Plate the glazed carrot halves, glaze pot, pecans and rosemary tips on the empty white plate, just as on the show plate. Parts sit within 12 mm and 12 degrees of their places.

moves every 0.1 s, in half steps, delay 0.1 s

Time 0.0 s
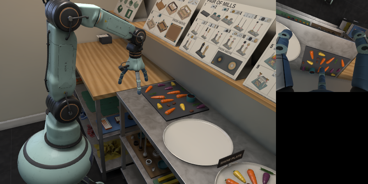C530 R496641513499600500476500597142t500418647i571541647m429541647e434545462

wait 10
B500500502
B501500506
B502501512
B503501518
B504501524
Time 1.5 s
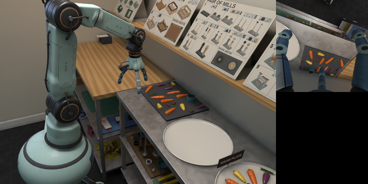C530 R495641515499600500473500596142t500418647i571541647m429541647e434545463

B504502530
B505502536
B506502541
B507503547
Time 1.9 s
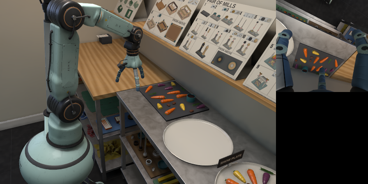C530 R491641522500600500464500593142t500418647i571541647m429541647e436545465

B508503553
B508503557
B508503560
B509504565
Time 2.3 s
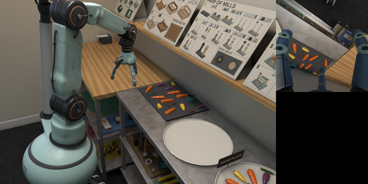C530 R483641534500600499449500586142t500418647i571541647m429541647e438545468

B510504570
B511504573
B511505575
B511505578
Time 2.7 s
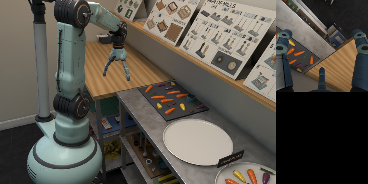C530 R470641547500600499432500574142t500418647i571541647m429541647e440545474

B512505581
B512505582
B512505584
B512505584
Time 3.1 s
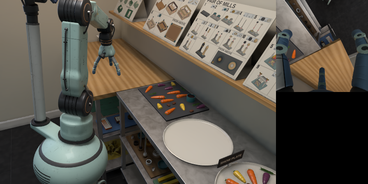C530 R451641558500600499416500555142t500418647i571541647m429541647e440545480

B512505585
B512505585
B512505585
B512505583
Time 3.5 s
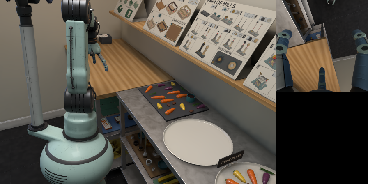C530 R433641564500600499406500534142t500418647i571541647m429541647e440545485

B512505583
B512505582
B511505579
B511505576
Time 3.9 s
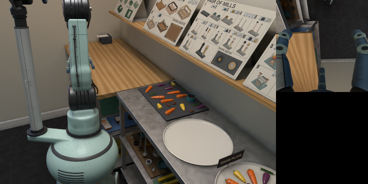C530 R408641566500600499400500507142t500418647i571541647m429541647e437545492

B511504572
B510504570
B509504567
B509504563
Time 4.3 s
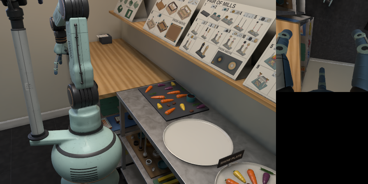C530 R390641562500600499401500485142t500418647i571541647m429541647e434545496

B509503558
B508503552
B507503548
B506502542
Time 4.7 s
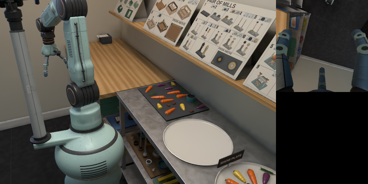C530 R376641557500600500405500468142t500418647i571541647m429541647e431545499

B505502537
B504502531
B504501526
B503501519
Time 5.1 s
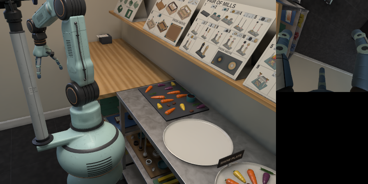C530 R368641552500600500409500459142t500418647i571541647m429541647e429545500

B502501514
B501500508
B502499502
B507496500
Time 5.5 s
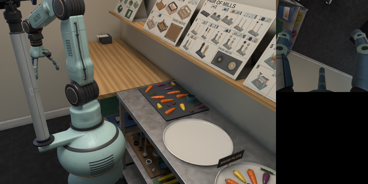C530 R365641550500600500411500455142t500418647i571541647m429541647e428545501

B511494500
B509495500
hold
hold
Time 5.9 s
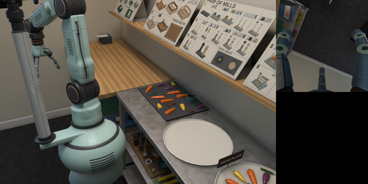C530 R365641555500600499411500455142t500418647i571541647m429541647e428545505

hold
hold
hold
hold
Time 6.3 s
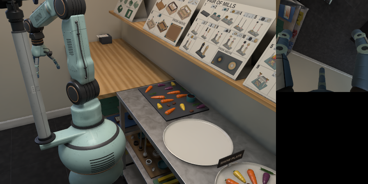C530 R365641554500600500411500455142t500418647i571541647m429541647e428545505

hold
hold
R500508500e500508500
R500520500e500520500
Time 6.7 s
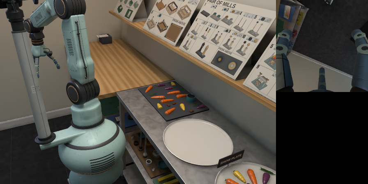C530 R365641554500600500411500455142t500418647i571541647m429541647e428545505

R502530498e502532500
R502536498e502540500
R500546500e500544502
R500550502e496544503
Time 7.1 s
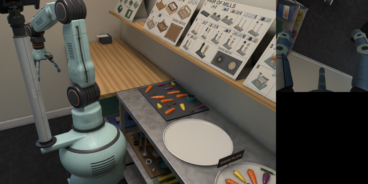C530 R365647554500600499411500455142t500418647i571541647m429541647e428551505

R500544502e498540502
R500540500e500540502
R500538500e500540502
R500540500e500540502
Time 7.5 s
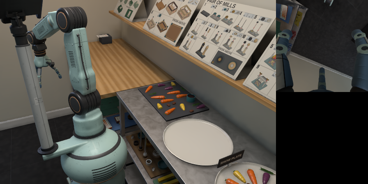C530 R365658554500600499411500455142t500418647i571541647m429541647e428562505

R498540500e500540502
R498540500e498540502
R500538500e500538502
R500542502e501540504
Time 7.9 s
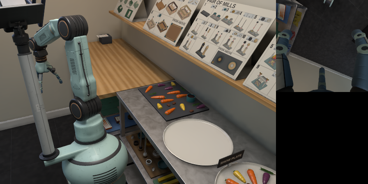C530 R365667554500600500411500455142t500418647i571541647m429541647e428571506

R500544502e499542504
R500544500e501542504
R500542500e503542504
R500538500e503542504
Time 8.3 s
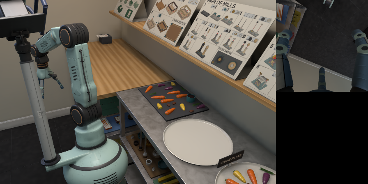C530 R365675554501600499411500455142t500418647i571541647m429541647e428577506

R500538500e503542504
R498538500e503542506
R498538500e503542506
R500540500e505544505
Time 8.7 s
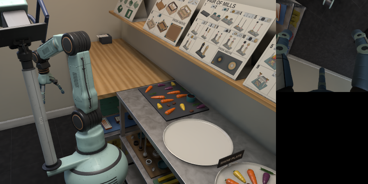C530 R365685554500600500411500455142t500418647i571541647m429541647e429589508

R502536500e507544503
R502528500e511544502
R502518500e508532501
Re504514499
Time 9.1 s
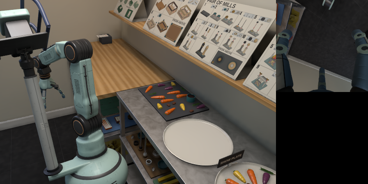C530 R365692554500600500411500455142t500418647i571541647m429541647e431596508

R500502498
hold
hold
hold
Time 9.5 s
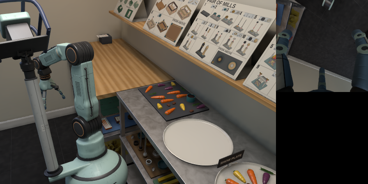C530 R365692554500600500411500455142t500418647i571541647m429541647e431598508

R511498516500506500500t500504500i496498500m504498500
R525494534500514500500t500512500i490494500m510494500
R544492553500524500500i490494500m510494500
R561490568500532500500t500510499i491495499m509495499
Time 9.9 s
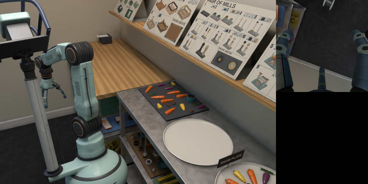C530 R369691559500600499408500462132t500426647i564537647m436537647e431598507

R579490577502538500500t500507500i491495500m509495500
R590490581502542498500t500506500i490495500m510495500
R602490579502546498500t500505500i490494500m510494500
R606490570502546498500t500506500i490494500m510494500
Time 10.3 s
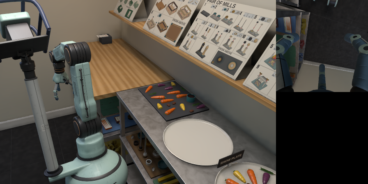C530 R386689576500600499400499490109t500435647i553531647m447531647e428598505

R610484559502544498500t500507500i490494500m510494500
R616480554502544498500t500508500i490494500m510494500
R618478545502544498500t500508500i490494497m510494497
R623480538502546498500t500509500i490494492m510494492
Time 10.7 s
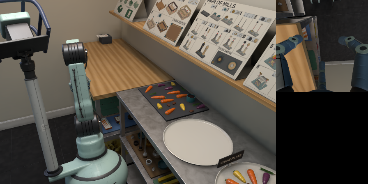C530 R407686587499600499402499519088t500442647i543525647m457525647e425598506

R625488528502546498500t500509500i490494489m510494489
R624498520499544496500t500509499i490494489m510494489
R626500511499544496500t500512493i496498494m504498494
R627502503500544498500t500512489i497498496m503498496
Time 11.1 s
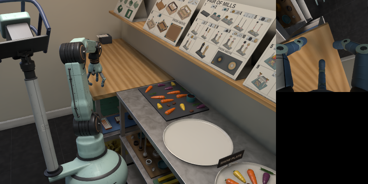C530 R437683594499600499416500555058t500455646i528516635m472516635e423599512

R628500491502544498500t500512487i498499498m502499498
R627500485501544496500t500508495
R626500477499546496500t500502502i494497497m506497497
R622502467500544498500t500498503i499500500m501500500
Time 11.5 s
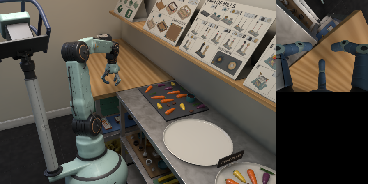C530 R465683592499600500439499579045t500469635i526515632m474515632e426600518

R621502460500544498500t500501497
R615500452500544498500t500500498i501500501m499500501
R614502445500546498500t500503497i497498499m503498499
R612502437499546496500t500500499i501500500m499500500
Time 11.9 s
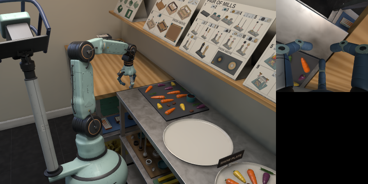C530 R487683585499600500464499593044t500468634i525515632m475515632e431601522

R605500430497544496500t500502498
R600502423498544498500
R595504418500544498500
R588506415500544498500
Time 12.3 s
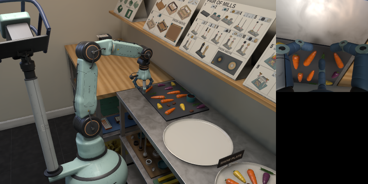C530 R511683569499600500497500600043t500470633i525514632m475514632e440602524

R576508417498540498500
R563510423498534498500
R544508443498526498500
R527506460498518498500
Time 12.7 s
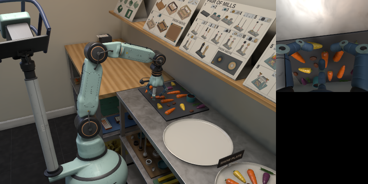C530 R528685552499600501526500596043t500470633i525515632m474514632e448602523

R513502481
R503500495500502500500
hold
hold
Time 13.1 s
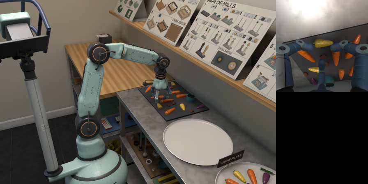C530 R531685547500600500534500594043t500470633i525515632m474514632e450603522

R500526500
R500548500
R500546502
R498532502
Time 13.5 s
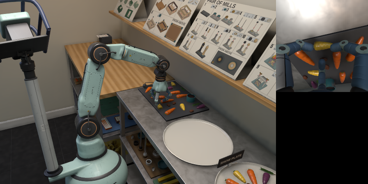C530 R531691547500600500534500594043t500470633i525515632m474514632e452603523

R498528500
R500526500
R500522500
R500516500
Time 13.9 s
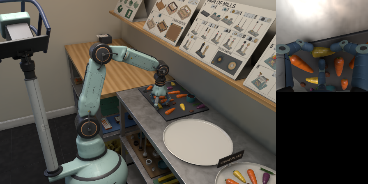C530 R531697547500600500534500594043t500470633i525515632m474514632e453604524

R500508500
R500506500
hold
Ri501501501m499501501
Rt500505501i497498501m504498501
R500504500500498500500
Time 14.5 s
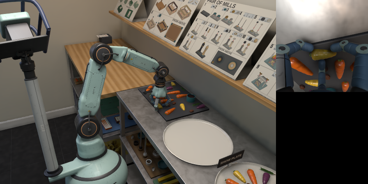C530 R531699547500600500534500594043t500470632i526515632m474515632e454604524

Ri496498501
Rt500503500i496498500m504498500
Rt500503500i496498500m504498500
Rt500498500i496498500m500500501
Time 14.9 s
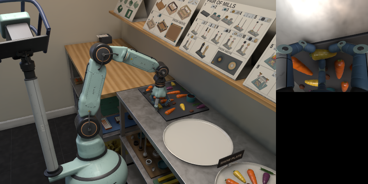C530 R531699547500600500533500594033t500475632i521512632m479513632e454604524

hold
Rt500499500i499500500m501499500
Rt500503499i497499498m504498498
Ri496498498m505497498
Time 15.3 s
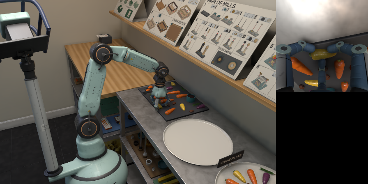C530 R531699547500600500533500594031t500475632i519510631m479512632e454604524

Rt500504499
R500502500
R500494500i497500499
R500486500
R502474498500502500500
R503466493500506500500
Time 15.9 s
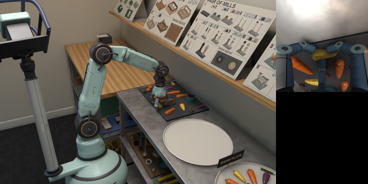C530 R531697547500600500533500594030t500476632i518509631m479513632e453604524

R505466485500518500500
R509470474500532500500
R515480459500550500500
R519490450500562500500
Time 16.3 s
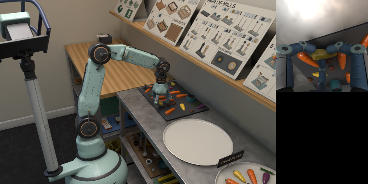C530 R533690543500600500550500587030t500476632i518509631m479513632e452603522

R522494443500570500500
R524494441500574500500i498502500m505495497
R523496439500576500500
R523498439500576500500
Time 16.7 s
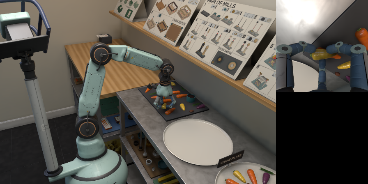C530 R537689532500600500583500556030t500476632i518509631m479513632e454602519

R523498439500574500500
R522498441498574500500
R522502441498574500500
R523504439500574498500
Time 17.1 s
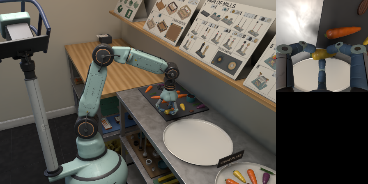C530 R543688517499600500600501494030t500476632i518510632m479512632e460603515

R523504439500574498500
R522504441498574500500
R524506441498574500500
R522508441500572498500
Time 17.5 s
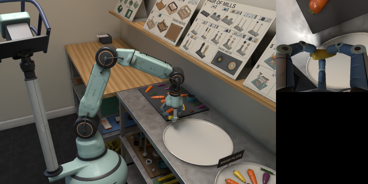C530 R547689505500600500585500447030t500476632i518510632m479512632e464603512

R520508445500568498500
R518508454500558500500
R512508467500542500500
R508506478500526500500
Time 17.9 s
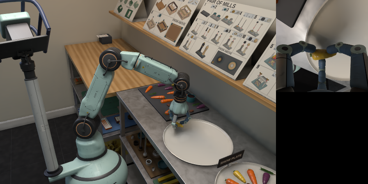C530 R552691494500600500549500413030t500476632i518510632m479512632e469605507

R504502489498512500500
R502500498498504498500
hold
R498500500
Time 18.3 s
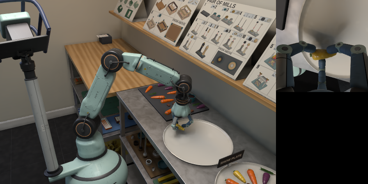C530 R553691491500600500537500407030t500476632i518510632m479512632e471605506

R498502500500500500500
R498512500500506500500
R496524501500512500500
R498530500
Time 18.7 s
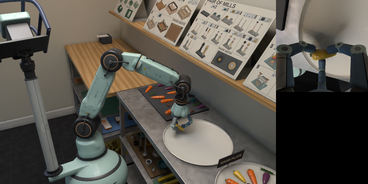C530 R552693491500600500534499406030t500476632i518510632m479512632e471605506

R498532500
R500524500
R500516500
R500508500i499501500
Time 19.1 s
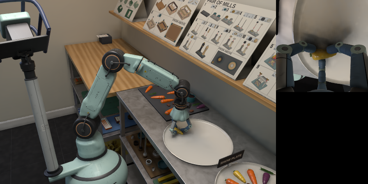C530 R552699491500600499532499405030t500476632i518510632m479512632e472606507

hold
hold
Rt500502499m504496498
R500498500t500501499i500501500m501499499
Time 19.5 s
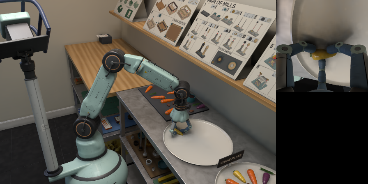C530 R552700491500600499532499405030t500476632i518510632m479512632e472606507

R500492500t500499500i501501500m499501500
R500484500t500496500i503502500m497502500
R502474502t500496500i504502500m496502500
R505466507i505502500m498501500
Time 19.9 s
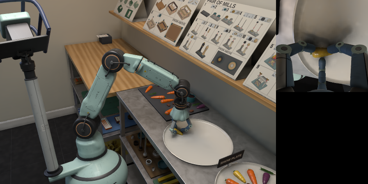C530 R552697491500600500532499405034t500474632i519511632m477513632e472606507

R514466522500498500500
R524472540500494500500i503501501
R537482560500492500500
R548492575500490502500
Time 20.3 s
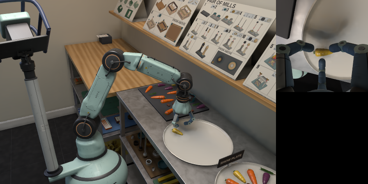C530 R557690499500600499535499406040t500472632i524513632m476514632e473607509

R554506584502488502500
R554516586502488500500i500501500
R555514588502488498500
R555510588502488498500
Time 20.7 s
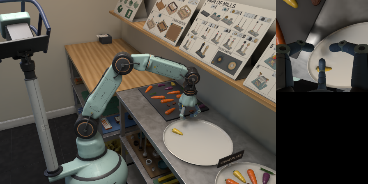C530 R568692515499600500543500410040t500472632i524514633m476514632e481612513

R551506578500490500500
R543504569500492500500
R531502549502494498500
R520500533502496498500
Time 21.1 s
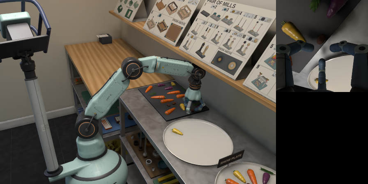C530 R578693532500600499549499413040t500472632i524514633m476514632e491621519

R509500515502498500500
hold
hold
hold
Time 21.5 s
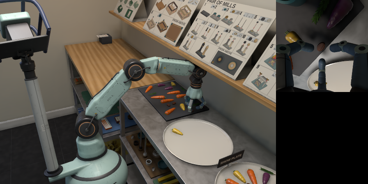C530 R580693535500600500550500413040t500472632i524514633m476514632e494624521

R498508500t500501500
R498516498t500503500i497498499m503498499
R498520498i498498500m502498500
R500518500i497498499m503498499
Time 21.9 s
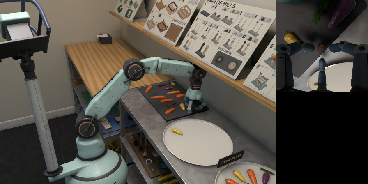C530 R579695535500600500550500413037t500473632i523513632m477513632e494624521

R500516500t500499500i500500501m500500501
R500510500t500501500i497499499m503499499
R500504500t500499500i500500501m500500501
Rt500502500i497498499m503498499
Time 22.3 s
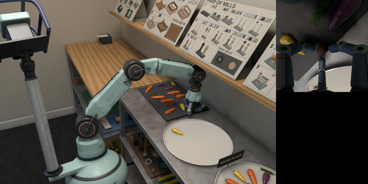C530 R579698535500600500550500413033t500474632i521512632m479512632e494624521

Rt500501500i501500500m499500500
hold
R500500500t500505501i496498501m504498501
R500502500t500505500i496498500m504498500
R500504500500498500500i496498500m504498500
R500504500t500504500i495497500m504498500
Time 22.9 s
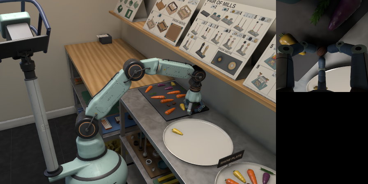C530 R579698535500600500550500413027t500478633i518511633m481511633e494624521

R500504500m504498500
Rt500503500i496498500m504498500
Rt500499500i500499500m502499500
Rt500501499i497498498m502499498
Rt500502498i495497497m504498497
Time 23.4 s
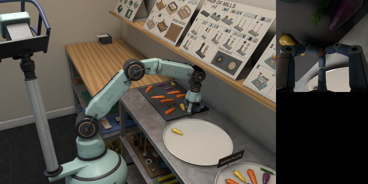C530 R579699535500600500551500414019t500481632i514508632m485508632e494624521

hold
Rt500503499m504498498
R500500500
R500494500
R500486498
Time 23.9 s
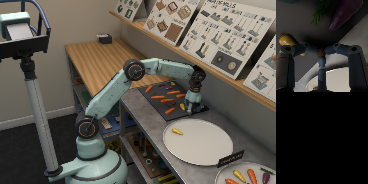C530 R579699535500600500551500414017t500482632i514508632m486508632e494624521

R499472496
R498466490500496500500
R497478470500488500500
R496492446500480500500
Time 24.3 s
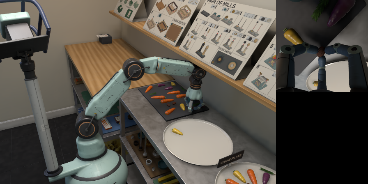C530 R579693531500600500554500416017t500482632i514508632m486508632e493622519

R493498418500472500500
R489498398500464500500
R489496386498458500500
R491494382498456500500m503497499
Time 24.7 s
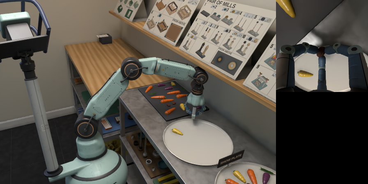C530 R577692511500600500574500433017t500482632i514508632m486508632e491618511

R490490378498456500500
R487488376498454500500
R488488378498454500500
R488490378498456500500
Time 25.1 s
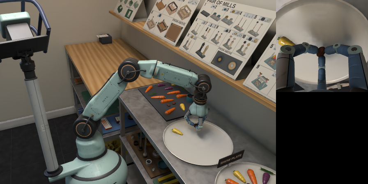C530 R575690484500600500592500462017t500482632i513508632m486508633e490615500

R490498392498460500500
R491508406498464500500
R494512432498474500500
R496510454498484500500
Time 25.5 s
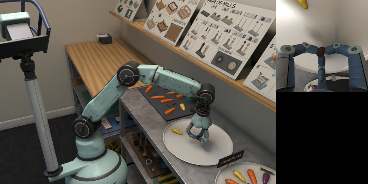C530 R573691464500600500599500487017t500482632i513508632m486508633e491616490

R498506478t500503498i497497498m503498497
R499502494500498500500
hold
hold
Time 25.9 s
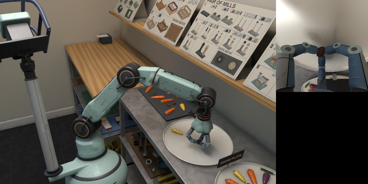C530 R572692461500600500600500490017t500482632i514507632m486508632e491616489

R503512504
R505526505
R503532504
R500532500
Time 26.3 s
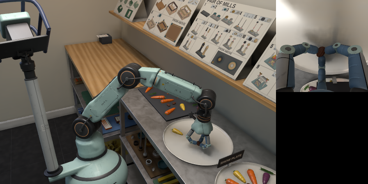C530 R573696461500600500600500490017t500482632i514507632m486508632e492617489

R500524500
R500516500
R500508500
hold
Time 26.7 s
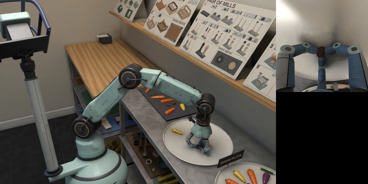C530 R573700461500600500600500490017t500482632i514507632m486508632e493618489

hold
Rt500502499i498498499m502498499
Rt500501500i499499500m501499500
Rt500499500i501501500m499501500
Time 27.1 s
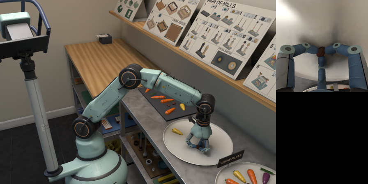C530 R573700461500600500600500490017t500482632i514507632m486508632e493618489

Rt500497500i503502500m497502500
Rt500495500i505503500m495503500
Rt500494500i507504500m495503500
Ri505503500
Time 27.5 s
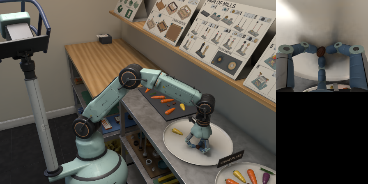C530 R573700461500600500600500490027t500477632i518510632m481510632e493618489

hold
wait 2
R500498500
R500492500t500501500
R500484500
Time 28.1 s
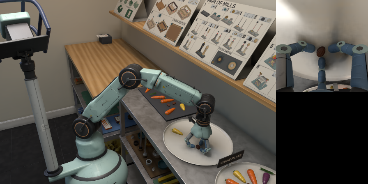C530 R573700461500600500600500490033t500475632i521512632m480512632e492617489

R499474504
R496466511500496500500
R489466530500492500500
R479470553500486502500
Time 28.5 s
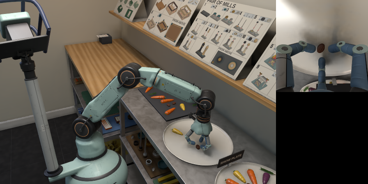C530 R573694462501600500600499491032t500476632i521512632m479512632e491616490

R469478577500480502500
R463486596500474500500
R457488612500470500500
R454490616500468500500
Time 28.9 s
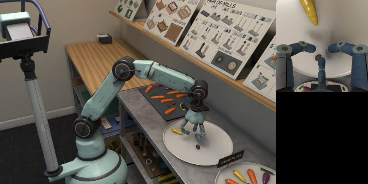C530 R565689481500600500600500509032t500476632i521512632m479512632e480609502

R454492616500468502500
R455492618500470502500
R456494616500470502500
R453496618502468502500
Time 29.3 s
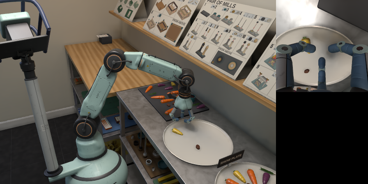C530 R555687507500600499595500531032t500476632i521512632m479512632e469606513

R453498618502468502500
R455498618502468500500
R456500616502468500500
R456500614502470502500
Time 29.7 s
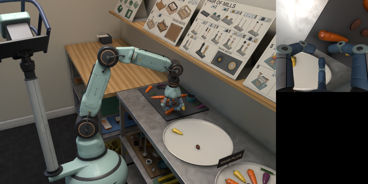C530 R546687529501600499586500551032t500476632i521512632m479512632e462605519

R455502618500470502500
R454504616500470500500
R455506618502468500500
R456506616502468502500
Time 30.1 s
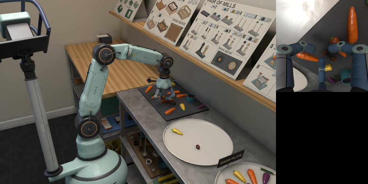C530 R536688554501600499572500569032t500476632i521512632m479512632e456605526

R460508603502472502500
R466508590502476502500
R476506567502482502500
R484506544502488500500
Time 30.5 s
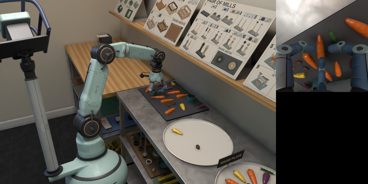C530 R526689579500600499554500584032t500476632i521512632m479512632e455608534

R491504520
hold
hold
R502500500
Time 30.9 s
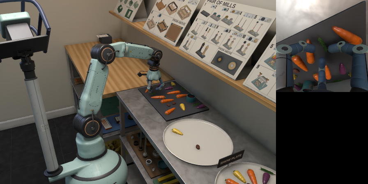C530 R525690583501600500551500586032t500476632i521512632m479512632e454608534

R500502500
R502516502500504500500
R502528502500506500500
R502534502
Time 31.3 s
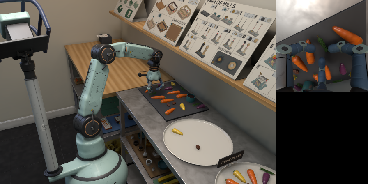C530 R525692583501600500552500585032t500476632i521512632m479512632e455609535

R500530500
R500524500
R500516500
hold
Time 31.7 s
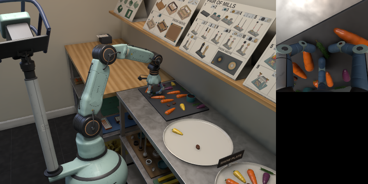C530 R525698583500600500553500585032t500476632i521512632m479512632e456610536

hold
hold
Rt500505500i496498500m504498500
R500500500500498500500
Ri496498500
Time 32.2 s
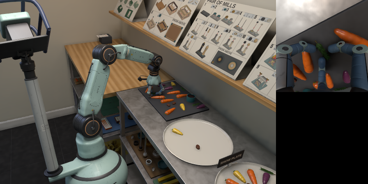C530 R525698583500600500553500585026t500479632i519511632m482510632e456610536

Rt500503500i496498500m504498500
Rt500503500i496498500m504498500
Ri496498500
Rt500503500i501500500m499500500
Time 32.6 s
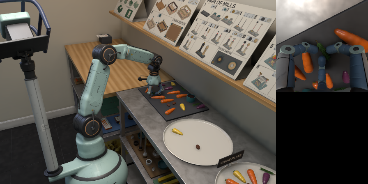C530 R525698583500600500552500585020t500482632i516509633m485509633e456610536

Rt500504500m499501500
Rt500504500
Rt500500499i496497498m503499499
Rt500500498i492496496m506497497
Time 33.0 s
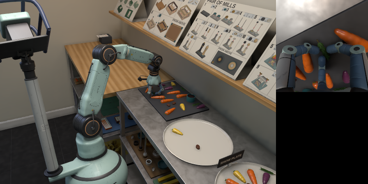C530 R525698583500600500552500585019t500485633i517510633m484509633e456610536

R500494500
R500484498t500502499
R501472496i494498498
R502464489500504502500i495498498
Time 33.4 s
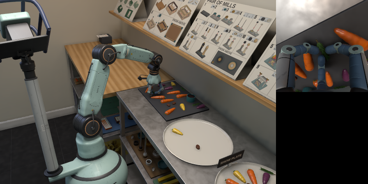C530 R525696583500600500552500585017t500484632i515508632m486507632e456609536

R502466469498512502500m504500499
R506472446498520502500
R510480421498530502500
R512488400497538505500
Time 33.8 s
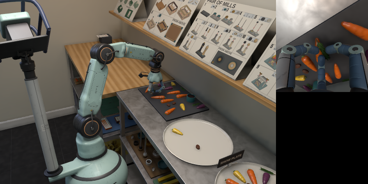C530 R527689572499600500564501577016t500485632i515509632m486507632e453606530

R512490388495542505500
R513492382495544505500
R514494377495546505500
R514496379493546505500i495497497m504501498
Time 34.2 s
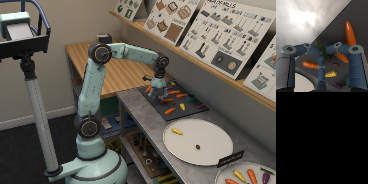C530 R529687546495600499586505551016t500485632i515509632m486507632e452603523

R513498382492544503500
R513498382492544503500
R514498377491546504500
R516500379491546504500
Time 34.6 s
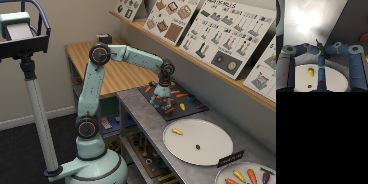C530 R532686523491600497597509523016t500485632i515508632m486507632e453602518

R515504381491544504500
R514504379491544504500
R514504379490544502500
R514506379488546502500
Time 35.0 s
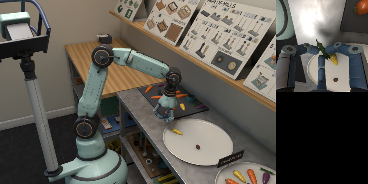C530 R535687494487599495598513485016t500485632i515508632m486507632e460602510

R514508379488546502500
R515510381488544502500
R515510392488538502500
R513510406490534502500
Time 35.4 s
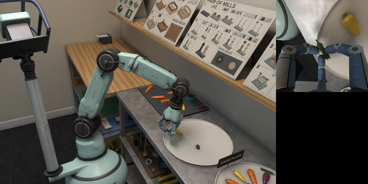C530 R538689472483598493589513456016t500485632i515508632m486507632e467603502

R510510431492526499500
R506508454494516499500
R502504479
R501500494498502500500
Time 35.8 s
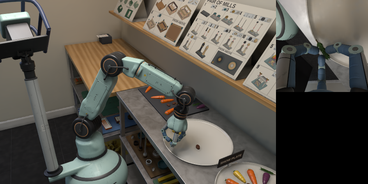C530 R539690458481598492580511441016t500485632i515508632m486507632e473605495

R500500500498500500500
hold
R502502500
R502514500500496500500
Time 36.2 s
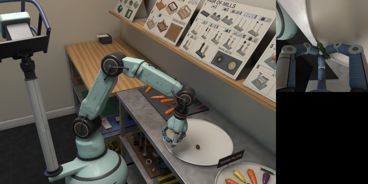C530 R539690458481598491580510441016t500485632i515508632m486507632e473605495

R502528500502492500500
R500530500
R500528500500496500500
R500522500
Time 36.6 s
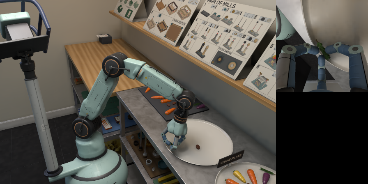C530 R539696458481598491582511444016t500485632i515508632m486507632e475606495

R500516500500500500500
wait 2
R500500500
hold
Rt500501499i496497498m503501499
Ri499499500m501500500
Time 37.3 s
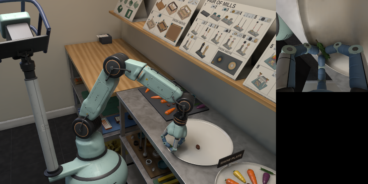C530 R539698458481598491583511445016t500485632i515508632m486507632e476607494

R500498500t500499500i501501500m499501500
R500492500t500497500i502502500m497502500
R500484500t500496500i503502499m496502500
R500474502m497502500
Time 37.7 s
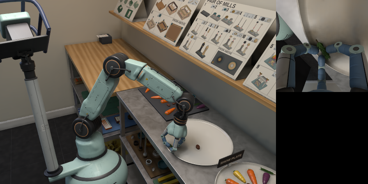C530 R539697458481598491583511445020t500483632i517510633m485508632e475606495

R502466510500498500500t500498500i501501500
R504466532502492500500m499501500
R504472556504484499500i499500500m499501500
R507480582506478499500t500499501
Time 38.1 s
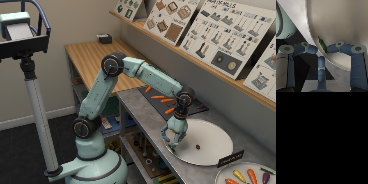C530 R540691461482598491584511447025t500480632i519511633m483509632e473605496

R511488604508474497500
R511492618509470496500
R513494624509468496500
R513496626509468496500
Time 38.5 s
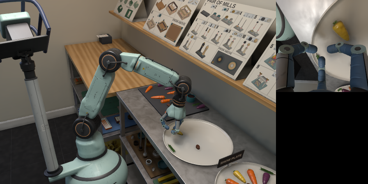C530 R542688482485599493593511465026t500479633i518511632m482510632e469604505

R513496626507468495500
R513496624507468495500
R513498626509468494500
R513504626509468494500
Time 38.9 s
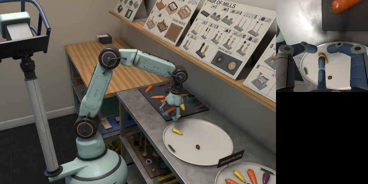C530 R545687513491599495599509492026t500479633i518511632m482510632e466605516

R513508626507468495500
R513518624505468495500
R513524624507468495500
R513518626507466495500
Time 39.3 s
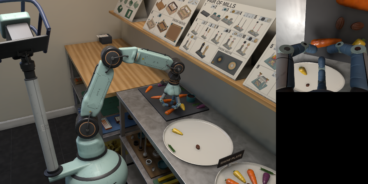C530 R547690540495600497598505517026t500479633i518511632m482510632e468609525

R515508625505466493500
R515506623505468493500
R513508626505468493500
R513506624505468493500
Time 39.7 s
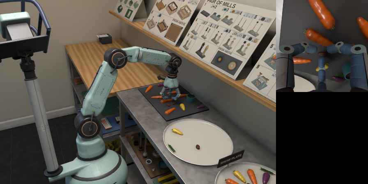C530 R550691564500600499593501538026t500479633i518511632m482510632e471613532

R514502621505468493500
R514502609503470493500
R511502596503474493500
R509496570503482495500
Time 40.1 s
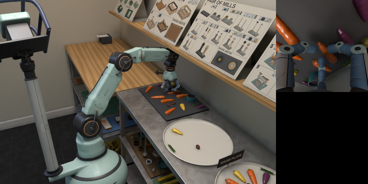C530 R553692593505600501579496561026t500479633i518511632m482510632e478625545

R506492546504488497500
R502496522
R501500506
hold
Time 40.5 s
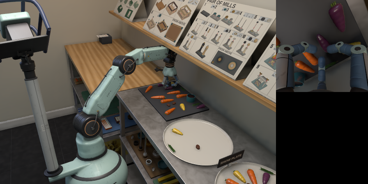C530 R554691602506600503575494566026t500479633i518511632m482510632e480629547

hold
hold
Rt500494500i505503500m495504500
Rt500491500i508504500m492505500
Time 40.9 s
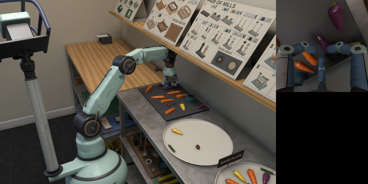C530 R554691602506600503575493566026t500479633i518511632m482510632e480629547

Ri507504500
hold
hold
hold
hold
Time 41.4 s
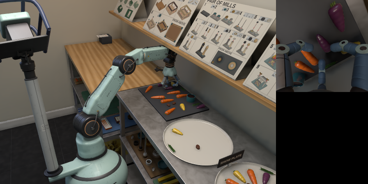C530 R554691602506600503575493566044t500470633i526515632m474515632e480629547

R500508502498500502500
R500518502497500505500
R502526502497500507500
R502528500497500507500
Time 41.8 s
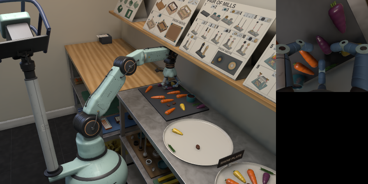C530 R554694602504600502575496566044t500470633i526515632m474515632e482630548

R500522500497500505500
R500516500499500504500
R500508500
hold
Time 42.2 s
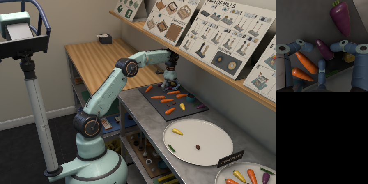C530 R554698602500600500575500566044t500470633i526515632m474515632e484634549

hold
R500502500500502500500t500506500i496498500m504498500
R500504500
R500506500500502500500t500506500i496498500
Rt500503500i496498500m504498500
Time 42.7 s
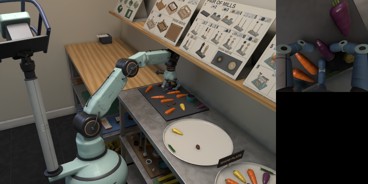C530 R554699602500600500576500565037t500474633i523514632m476514632e484634549

Rt500502500i496498500m504498500
Rt500502500i496498500
Rt500502500i501500500m499500500
Rt500499500i498499499m502499499
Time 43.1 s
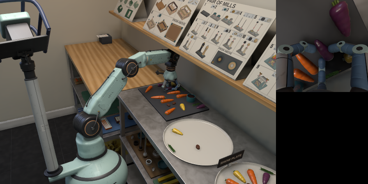C530 R554699602500600501576500565031t500478632i521512633m479512633e484634549

Rt500501498i495497497m505498497
hold
R500502500i494497498
R500494500i494498498
R500486500t500501500
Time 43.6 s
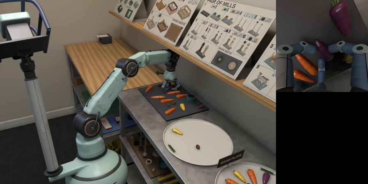C530 R554699602500600501576500565031t500478631i521511632m479511632e484634549

R496476501498502500500
R489472498500506500500
R468482494500518500500m506500499
R448492481500534500500
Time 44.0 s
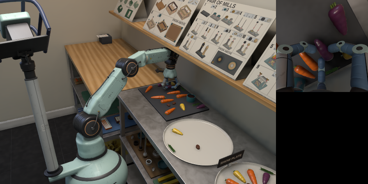C530 R553695602500600500577500564030t500478632i521511632m479511632e484633549

R434492453500550500500m506500498
R433486423500562500500
R446486396500570500500
R462490379500574502500
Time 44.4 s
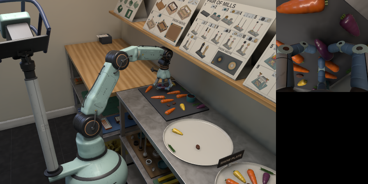C530 R540692592500600500594499533030t500478632i521511633m479511633e469618542

R477482374498574502500
R487474372498574502500
R497480370498576500500
R502492369498576500500
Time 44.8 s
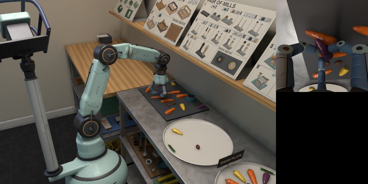C530 R534689565500600501598500478030t500478632i521511633m479511632e457607529

R507498373498574502500
R511498372498574502500
R515500371498574500500
R517502369498574500500i493498497
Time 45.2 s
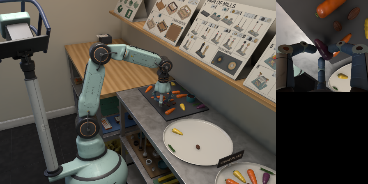C530 R535688533500600501565501424030t500478632i521511633m479511632e453602518

R519502372498574500500
R521504372498574500500m506500497
R523504372498574500500
R527506369498576500500
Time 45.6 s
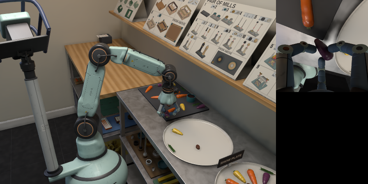C530 R539688510500600501522501402030t500478632i521511633m479511632e455601513

R529508371498574500500
R529508373498574500500t500500501
R530508385498568500500
R527508402498558498500
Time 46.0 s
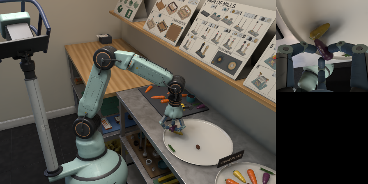C530 R544690482500600501466501406030t500478632i521511633m479511632e464602504

R521508427498542498500
R515508450498528500500
R508504476
hold
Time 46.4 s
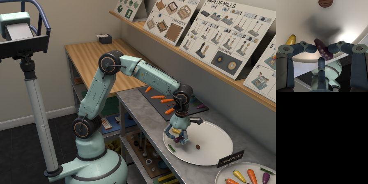C530 R549691466500600501437500423030t500478633i521511633m479511632e471604496

R500500500498500498500
hold
R502500500500500500500
hold
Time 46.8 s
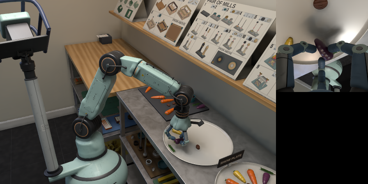C530 R549692465500600500436500424030t500478633i521511633m479511632e471604496

R500502500
R498512500500498500500
R500524498500496500500
R500530498i493499497
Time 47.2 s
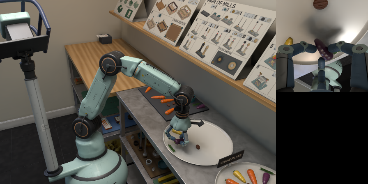C530 R549693465500600500436500423030t500478633i521511633m479511632e471605496

R500532498
R500524500
R500516500
R500508500
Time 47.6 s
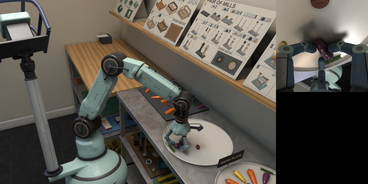C530 R549699464500600500437500422030t500478633i521511633m479511632e474606495

R500506500t500501498i494498497m505498498
hold
hold
Rt500501500
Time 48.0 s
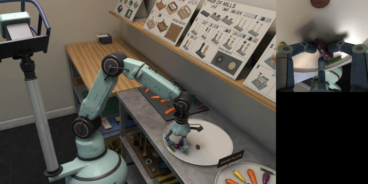C530 R549699464499600500437500422030t500478631i521511633m479510632e474606495

Rm505500498
hold
hold
Ri495499498m504501499
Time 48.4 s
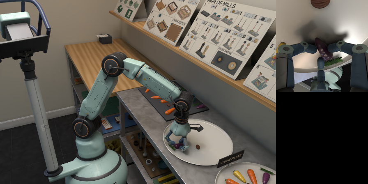C530 R549699464499600500437500422029t500479631i521511632m480509631e474606495

R500502498i498499500m501500500
R500496498t500499500i501500500m499500500
R498488500t500497500i503502500m497502500
R499474504t500495500i504502500m496502500
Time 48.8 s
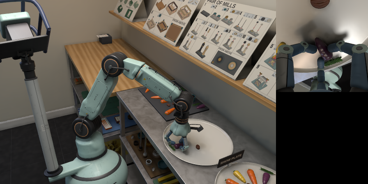C530 R549699464499600500437500422029t500479632i522511633m479508632e474606495

R500464510500498500500i502502500m497503500
R499464529500494500500t500497501i501502500m499503501
R497466551500492500500t500498501m500503501
R494474576500488500500
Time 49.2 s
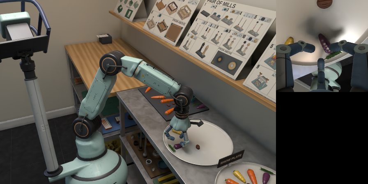C530 R549692469500600500439500421038t500474632i524513633m476512632e469604499

R493484595500484500500t500499500
R493488607500482500500
R492490613502482500500m499501500
R493494615502482502500
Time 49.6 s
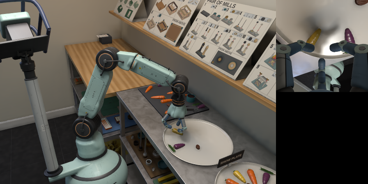C530 R547688490500600499449499414039t500472632i524514633m476513632e464603508

R492498613502480502500
R492502613502480500500
R492506611502482500500
R495508605502484500500
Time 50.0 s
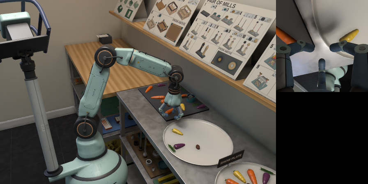C530 R545688515500600499462500407040t500472632i524514633m475514632e461603516

R496510588502486500500
R497510562502490500500
R497508539502494500500
R499504518
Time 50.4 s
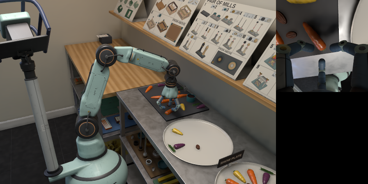C530 R544690532500600500471500404040t500472632i524514633m475514632e461604520

R499502506500498500500
hold
hold
R498512498t500497500i502502500m498502500
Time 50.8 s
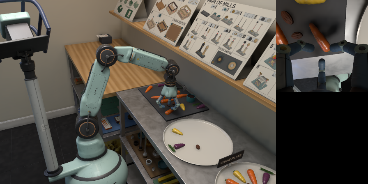C530 R544690533500600500472500404040t500472632i524514633m475514632e461605520

R496526499500502500500
R496532499
R500530500
R500524500
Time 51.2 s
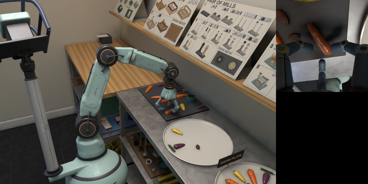C530 R543695533500600500471500404045t500470632i526515633m474516633e461605521

R500516500
hold
hold
hold
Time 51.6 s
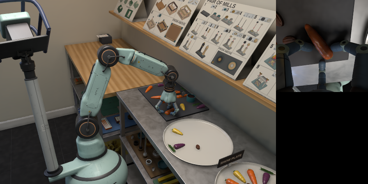C530 R543698533500600500471500404045t500469632i526515633m473516633e462605521

R500502500t500503500i496497500m504497500
R500504500500502500500
R500506502i496497500m504497500
Rt500505500i496498500m504498500
Ri496498500m504498500
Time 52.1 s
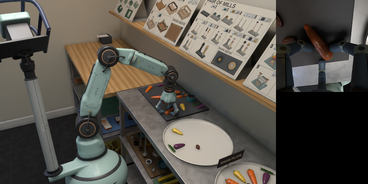C530 R543699533500600500470500404038t500472632i523513632m477513632e462605521

R500504500i496498500
Rt500499500i498499499m501499500
Rt500501499i495497498m504498498
hold
hold
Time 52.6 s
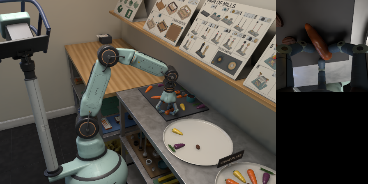C530 R543699533500600500470500404033t500475632i521512632m479511632e462605521

R500496500i496498498
R500486500m504500499
R501474496
R502466489
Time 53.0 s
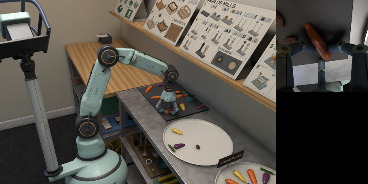C530 R543697533500600500470500404032t500475632i521512632m479511632e462605521

R505464473
R507466450500498500500
R511478427500496502500
R516486408500494502500
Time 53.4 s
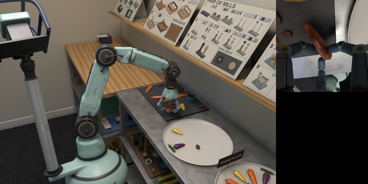C530 R544689525500600500471500404032t500475632i521512632m479511632e460604519

R519492395500494500500
R518492389498494498500m504501498
R518496389498494500500
R518498389498494500500
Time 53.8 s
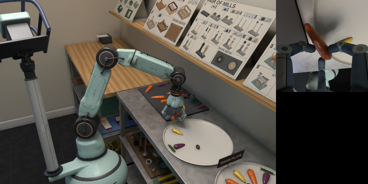C530 R549687499500600501476501403032t500475632i521512632m480511632e465604510

R520502387498494500500i495498498
R518504389498494500500
R518508389498494500500
R519510393498494498500
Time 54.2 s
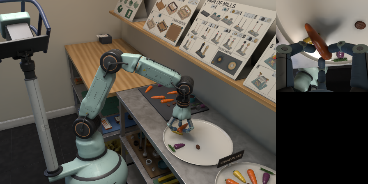C530 R553688475499600501481500402032t500475632i521512632m480511632e473605499

R516510401498494498500
R513512416
R511512437500496500500
R507508460
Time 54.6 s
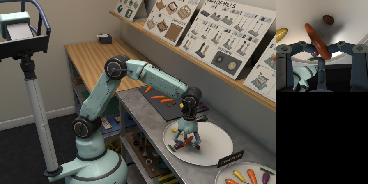C530 R556691458500600501484500401032t500475632i521512632m480511632e478608492

R503504481
R501502494
hold
hold
R502512500498496500500
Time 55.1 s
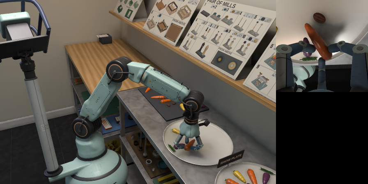C530 R557692454500600501485501401032t500475632i521512632m480511632e480609489

R502524498498492500500m504501499
R502532498500494500500
R500532500
R500526500
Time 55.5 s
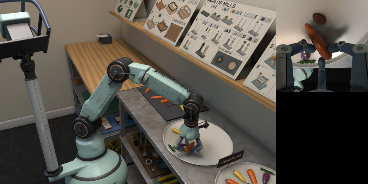C530 R557696453500600500489500401032t500475632i521512632m480511632e481610488

R500516500
hold
R500502500t500500499
hold
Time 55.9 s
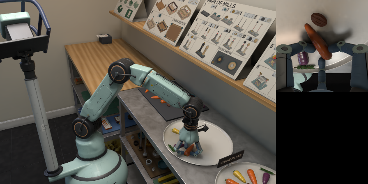C530 R557700454500600500489500401032t500476632i521512632m480511632e482610488

hold
Ri496499498m503501499
R500496500i499500499m501500499
R500492500t500499500i501501500m499501500
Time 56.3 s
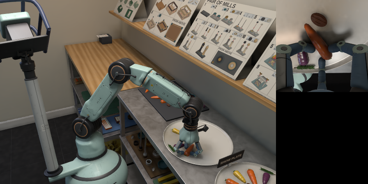C530 R557700453500600500489500401032t500475631i521512632m480511632e482610488

R500486500t500497500i503501500m497502500
R499474504500498500500i502501500
R498464511500494500500m497501500
R497464529500484500500t500499501i501501500m498501500
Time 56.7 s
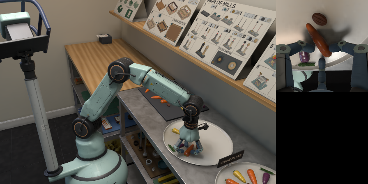C530 R557695454500600500490500401038t500472631i524513632m477513632e480609489

R496470554500472500500
R492478581500460500500
R490484599500450500500
R490488610500442500500
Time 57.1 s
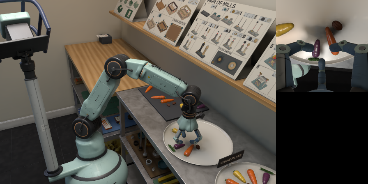C530 R556689468500600500514500401040t500472632i524514632m476514632e475606498

R489490616500438502500
R487492618500440502500
R487494618502440500500
R487496618502438500500
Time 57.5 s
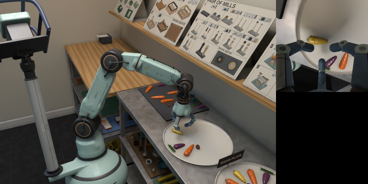C530 R553687493500600499556499417040t500472632i524514632m476514632e468604508

R487498620502438502500
R489500618502440502500
R491504618502440500500
R489506620500438500500
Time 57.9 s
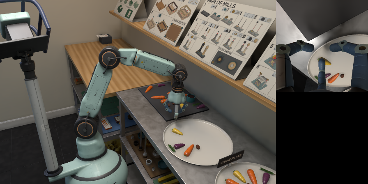C530 R550687516500600499585500447040t500472632i524514632m476514632e466605515

R487506618500438500500
R489508608502444502500
R490508591502454502500
R494508566502466500500
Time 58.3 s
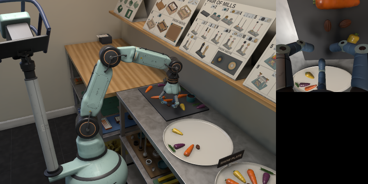C530 R548688541500600499599500490040t500472632i524514632m476514632e465607523

R495508542502478500500
R500504520502488500500
R501502506
hold
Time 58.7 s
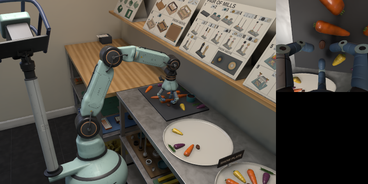C530 R547690551500600500600500509040t500472632i524514632m476514632e465608526

hold
R502514498500498500500t500504500i496498500m503498500
R502528498500496500500t500503499i497499499m502499499
R502532500t500504500i497499500m503498500
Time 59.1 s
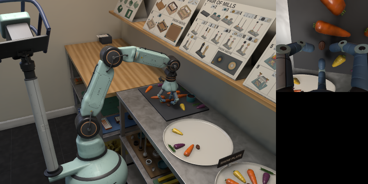C530 R547692551500600500600500510037t500473632i523513632m477513632e466608526

R500530500i498499499
R500524500i499499501
R500514500i498499499m502499499
R500506500t500499500i501500500m500501500
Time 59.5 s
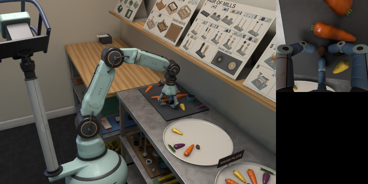C530 R547698551500600500599500510032t500476632i521512632m479512632e467609527

Rt500500501i500500501m500500501
Rt500500501
Ri500500501
Rt500505500i496498500m504498500
R500504500500496500500i495498500
R500506500500494500500t500505500i495498500m505498500
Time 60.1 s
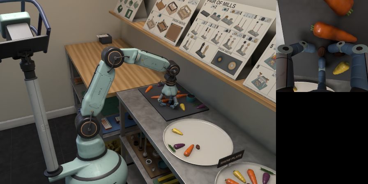C530 R547698551500600500599500510031t500477633i520512633m480512633e467609527

Rt500504500i495497500m504497500
R500504500t500503500i496497500m504497500
Rt500503500i496497500m504497500
Rt500499499i499499499m502499499
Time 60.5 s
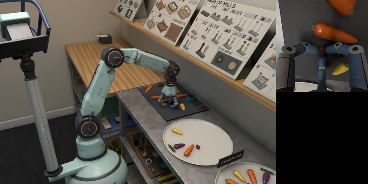C530 R547699551500600500599500513018t500483633i514508633m485508633e467609527

Rt500501498i496498497m504498497
Rt500502498
Rt500504498i495498497m504498497
Rt500503499i496498498m504498498
hold
R500494500i496497498
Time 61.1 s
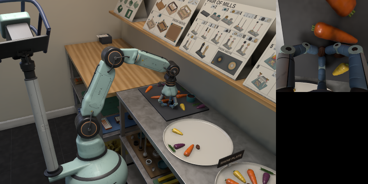C530 R547699551500600500599500513017t500483632i514508632m486508632e467610527

R500486500
R502474498500498500500
R502466489t500502500i497498499m502499499
R507464470500494500500
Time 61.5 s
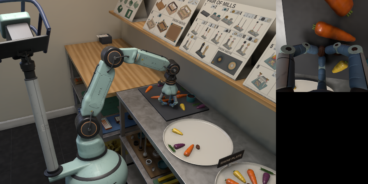C530 R547695550500600500599500514017t500483632i514508632m486508632e466609526

R511468449500488500500t500502499
R517476426500482500500
R521484405498478500500
R525492392498474500500
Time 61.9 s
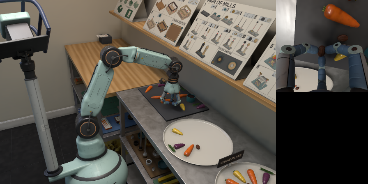C530 R549689540500600501598499522018t500482633i514508633m486508632e466607523

R526496387498474500500i496498497m503498498
R524498388498474500500t500503498
R524502388498474500500i495497497m504497498
R526506385498474500500
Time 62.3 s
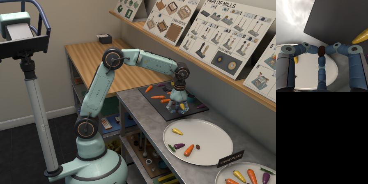C530 R555688513500600501590500543017t500483632i514508632m485508632e471607513

R526510385498474500500
R522512400498476500500
R521512413498480498500
R513512437500486498500
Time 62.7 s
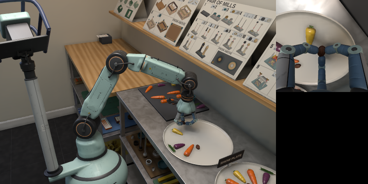C530 R561690490500600500581500559017t500483632i514508632m485508632e478608504

R509510458500490500500t500502499i497498498m503498498
R505506481498494500500
Rm502499499
R500500500
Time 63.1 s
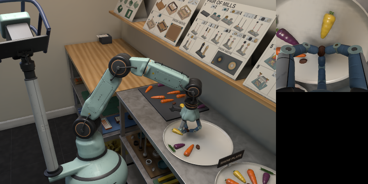C530 R563692482500600501577500564017t500482632i514508632m485508632e480609501

hold
R500502500
R502512500
R504524499
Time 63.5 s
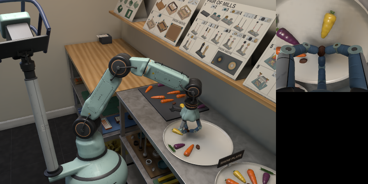C530 R563692482500600500577500564018t500482632i514508632m485508632e480609501

R504530499
R500530502
R500526500
R500518500
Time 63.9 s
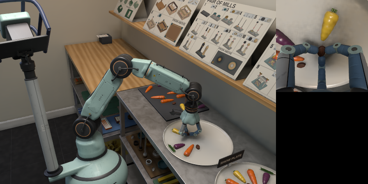C530 R563697482500600500577500564018t500482632i514508632m485508632e482610501

R500508500
hold
hold
Rt500501499i499499499m501499499
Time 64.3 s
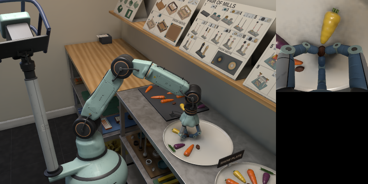C530 R563700482500600500577500564018t500482632i514508632m485508632e482611501

Rt500500499i499500500m501500500
Rt500498500i502501500m498501500
Rt500496500i504502500m496502500
Rt500490501i511506500m490506500
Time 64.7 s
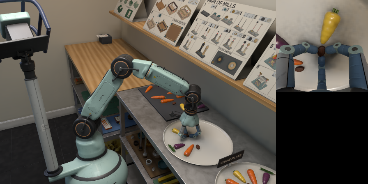C530 R563700482500600500577500564021t500480632i515509632m484509633e482611501

Rt500488500i513507500m489507500
Rt500491500i509506500
Rt500494500i505503500
Rt500498500
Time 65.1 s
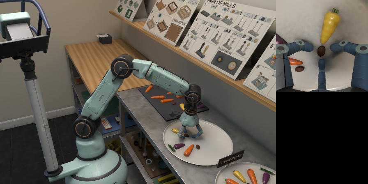C530 R563700482500600500577500564045t500469632i526515632m474515632e482611501

R500500500t500500501
R500496500t500501500
R500488500
R500478502
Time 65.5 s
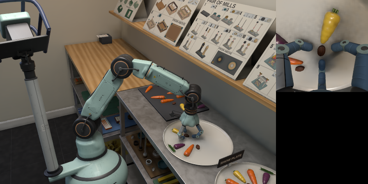C530 R563699482500600500577500564046t500469633i527515632m473515632e482611501

R499470504500498500500
R497466519500494500500
R493468542500486500500
R490472567500476500500
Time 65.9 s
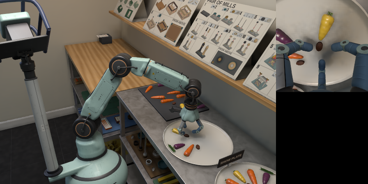C530 R562692487500600500573500568046t500469633i527516632m473516632e479609503

R486482590500468500500
R483488607500464500500
R483492617500460500500
R487498620502458500500
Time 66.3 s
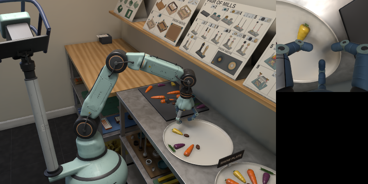C530 R559689505500600499556500583046t500469633i527516632m473516632e475608510

R491510620502460502500
R494516621500460502500
R500514620500460500500
R506510619502458500500
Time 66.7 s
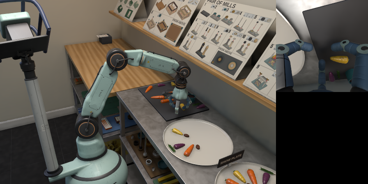C530 R558691535500600499524501597046t500469633i527516632m473516632e474610522

R511510618502458500500
R520510620502460500500
R528508617502460500500
R532506610502460500500
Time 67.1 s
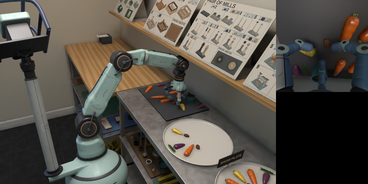C530 R561693561500600499493501600046t500469633i527516632m473516632e480618532

R536502595502466500500
R532498573502474500500
R524494551502480500500
R515492526502488500500
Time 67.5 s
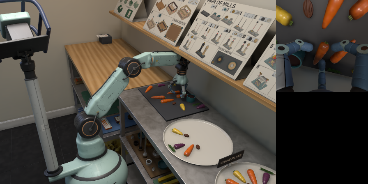C530 R568693578500600499472501596046t500469633i527516632m473516632e490630539

R506496511
R502498502
hold
hold
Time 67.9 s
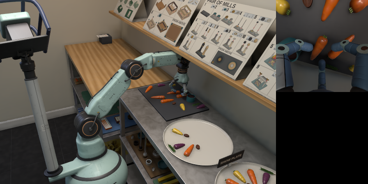C530 R568692579500600500470500595046t500469633i527516632m473516632e491632539

hold
R500506502500502500500
R503514504
R503522504
R500526502
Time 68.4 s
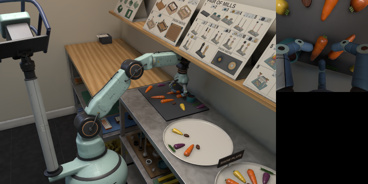C530 R569694579500600500471500596046t500469633i527516632m473516632e492632539

R500524500
R500516500
hold
R500502500
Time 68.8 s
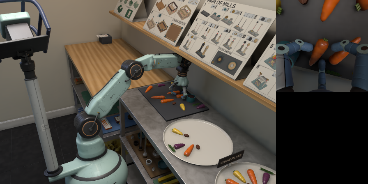C530 R569698580500600500471500596046t500469633i527516632m473516632e492633540

hold
hold
R500502500t500503500i496498500m504498500
R500504500500498500500
Rt500503500i496498500m504498500
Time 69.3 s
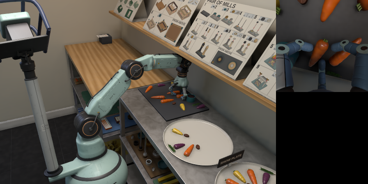C530 R569699580500600500471500596041t500471632i525514632m475514632e491632540

R500504500t500506500i496498500m504498500
Ri496498500m504498500
Rm504498500
Rt500498500i500500501m500499500
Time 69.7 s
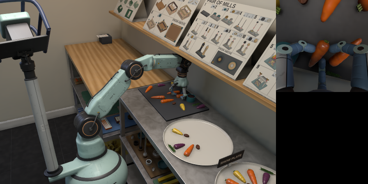C530 R569699580500600500470500595033t500475633i521513632m479513632e491632540

Rt500500499i498498499m502498499
Rt500502499i496497498m503497498
Rt500503499m503498498
Rt500504499m503498499
R500494500502500498500i497497499
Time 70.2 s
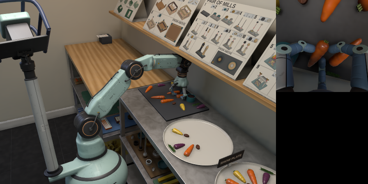C530 R569699580500600500470500595031t500475632i520512632m481512631e491632540

R500486500503500493500
R496474499502500491500i498496498
R488466500504502491500
R467476500503504495500
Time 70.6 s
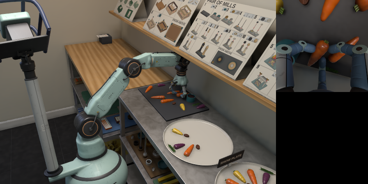C530 R568694580505600503471499596030t500475632i519512632m482511631e487627539

R446490496500506500500
R428496475500508502500
R419496446500512502500i498495498m500498499
R427490414498514502500
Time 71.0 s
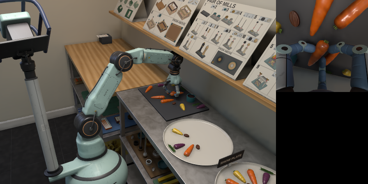C530 R554693574506600503477498597030t500475633i519512632m482511631e473615535

R444488394498514502500
R461480385499514504500
R472472379499514504500i499495499m499498500
R483480375499514504500
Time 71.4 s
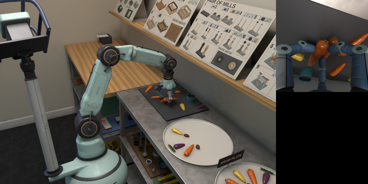C530 R544689550504600503487498599030t500475633i519512632m482511631e460606524

R491492374496514503500
R497500374496514503500
R501502374496514503500
R505502373496514503500
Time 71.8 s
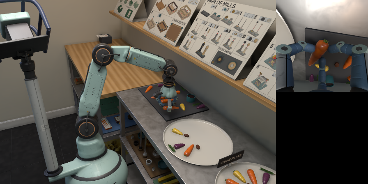C530 R542688522503600502498498600030t500475633i520511632m482511631e457602517

R509504374498514502500
R513508374498514502500
R516510375497514505500
R516510389496512503500
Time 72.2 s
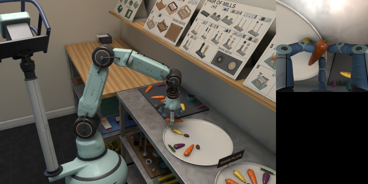C530 R544689496501600501509499600030t500475633i520511632m482511631e461602509

R516510401496510501500
R513508426498508500500
R510508453498506500500
R506504479
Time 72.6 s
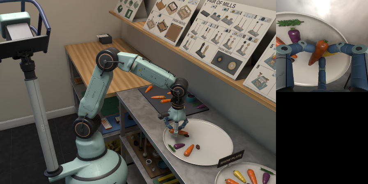C530 R547691479500600501515499599030t500475633i520511632m482511631e467603503

R503500493
hold
hold
R498512500
R496526499
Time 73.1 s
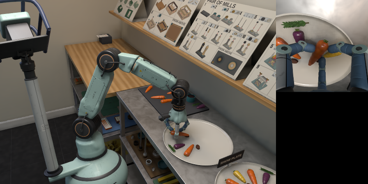C530 R547692479500600500515500599030t500475633i520511632m482511631e467603502

R496532499
R498530500
R500524500
R500518500
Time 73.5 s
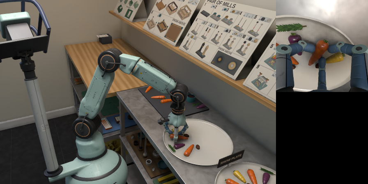C530 R547698478500600500515500599030t500475633i520511632m482511631e469604502

hold
R500502500
hold
hold
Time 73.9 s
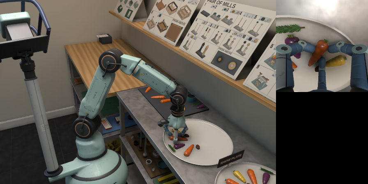C530 R547700478500600500515500599030t500475633i520511632m481511631e469604502

R500500500t500502498i499498499m499499500
R500498500t500499500i499500500m501500500
R500492500t500498500i502501500m498501500
R500484500t500496500i504502500m497502500
R500474502
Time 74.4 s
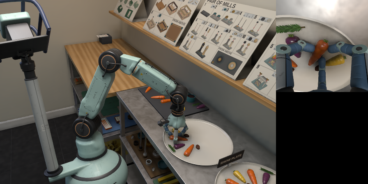C530 R547698478501600500515500599034t500473633i521512632m480512631e469604502

R500466510500498502500t500499500m496502500
R498464531500494502500m497501501
R498468553500492500500m498501501
R496476580500488500500t500501500
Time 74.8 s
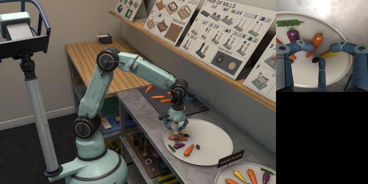C530 R546691485500600500511500599039t500471633i523513632m477513632e465603505

R494484599500486500500i501501501
R494488611500484500500
R493490617502482500500
R494492621502482502500
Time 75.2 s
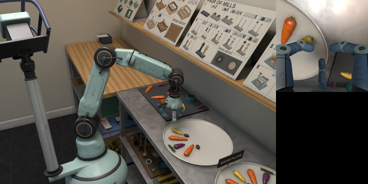C530 R545688505500600499501501600039t500472633i524514633m477514632e462603511

R494496623502482502500
R495500619502482500500
R494500621502482500500
R494504621502482500500
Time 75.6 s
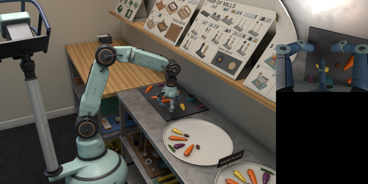C530 R543687534500600499486501599039t500472633i524514633m477514632e460604520

R493508619502482500500
R495510607502484502500
R497510592502486502500
R498510565502490500500
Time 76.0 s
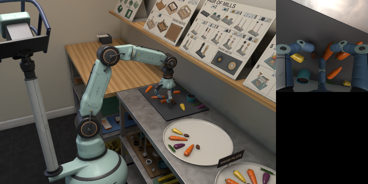C530 R542689557500600499474501597039t500472633i524514633m477514632e463608528

R498508545502492500500
R500504522
hold
hold
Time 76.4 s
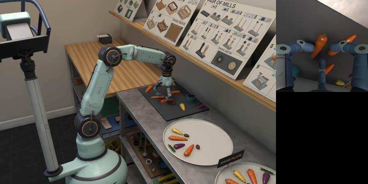C530 R542690564500600499471500596039t500472633i524514633m477514632e464609530

hold
R500514500t500497500i503501500m497502500
R498528502500502500500
R498532502
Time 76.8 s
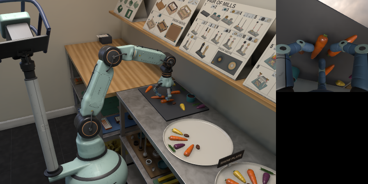C530 R542693564500600500471500596043t500470633i526515633m475515632e464610531

R500530500
R500524500
R500516500
R500508500
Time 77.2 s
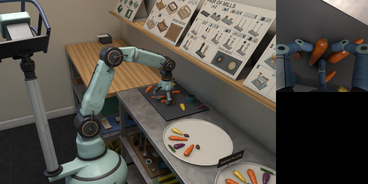C530 R542698564500600500472500596046t500469633i527515633m474515632e465610531

hold
hold
R500502500500502500500t500503500i495498500m504497500
R500504500
R500506500t500503500i495497500
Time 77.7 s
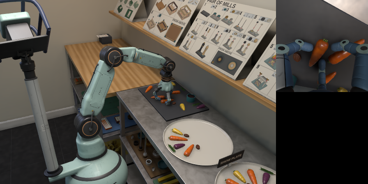C530 R542698564500600500472500596045t500470633i526515633m474515632e465611532

Rt500506500i496497500m504498500
Ri496497500m504498500
Ri496498500m504498500
Rt500499499i499499499m501499499
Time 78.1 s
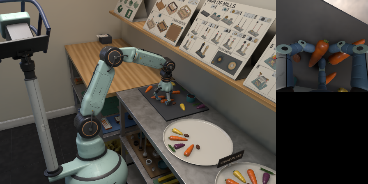C530 R542699564500600500472500596034t500475633i521512632m479512632e465611532

Rt500501499i496497498m503498498
Rt500502498i496497497
Rt500504499m503497499
Ri496497498
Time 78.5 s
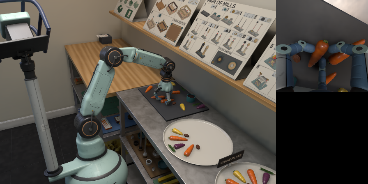C530 R542699564500600500472500596031t500474632i519512632m481512631e465611532

R500496500
R500486500
R501472496502504500500i498496499m501498499
R502464489500508500500
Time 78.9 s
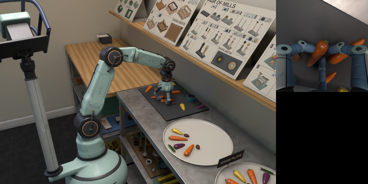C530 R542698564500600500472500596029t500475632i518512632m482511632e465610531

R509464474500518500500
R518468452500530500500
R525478428500544500500t500504498i499495498m500498499
R530484409500558500500
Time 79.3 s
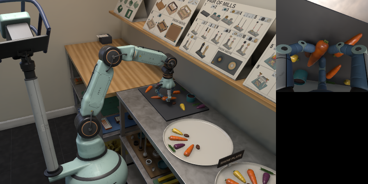C530 R544690558500600500486500599029t500475633i518512632m482511631e464609528

R533492400500566500500
R535496394500570500500
R535498394498568500500m499498500
R535500394498568500500
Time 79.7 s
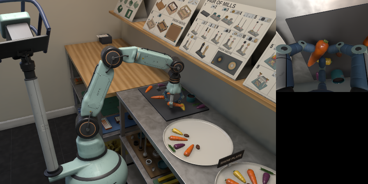C530 R552688534500600501540499592029t500475633i518512632m482511631e469607520

R537506394498570500500
R537510392500570500500
R533512402500562498500
R528510418498554498500
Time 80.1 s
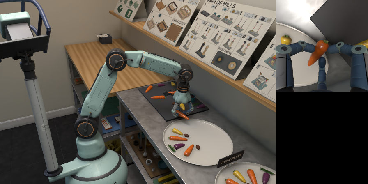C530 R559689513499600501576500565030t500474633i518512632m482511631e474608513

R520510441498538500500
R513510461498524500500
R507506480498512498500
R501502496500504498500
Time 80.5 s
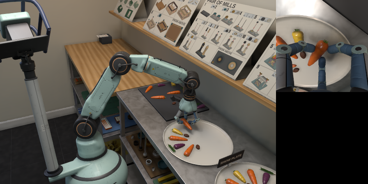C530 R564691499499600500592500538030t500474633i518512632m482511631e479610508

hold
hold
R500512502500496500500
R501524504500492500500
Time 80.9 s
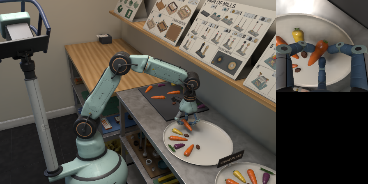C530 R564692499500600500593500537030t500474633i518512632m482511631e480610508

R501532504500492500500
R498532502
R500524500
R500516500
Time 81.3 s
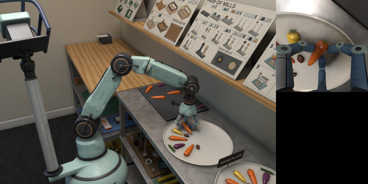C530 R564698499500600500591500541030t500474633i518512632m482511631e481611508

R500508500
hold
hold
Rt500502498i499498499m499499500
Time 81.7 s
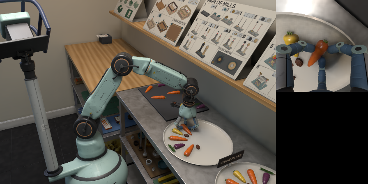C530 R564700499500600500591500541030t500474633i518512632m482511631e481611508

R500498500t500499500i499500500m501500500
R500492500t500498500i502501500m498501500
R500484500t500496500i504502500m496502500
R500474502
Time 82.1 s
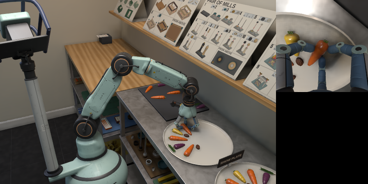C530 R564699499500600500591500541031t500473633i519512632m481511632e481611508

R499466508500496500500t500499500i504502500m496502500
R496466523500490500500m497502500
R493470542500482500500i502500501m498501501
R491478563500474502500t500501500m499501501
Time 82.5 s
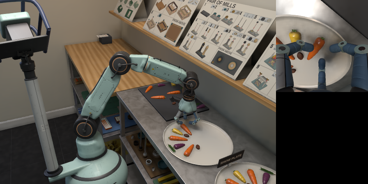C530 R563692503501600500589499546039t500471633i523514632m477513632e479610509

R490488577500468500500
R490498587500464500500
R487504594500462500500
R489508594500462500500
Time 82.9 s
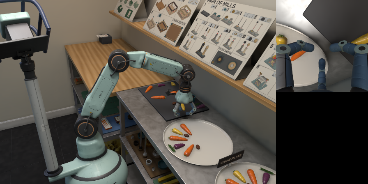C530 R561690523500600500573500569040t500472632i524514633m476514632e475610517

R488508592500460500500
R486506592500460502500
R486504592502462502500
R489502585502466500500
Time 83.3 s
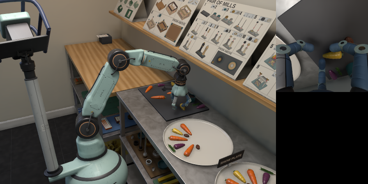C530 R558691543500600500549500587040t500472632i524514633m476514632e475612524

R491500571500470500500
R493500552500478500500
R496500533502486500500
R497500515
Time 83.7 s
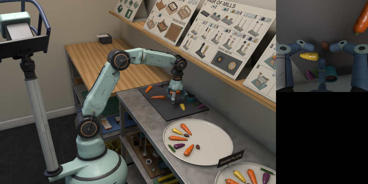C530 R556691555500600500533500594040t500472632i524514633m476514632e475614529

hold
R500500500500500500500
hold
R500502500t500501500
R502512500500496500500t500503499i496498498m503498498
R504524501500492500500t500503500i498499500m502498500
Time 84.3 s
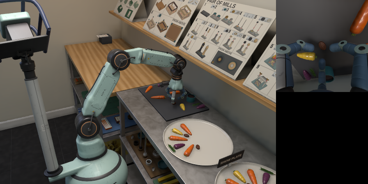C530 R556691556500600500532500595040t500472632i524514633m476514632e475614529

R504528501t500502499i497498499m503498499
R502526500t500499501i501500501m499501501
R500518500t500501499i497499499m502499499
R500512500t500499501i500500501m500500501
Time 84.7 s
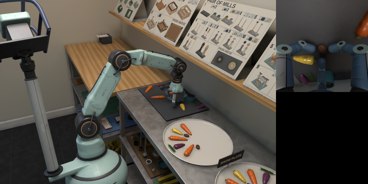C530 R557697556500600500529500596034t500475632i521512632m478512632e476615530

Rt500502499i497498499m503498499
R500502500t500500501i501501501m500500501
hold
hold
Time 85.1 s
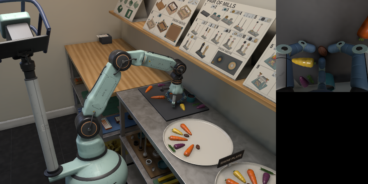C530 R557698556500600500529500596033t500475632i521512633m479512632e476615530

R500502500500498500500t500505500i496497500m504498500
R500504500i496497500
R500504500500498500500t500505500i496497500
R500504500t500504500i496498500m504498500
R500504500i496498500m504498500
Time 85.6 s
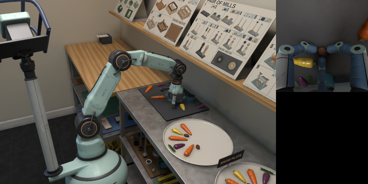C530 R557699556500600500528500596024t500480632i517510632m483510632e476615530

Rt500503500i496498500m504498500
Rt500503500i500500501m501499500
Rt500500499i498499499m502499499
Rt500501498i496498497m504497497
hold
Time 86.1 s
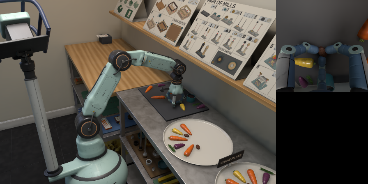C530 R557699556500600500528500596019t500483632i515509632m485509633e476615530

R500502500t500503499i495497498m505497498
R500494500m504498498
R500486500
R501474496t500502500i497499499m503499499
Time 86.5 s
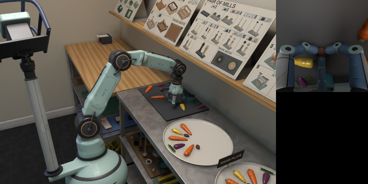C530 R557699556500600500528500596018t500482632i514508632m486508632e476615530

R502466489
R503470471500504500500
R507480450500506500500i497498498
R515490424500510500500
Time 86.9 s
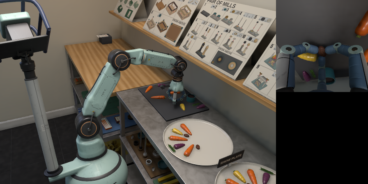C530 R557692551500600500530500596018t500482633i514508633m485508633e475613527

R521498407500512500500
R530500397500512500500
R537498392498514500500
R541496393498514500500
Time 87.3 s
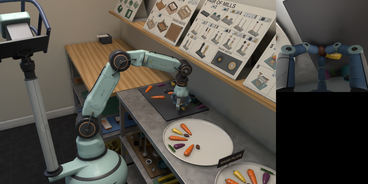C530 R563691531500600501538499593018t500482633i514508632m485508633e479612519

R546494394500514500500t500502498m504499498
R546496396500514500500
R548498396498514500500i496498498
R550500395498514500500t500503498i496497497m505498497
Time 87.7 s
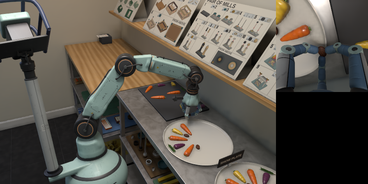C530 R571690511500600501546499589018t500482632i514508632m485508633e485614511

R549502400498512498500
R542502407498512498500
R534504419500510498500m504498498
R524506441500508498500
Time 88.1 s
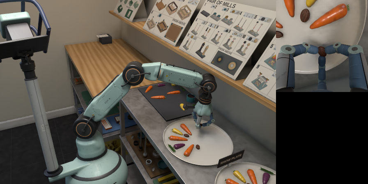C530 R583690486500600500556500583018t500482632i515508632m486508632e498622498

R516508463
R509504482498502500500
R503502493
hold
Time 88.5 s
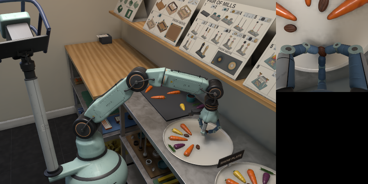C530 R586692479500600500558500581018t500483632i515508632m486508632e500624495

hold
R499512504
R499526504
R498532502
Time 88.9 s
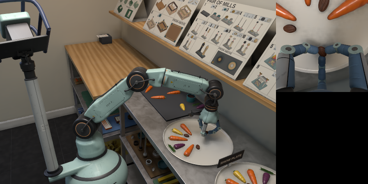C530 R585693479500600500558500581018t500483632i515508632m486508632e500624495

R500530500
R500526500
R500518500
R500508500
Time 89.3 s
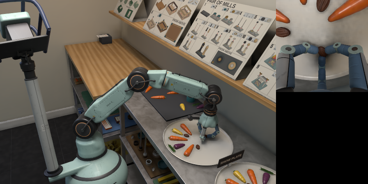C530 R585699480500600500558501581018t500483632i515508632m486508632e501625496

hold
hold
Rt500502499i496498498m503499498
Rt500501500i499499500m501499500
Rt500499500i501501500m499501500
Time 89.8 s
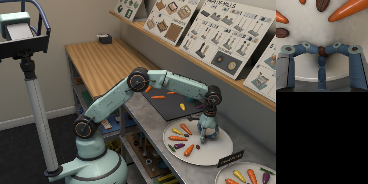C530 R585700480500600500558500581018t500482632i514508632m486508632e501625496

Rt500497500i503502500m497502500
Rt500495500i505503500m496503500
Rt500486500i513507500m488507500
Rt500489500i510506500
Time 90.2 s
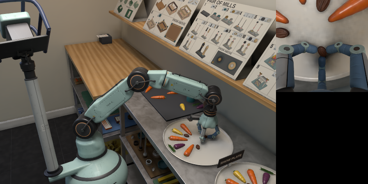C530 R585700480500600500558500581029t500476632i520511632m481511633e501625496

Ri508505500m492505500
Ri505503500
R500500500i503502500
R500498500
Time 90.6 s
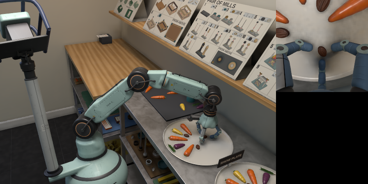C530 R585700480500600500558500581046t500469632i527515632m473516632e501625496

R500492500
R500484500i499500500
R498474502
R496466509502502500500i498499500
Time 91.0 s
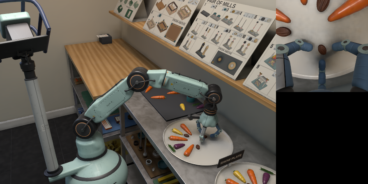C530 R585697480500600500558500581048t500469632i528516632m473516632e501625496

R487466529
R477472551500504500500
R465480576498506500500
R456490593500508500500
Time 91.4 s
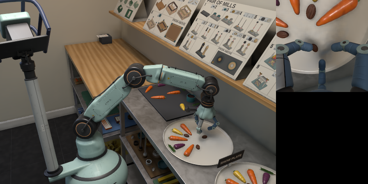C530 R580690490500600500561500580046t500469632i527516632m473516632e494619502

R452496604500510500500
R448500607500508502500
R448504613502508502500
R450504613502510502500
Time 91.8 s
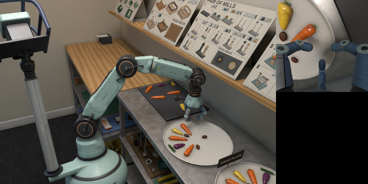C530 R571690510500600499565500576046t500469632i527515632m473516632e486614510

R454504614500510500500
R458506615500510500500
R465506618502510502500
R473506619502508502500
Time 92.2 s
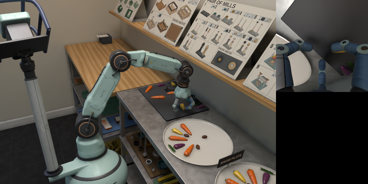C530 R561691535501600499571500570046t500469632i527515632m473516632e477612521

R481506619502508500500
R488506624502508500500
R500504622502510502500
R512504620502510502500
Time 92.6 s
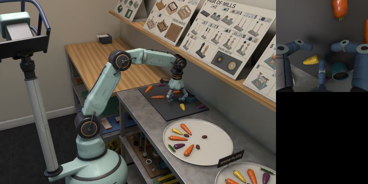C530 R557692565500600499576500565046t500469632i527515632m473516632e478617533

R520502608502508500500
R523500589502506500500
R522498563502504500500
R518496541502504500500
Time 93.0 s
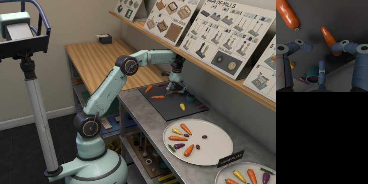C530 R561692585500600499579501561046t500469632i527515632m473516632e486629542

R508496519
R503498506
hold
hold
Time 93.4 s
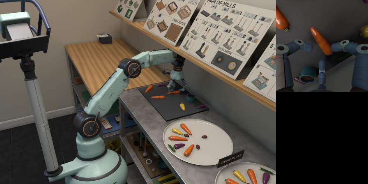C530 R563692588500600500580500560046t500469632i527515632m473516632e488632543

R502506500500502500500
R502514500500504500500
R502522500
R500526500
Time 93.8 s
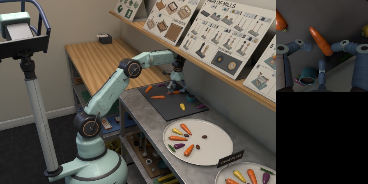C530 R563695588500600500581500559046t500469632i527515632m473516632e488632543

R500524500
R500516500
hold
hold
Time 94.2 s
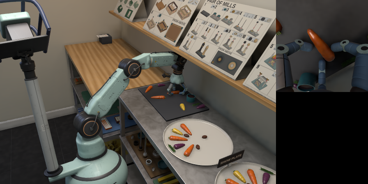C530 R563698588500600500581500559046t500469632i527515632m473516632e488632543

hold
R500502500500502500500t500504500i496498500m504497500
R500504500
R500506500500502500500
Rt500505500i496498500m504498500
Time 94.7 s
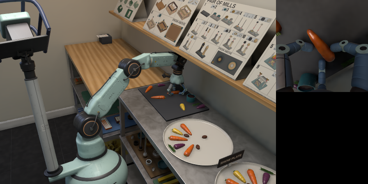C530 R563699588500600500582500558041t500471632i524514632m475514632e488632543

Ri496498500m504498500
Rt500504501
Rt500498500i500499500m500500501
Rt500500499i497498498m503499498
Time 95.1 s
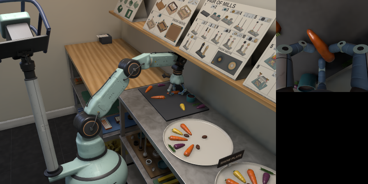C530 R563699588500600500582500557033t500476632i522513632m479512632e488632543

Rt500501499i496497498m504498498
Rt500502499
Rt500503499i495498498
R502494500i495497498
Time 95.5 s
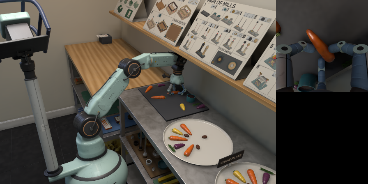C530 R563699588500600500582500557032t500475632i521512632m480510632e488632543

R500486500
R496474499
R489466496t500501500m504501499
R474476482500502500500
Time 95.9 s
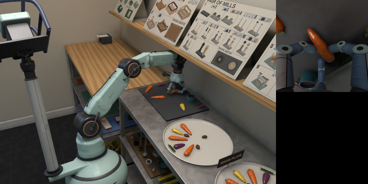C530 R562695587500600500582500557031t500477631i521512632m480510631e488632543

R459490467500504500500
R460496436500504500500
R472498405500506500500
R496498387498506500500
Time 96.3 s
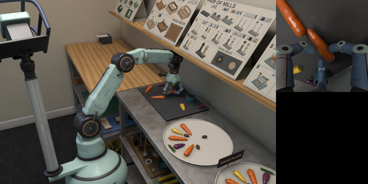C530 R555693577500600501583500555031t500477632i522512632m481510632e479621538

R519496381498506500500
R535494382498508500500m503502499
R545492380498508500500
R550494383498508500500
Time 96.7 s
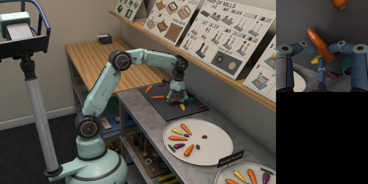C530 R561691548500600500587500550031t500477632i522512632m481510632e478614526

R554498384500508500500
R556502386500506500500
R557502388498506500500
R557500388498508500500
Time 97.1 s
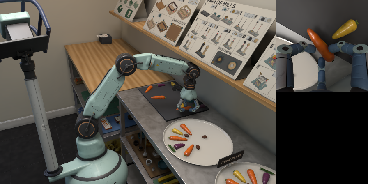C530 R573691523500600501589500545031t500477632i522512632m481510632e487617516

R557500390498508498500
R558500386498506498500
R557500388500506500500
R555500388500508500500
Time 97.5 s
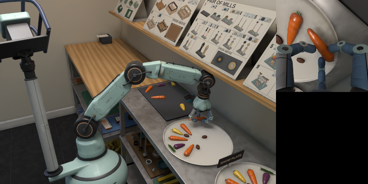C530 R584691501500600500591500541031t500477632i522512632m481510632e496622507

R551502389498508498500
R544500396498506498500
R537500412500506498500i494497497
R527502434
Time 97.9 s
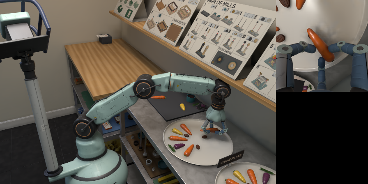C530 R595691476500600500593500536031t500477632i522512632m481510632e510636490

R514502457500502500500
R506500479
hold
hold
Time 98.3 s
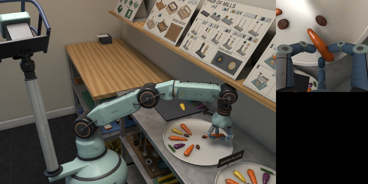C530 R597691470500600501594500535031t500477632i522512632m481510632e513641486

hold
R500512502498498500500
R502526502500496500500
R502532502
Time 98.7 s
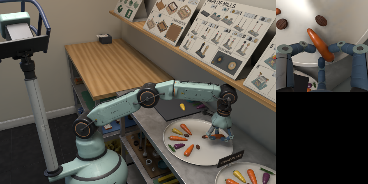C530 R598693470500600500593500536031t500477632i522512632m481510632e513641486

R500530500
R500524500
R500516500m503502500
R500508500
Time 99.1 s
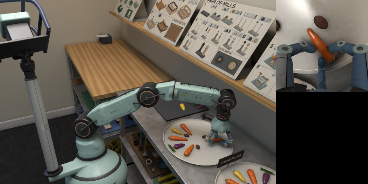C530 R598699470500600500593500537031t500477632i522512632m481510632e513640487

hold
Rm503502499
hold
Ri496497498
Ri498499499m501500500
R500498500t500499500i501501500m499500500
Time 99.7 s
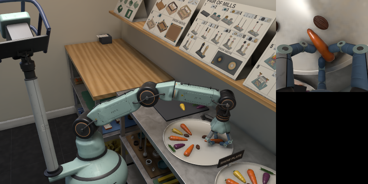C530 R598700470500600500593500537031t500477632i522512632m481511632e513640487

R500492500t500496500i503502500m497502500
R500484500t500494501i505503500m495503500
R498474502i504502500m494504500
R496468509500496500500i502501500
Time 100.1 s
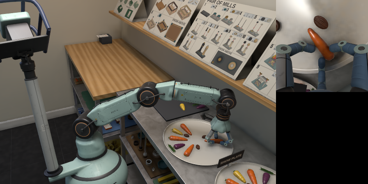C530 R598698470500600500593500537037t500474632i524514632m478512632e513640487

R489468528500490500500t500498500
R480476548500486500500t500499500
R472488570500478500500
R465498588500472500500
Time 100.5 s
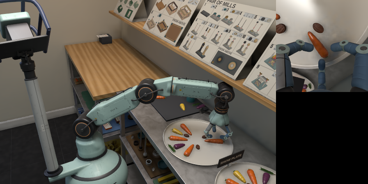C530 R595692476500600500591500543044t500470632i526515632m474514632e510635491

R460502601500468500500
R456502606500468500500
R456502606500468500500
R456504606500466500500
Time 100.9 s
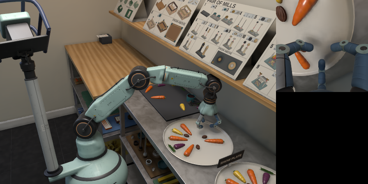C530 R586692500500600500577500564044t500470633i526515632m474515632e497623507

R456502606500466502500
R457502608500466502500
R457502608500466500500
R456500606500466500500
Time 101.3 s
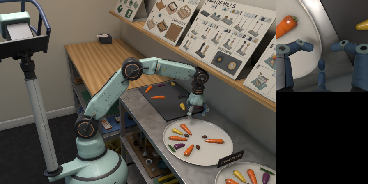C530 R577692520500600500560500580044t500470633i526515632m474515632e491619515

R461500597500470502500
R466500581500474502500
R476500559502482500500
R484498537502488500500
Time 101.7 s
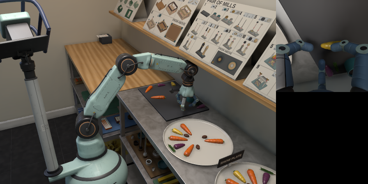C530 R568693542500600499539501592044t500470633i526515632m474515632e483617525

R491500518
hold
hold
hold
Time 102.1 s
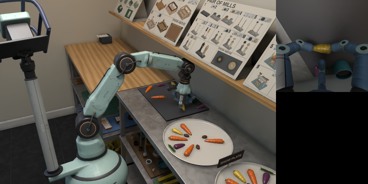C530 R566693546500600500535500593044t500470633i526515632m474515632e482617526

R502504500
R502510500
R500518500
R500526500
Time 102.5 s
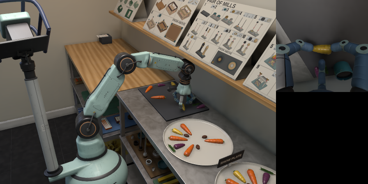C530 R566695546500600500536500593044t500470633i526515632m474515632e483617526

R500522500
R500516500
R500508500
hold
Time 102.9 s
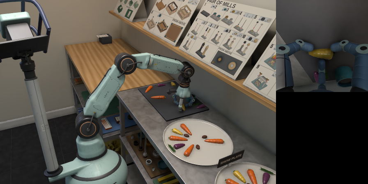C530 R566698546500600500536500593044t500470633i526515632m474515632e483618526

hold
R500502500500502500500t500506500i496498500m504498500
R500504500
R500504500i496498500
R500504500t500503500i496498500m504498500
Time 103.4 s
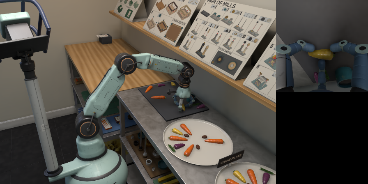C530 R566699546500600500536500593038t500474632i524514632m476513632e483618526

Rt500502500i496498500m504498500
hold
Rt500503500i501501500m499501500
hold
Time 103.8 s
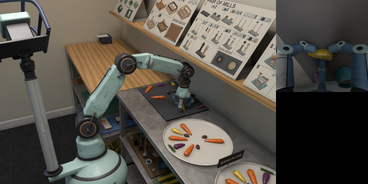C530 R566699546500600500536500593031t500477632i521512632m479511632e483618526

Rt500500501
Rt500499500i497498499m504498499
Rt500500499i495497498m506497498
R500496500
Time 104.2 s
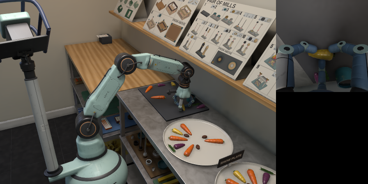C530 R566699546500600500536500593031t500479632i521512632m479512632e483618526

R500486500t500501499
R502472498500502500500
R504466491500506500500
R514478475500516500500
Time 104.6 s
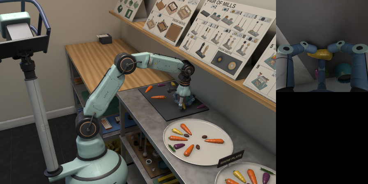C530 R567694545500600500538500592030t500479631i521510632m479511632e483617525

R523492457500526500500i495500499
R534498433500538500500
R544498417500550500500
R548500408500556500500i495500498
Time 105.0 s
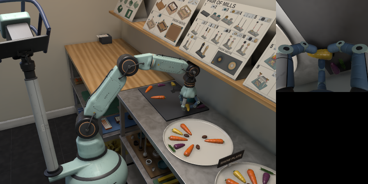C530 R574692532500600500562500578030t500479631i521510632m479511632e488619520

R549500404500558500500
R551500403500558500500
R551500403500558500500
R551498401500560500500
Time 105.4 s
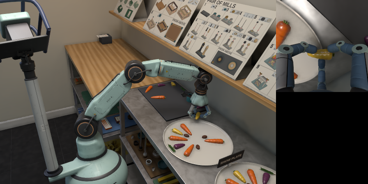C530 R584692513499600500587500549030t500479631i521510632m479511632e496622513

R549496404500558498500
R545496412500552498500i494500497
R539496424500546498500
R530498444498534500500
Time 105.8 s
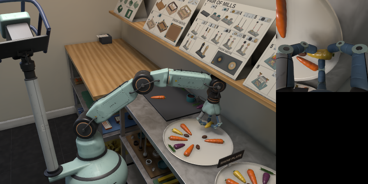C530 R594692493500600501600500509030t500479631i521511632m479511632e506631501

R518500466498520500500t500500501
R509500484500510498500
Rm506498497
hold
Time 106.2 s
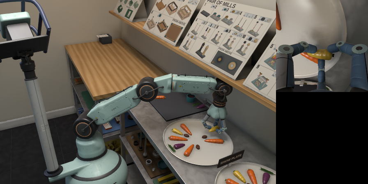C530 R597691487500600500600500495030t500479632i520511632m478511632e511637495

hold
R502514502500496500500
R503526504500494500500i495500498
R503532504
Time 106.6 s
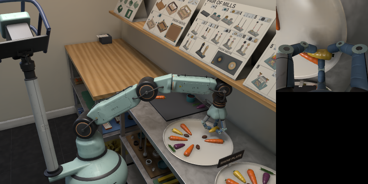C530 R598694487500600500600500497030t500479632i520511632m478511632e511638496

R500532502
R500526500
R500516500
hold
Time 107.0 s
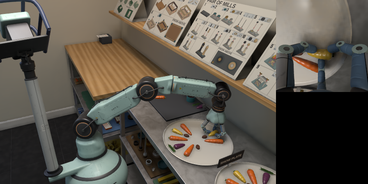C530 R598700487500600500600500498030t500478632i520511632m478511632e511637496

R500502500
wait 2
Ri497500499m503499499
R500496500i499500500m501500500
R500490500t500498500i502501500m498501500
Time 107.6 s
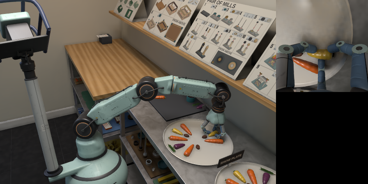C530 R598700487500600500600500498030t500478632i520511632m478511632e511637496

R500484500t500495500i504502500m496502500
R500476502
R499468508t500496500i502502500m499502500
R495470527502500498500
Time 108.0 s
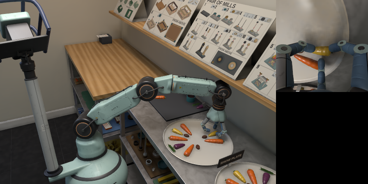C530 R598694488500600500600500498038t500474632i524513632m475513632e511637496

R491476550503500493500
R487486574504502489500t500499500
R484496592506502487500
R483500605508502486500
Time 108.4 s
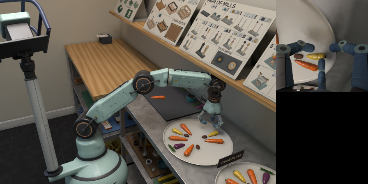C530 R595691503508600503600492497039t500472632i524513632m476514632e504629504

R481500607508502486500
R479500610507502484500i501501500
R481498609509502484500
R481498609509502484500
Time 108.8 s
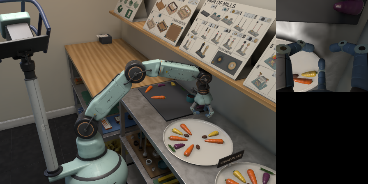C530 R592691527519598508598482494040t500472632i524514632m476514632e493621515

R481498607508502486500
R482494599508502486500
R487492584508502488500
R491490561506502491500
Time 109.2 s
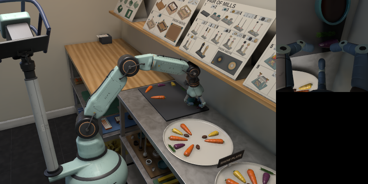C530 R588690548529595513596472491040t500472632i525514632m476514632e486618523

R493492540
R495494519502500498500
hold
hold
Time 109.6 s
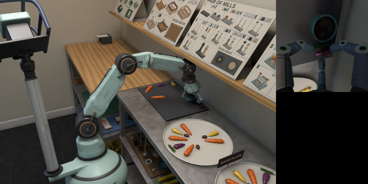C530 R587689554531594514595470490040t500472632i525514632m476514632e484618525

hold
Rt500505500i496498500m504498500
hold
Rm504498500
Rt500499500i499500500m501500500
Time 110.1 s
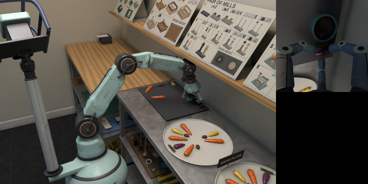C530 R587689553531594514595470490033t500476632i522513632m479512632e484617525

Rt500501499i497498498m503498498
Rt500501500i498499500m501499500
Rt500501500i498498499m503499499
Rt500501501i499500501m500500501
Rt500501500i498499500m502499500
Rt500499501i501501501m499500501
R502506502496498509500t500501500i500500501
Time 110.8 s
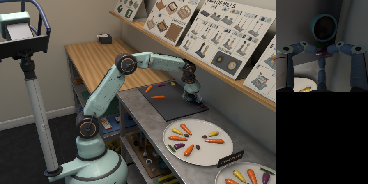C530 R587689553531594514595470490027t500478632i518511632m482510632e484618525

R502518502488498525500
R504528501485498529500t500501500
R504524499488500525500
R500516500491500520500
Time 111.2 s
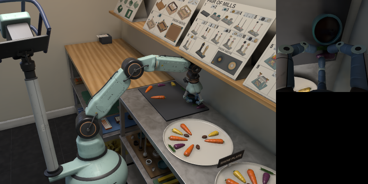C530 R587693553514599506599487493028t500478633i519511633m481511633e495627527

R500512502493500516500
R502514502495500515500
R502512500495500515500
R502510500496500511500
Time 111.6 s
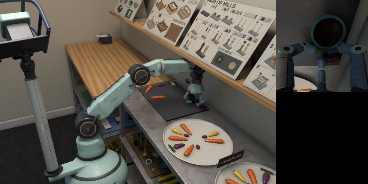C530 R587696554503600502600497494028t500478633i519511633m481511633e501634527

hold
hold
hold
R498502498500498500500t500505500i496497500m505498500
R496504499
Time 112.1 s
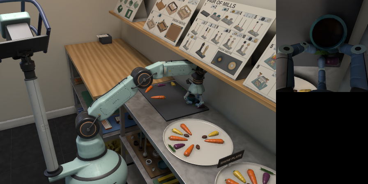C530 R587697554500600500600500494028t500478633i519511633m481511633e504638528

R496504499i495497500
R496506499t500504500i495497500m504497500
R496508499i495497500m500499500
R496506499t500498500i495497500
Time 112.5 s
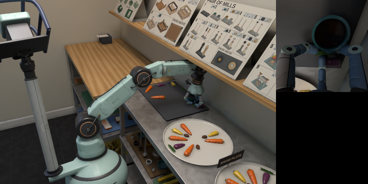C530 R586698553500600500600500494018t500483633i515508633m485509633e503637528

R498506500i494497499
Ri494498499
Rt500501500i498500499
Rt500503499i496499497m504499498
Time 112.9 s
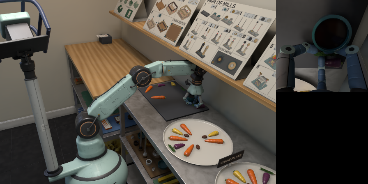C530 R586698553500600500600500494017t500482633i511505634m483509633e503636528

Rt500505498i494498496m506498497
Ri494498496
R500502500502500498500
R498494500506498487500
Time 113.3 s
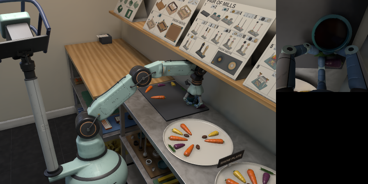C530 R586698553501600500600499494014t500485632i510504633m483508632e502636528

R498484498513498473500t500501499
R493462495519502460500
R492448487521504458500
R489460472516510477500
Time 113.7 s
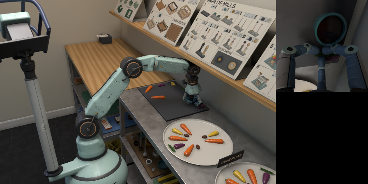C530 R586693553522597511597478493014t500485631i510504632m484509632e490623526

R487484452511518502500
R485498430511526518500
R478500413513532524500
R473498399511536528500
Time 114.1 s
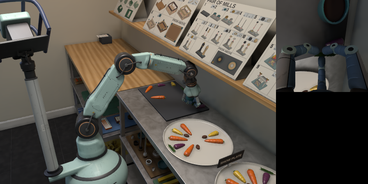C530 R582689541523596516595482476014t500485631i510503632m484509632e483615521

R475500397511536528500
R477502407509534527500
R479502416507530525500
R485502440504522520500
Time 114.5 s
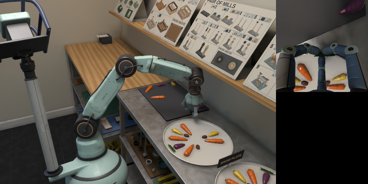C530 R576689518507598520586505449014t500485631i510503632m484509632e486614509

R491506461501516514500
R496504480
R499502494
hold
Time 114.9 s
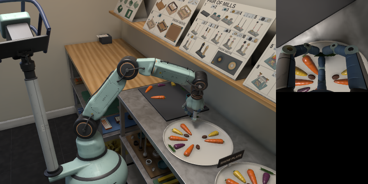C530 R575690512502598521581510443014t500485631i510503632m484509632e488615507

hold
R500514500500498500500
R500530498500494498500
R502534500
R500530500
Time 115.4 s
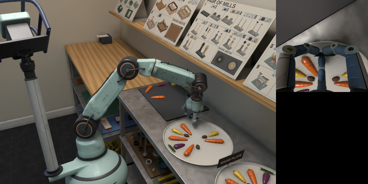C530 R575694512502598520583510445014t500485631i510503632m484509632e489615507

R500522500
R500514500
hold
R500502500
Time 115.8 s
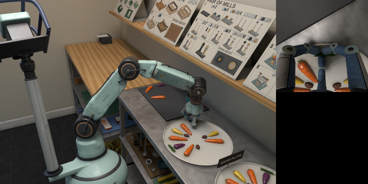C530 R575698512502598520583510445014t500485631i510503632m484509632e489616507

hold
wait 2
R500498500t500499500i498501498m504499498
R500492500t500496501i504505500m501500500
R500484500t500494501i507507500m499502500
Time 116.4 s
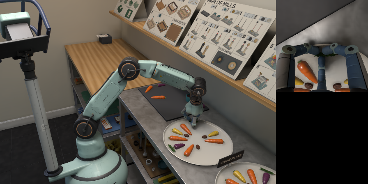C530 R575698512502598520583510445015t500484632i511504632m484509632e489616507

R499474504t500495501i508507500m498502500
R498466511500496500500t500496501i507506501
R492464532500490498500t500499500i503502500
R486472557499484494500
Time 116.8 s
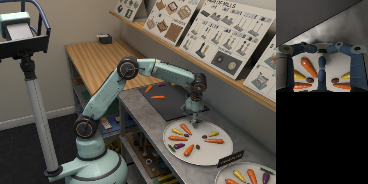C530 R574691515502598520585509448027t500478633i519511633m482511632e487615508

R479486585498474490500i499499500
R475498606498468488500
R471502621498464488500
R471504627498462488500
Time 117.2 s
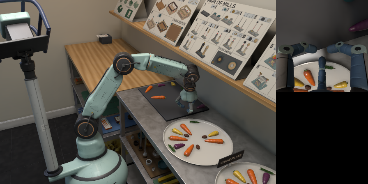C530 R570690534505598520594502465026t500479632i518511632m482511632e482613515

R474506627497462486500
R481508630497462486500
R493506629498464488500
R508504631496462489500
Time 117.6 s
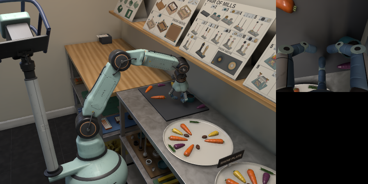C530 R565691562509598519599492493026t500479632i518510632m482511632e476613526

R525502628496462487500
R539502623496462487500
R550508605498466488500
R552514586498470488500
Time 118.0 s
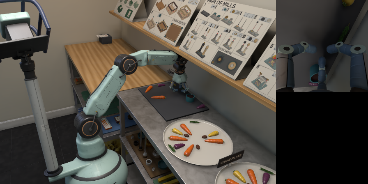C530 R572692591513598518595483524026t500479632i518510632m482511632e487628539

R545510559498478490500
R533502537499486494500
R517500517
hold
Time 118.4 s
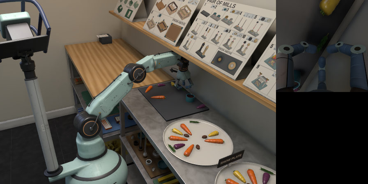C530 R579693600515597518591479536026t500479632i518510632m482511632e495639544

hold
hold
R502506500498500502500t500497500i503502500m498501500
R504512499497500507500
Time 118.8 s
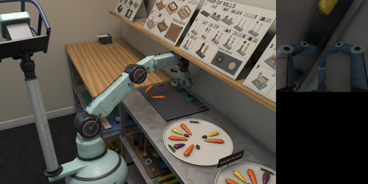C530 R579693601515597518591479536027t500478632i518511633m481511632e496642544

R502516500497500507500m498501500
R500516500497500507500
R500512500
R502508500499500504500
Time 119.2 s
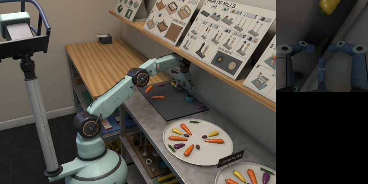C530 R579696601511598516592484536032t500476632i521512633m480512632e500647544

R500504500
hold
hold
hold
R500502500500498500500t500506500i496497500m504497500
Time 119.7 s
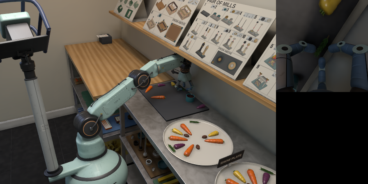C530 R579697601509598516592486536032t500476632i521512633m480512632e501650545

R500504500
R500504500i496497500m504498500
R500504500t500504500i496498500m504498500
Ri496498500m504498500
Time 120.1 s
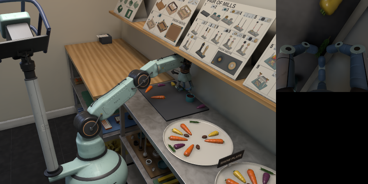C530 R579698601509598516592486537023t500481632i517510633m483510633e501650545

Rt500498500i496498500m504497500
Ri495497500m499500500
hold
R493502497i495497500
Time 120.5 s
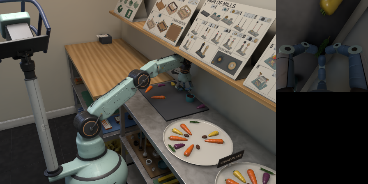C530 R579698601509598516592486537019t500480632i513508633m486508633e501649545

R484500493i495497500
R474498489t500501500i499499499m501499499
R467500486500498498500t500503499i498498497m505498498
R462500483t500505498i498497496m506497497
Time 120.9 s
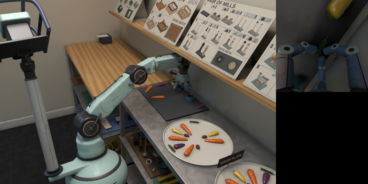C530 R574698598509598516592485537017t500480632i510507633m485509632e494638544

R462500483i497497497
R465500484
R465500484m500498500
R471500487i498496499
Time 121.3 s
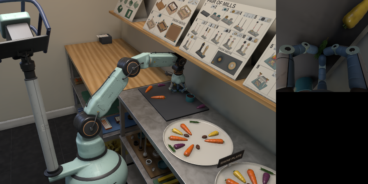C530 R567698595510598516591485538013t500482632i509507632m489508631e487630542

R480500491
R491500496
hold
R500500500
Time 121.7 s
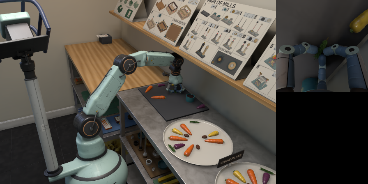C530 R564698593510598516591485538013t500482632i509507632m488508631e482625541

hold
Ri499496499
R500498500t500501500i500499500m500499500
Rt500499500i501501500m499501500
R500496500494500503500t500497500i503502500m497502500
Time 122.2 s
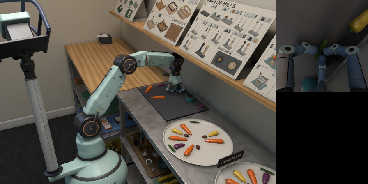C530 R563698593510598516591485538014t500481632i509507633m488508632e482625541

R500496500489500508500t500495500i505503500m495503500
R502498502485500509500t500492500i512505500m492504501
R500500500483500509500t500496500i510504500
R500500500485500509500t500499500i507502500
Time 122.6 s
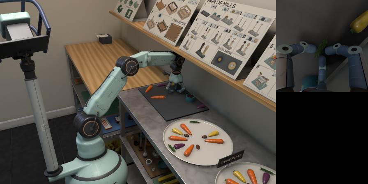C530 R564697593505600507592493538028t500475633i516511632m482511632e487632544

R500500502489500508500t500502500
R500500502493500505500
R500500500
hold
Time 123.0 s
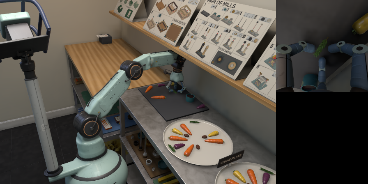C530 R563697593500600500592500539032t500475633i521512632m479512633e490636546

hold
R500492500502500498500
R500484500503500493500
R498478498504502491500
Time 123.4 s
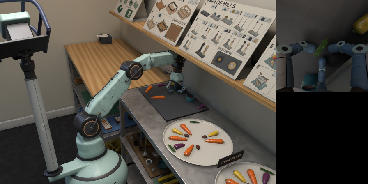C530 R563696593500600500592499539032t500476633i521512632m479512633e490636545

R498478498504506491500
R500486500503520495500
R500494502502532500500
R500500502502546502500
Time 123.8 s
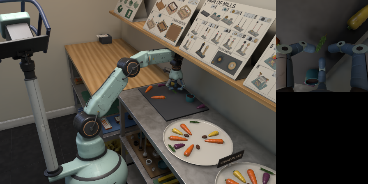C530 R563692593506600503596493529032t500476633i521512632m479512633e486631544

R500500500504560501500
R500502500504568501500
R500500500504572501500
R498500502507572503500
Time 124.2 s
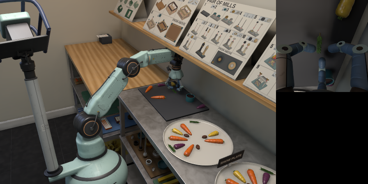C530 R563692593506600503598494483032t500476633i521512632m479512633e486631544

R498500500507574503500
R500500500504574501500
R500500500504572501500
R500500502507572503500
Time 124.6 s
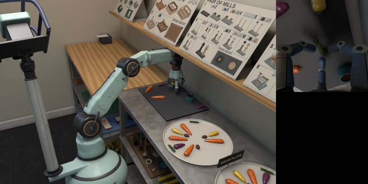C530 R563692593506600503579497439032t500476633i521512632m479512633e486631544

R500500500507572503500
R500502500505572503500
R500500500504570501500
R500500502504564501500
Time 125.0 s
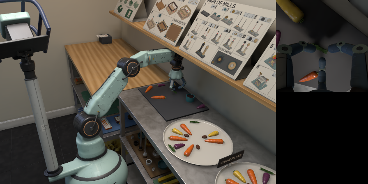C530 R563692593506600503535501406032t500476633i521512632m479512633e486631544

R498500500504556501500
R500500500502542502500
R500500500500528502500
hold
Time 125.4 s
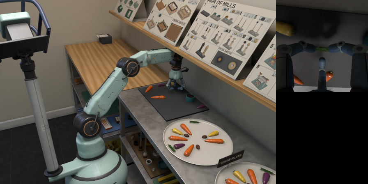C530 R563692593506600503492503400032t500476633i521512632m479512633e486631544

R500500500500504500500
hold
hold
R500510500498498502500
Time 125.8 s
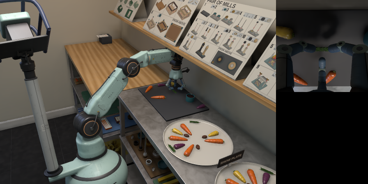C530 R563692593506600503488503401032t500476633i521512632m479512633e486631544

R500518500499498504500
R500524502497500507500
R500522500497500507500
R502518500497500507500
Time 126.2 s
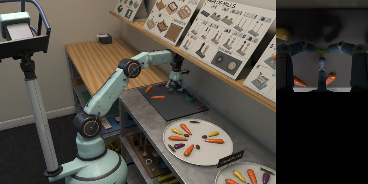C530 R563696594503600501488502401032t500476633i521512632m479512633e488634545

R502510500
R500506500
hold
hold
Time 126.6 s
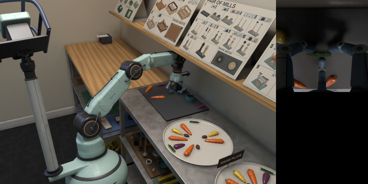C530 R563698594500600500488500401032t500476633i521512632m479512633e490636546

hold
Rt500505500i496498500m504497500
R500500500500502500500
Rt500505500i496498500m504497500
Rt500504500i496498500m505497500
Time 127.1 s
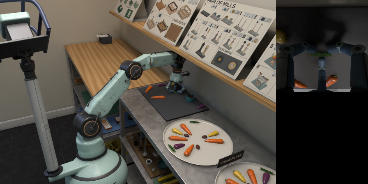C530 R563698594500600500487500401024t500480633i518510632m483510633e490636546

Rt500503500i496498500
Rt500503500i496498500m501500500
Rt500498500i495497500m500500499
hold
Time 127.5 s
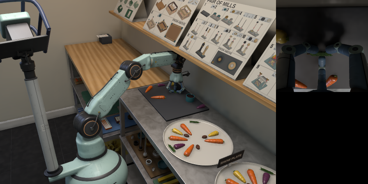C530 R563698594500600500487500401020t500483633i515509633m484509634e490636546

Ri495497499m500500499
Rt500502499i498499498m503499498
Rt500505498i496498496m506497497
R500492500
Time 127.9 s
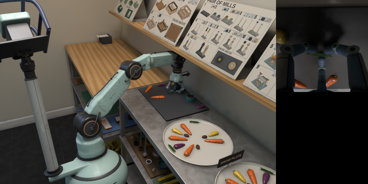C530 R563698594500600500487500401017t500482632i512506632m484509632e490636546

R500486500
R499484496
R498488488500496500500
R494492469498486500500
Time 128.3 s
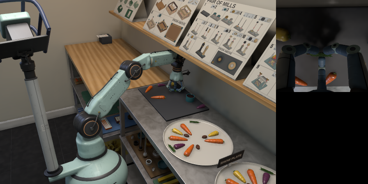C530 R563695592500600500488500401015t500484632i512505631m484509632e489635545

R492496445498476498500
R491490416497466496500
R493484394497456496500
R498486380495450497500
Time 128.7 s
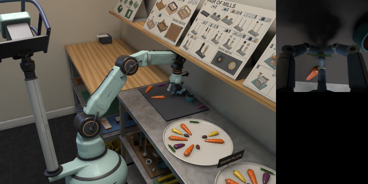C530 R561694578502600499509499400015t500484632i512505631m484509632e484626540

R503494373493448497500
R511498374493448497500
R519498372491446498500
R528494373491446498500
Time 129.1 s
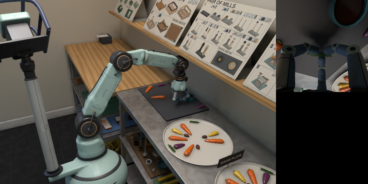C530 R564693548506600497551494414015t500484632i512505631m484509632e477614527

R532490374492446499500
R538492377492446499500i497500499
R543496378489446498500
R547498380489448498500
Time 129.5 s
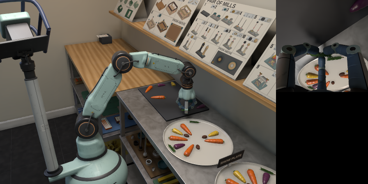C530 R572691520509599495581490442015t500484632i512505631m484509632e481613517

R550496385490448500500
R554496384490448500500
R556494384490448500500
R554494386490448500500
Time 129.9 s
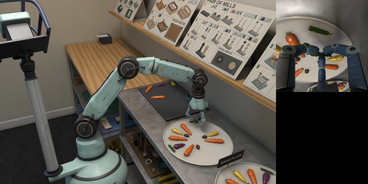C530 R584690495511599492597487478015t500484632i512505631m484509632e491617506

R557496388487448498500
R558498386487446498500
R557498388488448500500
R552502397488454500500
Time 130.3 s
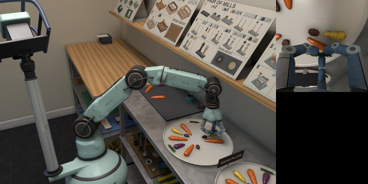C530 R595689473514598490598487514015t500484632i512505631m484509632e499623497

R543506413490460500500
R531508435492470499500
R521506458496480499500
R511504480i496500498
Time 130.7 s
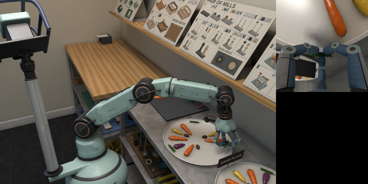C530 R604690455517598489591489541015t500484632i512505631m484509632e509635484

R503500493498498500500
hold
hold
R497516505
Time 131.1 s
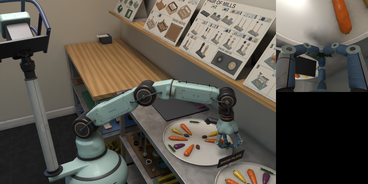C530 R604690454517598488590490542015t500484632i512505631m484509632e509636483

R495532505500498500500
R497534505
R500530500
R500524500
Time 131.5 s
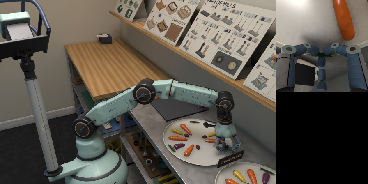C530 R603697455517598488590490543015t500484632i512505631m484509632e509635485

R500516500
R500506500
hold
hold
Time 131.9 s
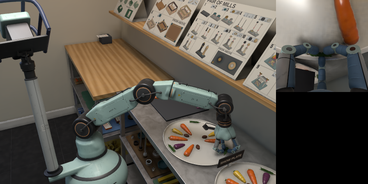C530 R603699455517598488590490543015t500484632i512505631m484509632e509635485

hold
Ri498500499m502499499
R500496500t500500501i499500500m501500500
R500492500t500498500i502501500m498501500
R500486500t500496500i504502500m497502500
R499474504500498500500
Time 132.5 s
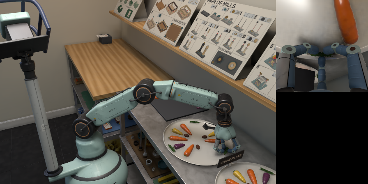C530 R603698455517598488590490543018t500483632i513505632m483510633e509635485

R496466511
R487466529498494502500t500499500i503503501m501500500
R479474553499488504500i503503501m501500500
R470484581499482504500t500499501i502503501
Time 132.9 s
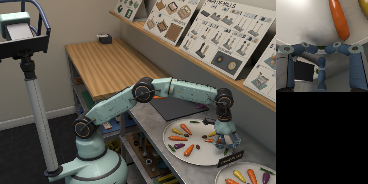C530 R601692459516598488588491546024t500480632i516508632m481511633e506630488

R463494598499478506500
R457500612499474506500
R457504618499474506500
R457502618499474508500
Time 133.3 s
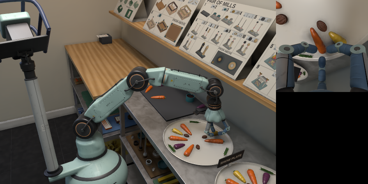C530 R593690481515598490579494561025t500479633i518510632m482511633e497621501

R457502618499474508500
R457502618499472506500
R457502618501474506500
R455504620501474508500
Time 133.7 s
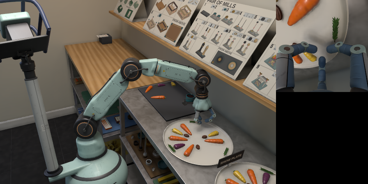C530 R583691507512599491565499576025t500479633i518510632m482511633e488617513

R455506620501472508500
R457506618501472506500
R455504620501472506500
R455504620501474506500
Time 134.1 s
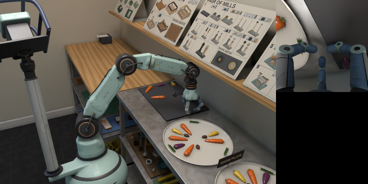C530 R573692533509599493549501587025t500479633i518510632m482511633e482616523

R455502620501474506500
R455500618501474506500
R456500616503472506500
R457502618503472506500
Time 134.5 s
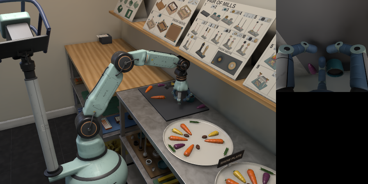C530 R563692559507600495530503595025t500479633i518510632m482511633e478618533

R457502618503474506500
R459500617503474506500
R457498618503472506500
R456498616503474506500
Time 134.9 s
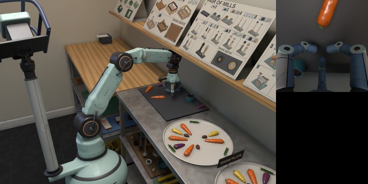C530 R555692582504600497512503599025t500479633i518510632m482511633e477622540

R456498616503474504500
R460498605503476504500
R466496590503480504500
R475496566505484503500
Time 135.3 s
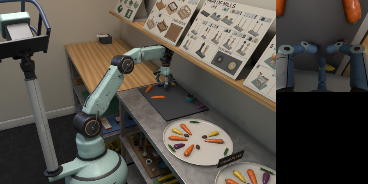C530 R545692607501600498493502600025t500479633i518510632m482511633e478631551

R484498544502490502500
R491498520
R497500507502498500500
hold
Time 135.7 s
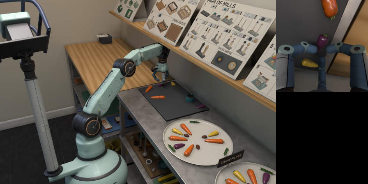C530 R541691617500600499485501599025t500479633i518510632m482511633e480637556

hold
Rt500494500i505504500m495503500
Rt500491500i508505500m492504500
hold
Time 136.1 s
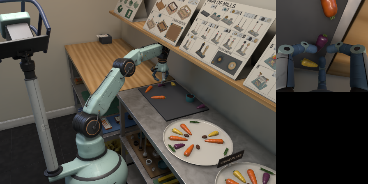C530 R541691617500600500484500599030t500476633i520511633m480512633e480636555

hold
R500502502
R500508502500504500500
R500518500500506500500
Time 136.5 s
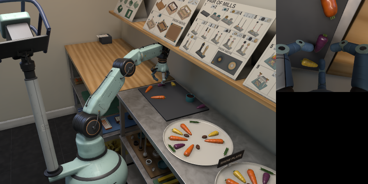C530 R541691617500600500484500599043t500470633i525515633m474515633e480637555

R502524500500506500500
R500528500
R500524500
R500516500
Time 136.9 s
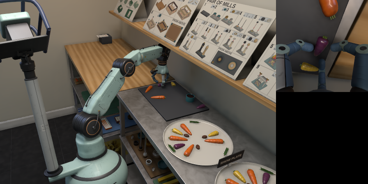C530 R541696617500600500488500599043t500470633i526515633m474515633e479637556

hold
R500504500
hold
hold
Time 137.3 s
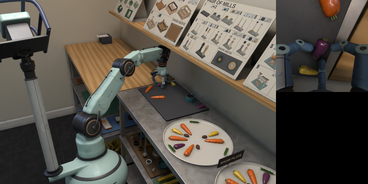C530 R541698617500600500488500599043t500470633i526515633m474515633e479637556

R500502500500498500500t500506500i496498500m504498500
R500504500500496500500
Rt500506500i496498500m504498500
R500504500i496498500m504498500
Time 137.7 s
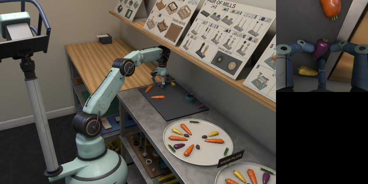C530 R541699617500600500486500599036t500475632i523513632m477513633e479636556

Rt500503500i496498500m504498500
Rt500497500i501500500m504498500
Ri501500500m504497500
Rt500500499i498498499m501499499
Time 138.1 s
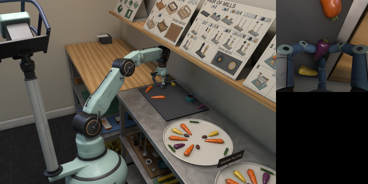C530 R541699617500600500486500599031t500476632i521513632m481511633e479636556

Rt500504499i495497498m503498498
hold
Rm503498498
R500494500i498496499
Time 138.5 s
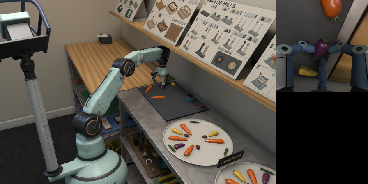C530 R541699617500600500486500599029t500476632i519512631m483511632e479636556

R500486500
R502474498500502500500t500504498
R504466489500506500500
R510472468500514500500m500497500
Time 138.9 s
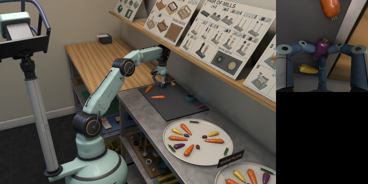C530 R541696617500600500487500599027t500476633i518512631m484510631e479636556

R518484444500526502500
R526496418500538502500
R532502397500548500500
R537502381500554500500
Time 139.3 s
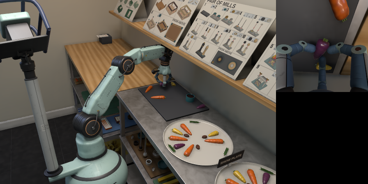C530 R545692605500600500506500600027t500475633i517512631m484510631e478629549

R538500375498556500500
R540500375498558500500
R540500375498560500500
R538500375498558500500
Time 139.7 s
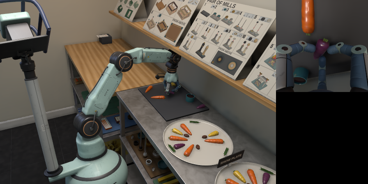C530 R553693579500600501546500589027t500475633i517512631m484510632e477620538

R540500375500558498500
R540498373500558498500i501496499m499497499
R538496375498558500500
R538496377498556500500
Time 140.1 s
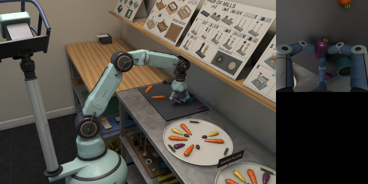C530 R563692548500600501583499555027t500475633i518512631m484510631e480615525

R538496377498556500500
R538496377498558500500
R540496377498558500500
R534498388500550500500
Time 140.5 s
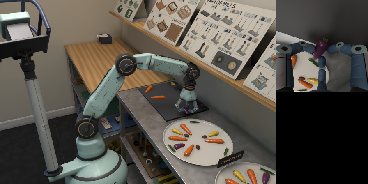C530 R572691521500600500599500515028t500475633i518511631m483510631e487616514

R529500403500544498500
R522500431498532498500
R516502454498522500500
R506502479
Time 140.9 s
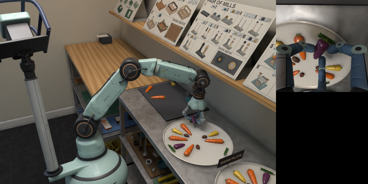C530 R578691502500600500599500485028t500475633i518511631m483510631e492618507

R501500494
hold
hold
R500514498500504498500
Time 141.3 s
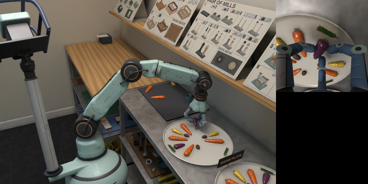C530 R578691500500600500598500483028t500475633i518511631m483510631e492618506

R499526496500508500500
R500530498500506500500
R500530500
R500524500
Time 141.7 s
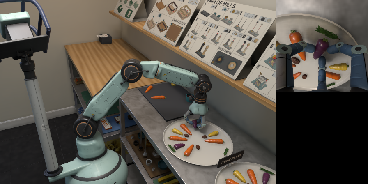C530 R578697500500600500598500479028t500475633i518511631m483510631e493619507

R500516500
R500508500
hold
hold
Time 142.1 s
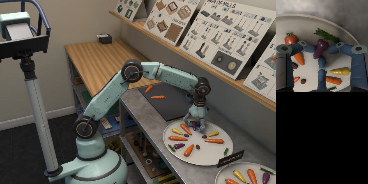C530 R578699500501600500598499479028t500475633i518511631m483510631e493619507

Rt500503498i501498500m500499500
R500502500t500501500i501500500m500500501
R500496500t500498500i502501500m498501500
R500488500t500495500i504502500m496502500
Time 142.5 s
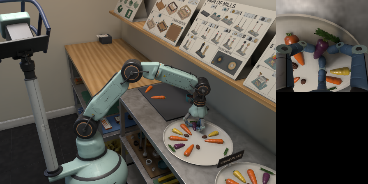C530 R578699500500600500598500479029t500475633i519512631m483510632e493619507

R499474504i504502500
R496466509500496500500t500498500i503502501m495503501
R485466527500486500500i502501501m496502501
R473472550500476500500t500501500i502501501
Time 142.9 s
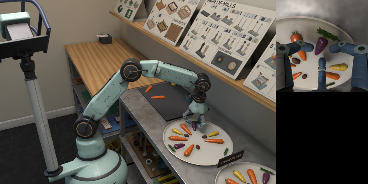C530 R577694501500600500598500481037t500471633i522514631m479512632e492618507

R459482575500464500500m498501501
R452494592500456500500
R446498603500450502500i501500501
R441498610500446502500
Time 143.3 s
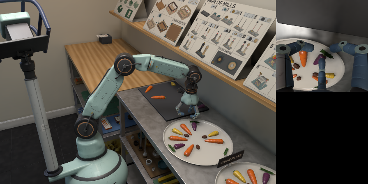C530 R566691522500600500599500515039t500472633i524514632m476514633e481612516

R439496613500446500500
R441496608500446500500
R441496610500446502500
R443498608500446502500
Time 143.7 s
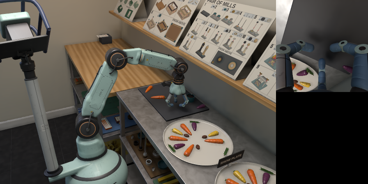C530 R555690543501600500587500549040t500472633i524514633m476514633e472610523

R441496610500446502500
R441496610500446500500
R441496610502446500500
R439496613502446502500
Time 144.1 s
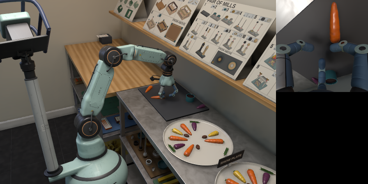C530 R540689570501600499556500583040t500472633i524514633m476514633e463610532

R441494612500446502500
R443496608500448502500
R447502599502452500500
R456508583502458500500
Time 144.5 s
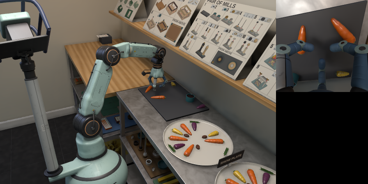C530 R529688591500600499524501597040t500472633i524514633m476514633e460612538

R466508561502470502500
R479508540502480502500
R489504520
hold
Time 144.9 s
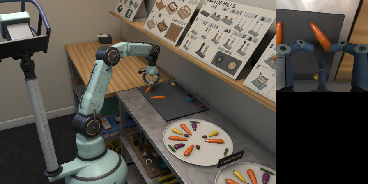C530 R522690603500600500503500600040t500472633i524514633m476514633e459615544

R500500500500500500500
hold
R500502500t500497500i503501500m497502500
R500514500
R502526500
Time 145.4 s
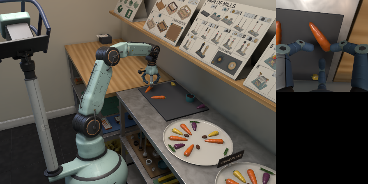C530 R522691603500600500503500600044t500470633i526515633m475515633e459615544

R502532500i501501500
R500530502
R498522500
R500516500
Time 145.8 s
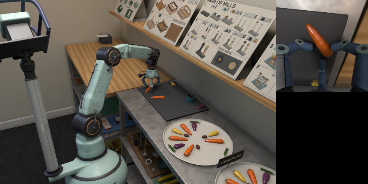C530 R522697603500600500503500600046t500469633i527516633m473515633e460616545

hold
hold
hold
R500502500500502500500t500504500i495497500m505497500
R500504500500504500500
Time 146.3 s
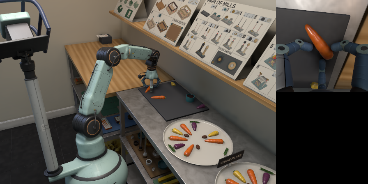C530 R522698603500600500503500600046t500469633i527516633m473515633e460616545

R500506500
Rt500506500i496497500m505497500
Ri496498500m504497500
Ri500500501m504497500
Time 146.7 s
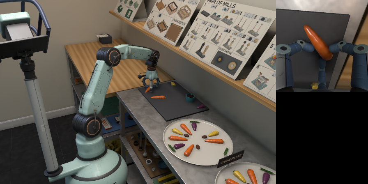C530 R522699603500600500505500600034t500474633i522512632m479512633e460616545

Rt500499499i497499498m502499498
Rt500500498i495497497m504499497
Ri494497497
Ri495498498
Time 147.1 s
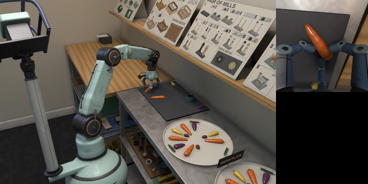C530 R522699603500600500505500600032t500476632i522512632m480510632e460616545

Rm504500499
R500494500
R502486498t500501500m504501499
R501474496
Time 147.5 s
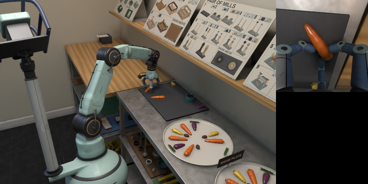C530 R522698603500600500505500600032t500475631i521512632m480510632e460616545

R504466489
R511464472
R521470449
R533480425500502500500m505501498
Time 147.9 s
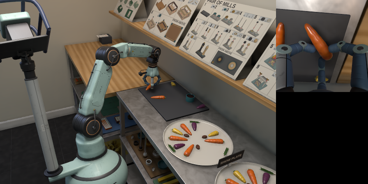C530 R524691599500600500505500600032t500476632i522512632m480511632e459615543

R543486405500504500500
R548492396
R552494393498502500500
R555496390498504500500
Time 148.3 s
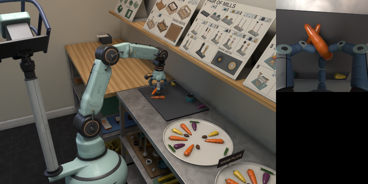C530 R535688575500600501507499600032t500476632i522512632m480511632e460609533

R557498392
R561504391498502498500
R564512393498504498500
R564512395
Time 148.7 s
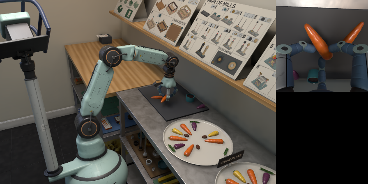C530 R548689551500600501509499600032t500476632i522512632m480511632e467609526

R564510397498502500500
R568510396498504500500
R571508400
R573504399500502498500
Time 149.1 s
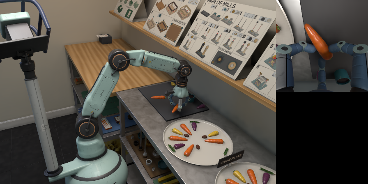C530 R561691531499600501511500599032t500476632i522512632m480511632e475611521

R573502399500502498500
R573502401498504498500
R574502405
R572502414
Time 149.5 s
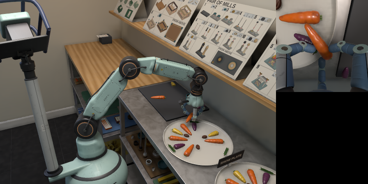C530 R579691507499600500513500599032t500476632i522512632m480511632e493620509

R562502430500502498500t500500501
R545500447
R528500466500502500500i494498498
R513500483
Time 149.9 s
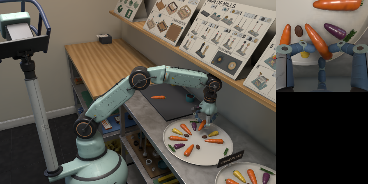C530 R589692496500600500514500599032t500475633i522512632m480511632e502626503

Rt500500499
hold
hold
R502512502500502498500
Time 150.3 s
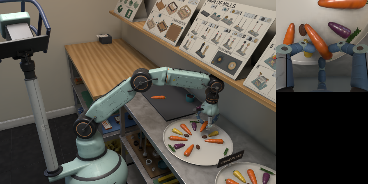C530 R590692494500600500515500599032t500475632i522512632m480511632e504628501

R505524503m504500498
R505530503500502500500
R502532502
R500526500
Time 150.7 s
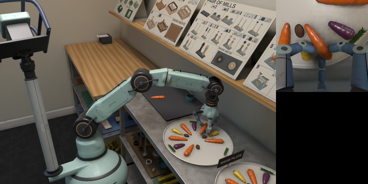C530 R591698495500600500516500599032t500475632i522512632m480511632e504629502

R500516500
R500508500
hold
hold
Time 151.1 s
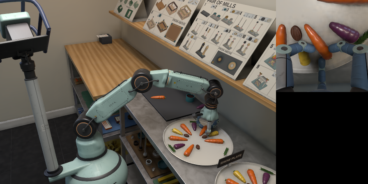C530 R591700495500600500516500599032t500475632i522512632m480511632e505629502

R500498498i496499498m503500499
Ri498500499m501500499
R500492500t500499500i501501500m499501500
R500484502t500497500i503502500m497502500
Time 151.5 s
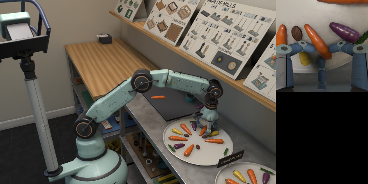C530 R591699495500600500516500599033t500475632i522512632m480511632e505629502

R501474504
R501468508500502500500i502501500m497502500
R502470524500508500500
R504480546500514500500
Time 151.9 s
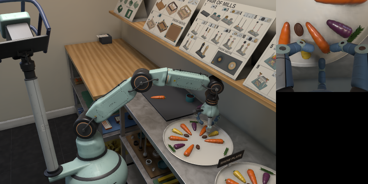C530 R591694496500600500518500598039t500472632i524514632m477513632e504629502

R507490570500518500500
R510498586500524500500t500500501
R510500598500528500500
R510500600500528500500
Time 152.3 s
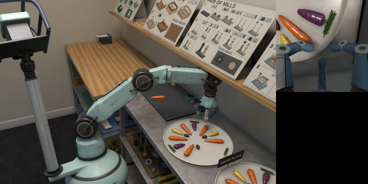C530 R593692512500600500533500594039t500472632i524514632m476514632e505632508

R511498604502528500500
R512498599502528500500
R511500592502526500500
R509502580502522500500
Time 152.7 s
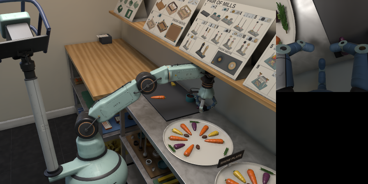C530 R595691536500600500554500584039t500472633i524514632m476514632e511644518

R507500558502516498500
R505500536503510495500
R501500518
hold
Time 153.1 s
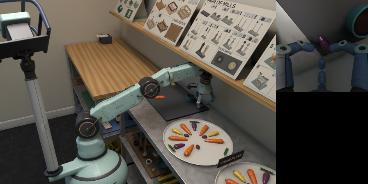C530 R596691545502600501561498579039t500472633i524514632m476514632e514650521

hold
hold
R502508500500504500500t500498500i502501501m498501501
R502518500500506502500
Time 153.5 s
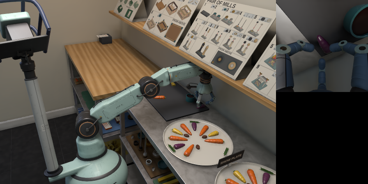C530 R596692546502600501562498578040t500472633i524514632m476514632e514650522

R502526502499504504500i502501500m498501500
R502526502m499501500
R502524500498500502500
R500514500
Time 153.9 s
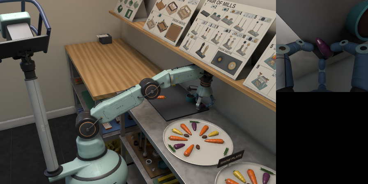C530 R597697546500600500563500577043t500470633i526515633m474515633e515652522

R500510500
hold
hold
hold
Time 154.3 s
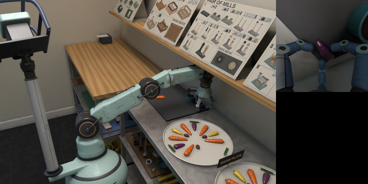C530 R597698546500600500563500577044t500470633i526515632m474515633e514652522

R500502500500498500500t500506500i496498500m504497500
R500504500
R500504500500498500500i496498500m504497500
Rt500503500i496498500m504498500
Rt500502500i496498500m504498500
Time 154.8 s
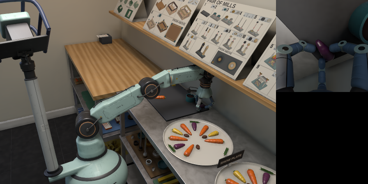C530 R596699546500600500562500578034t500476632i523513632m478512632e514651522

Rt500502500i496498500m504498500
Rt500503500i501501500m500501500
Rt500499500i499500500m501500500
Rt500501499i496498498m504498498
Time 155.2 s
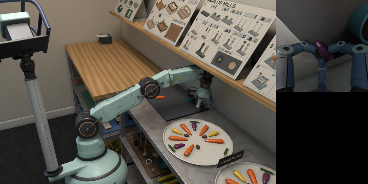C530 R597699546500600500562500578030t500478633i521512633m480511633e514651522

Ri494497498m505497498
Rt500502499
R500496500m505499498
R500486500
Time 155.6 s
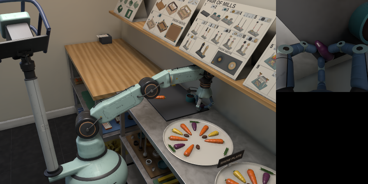C530 R596699546500600500562500578028t500478632i521512633m481508632e514651522

R501474496502502498500i494497497
R500466488502504498500i494496497m504501499
R498470468500510500500
R498482445498518502500m504502499
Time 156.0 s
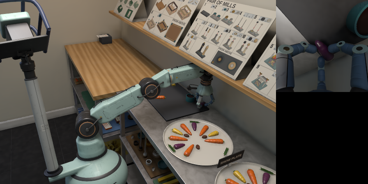C530 R597692542501600500565499576028t500479632i521512633m482508632e514650520

R497490419500528502500
R497496397500536500500
R497498383500540500500i494496497
R496500379500542500500
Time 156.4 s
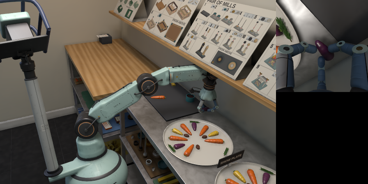C530 R596691524500600500580500560028t500479632i521512633m482509632e511641514

R496500379500544500500
R496498377498544500500
R497500374498544500500
R496500379500542500500i494496496
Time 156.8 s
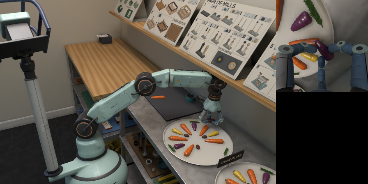C530 R595691494500600500596500527028t500479632i521512633m482509632e509634499

R496500379500542500500m504502499
R496500377498544500500
R496500389498540500500
R497500407500532500500
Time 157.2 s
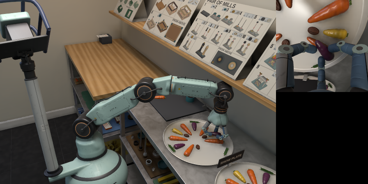C530 R595691471500600500600500499028t500479632i521512633m482509632e509635489

R500500431500524500500m504503499
R500502457498516500500
R500502480
R499500494
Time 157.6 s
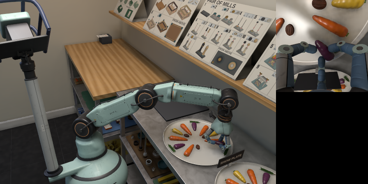C530 R594692458500600500598500483028t500479632i522512633m482509632e511639481

hold
hold
R500512502500510500500
R498524502500516500500
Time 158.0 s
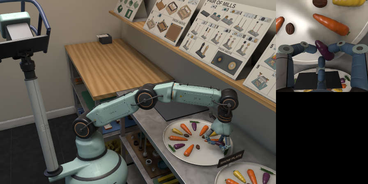C530 R594692458500600500598500482028t500479632i522512633m482509632e511639480

R498532502500512500500
R500530500
R500526500
R500518500
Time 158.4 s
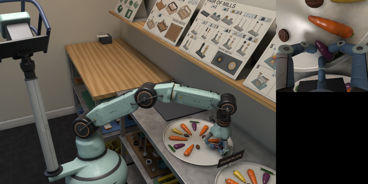C530 R594698458500600500597500474028t500479632i522512633m482509632e510638481

hold
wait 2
Rt500501500i496498498m501501500
R500498500t500500501i499500500m501500500
R500492500t500498500i502501500m498501500
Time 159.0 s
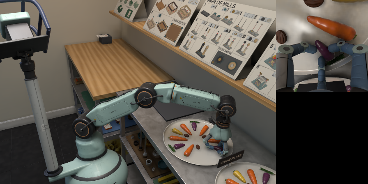C530 R594700458500600500597500475028t500479632i522512633m482509632e510638482

R500484502t500495500i504502500m496502500
R499474504i505502500m495503500
R496468511500498500500t500496500i502501500m495503500
R487466531502492500500t500497500i500501500m497503500
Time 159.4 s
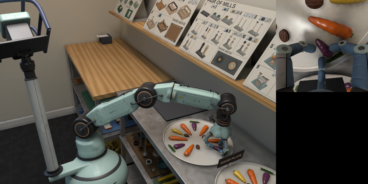C530 R594695458500600500597500475036t500474632i525513633m479511632e510637482

R480472555502484498500m498502500
R470480583500478498500
R462488605500474498500
R457494618502470498500
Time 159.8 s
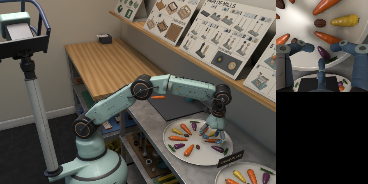C530 R590691469501600500599499485040t500472632i525514633m476513632e504629489

R453498620502468498500i499500500
R452500625502468498500
R452502625502468498500
R455504622500468498500
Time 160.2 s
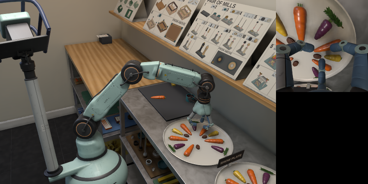C530 R579690499504600501599496511040t500472632i524514633m476514632e489616507

R456504624500468498500
R456504626502468498500
R458502626502468498500
R462502625500468498500
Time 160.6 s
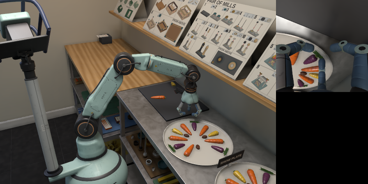C530 R570691523505600502595494532040t500472632i524514633m476514632e481613516

R464502627500468498500
R471502627501470496500
R473504629501468496500
R477504630500468498500
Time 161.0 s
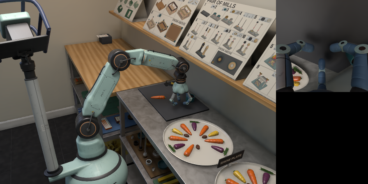C530 R561691554508600503582492556040t500472632i524514633m476514632e474613529

R483504629500468498500
R491502630501468496500
R496502631501468496500
R502502632499468496500
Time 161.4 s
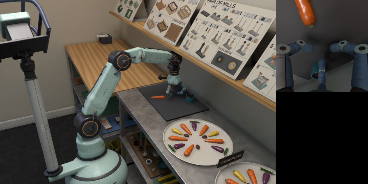C530 R558692579509600504568491572040t500472632i524514633m476514632e476618537

R508502631499468496500
R513502618499472496500
R516502601501476496500
R515498572503482495500
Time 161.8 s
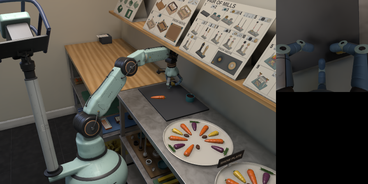C530 R560692609511599504548491587040t500472632i524514633m476514632e487641553

R510492545503490495500
R506494521
R503498506502498500500
R502500500
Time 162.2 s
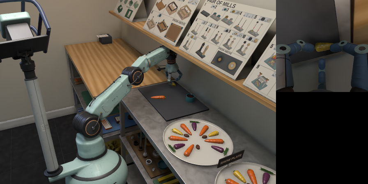C530 R561691618513599506541489590040t500472632i524514633m476514632e492651556

hold
R502502500t500498501i502501500m498501501
R504508499500504500500
R504516501500508500500m498501500
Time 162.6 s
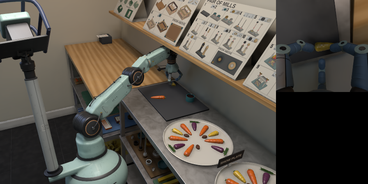C530 R561691618513599507541488590041t500471632i525515633m475514633e492651556

R502522502498506502500
R500522500
R500518500
R500510500
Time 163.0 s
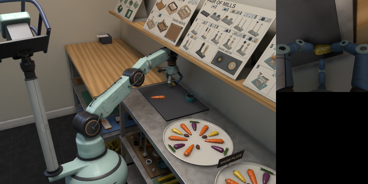C530 R562696618512599506545490589044t500470633i526515633m474515633e493652556

R500506500
hold
hold
hold
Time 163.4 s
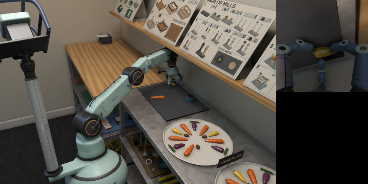C530 R562697618512599506545489589044t500470633i526515633m474515632e492651556

R502502500500498500500t500506500i495497500m504498500
R500504500
R500504500500498500500t500506500m504498500
R500502500t500504500i495497500m504498500
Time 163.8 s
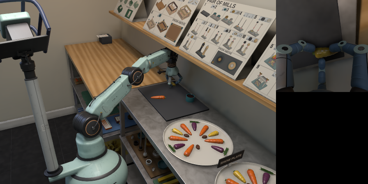C530 R562698618512599506543489590034t500476633i522513633m477513632e492650556

R500502500i495497500m504498500
Rt500503500m504498500
Rt500503500i495497500m504498500
Rt500499499i498499499m502499499
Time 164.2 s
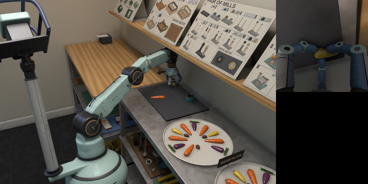C530 R562698618512599506543489590028t500479633i518510633m480512633e491650556

R493500497t500501498i496498497m505497497
R485500495i496498496m506497496
R476500490m505498497
R469500485i496499498
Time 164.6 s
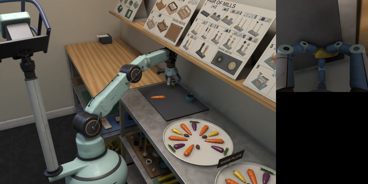C530 R560698617512599506543489590026t500478632i517508632m480511633e489646555

R465500484
R465500484i496500499m505497497
R471500487
R480500491i496501499
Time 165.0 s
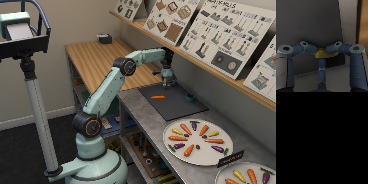C530 R552698613512599506543489590026t500479632i517508632m480511633e479632552

R491500496
hold
R500500500
hold
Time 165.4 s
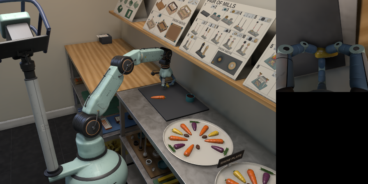C530 R551698613512599506543489590026t500479632i517508632m480511632e478631552

Ri497500499m504498498
Ri499500500m501499500
R500498500t500499500i501500500m499501500
R501498504497500505500t500496500i503502500m497502500
R501498506496500509500t500494500i505503500m495503500
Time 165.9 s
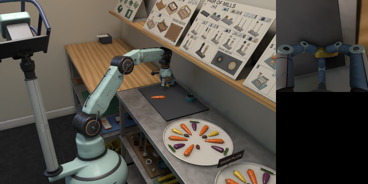C530 R550698613512599506543490590026t500478632i517508632m480511632e478631552

R501500508494500511500t500493500i509506500m495503500
R499498506494500513500
R499500506496500511500
R499500506498500509500t500499501m499501500
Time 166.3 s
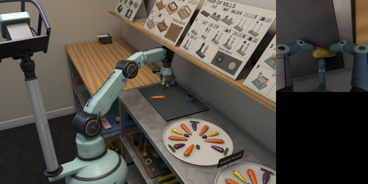C530 R550697615503600501544498590042t500471632i525514632m475514632e485641555

Rt500499501
R500500500498500502500
hold
hold
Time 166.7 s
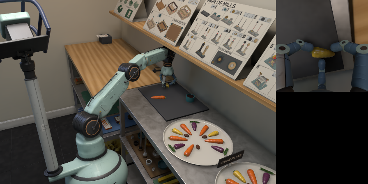C530 R550697615500600500544500590044t500470633i526515632m474515632e487644556

R500492500
R500482500
R500474500500498500500
R500472500500494500500
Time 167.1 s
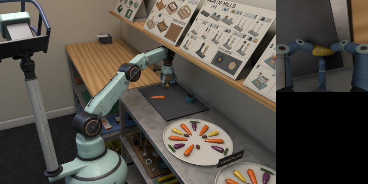C530 R550694615500600500543500590044t500470633i526515632m474515632e488645556

R502480500500482500500
R504494499500468500500
R508500501500452500500
R510500500500440500500
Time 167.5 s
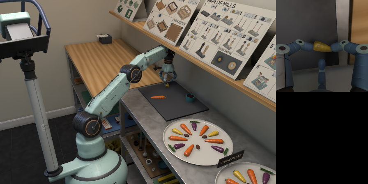C530 R551691615500600500522500598044t500470633i526515632m474515632e490648556

R510502498500432498500
R510500498500428498500
R508498499502436498500
R508502501502446498500
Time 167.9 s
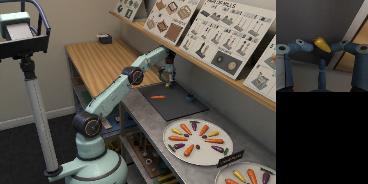C530 R553691615501600501476500597044t500470633i526515632m474515632e492650556

R506500499500458498500
R504500501500472498500
hold
R500498500
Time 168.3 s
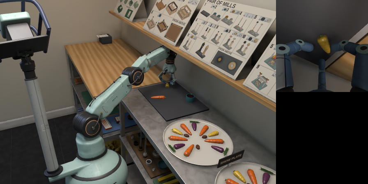C530 R554691615502600502450499587044t500470633i526515632m474515632e492650556

R500500500500500500500
hold
R500502500
R500508500500504500500
R500516500498506502500
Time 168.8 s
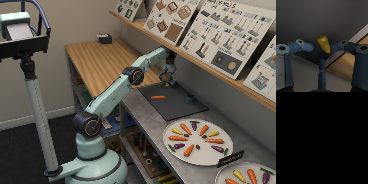C530 R554692615502600502451499587044t500470633i526515632m474515632e492649555

R500524502498504502500
R502530502498502502500
R500522500
R500516500
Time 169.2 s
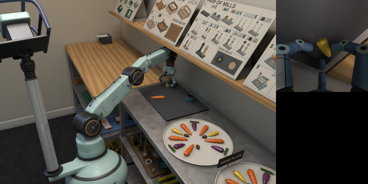C530 R554696615500600501453500588044t500470633i526515632m474515632e492651556

hold
R500502500
hold
hold
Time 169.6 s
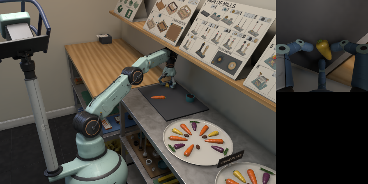C530 R554698615500600500453500588044t500470633i526515632m474515632e491650556

R500502500500502500500t500506500i496498500m504498500
R500506500
Ri496498500m504498500
R500504500t500503500i496498500m504498500
Rt500503500i496498500m504498500
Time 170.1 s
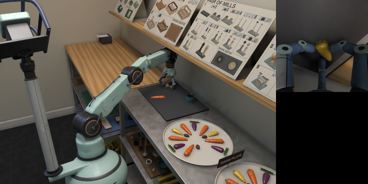C530 R554699615500600500454500589035t500476632i523513632m478513632e491650556

Rt500498500i500500501m504498500
Rm504498500
Rt500500499i499499499m501499499
Rt500503499i496498498m504498498
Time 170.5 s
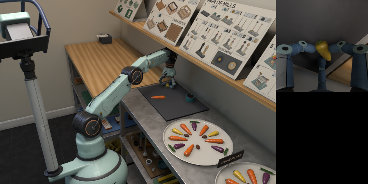C530 R554699615500600500454500589032t500475632i521512632m481511633e491650556

Ri495498498
Rt500503499i495497498
R500496502t500503499
R500486500
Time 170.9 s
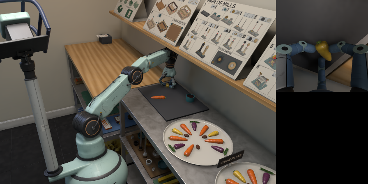C530 R554699615500600500454500589030t500476632i521512632m482509632e491649556

R501478496
R502476489
R505486471
R506498446
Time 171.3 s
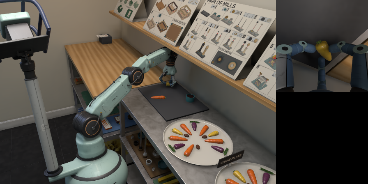C530 R554695613500600501454500589030t500476632i521513632m482509632e492650555

R507500417
R509498397
R512492386i495496498m502501499
R513490380
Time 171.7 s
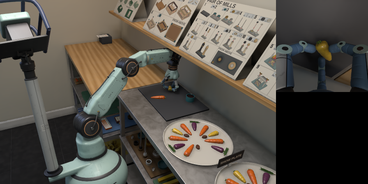C530 R557694591500600501454499589029t500476632i521513632m483509632e483628544

R514490375
R514492375
R514496379
R513498380496500501500
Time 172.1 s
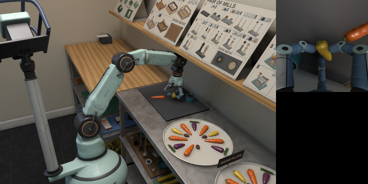C530 R560693564500600501454499589029t500476632i521513633m483509631e479618532

R512498378
R512496378i495495497m502502500
R514494379
R514492377
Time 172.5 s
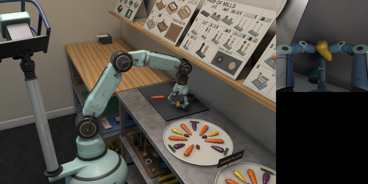C530 R563692537500600501454499589029t500476632i521512633m483510632e478613522

R514492377
R514494377
R514488379
R514482375
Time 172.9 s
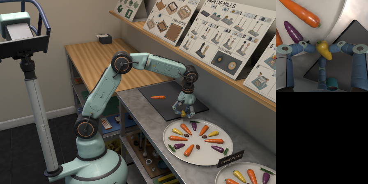C530 R566690510500600501454499589030t500476632i522512633m483510632e480611512

R512488378
R512496378
R514504377
R514506379
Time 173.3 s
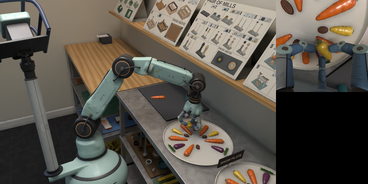C530 R569689484500600501454499589030t500476632i522512633m483510632e485612500

R514508375
R512508378
R511508392
R509508407
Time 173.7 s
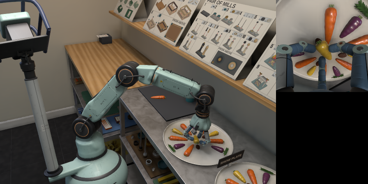C530 R571690460500600501454499589030t500476632i522512633m483510632e489615490

R508506433
R506504454
R502502479
hold
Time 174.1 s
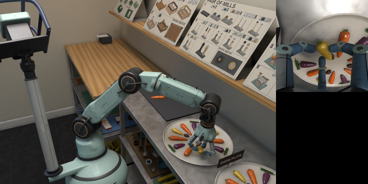C530 R573691447500600501454499589030t500476632i522512633m483510632e494619481

hold
hold
R502514498500506500500
R501526496500512500500
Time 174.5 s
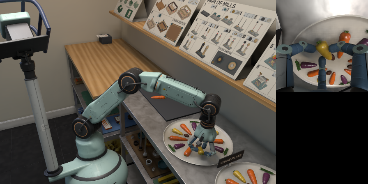C530 R573692447500600500454500589030t500476632i522512633m483510632e493619481

R501532496
R500530498
R500524500
R500516500
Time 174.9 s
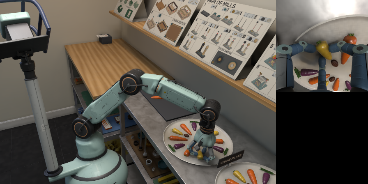C530 R573698446500600500459500591030t500476632i522512633m483510632e495620481

R500508500i494495496m501501500
hold
hold
Rt500502499i496497497
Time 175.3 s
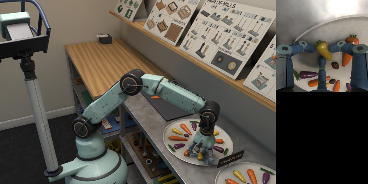C530 R573700446500600500459500591030t500476632i522512632m483510632e495620481

R500498500t500501500i498499499m501500500
R500492500t500499500i501501500m499501500
R500484500t500496500i503502500m497502500
R499474504t500495500i504502500m496502500
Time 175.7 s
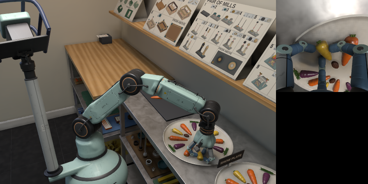C530 R573698446500600500459500591032t500475632i522513632m482511632e495620481

R496466511t500497500i502501500m495503500
R491466530500496500500m496502500
R485472554500494500500m497502500
R478478579500490500500
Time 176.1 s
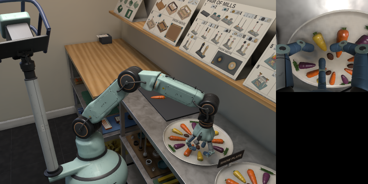C530 R572692451500600500457500590039t500472632i525514632m478513632e492618483

R472484601500486500500
R468488614500486500500
R465490620500486500500
R465492622500484502500
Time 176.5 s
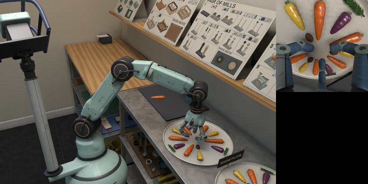C530 R565689473501600499449501586040t500472632i524514632m476514632e484611495

R465494622502484502500
R467496620502484502500
R465496622502484502500
R465496622500486500500
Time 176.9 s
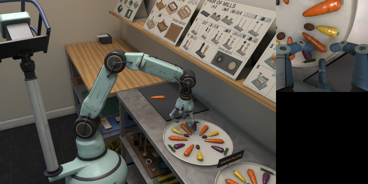C530 R557687503500600500438501578040t500472632i524514632m476514632e472606510

R465498622500486500500
R467500620502484502500
R467502620502484502500
R467502620502484502500
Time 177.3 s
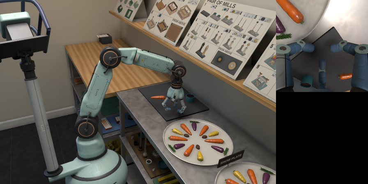C530 R550687526500600499430501571040t500472632i524514632m476514632e466605517

R467502620502486500500
R467506622502486500500
R467508618502484502500
R471508607502486502500
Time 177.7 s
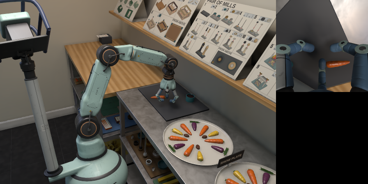C530 R542688552501600499422501563040t500472632i524514632m476514632e462606525

R474508592502488500500
R482508566502492500500
R488506543502494500500
R496504521
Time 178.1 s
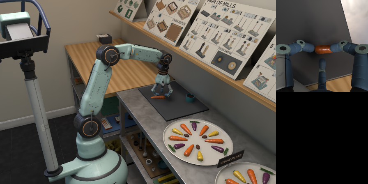C530 R537690570501600500418501557040t500472632i524514632m476514632e461609531

R499502506
R500500500500500502500
hold
hold
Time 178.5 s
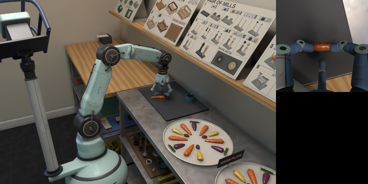C530 R537690572500600500417500556040t500472632i524514632m476514632e461609532

R500514500500502500500t500497500i502501500m497501500
R500528502500504500500
R500534502500504500500
R500530500i501501500
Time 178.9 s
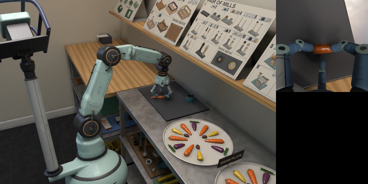C530 R537694572500600500418500557044t500470632i526515632m474515632e462610533

R500522500
R500514500
R500508500
hold
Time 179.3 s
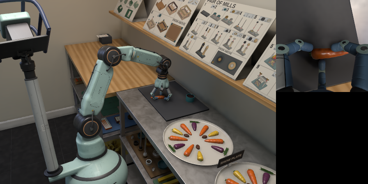C530 R537698572500600500418500558045t500469632i526515632m473515632e463611534

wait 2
R500502500t500503500i496497500m504498500
R500504500500498500500
R500504500t500503500
R500504500t500505500i496498500m504498500
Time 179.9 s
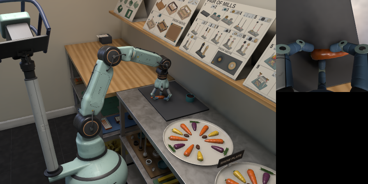C530 R537699572500600500418500557038t500472632i523513632m477513632e463611534

Ri496498501m504498501
Rt500504501
Rt500499500i500501500m501500500
Rt500501499i497499498m503498498
R502506500t500501498m504497497
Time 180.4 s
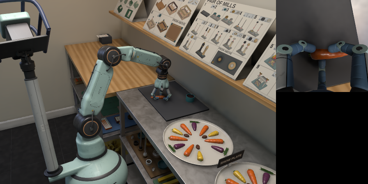C530 R537699572500600500418500557033t500475633i521512633m478512633e463611534

Rt500503499i495498498m505497498
R500502500
R500496500i496499499
R500486498
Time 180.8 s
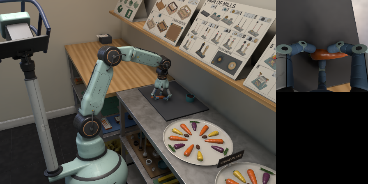C530 R537699572500600500418500557031t500476632i519510631m479512632e463611534

R501474496m505496498
R504466489500502500500
R511464472500508500500
R519470448500514500500
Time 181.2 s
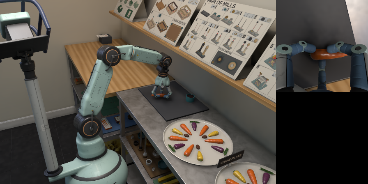C530 R538692569500600500419500559031t500476632i519510631m479512632e462609532

R530480421500520500500
R537488402500526500500
R541492391500528500500
R542492385498530500500i498501499m505496497
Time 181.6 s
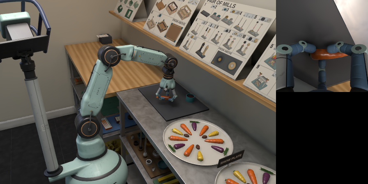C530 R544689552500600501429500571031t500476632i519510631m479512632e463608527

R543494380498532500500
R543496382498530500500
R545498382498530500500
R546498384498530498500
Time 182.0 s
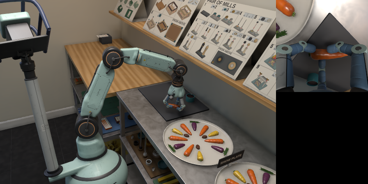C530 R555688523499600500450499587031t500476632i519510631m479512632e471607517

R544498384500530498500i498502500
R542500385500532500500
R543502382498532500500
R545504382498530498500
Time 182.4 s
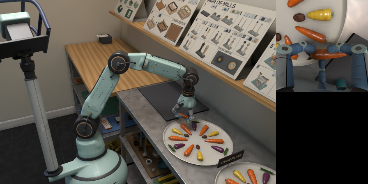C530 R565688497499600501472499596031t500476632i519510632m479512632e480610507

R544506384498530498500
R545506382498532500500
R543508382500530500500
R542510387500530498500
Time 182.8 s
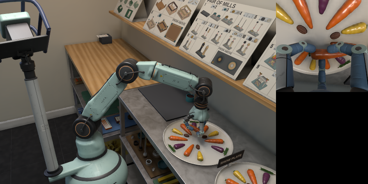C530 R575689472499600501495499600031t500476632i519510632m479512632e491617494

R540510395498528498500
R534510408498524498500
R524510433500518498500t500502498m504495497
R515506459500510500500
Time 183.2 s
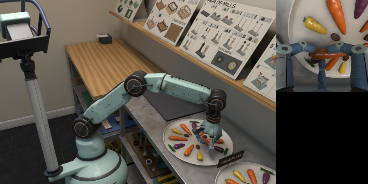C530 R582691453500600500512500599031t500476632i519510632m479512632e499624484

R509502480498504500500
hold
hold
hold
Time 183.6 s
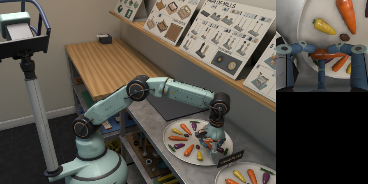C530 R583691450500600500515500599031t500475632i519511632m478511632e502627480

R500514500500502498500
R498526500
R498530500
R500530500
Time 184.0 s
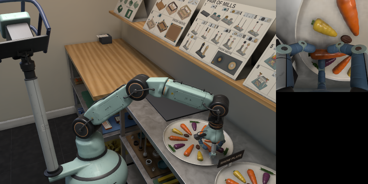C530 R583696450501600500516500599031t500475632i519511632m478511632e501627480

R500524500
R500516500
R500508500
hold
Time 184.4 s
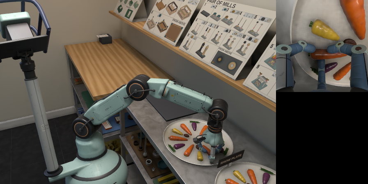C530 R583700450501600500516500599031t500475632i519511632m478511632e502627480

hold
Rt500502499i500501500m504497498
R500498500t500501500i500501500m502499499
R500492500t500499500i501501500m499501500
R500486500t500496500i503502500m497502500
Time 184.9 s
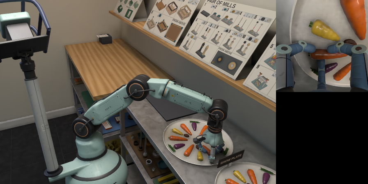C530 R583699450501600500515500599032t500475632i519511632m478511632e502627480

R496474501
R492464503t500498500i503502500
R479460510i503501500m500501500
R464462517
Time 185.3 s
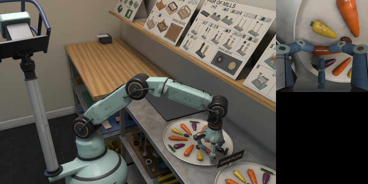C530 R582694450501600500516500599038t500472632i522513632m475513632e500626481

R445466524
R430472531500500502500
R423478534i501501500
R421482537
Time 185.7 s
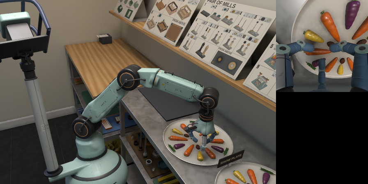C530 R569687456501600500516500599039t500472632i524513632m476514632e486612488

R427486534
R436490530
R455496520
R470498514
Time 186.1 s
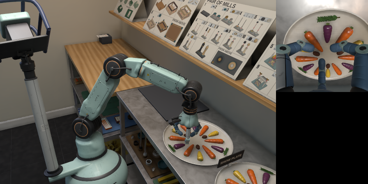C530 R555684462501600500516500599040t500472632i525514632m476514632e475606494

R487500506
hold
R500500500
R500500500
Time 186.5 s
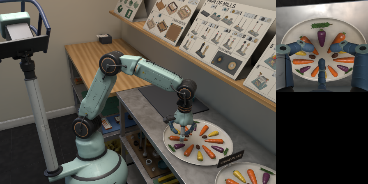C530 R551684464500600500516500599040t500472632i525514632m476514632e471605495

hold
R502498500e500506500
Re498516502
Re496526503
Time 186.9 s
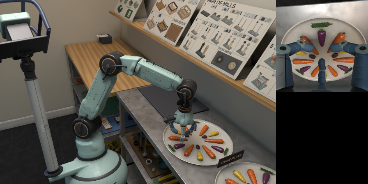C530 R551684464500600500516500599040t500472632i525514632m476514632e472605495

R498500500e496530503
Re496528503
R500502500e498522502
hold
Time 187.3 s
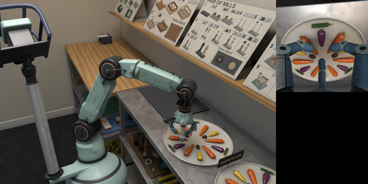C530 R551684464500600500516500599040t500472632i525514632m476514632e471612496

R500500500
hold
hold
R505496517502498498500t500497500i502501500m498502500
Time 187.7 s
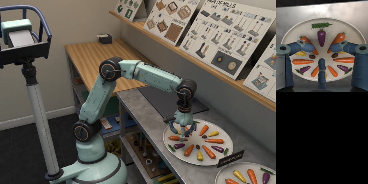C530 R551684464500600500516500599040t500472632i525514632m476514632e471612496

R513492536503496493500t500494505i510506511m489507511
R519490562504494491500t500488511
R525488581506494489500t500489511i509505510m490505510
R531488600505492485500t500493507
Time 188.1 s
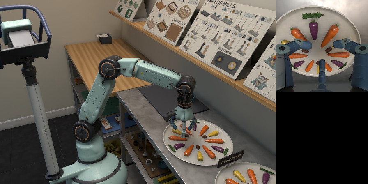C530 R554682474505600502512497599061t500463640i534520642m466520642e469612499

R532488610507490482500t500496503
R533488612507490482500t500499500
R535492612507490482500t500500499
R535494614507490482500t500500499
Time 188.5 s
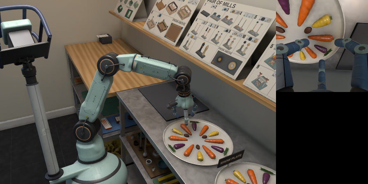C530 R562680498517598507505492600068t500458644i536521644m463521644e466611507

R535494614507490482500
R535496612507490482500t500499501
R535500612507490480500
R535502614507490480500
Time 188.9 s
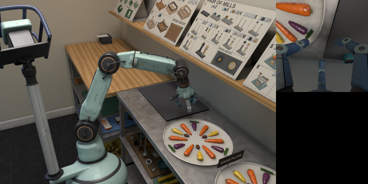C530 R571679525530595513495488599068t500458644i536521644m463521644e465612516

R535506614507490480500
R537512611505490481500
R537514611505492481500
R533510602505492483500
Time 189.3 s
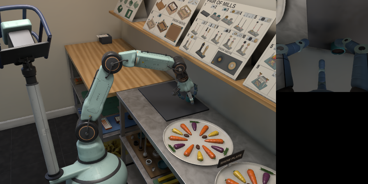C530 R578680547540590518487486598068t500458645i536521644m463521644e467614521

R528504586503492485500
R520500563504494487500
R513502540502496491500
R508500519
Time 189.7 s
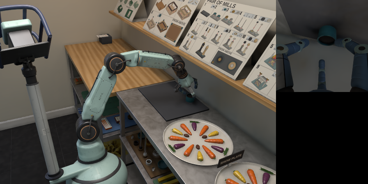C530 R583681565548585522481486597068t500458645i536521644m463521644e470618528

hold
hold
hold
R498520502494500511500
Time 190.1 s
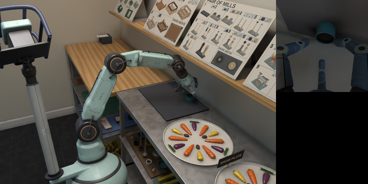C530 R583681566548585522481486597068t500458645i536521644m463521644e470618528

R499540504490500522500
R502542502491500520500
R502530500494500513500
R502520502488500525500
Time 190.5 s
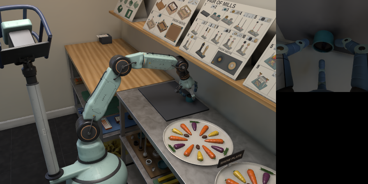C530 R583688566537591517482489598068t500458645i536521644m463521644e476622530

R505518503480500544500
R509520502478500549500
R506518501481500542500
R500514500487500529500
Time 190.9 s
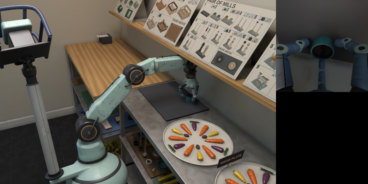C530 R583692566509599504484497599068t500458645i536521644m463521644e493636532

R498508500494500513500
hold
R498500498
hold
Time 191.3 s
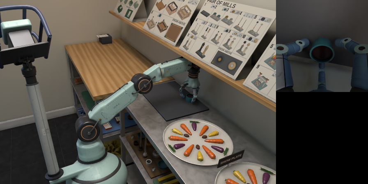C530 R583693566500600500484500599068t500458645i536521644m463521644e504650533

hold
hold
R500500502500498500500t500505494i496498494m505498494
hold
R500500500500498500500t500505494i496498494m504498494
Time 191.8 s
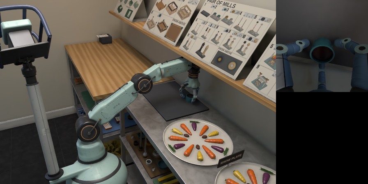C530 R583693566500600500484500599062t500461642i534519641m466519642e504650533

Rt500504495i496498494m503498494
Ri496498494m504498494
Ri496498496m504498495
Rt500501498i500500501m500500499
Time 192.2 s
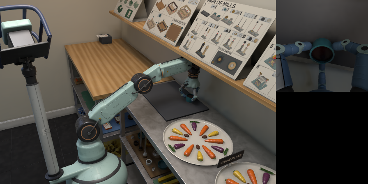C530 R583694566500600500483500599052t500465636i529517634m471517634e504650533

Rt500501501i498499500m502499500
Rt500502503i494497498m505497499
hold
R500498500t500504499i494496496m507496496
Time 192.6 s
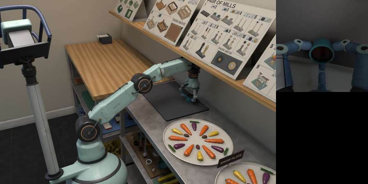C530 R583693566500600500483500599050t500466638i528516634m471516634e504650533

R500492500t500504497m506497496
R500488500
R498490498i495498498m505498498
R495496493
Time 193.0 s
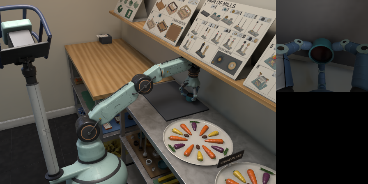C530 R583692566500600500483500599049t500466637i528515633m472515633e505651533

R482498481
R470498467
R452498450500498500500
R444500437
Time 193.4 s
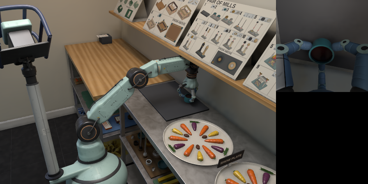C530 R578692561500600500483500598049t500466636i528516633m472515633e498641532

R438500426
R439500420498498500500
R442498415
R448496414
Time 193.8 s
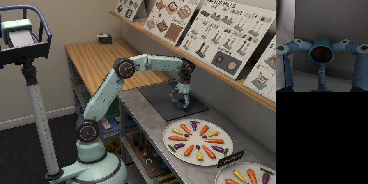C530 R563692542501600500481500598049t500466636i528516633m472515633e478621525

R455494409498498500500
R462486405
R474462403498498502500
R484444401498498502500
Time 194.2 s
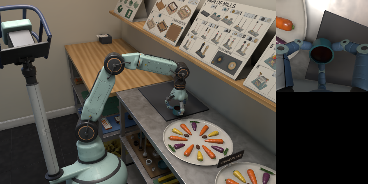C530 R555688521501600500480500598049t500466636i528516633m472515633e468614517

R498458399
R512488398498498500500
R526504400
R536508406500498500500
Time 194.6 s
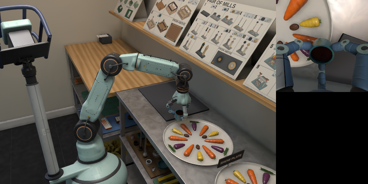C530 R556683502501600500478500598049t500466636i528516633m472515633e469613511

R546508408500498500500
R553510413498498500500
R554510427498498500500
R548510438
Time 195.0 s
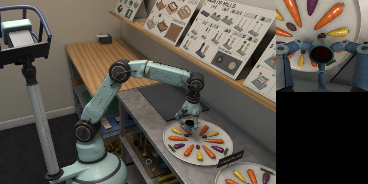C530 R567685483500600501477499597049t500466636i528516633m472515633e480617502

R537508457
R526506473
R512504490
R504502497
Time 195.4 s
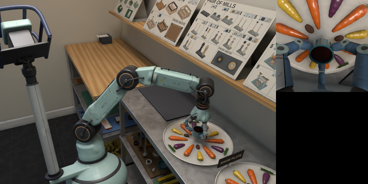C530 R574687474500600500476500597049t500466636i528516633m472515633e489623496

hold
hold
R500512500
R500524500
R500530502500498500500
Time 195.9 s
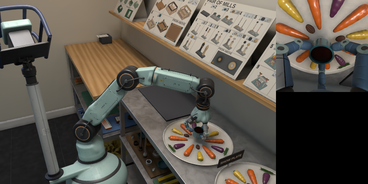C530 R574689474500600500477500597049t500466636i528516633m472515633e490623496

R500528502
R498524500
R500516500
hold
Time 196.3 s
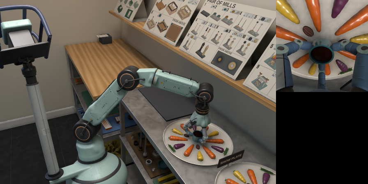C530 R574694474500600500476500597049t500466636i528516633m472515633e490623496

hold
hold
Rt500502499i498499500m502499500
R500498500t500500499i499500500m501500500
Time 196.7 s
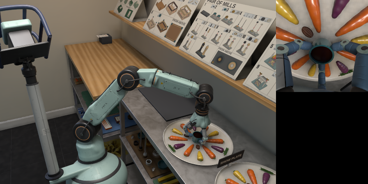C530 R574695474500600500476500597049t500466636i528516633m472515633e490623496

R500492500t500497503i502501503m498501503
R498482500t500495505i503502505m496502505
R496466499t500494507i506504509m494504509
R491454496t500497503i505503506m495503506
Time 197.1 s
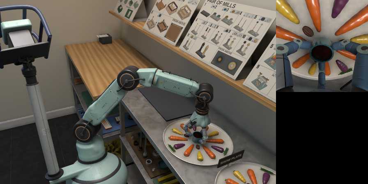C530 R574692474500600500476500597057t500462640i531517637m469517637e489623496

R478464490t500498502
R462478483
R462490483t500501499
R471496487
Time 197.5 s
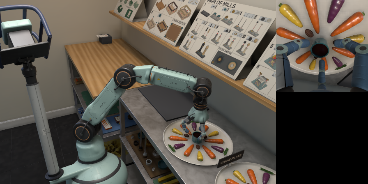C530 R568685472500600500476500597065t500459643i535520642m465520642e483619496

R484500493t500500499
hold
hold
R500500500
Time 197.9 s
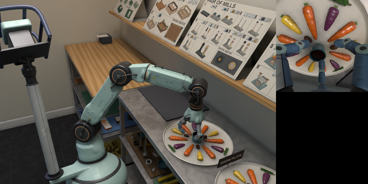C530 R565685470500600500476500597064t500460642i535520642m465520642e482618496

R498498500t500495505i505503505m496503505
R489490496t500483505i515509505m485509505
R475478488t500481504i516509504m484510504
R460464481i512507501
R445456476
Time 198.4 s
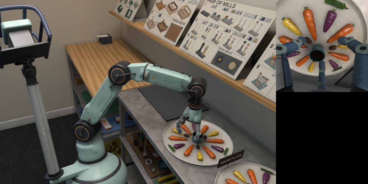C530 R561682469500600500476500597096t500443647i548528647m451528647e477615496

R433450470
R429448468
R433454470
R442464474
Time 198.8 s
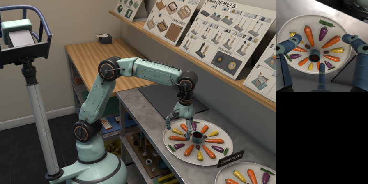C530 R549672463501600500476500597104t500440647i552530647m448530647e468611496

R458476481
R474486489
R487494494
R496500499
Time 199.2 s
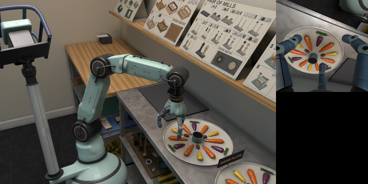C530 R539666459501600500476500597104t500440647i552530647m448530647e461608496

hold
hold
hold
hold
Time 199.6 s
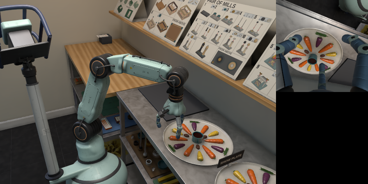C530 R539666459500600500476500597104t500440647i552530647m448530647e461608496

hold
hold
hold
hold
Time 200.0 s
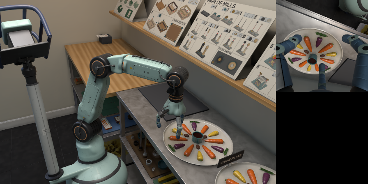C530 R539666459500600500476500597104t500440647i552530647m448530647e461608496

done
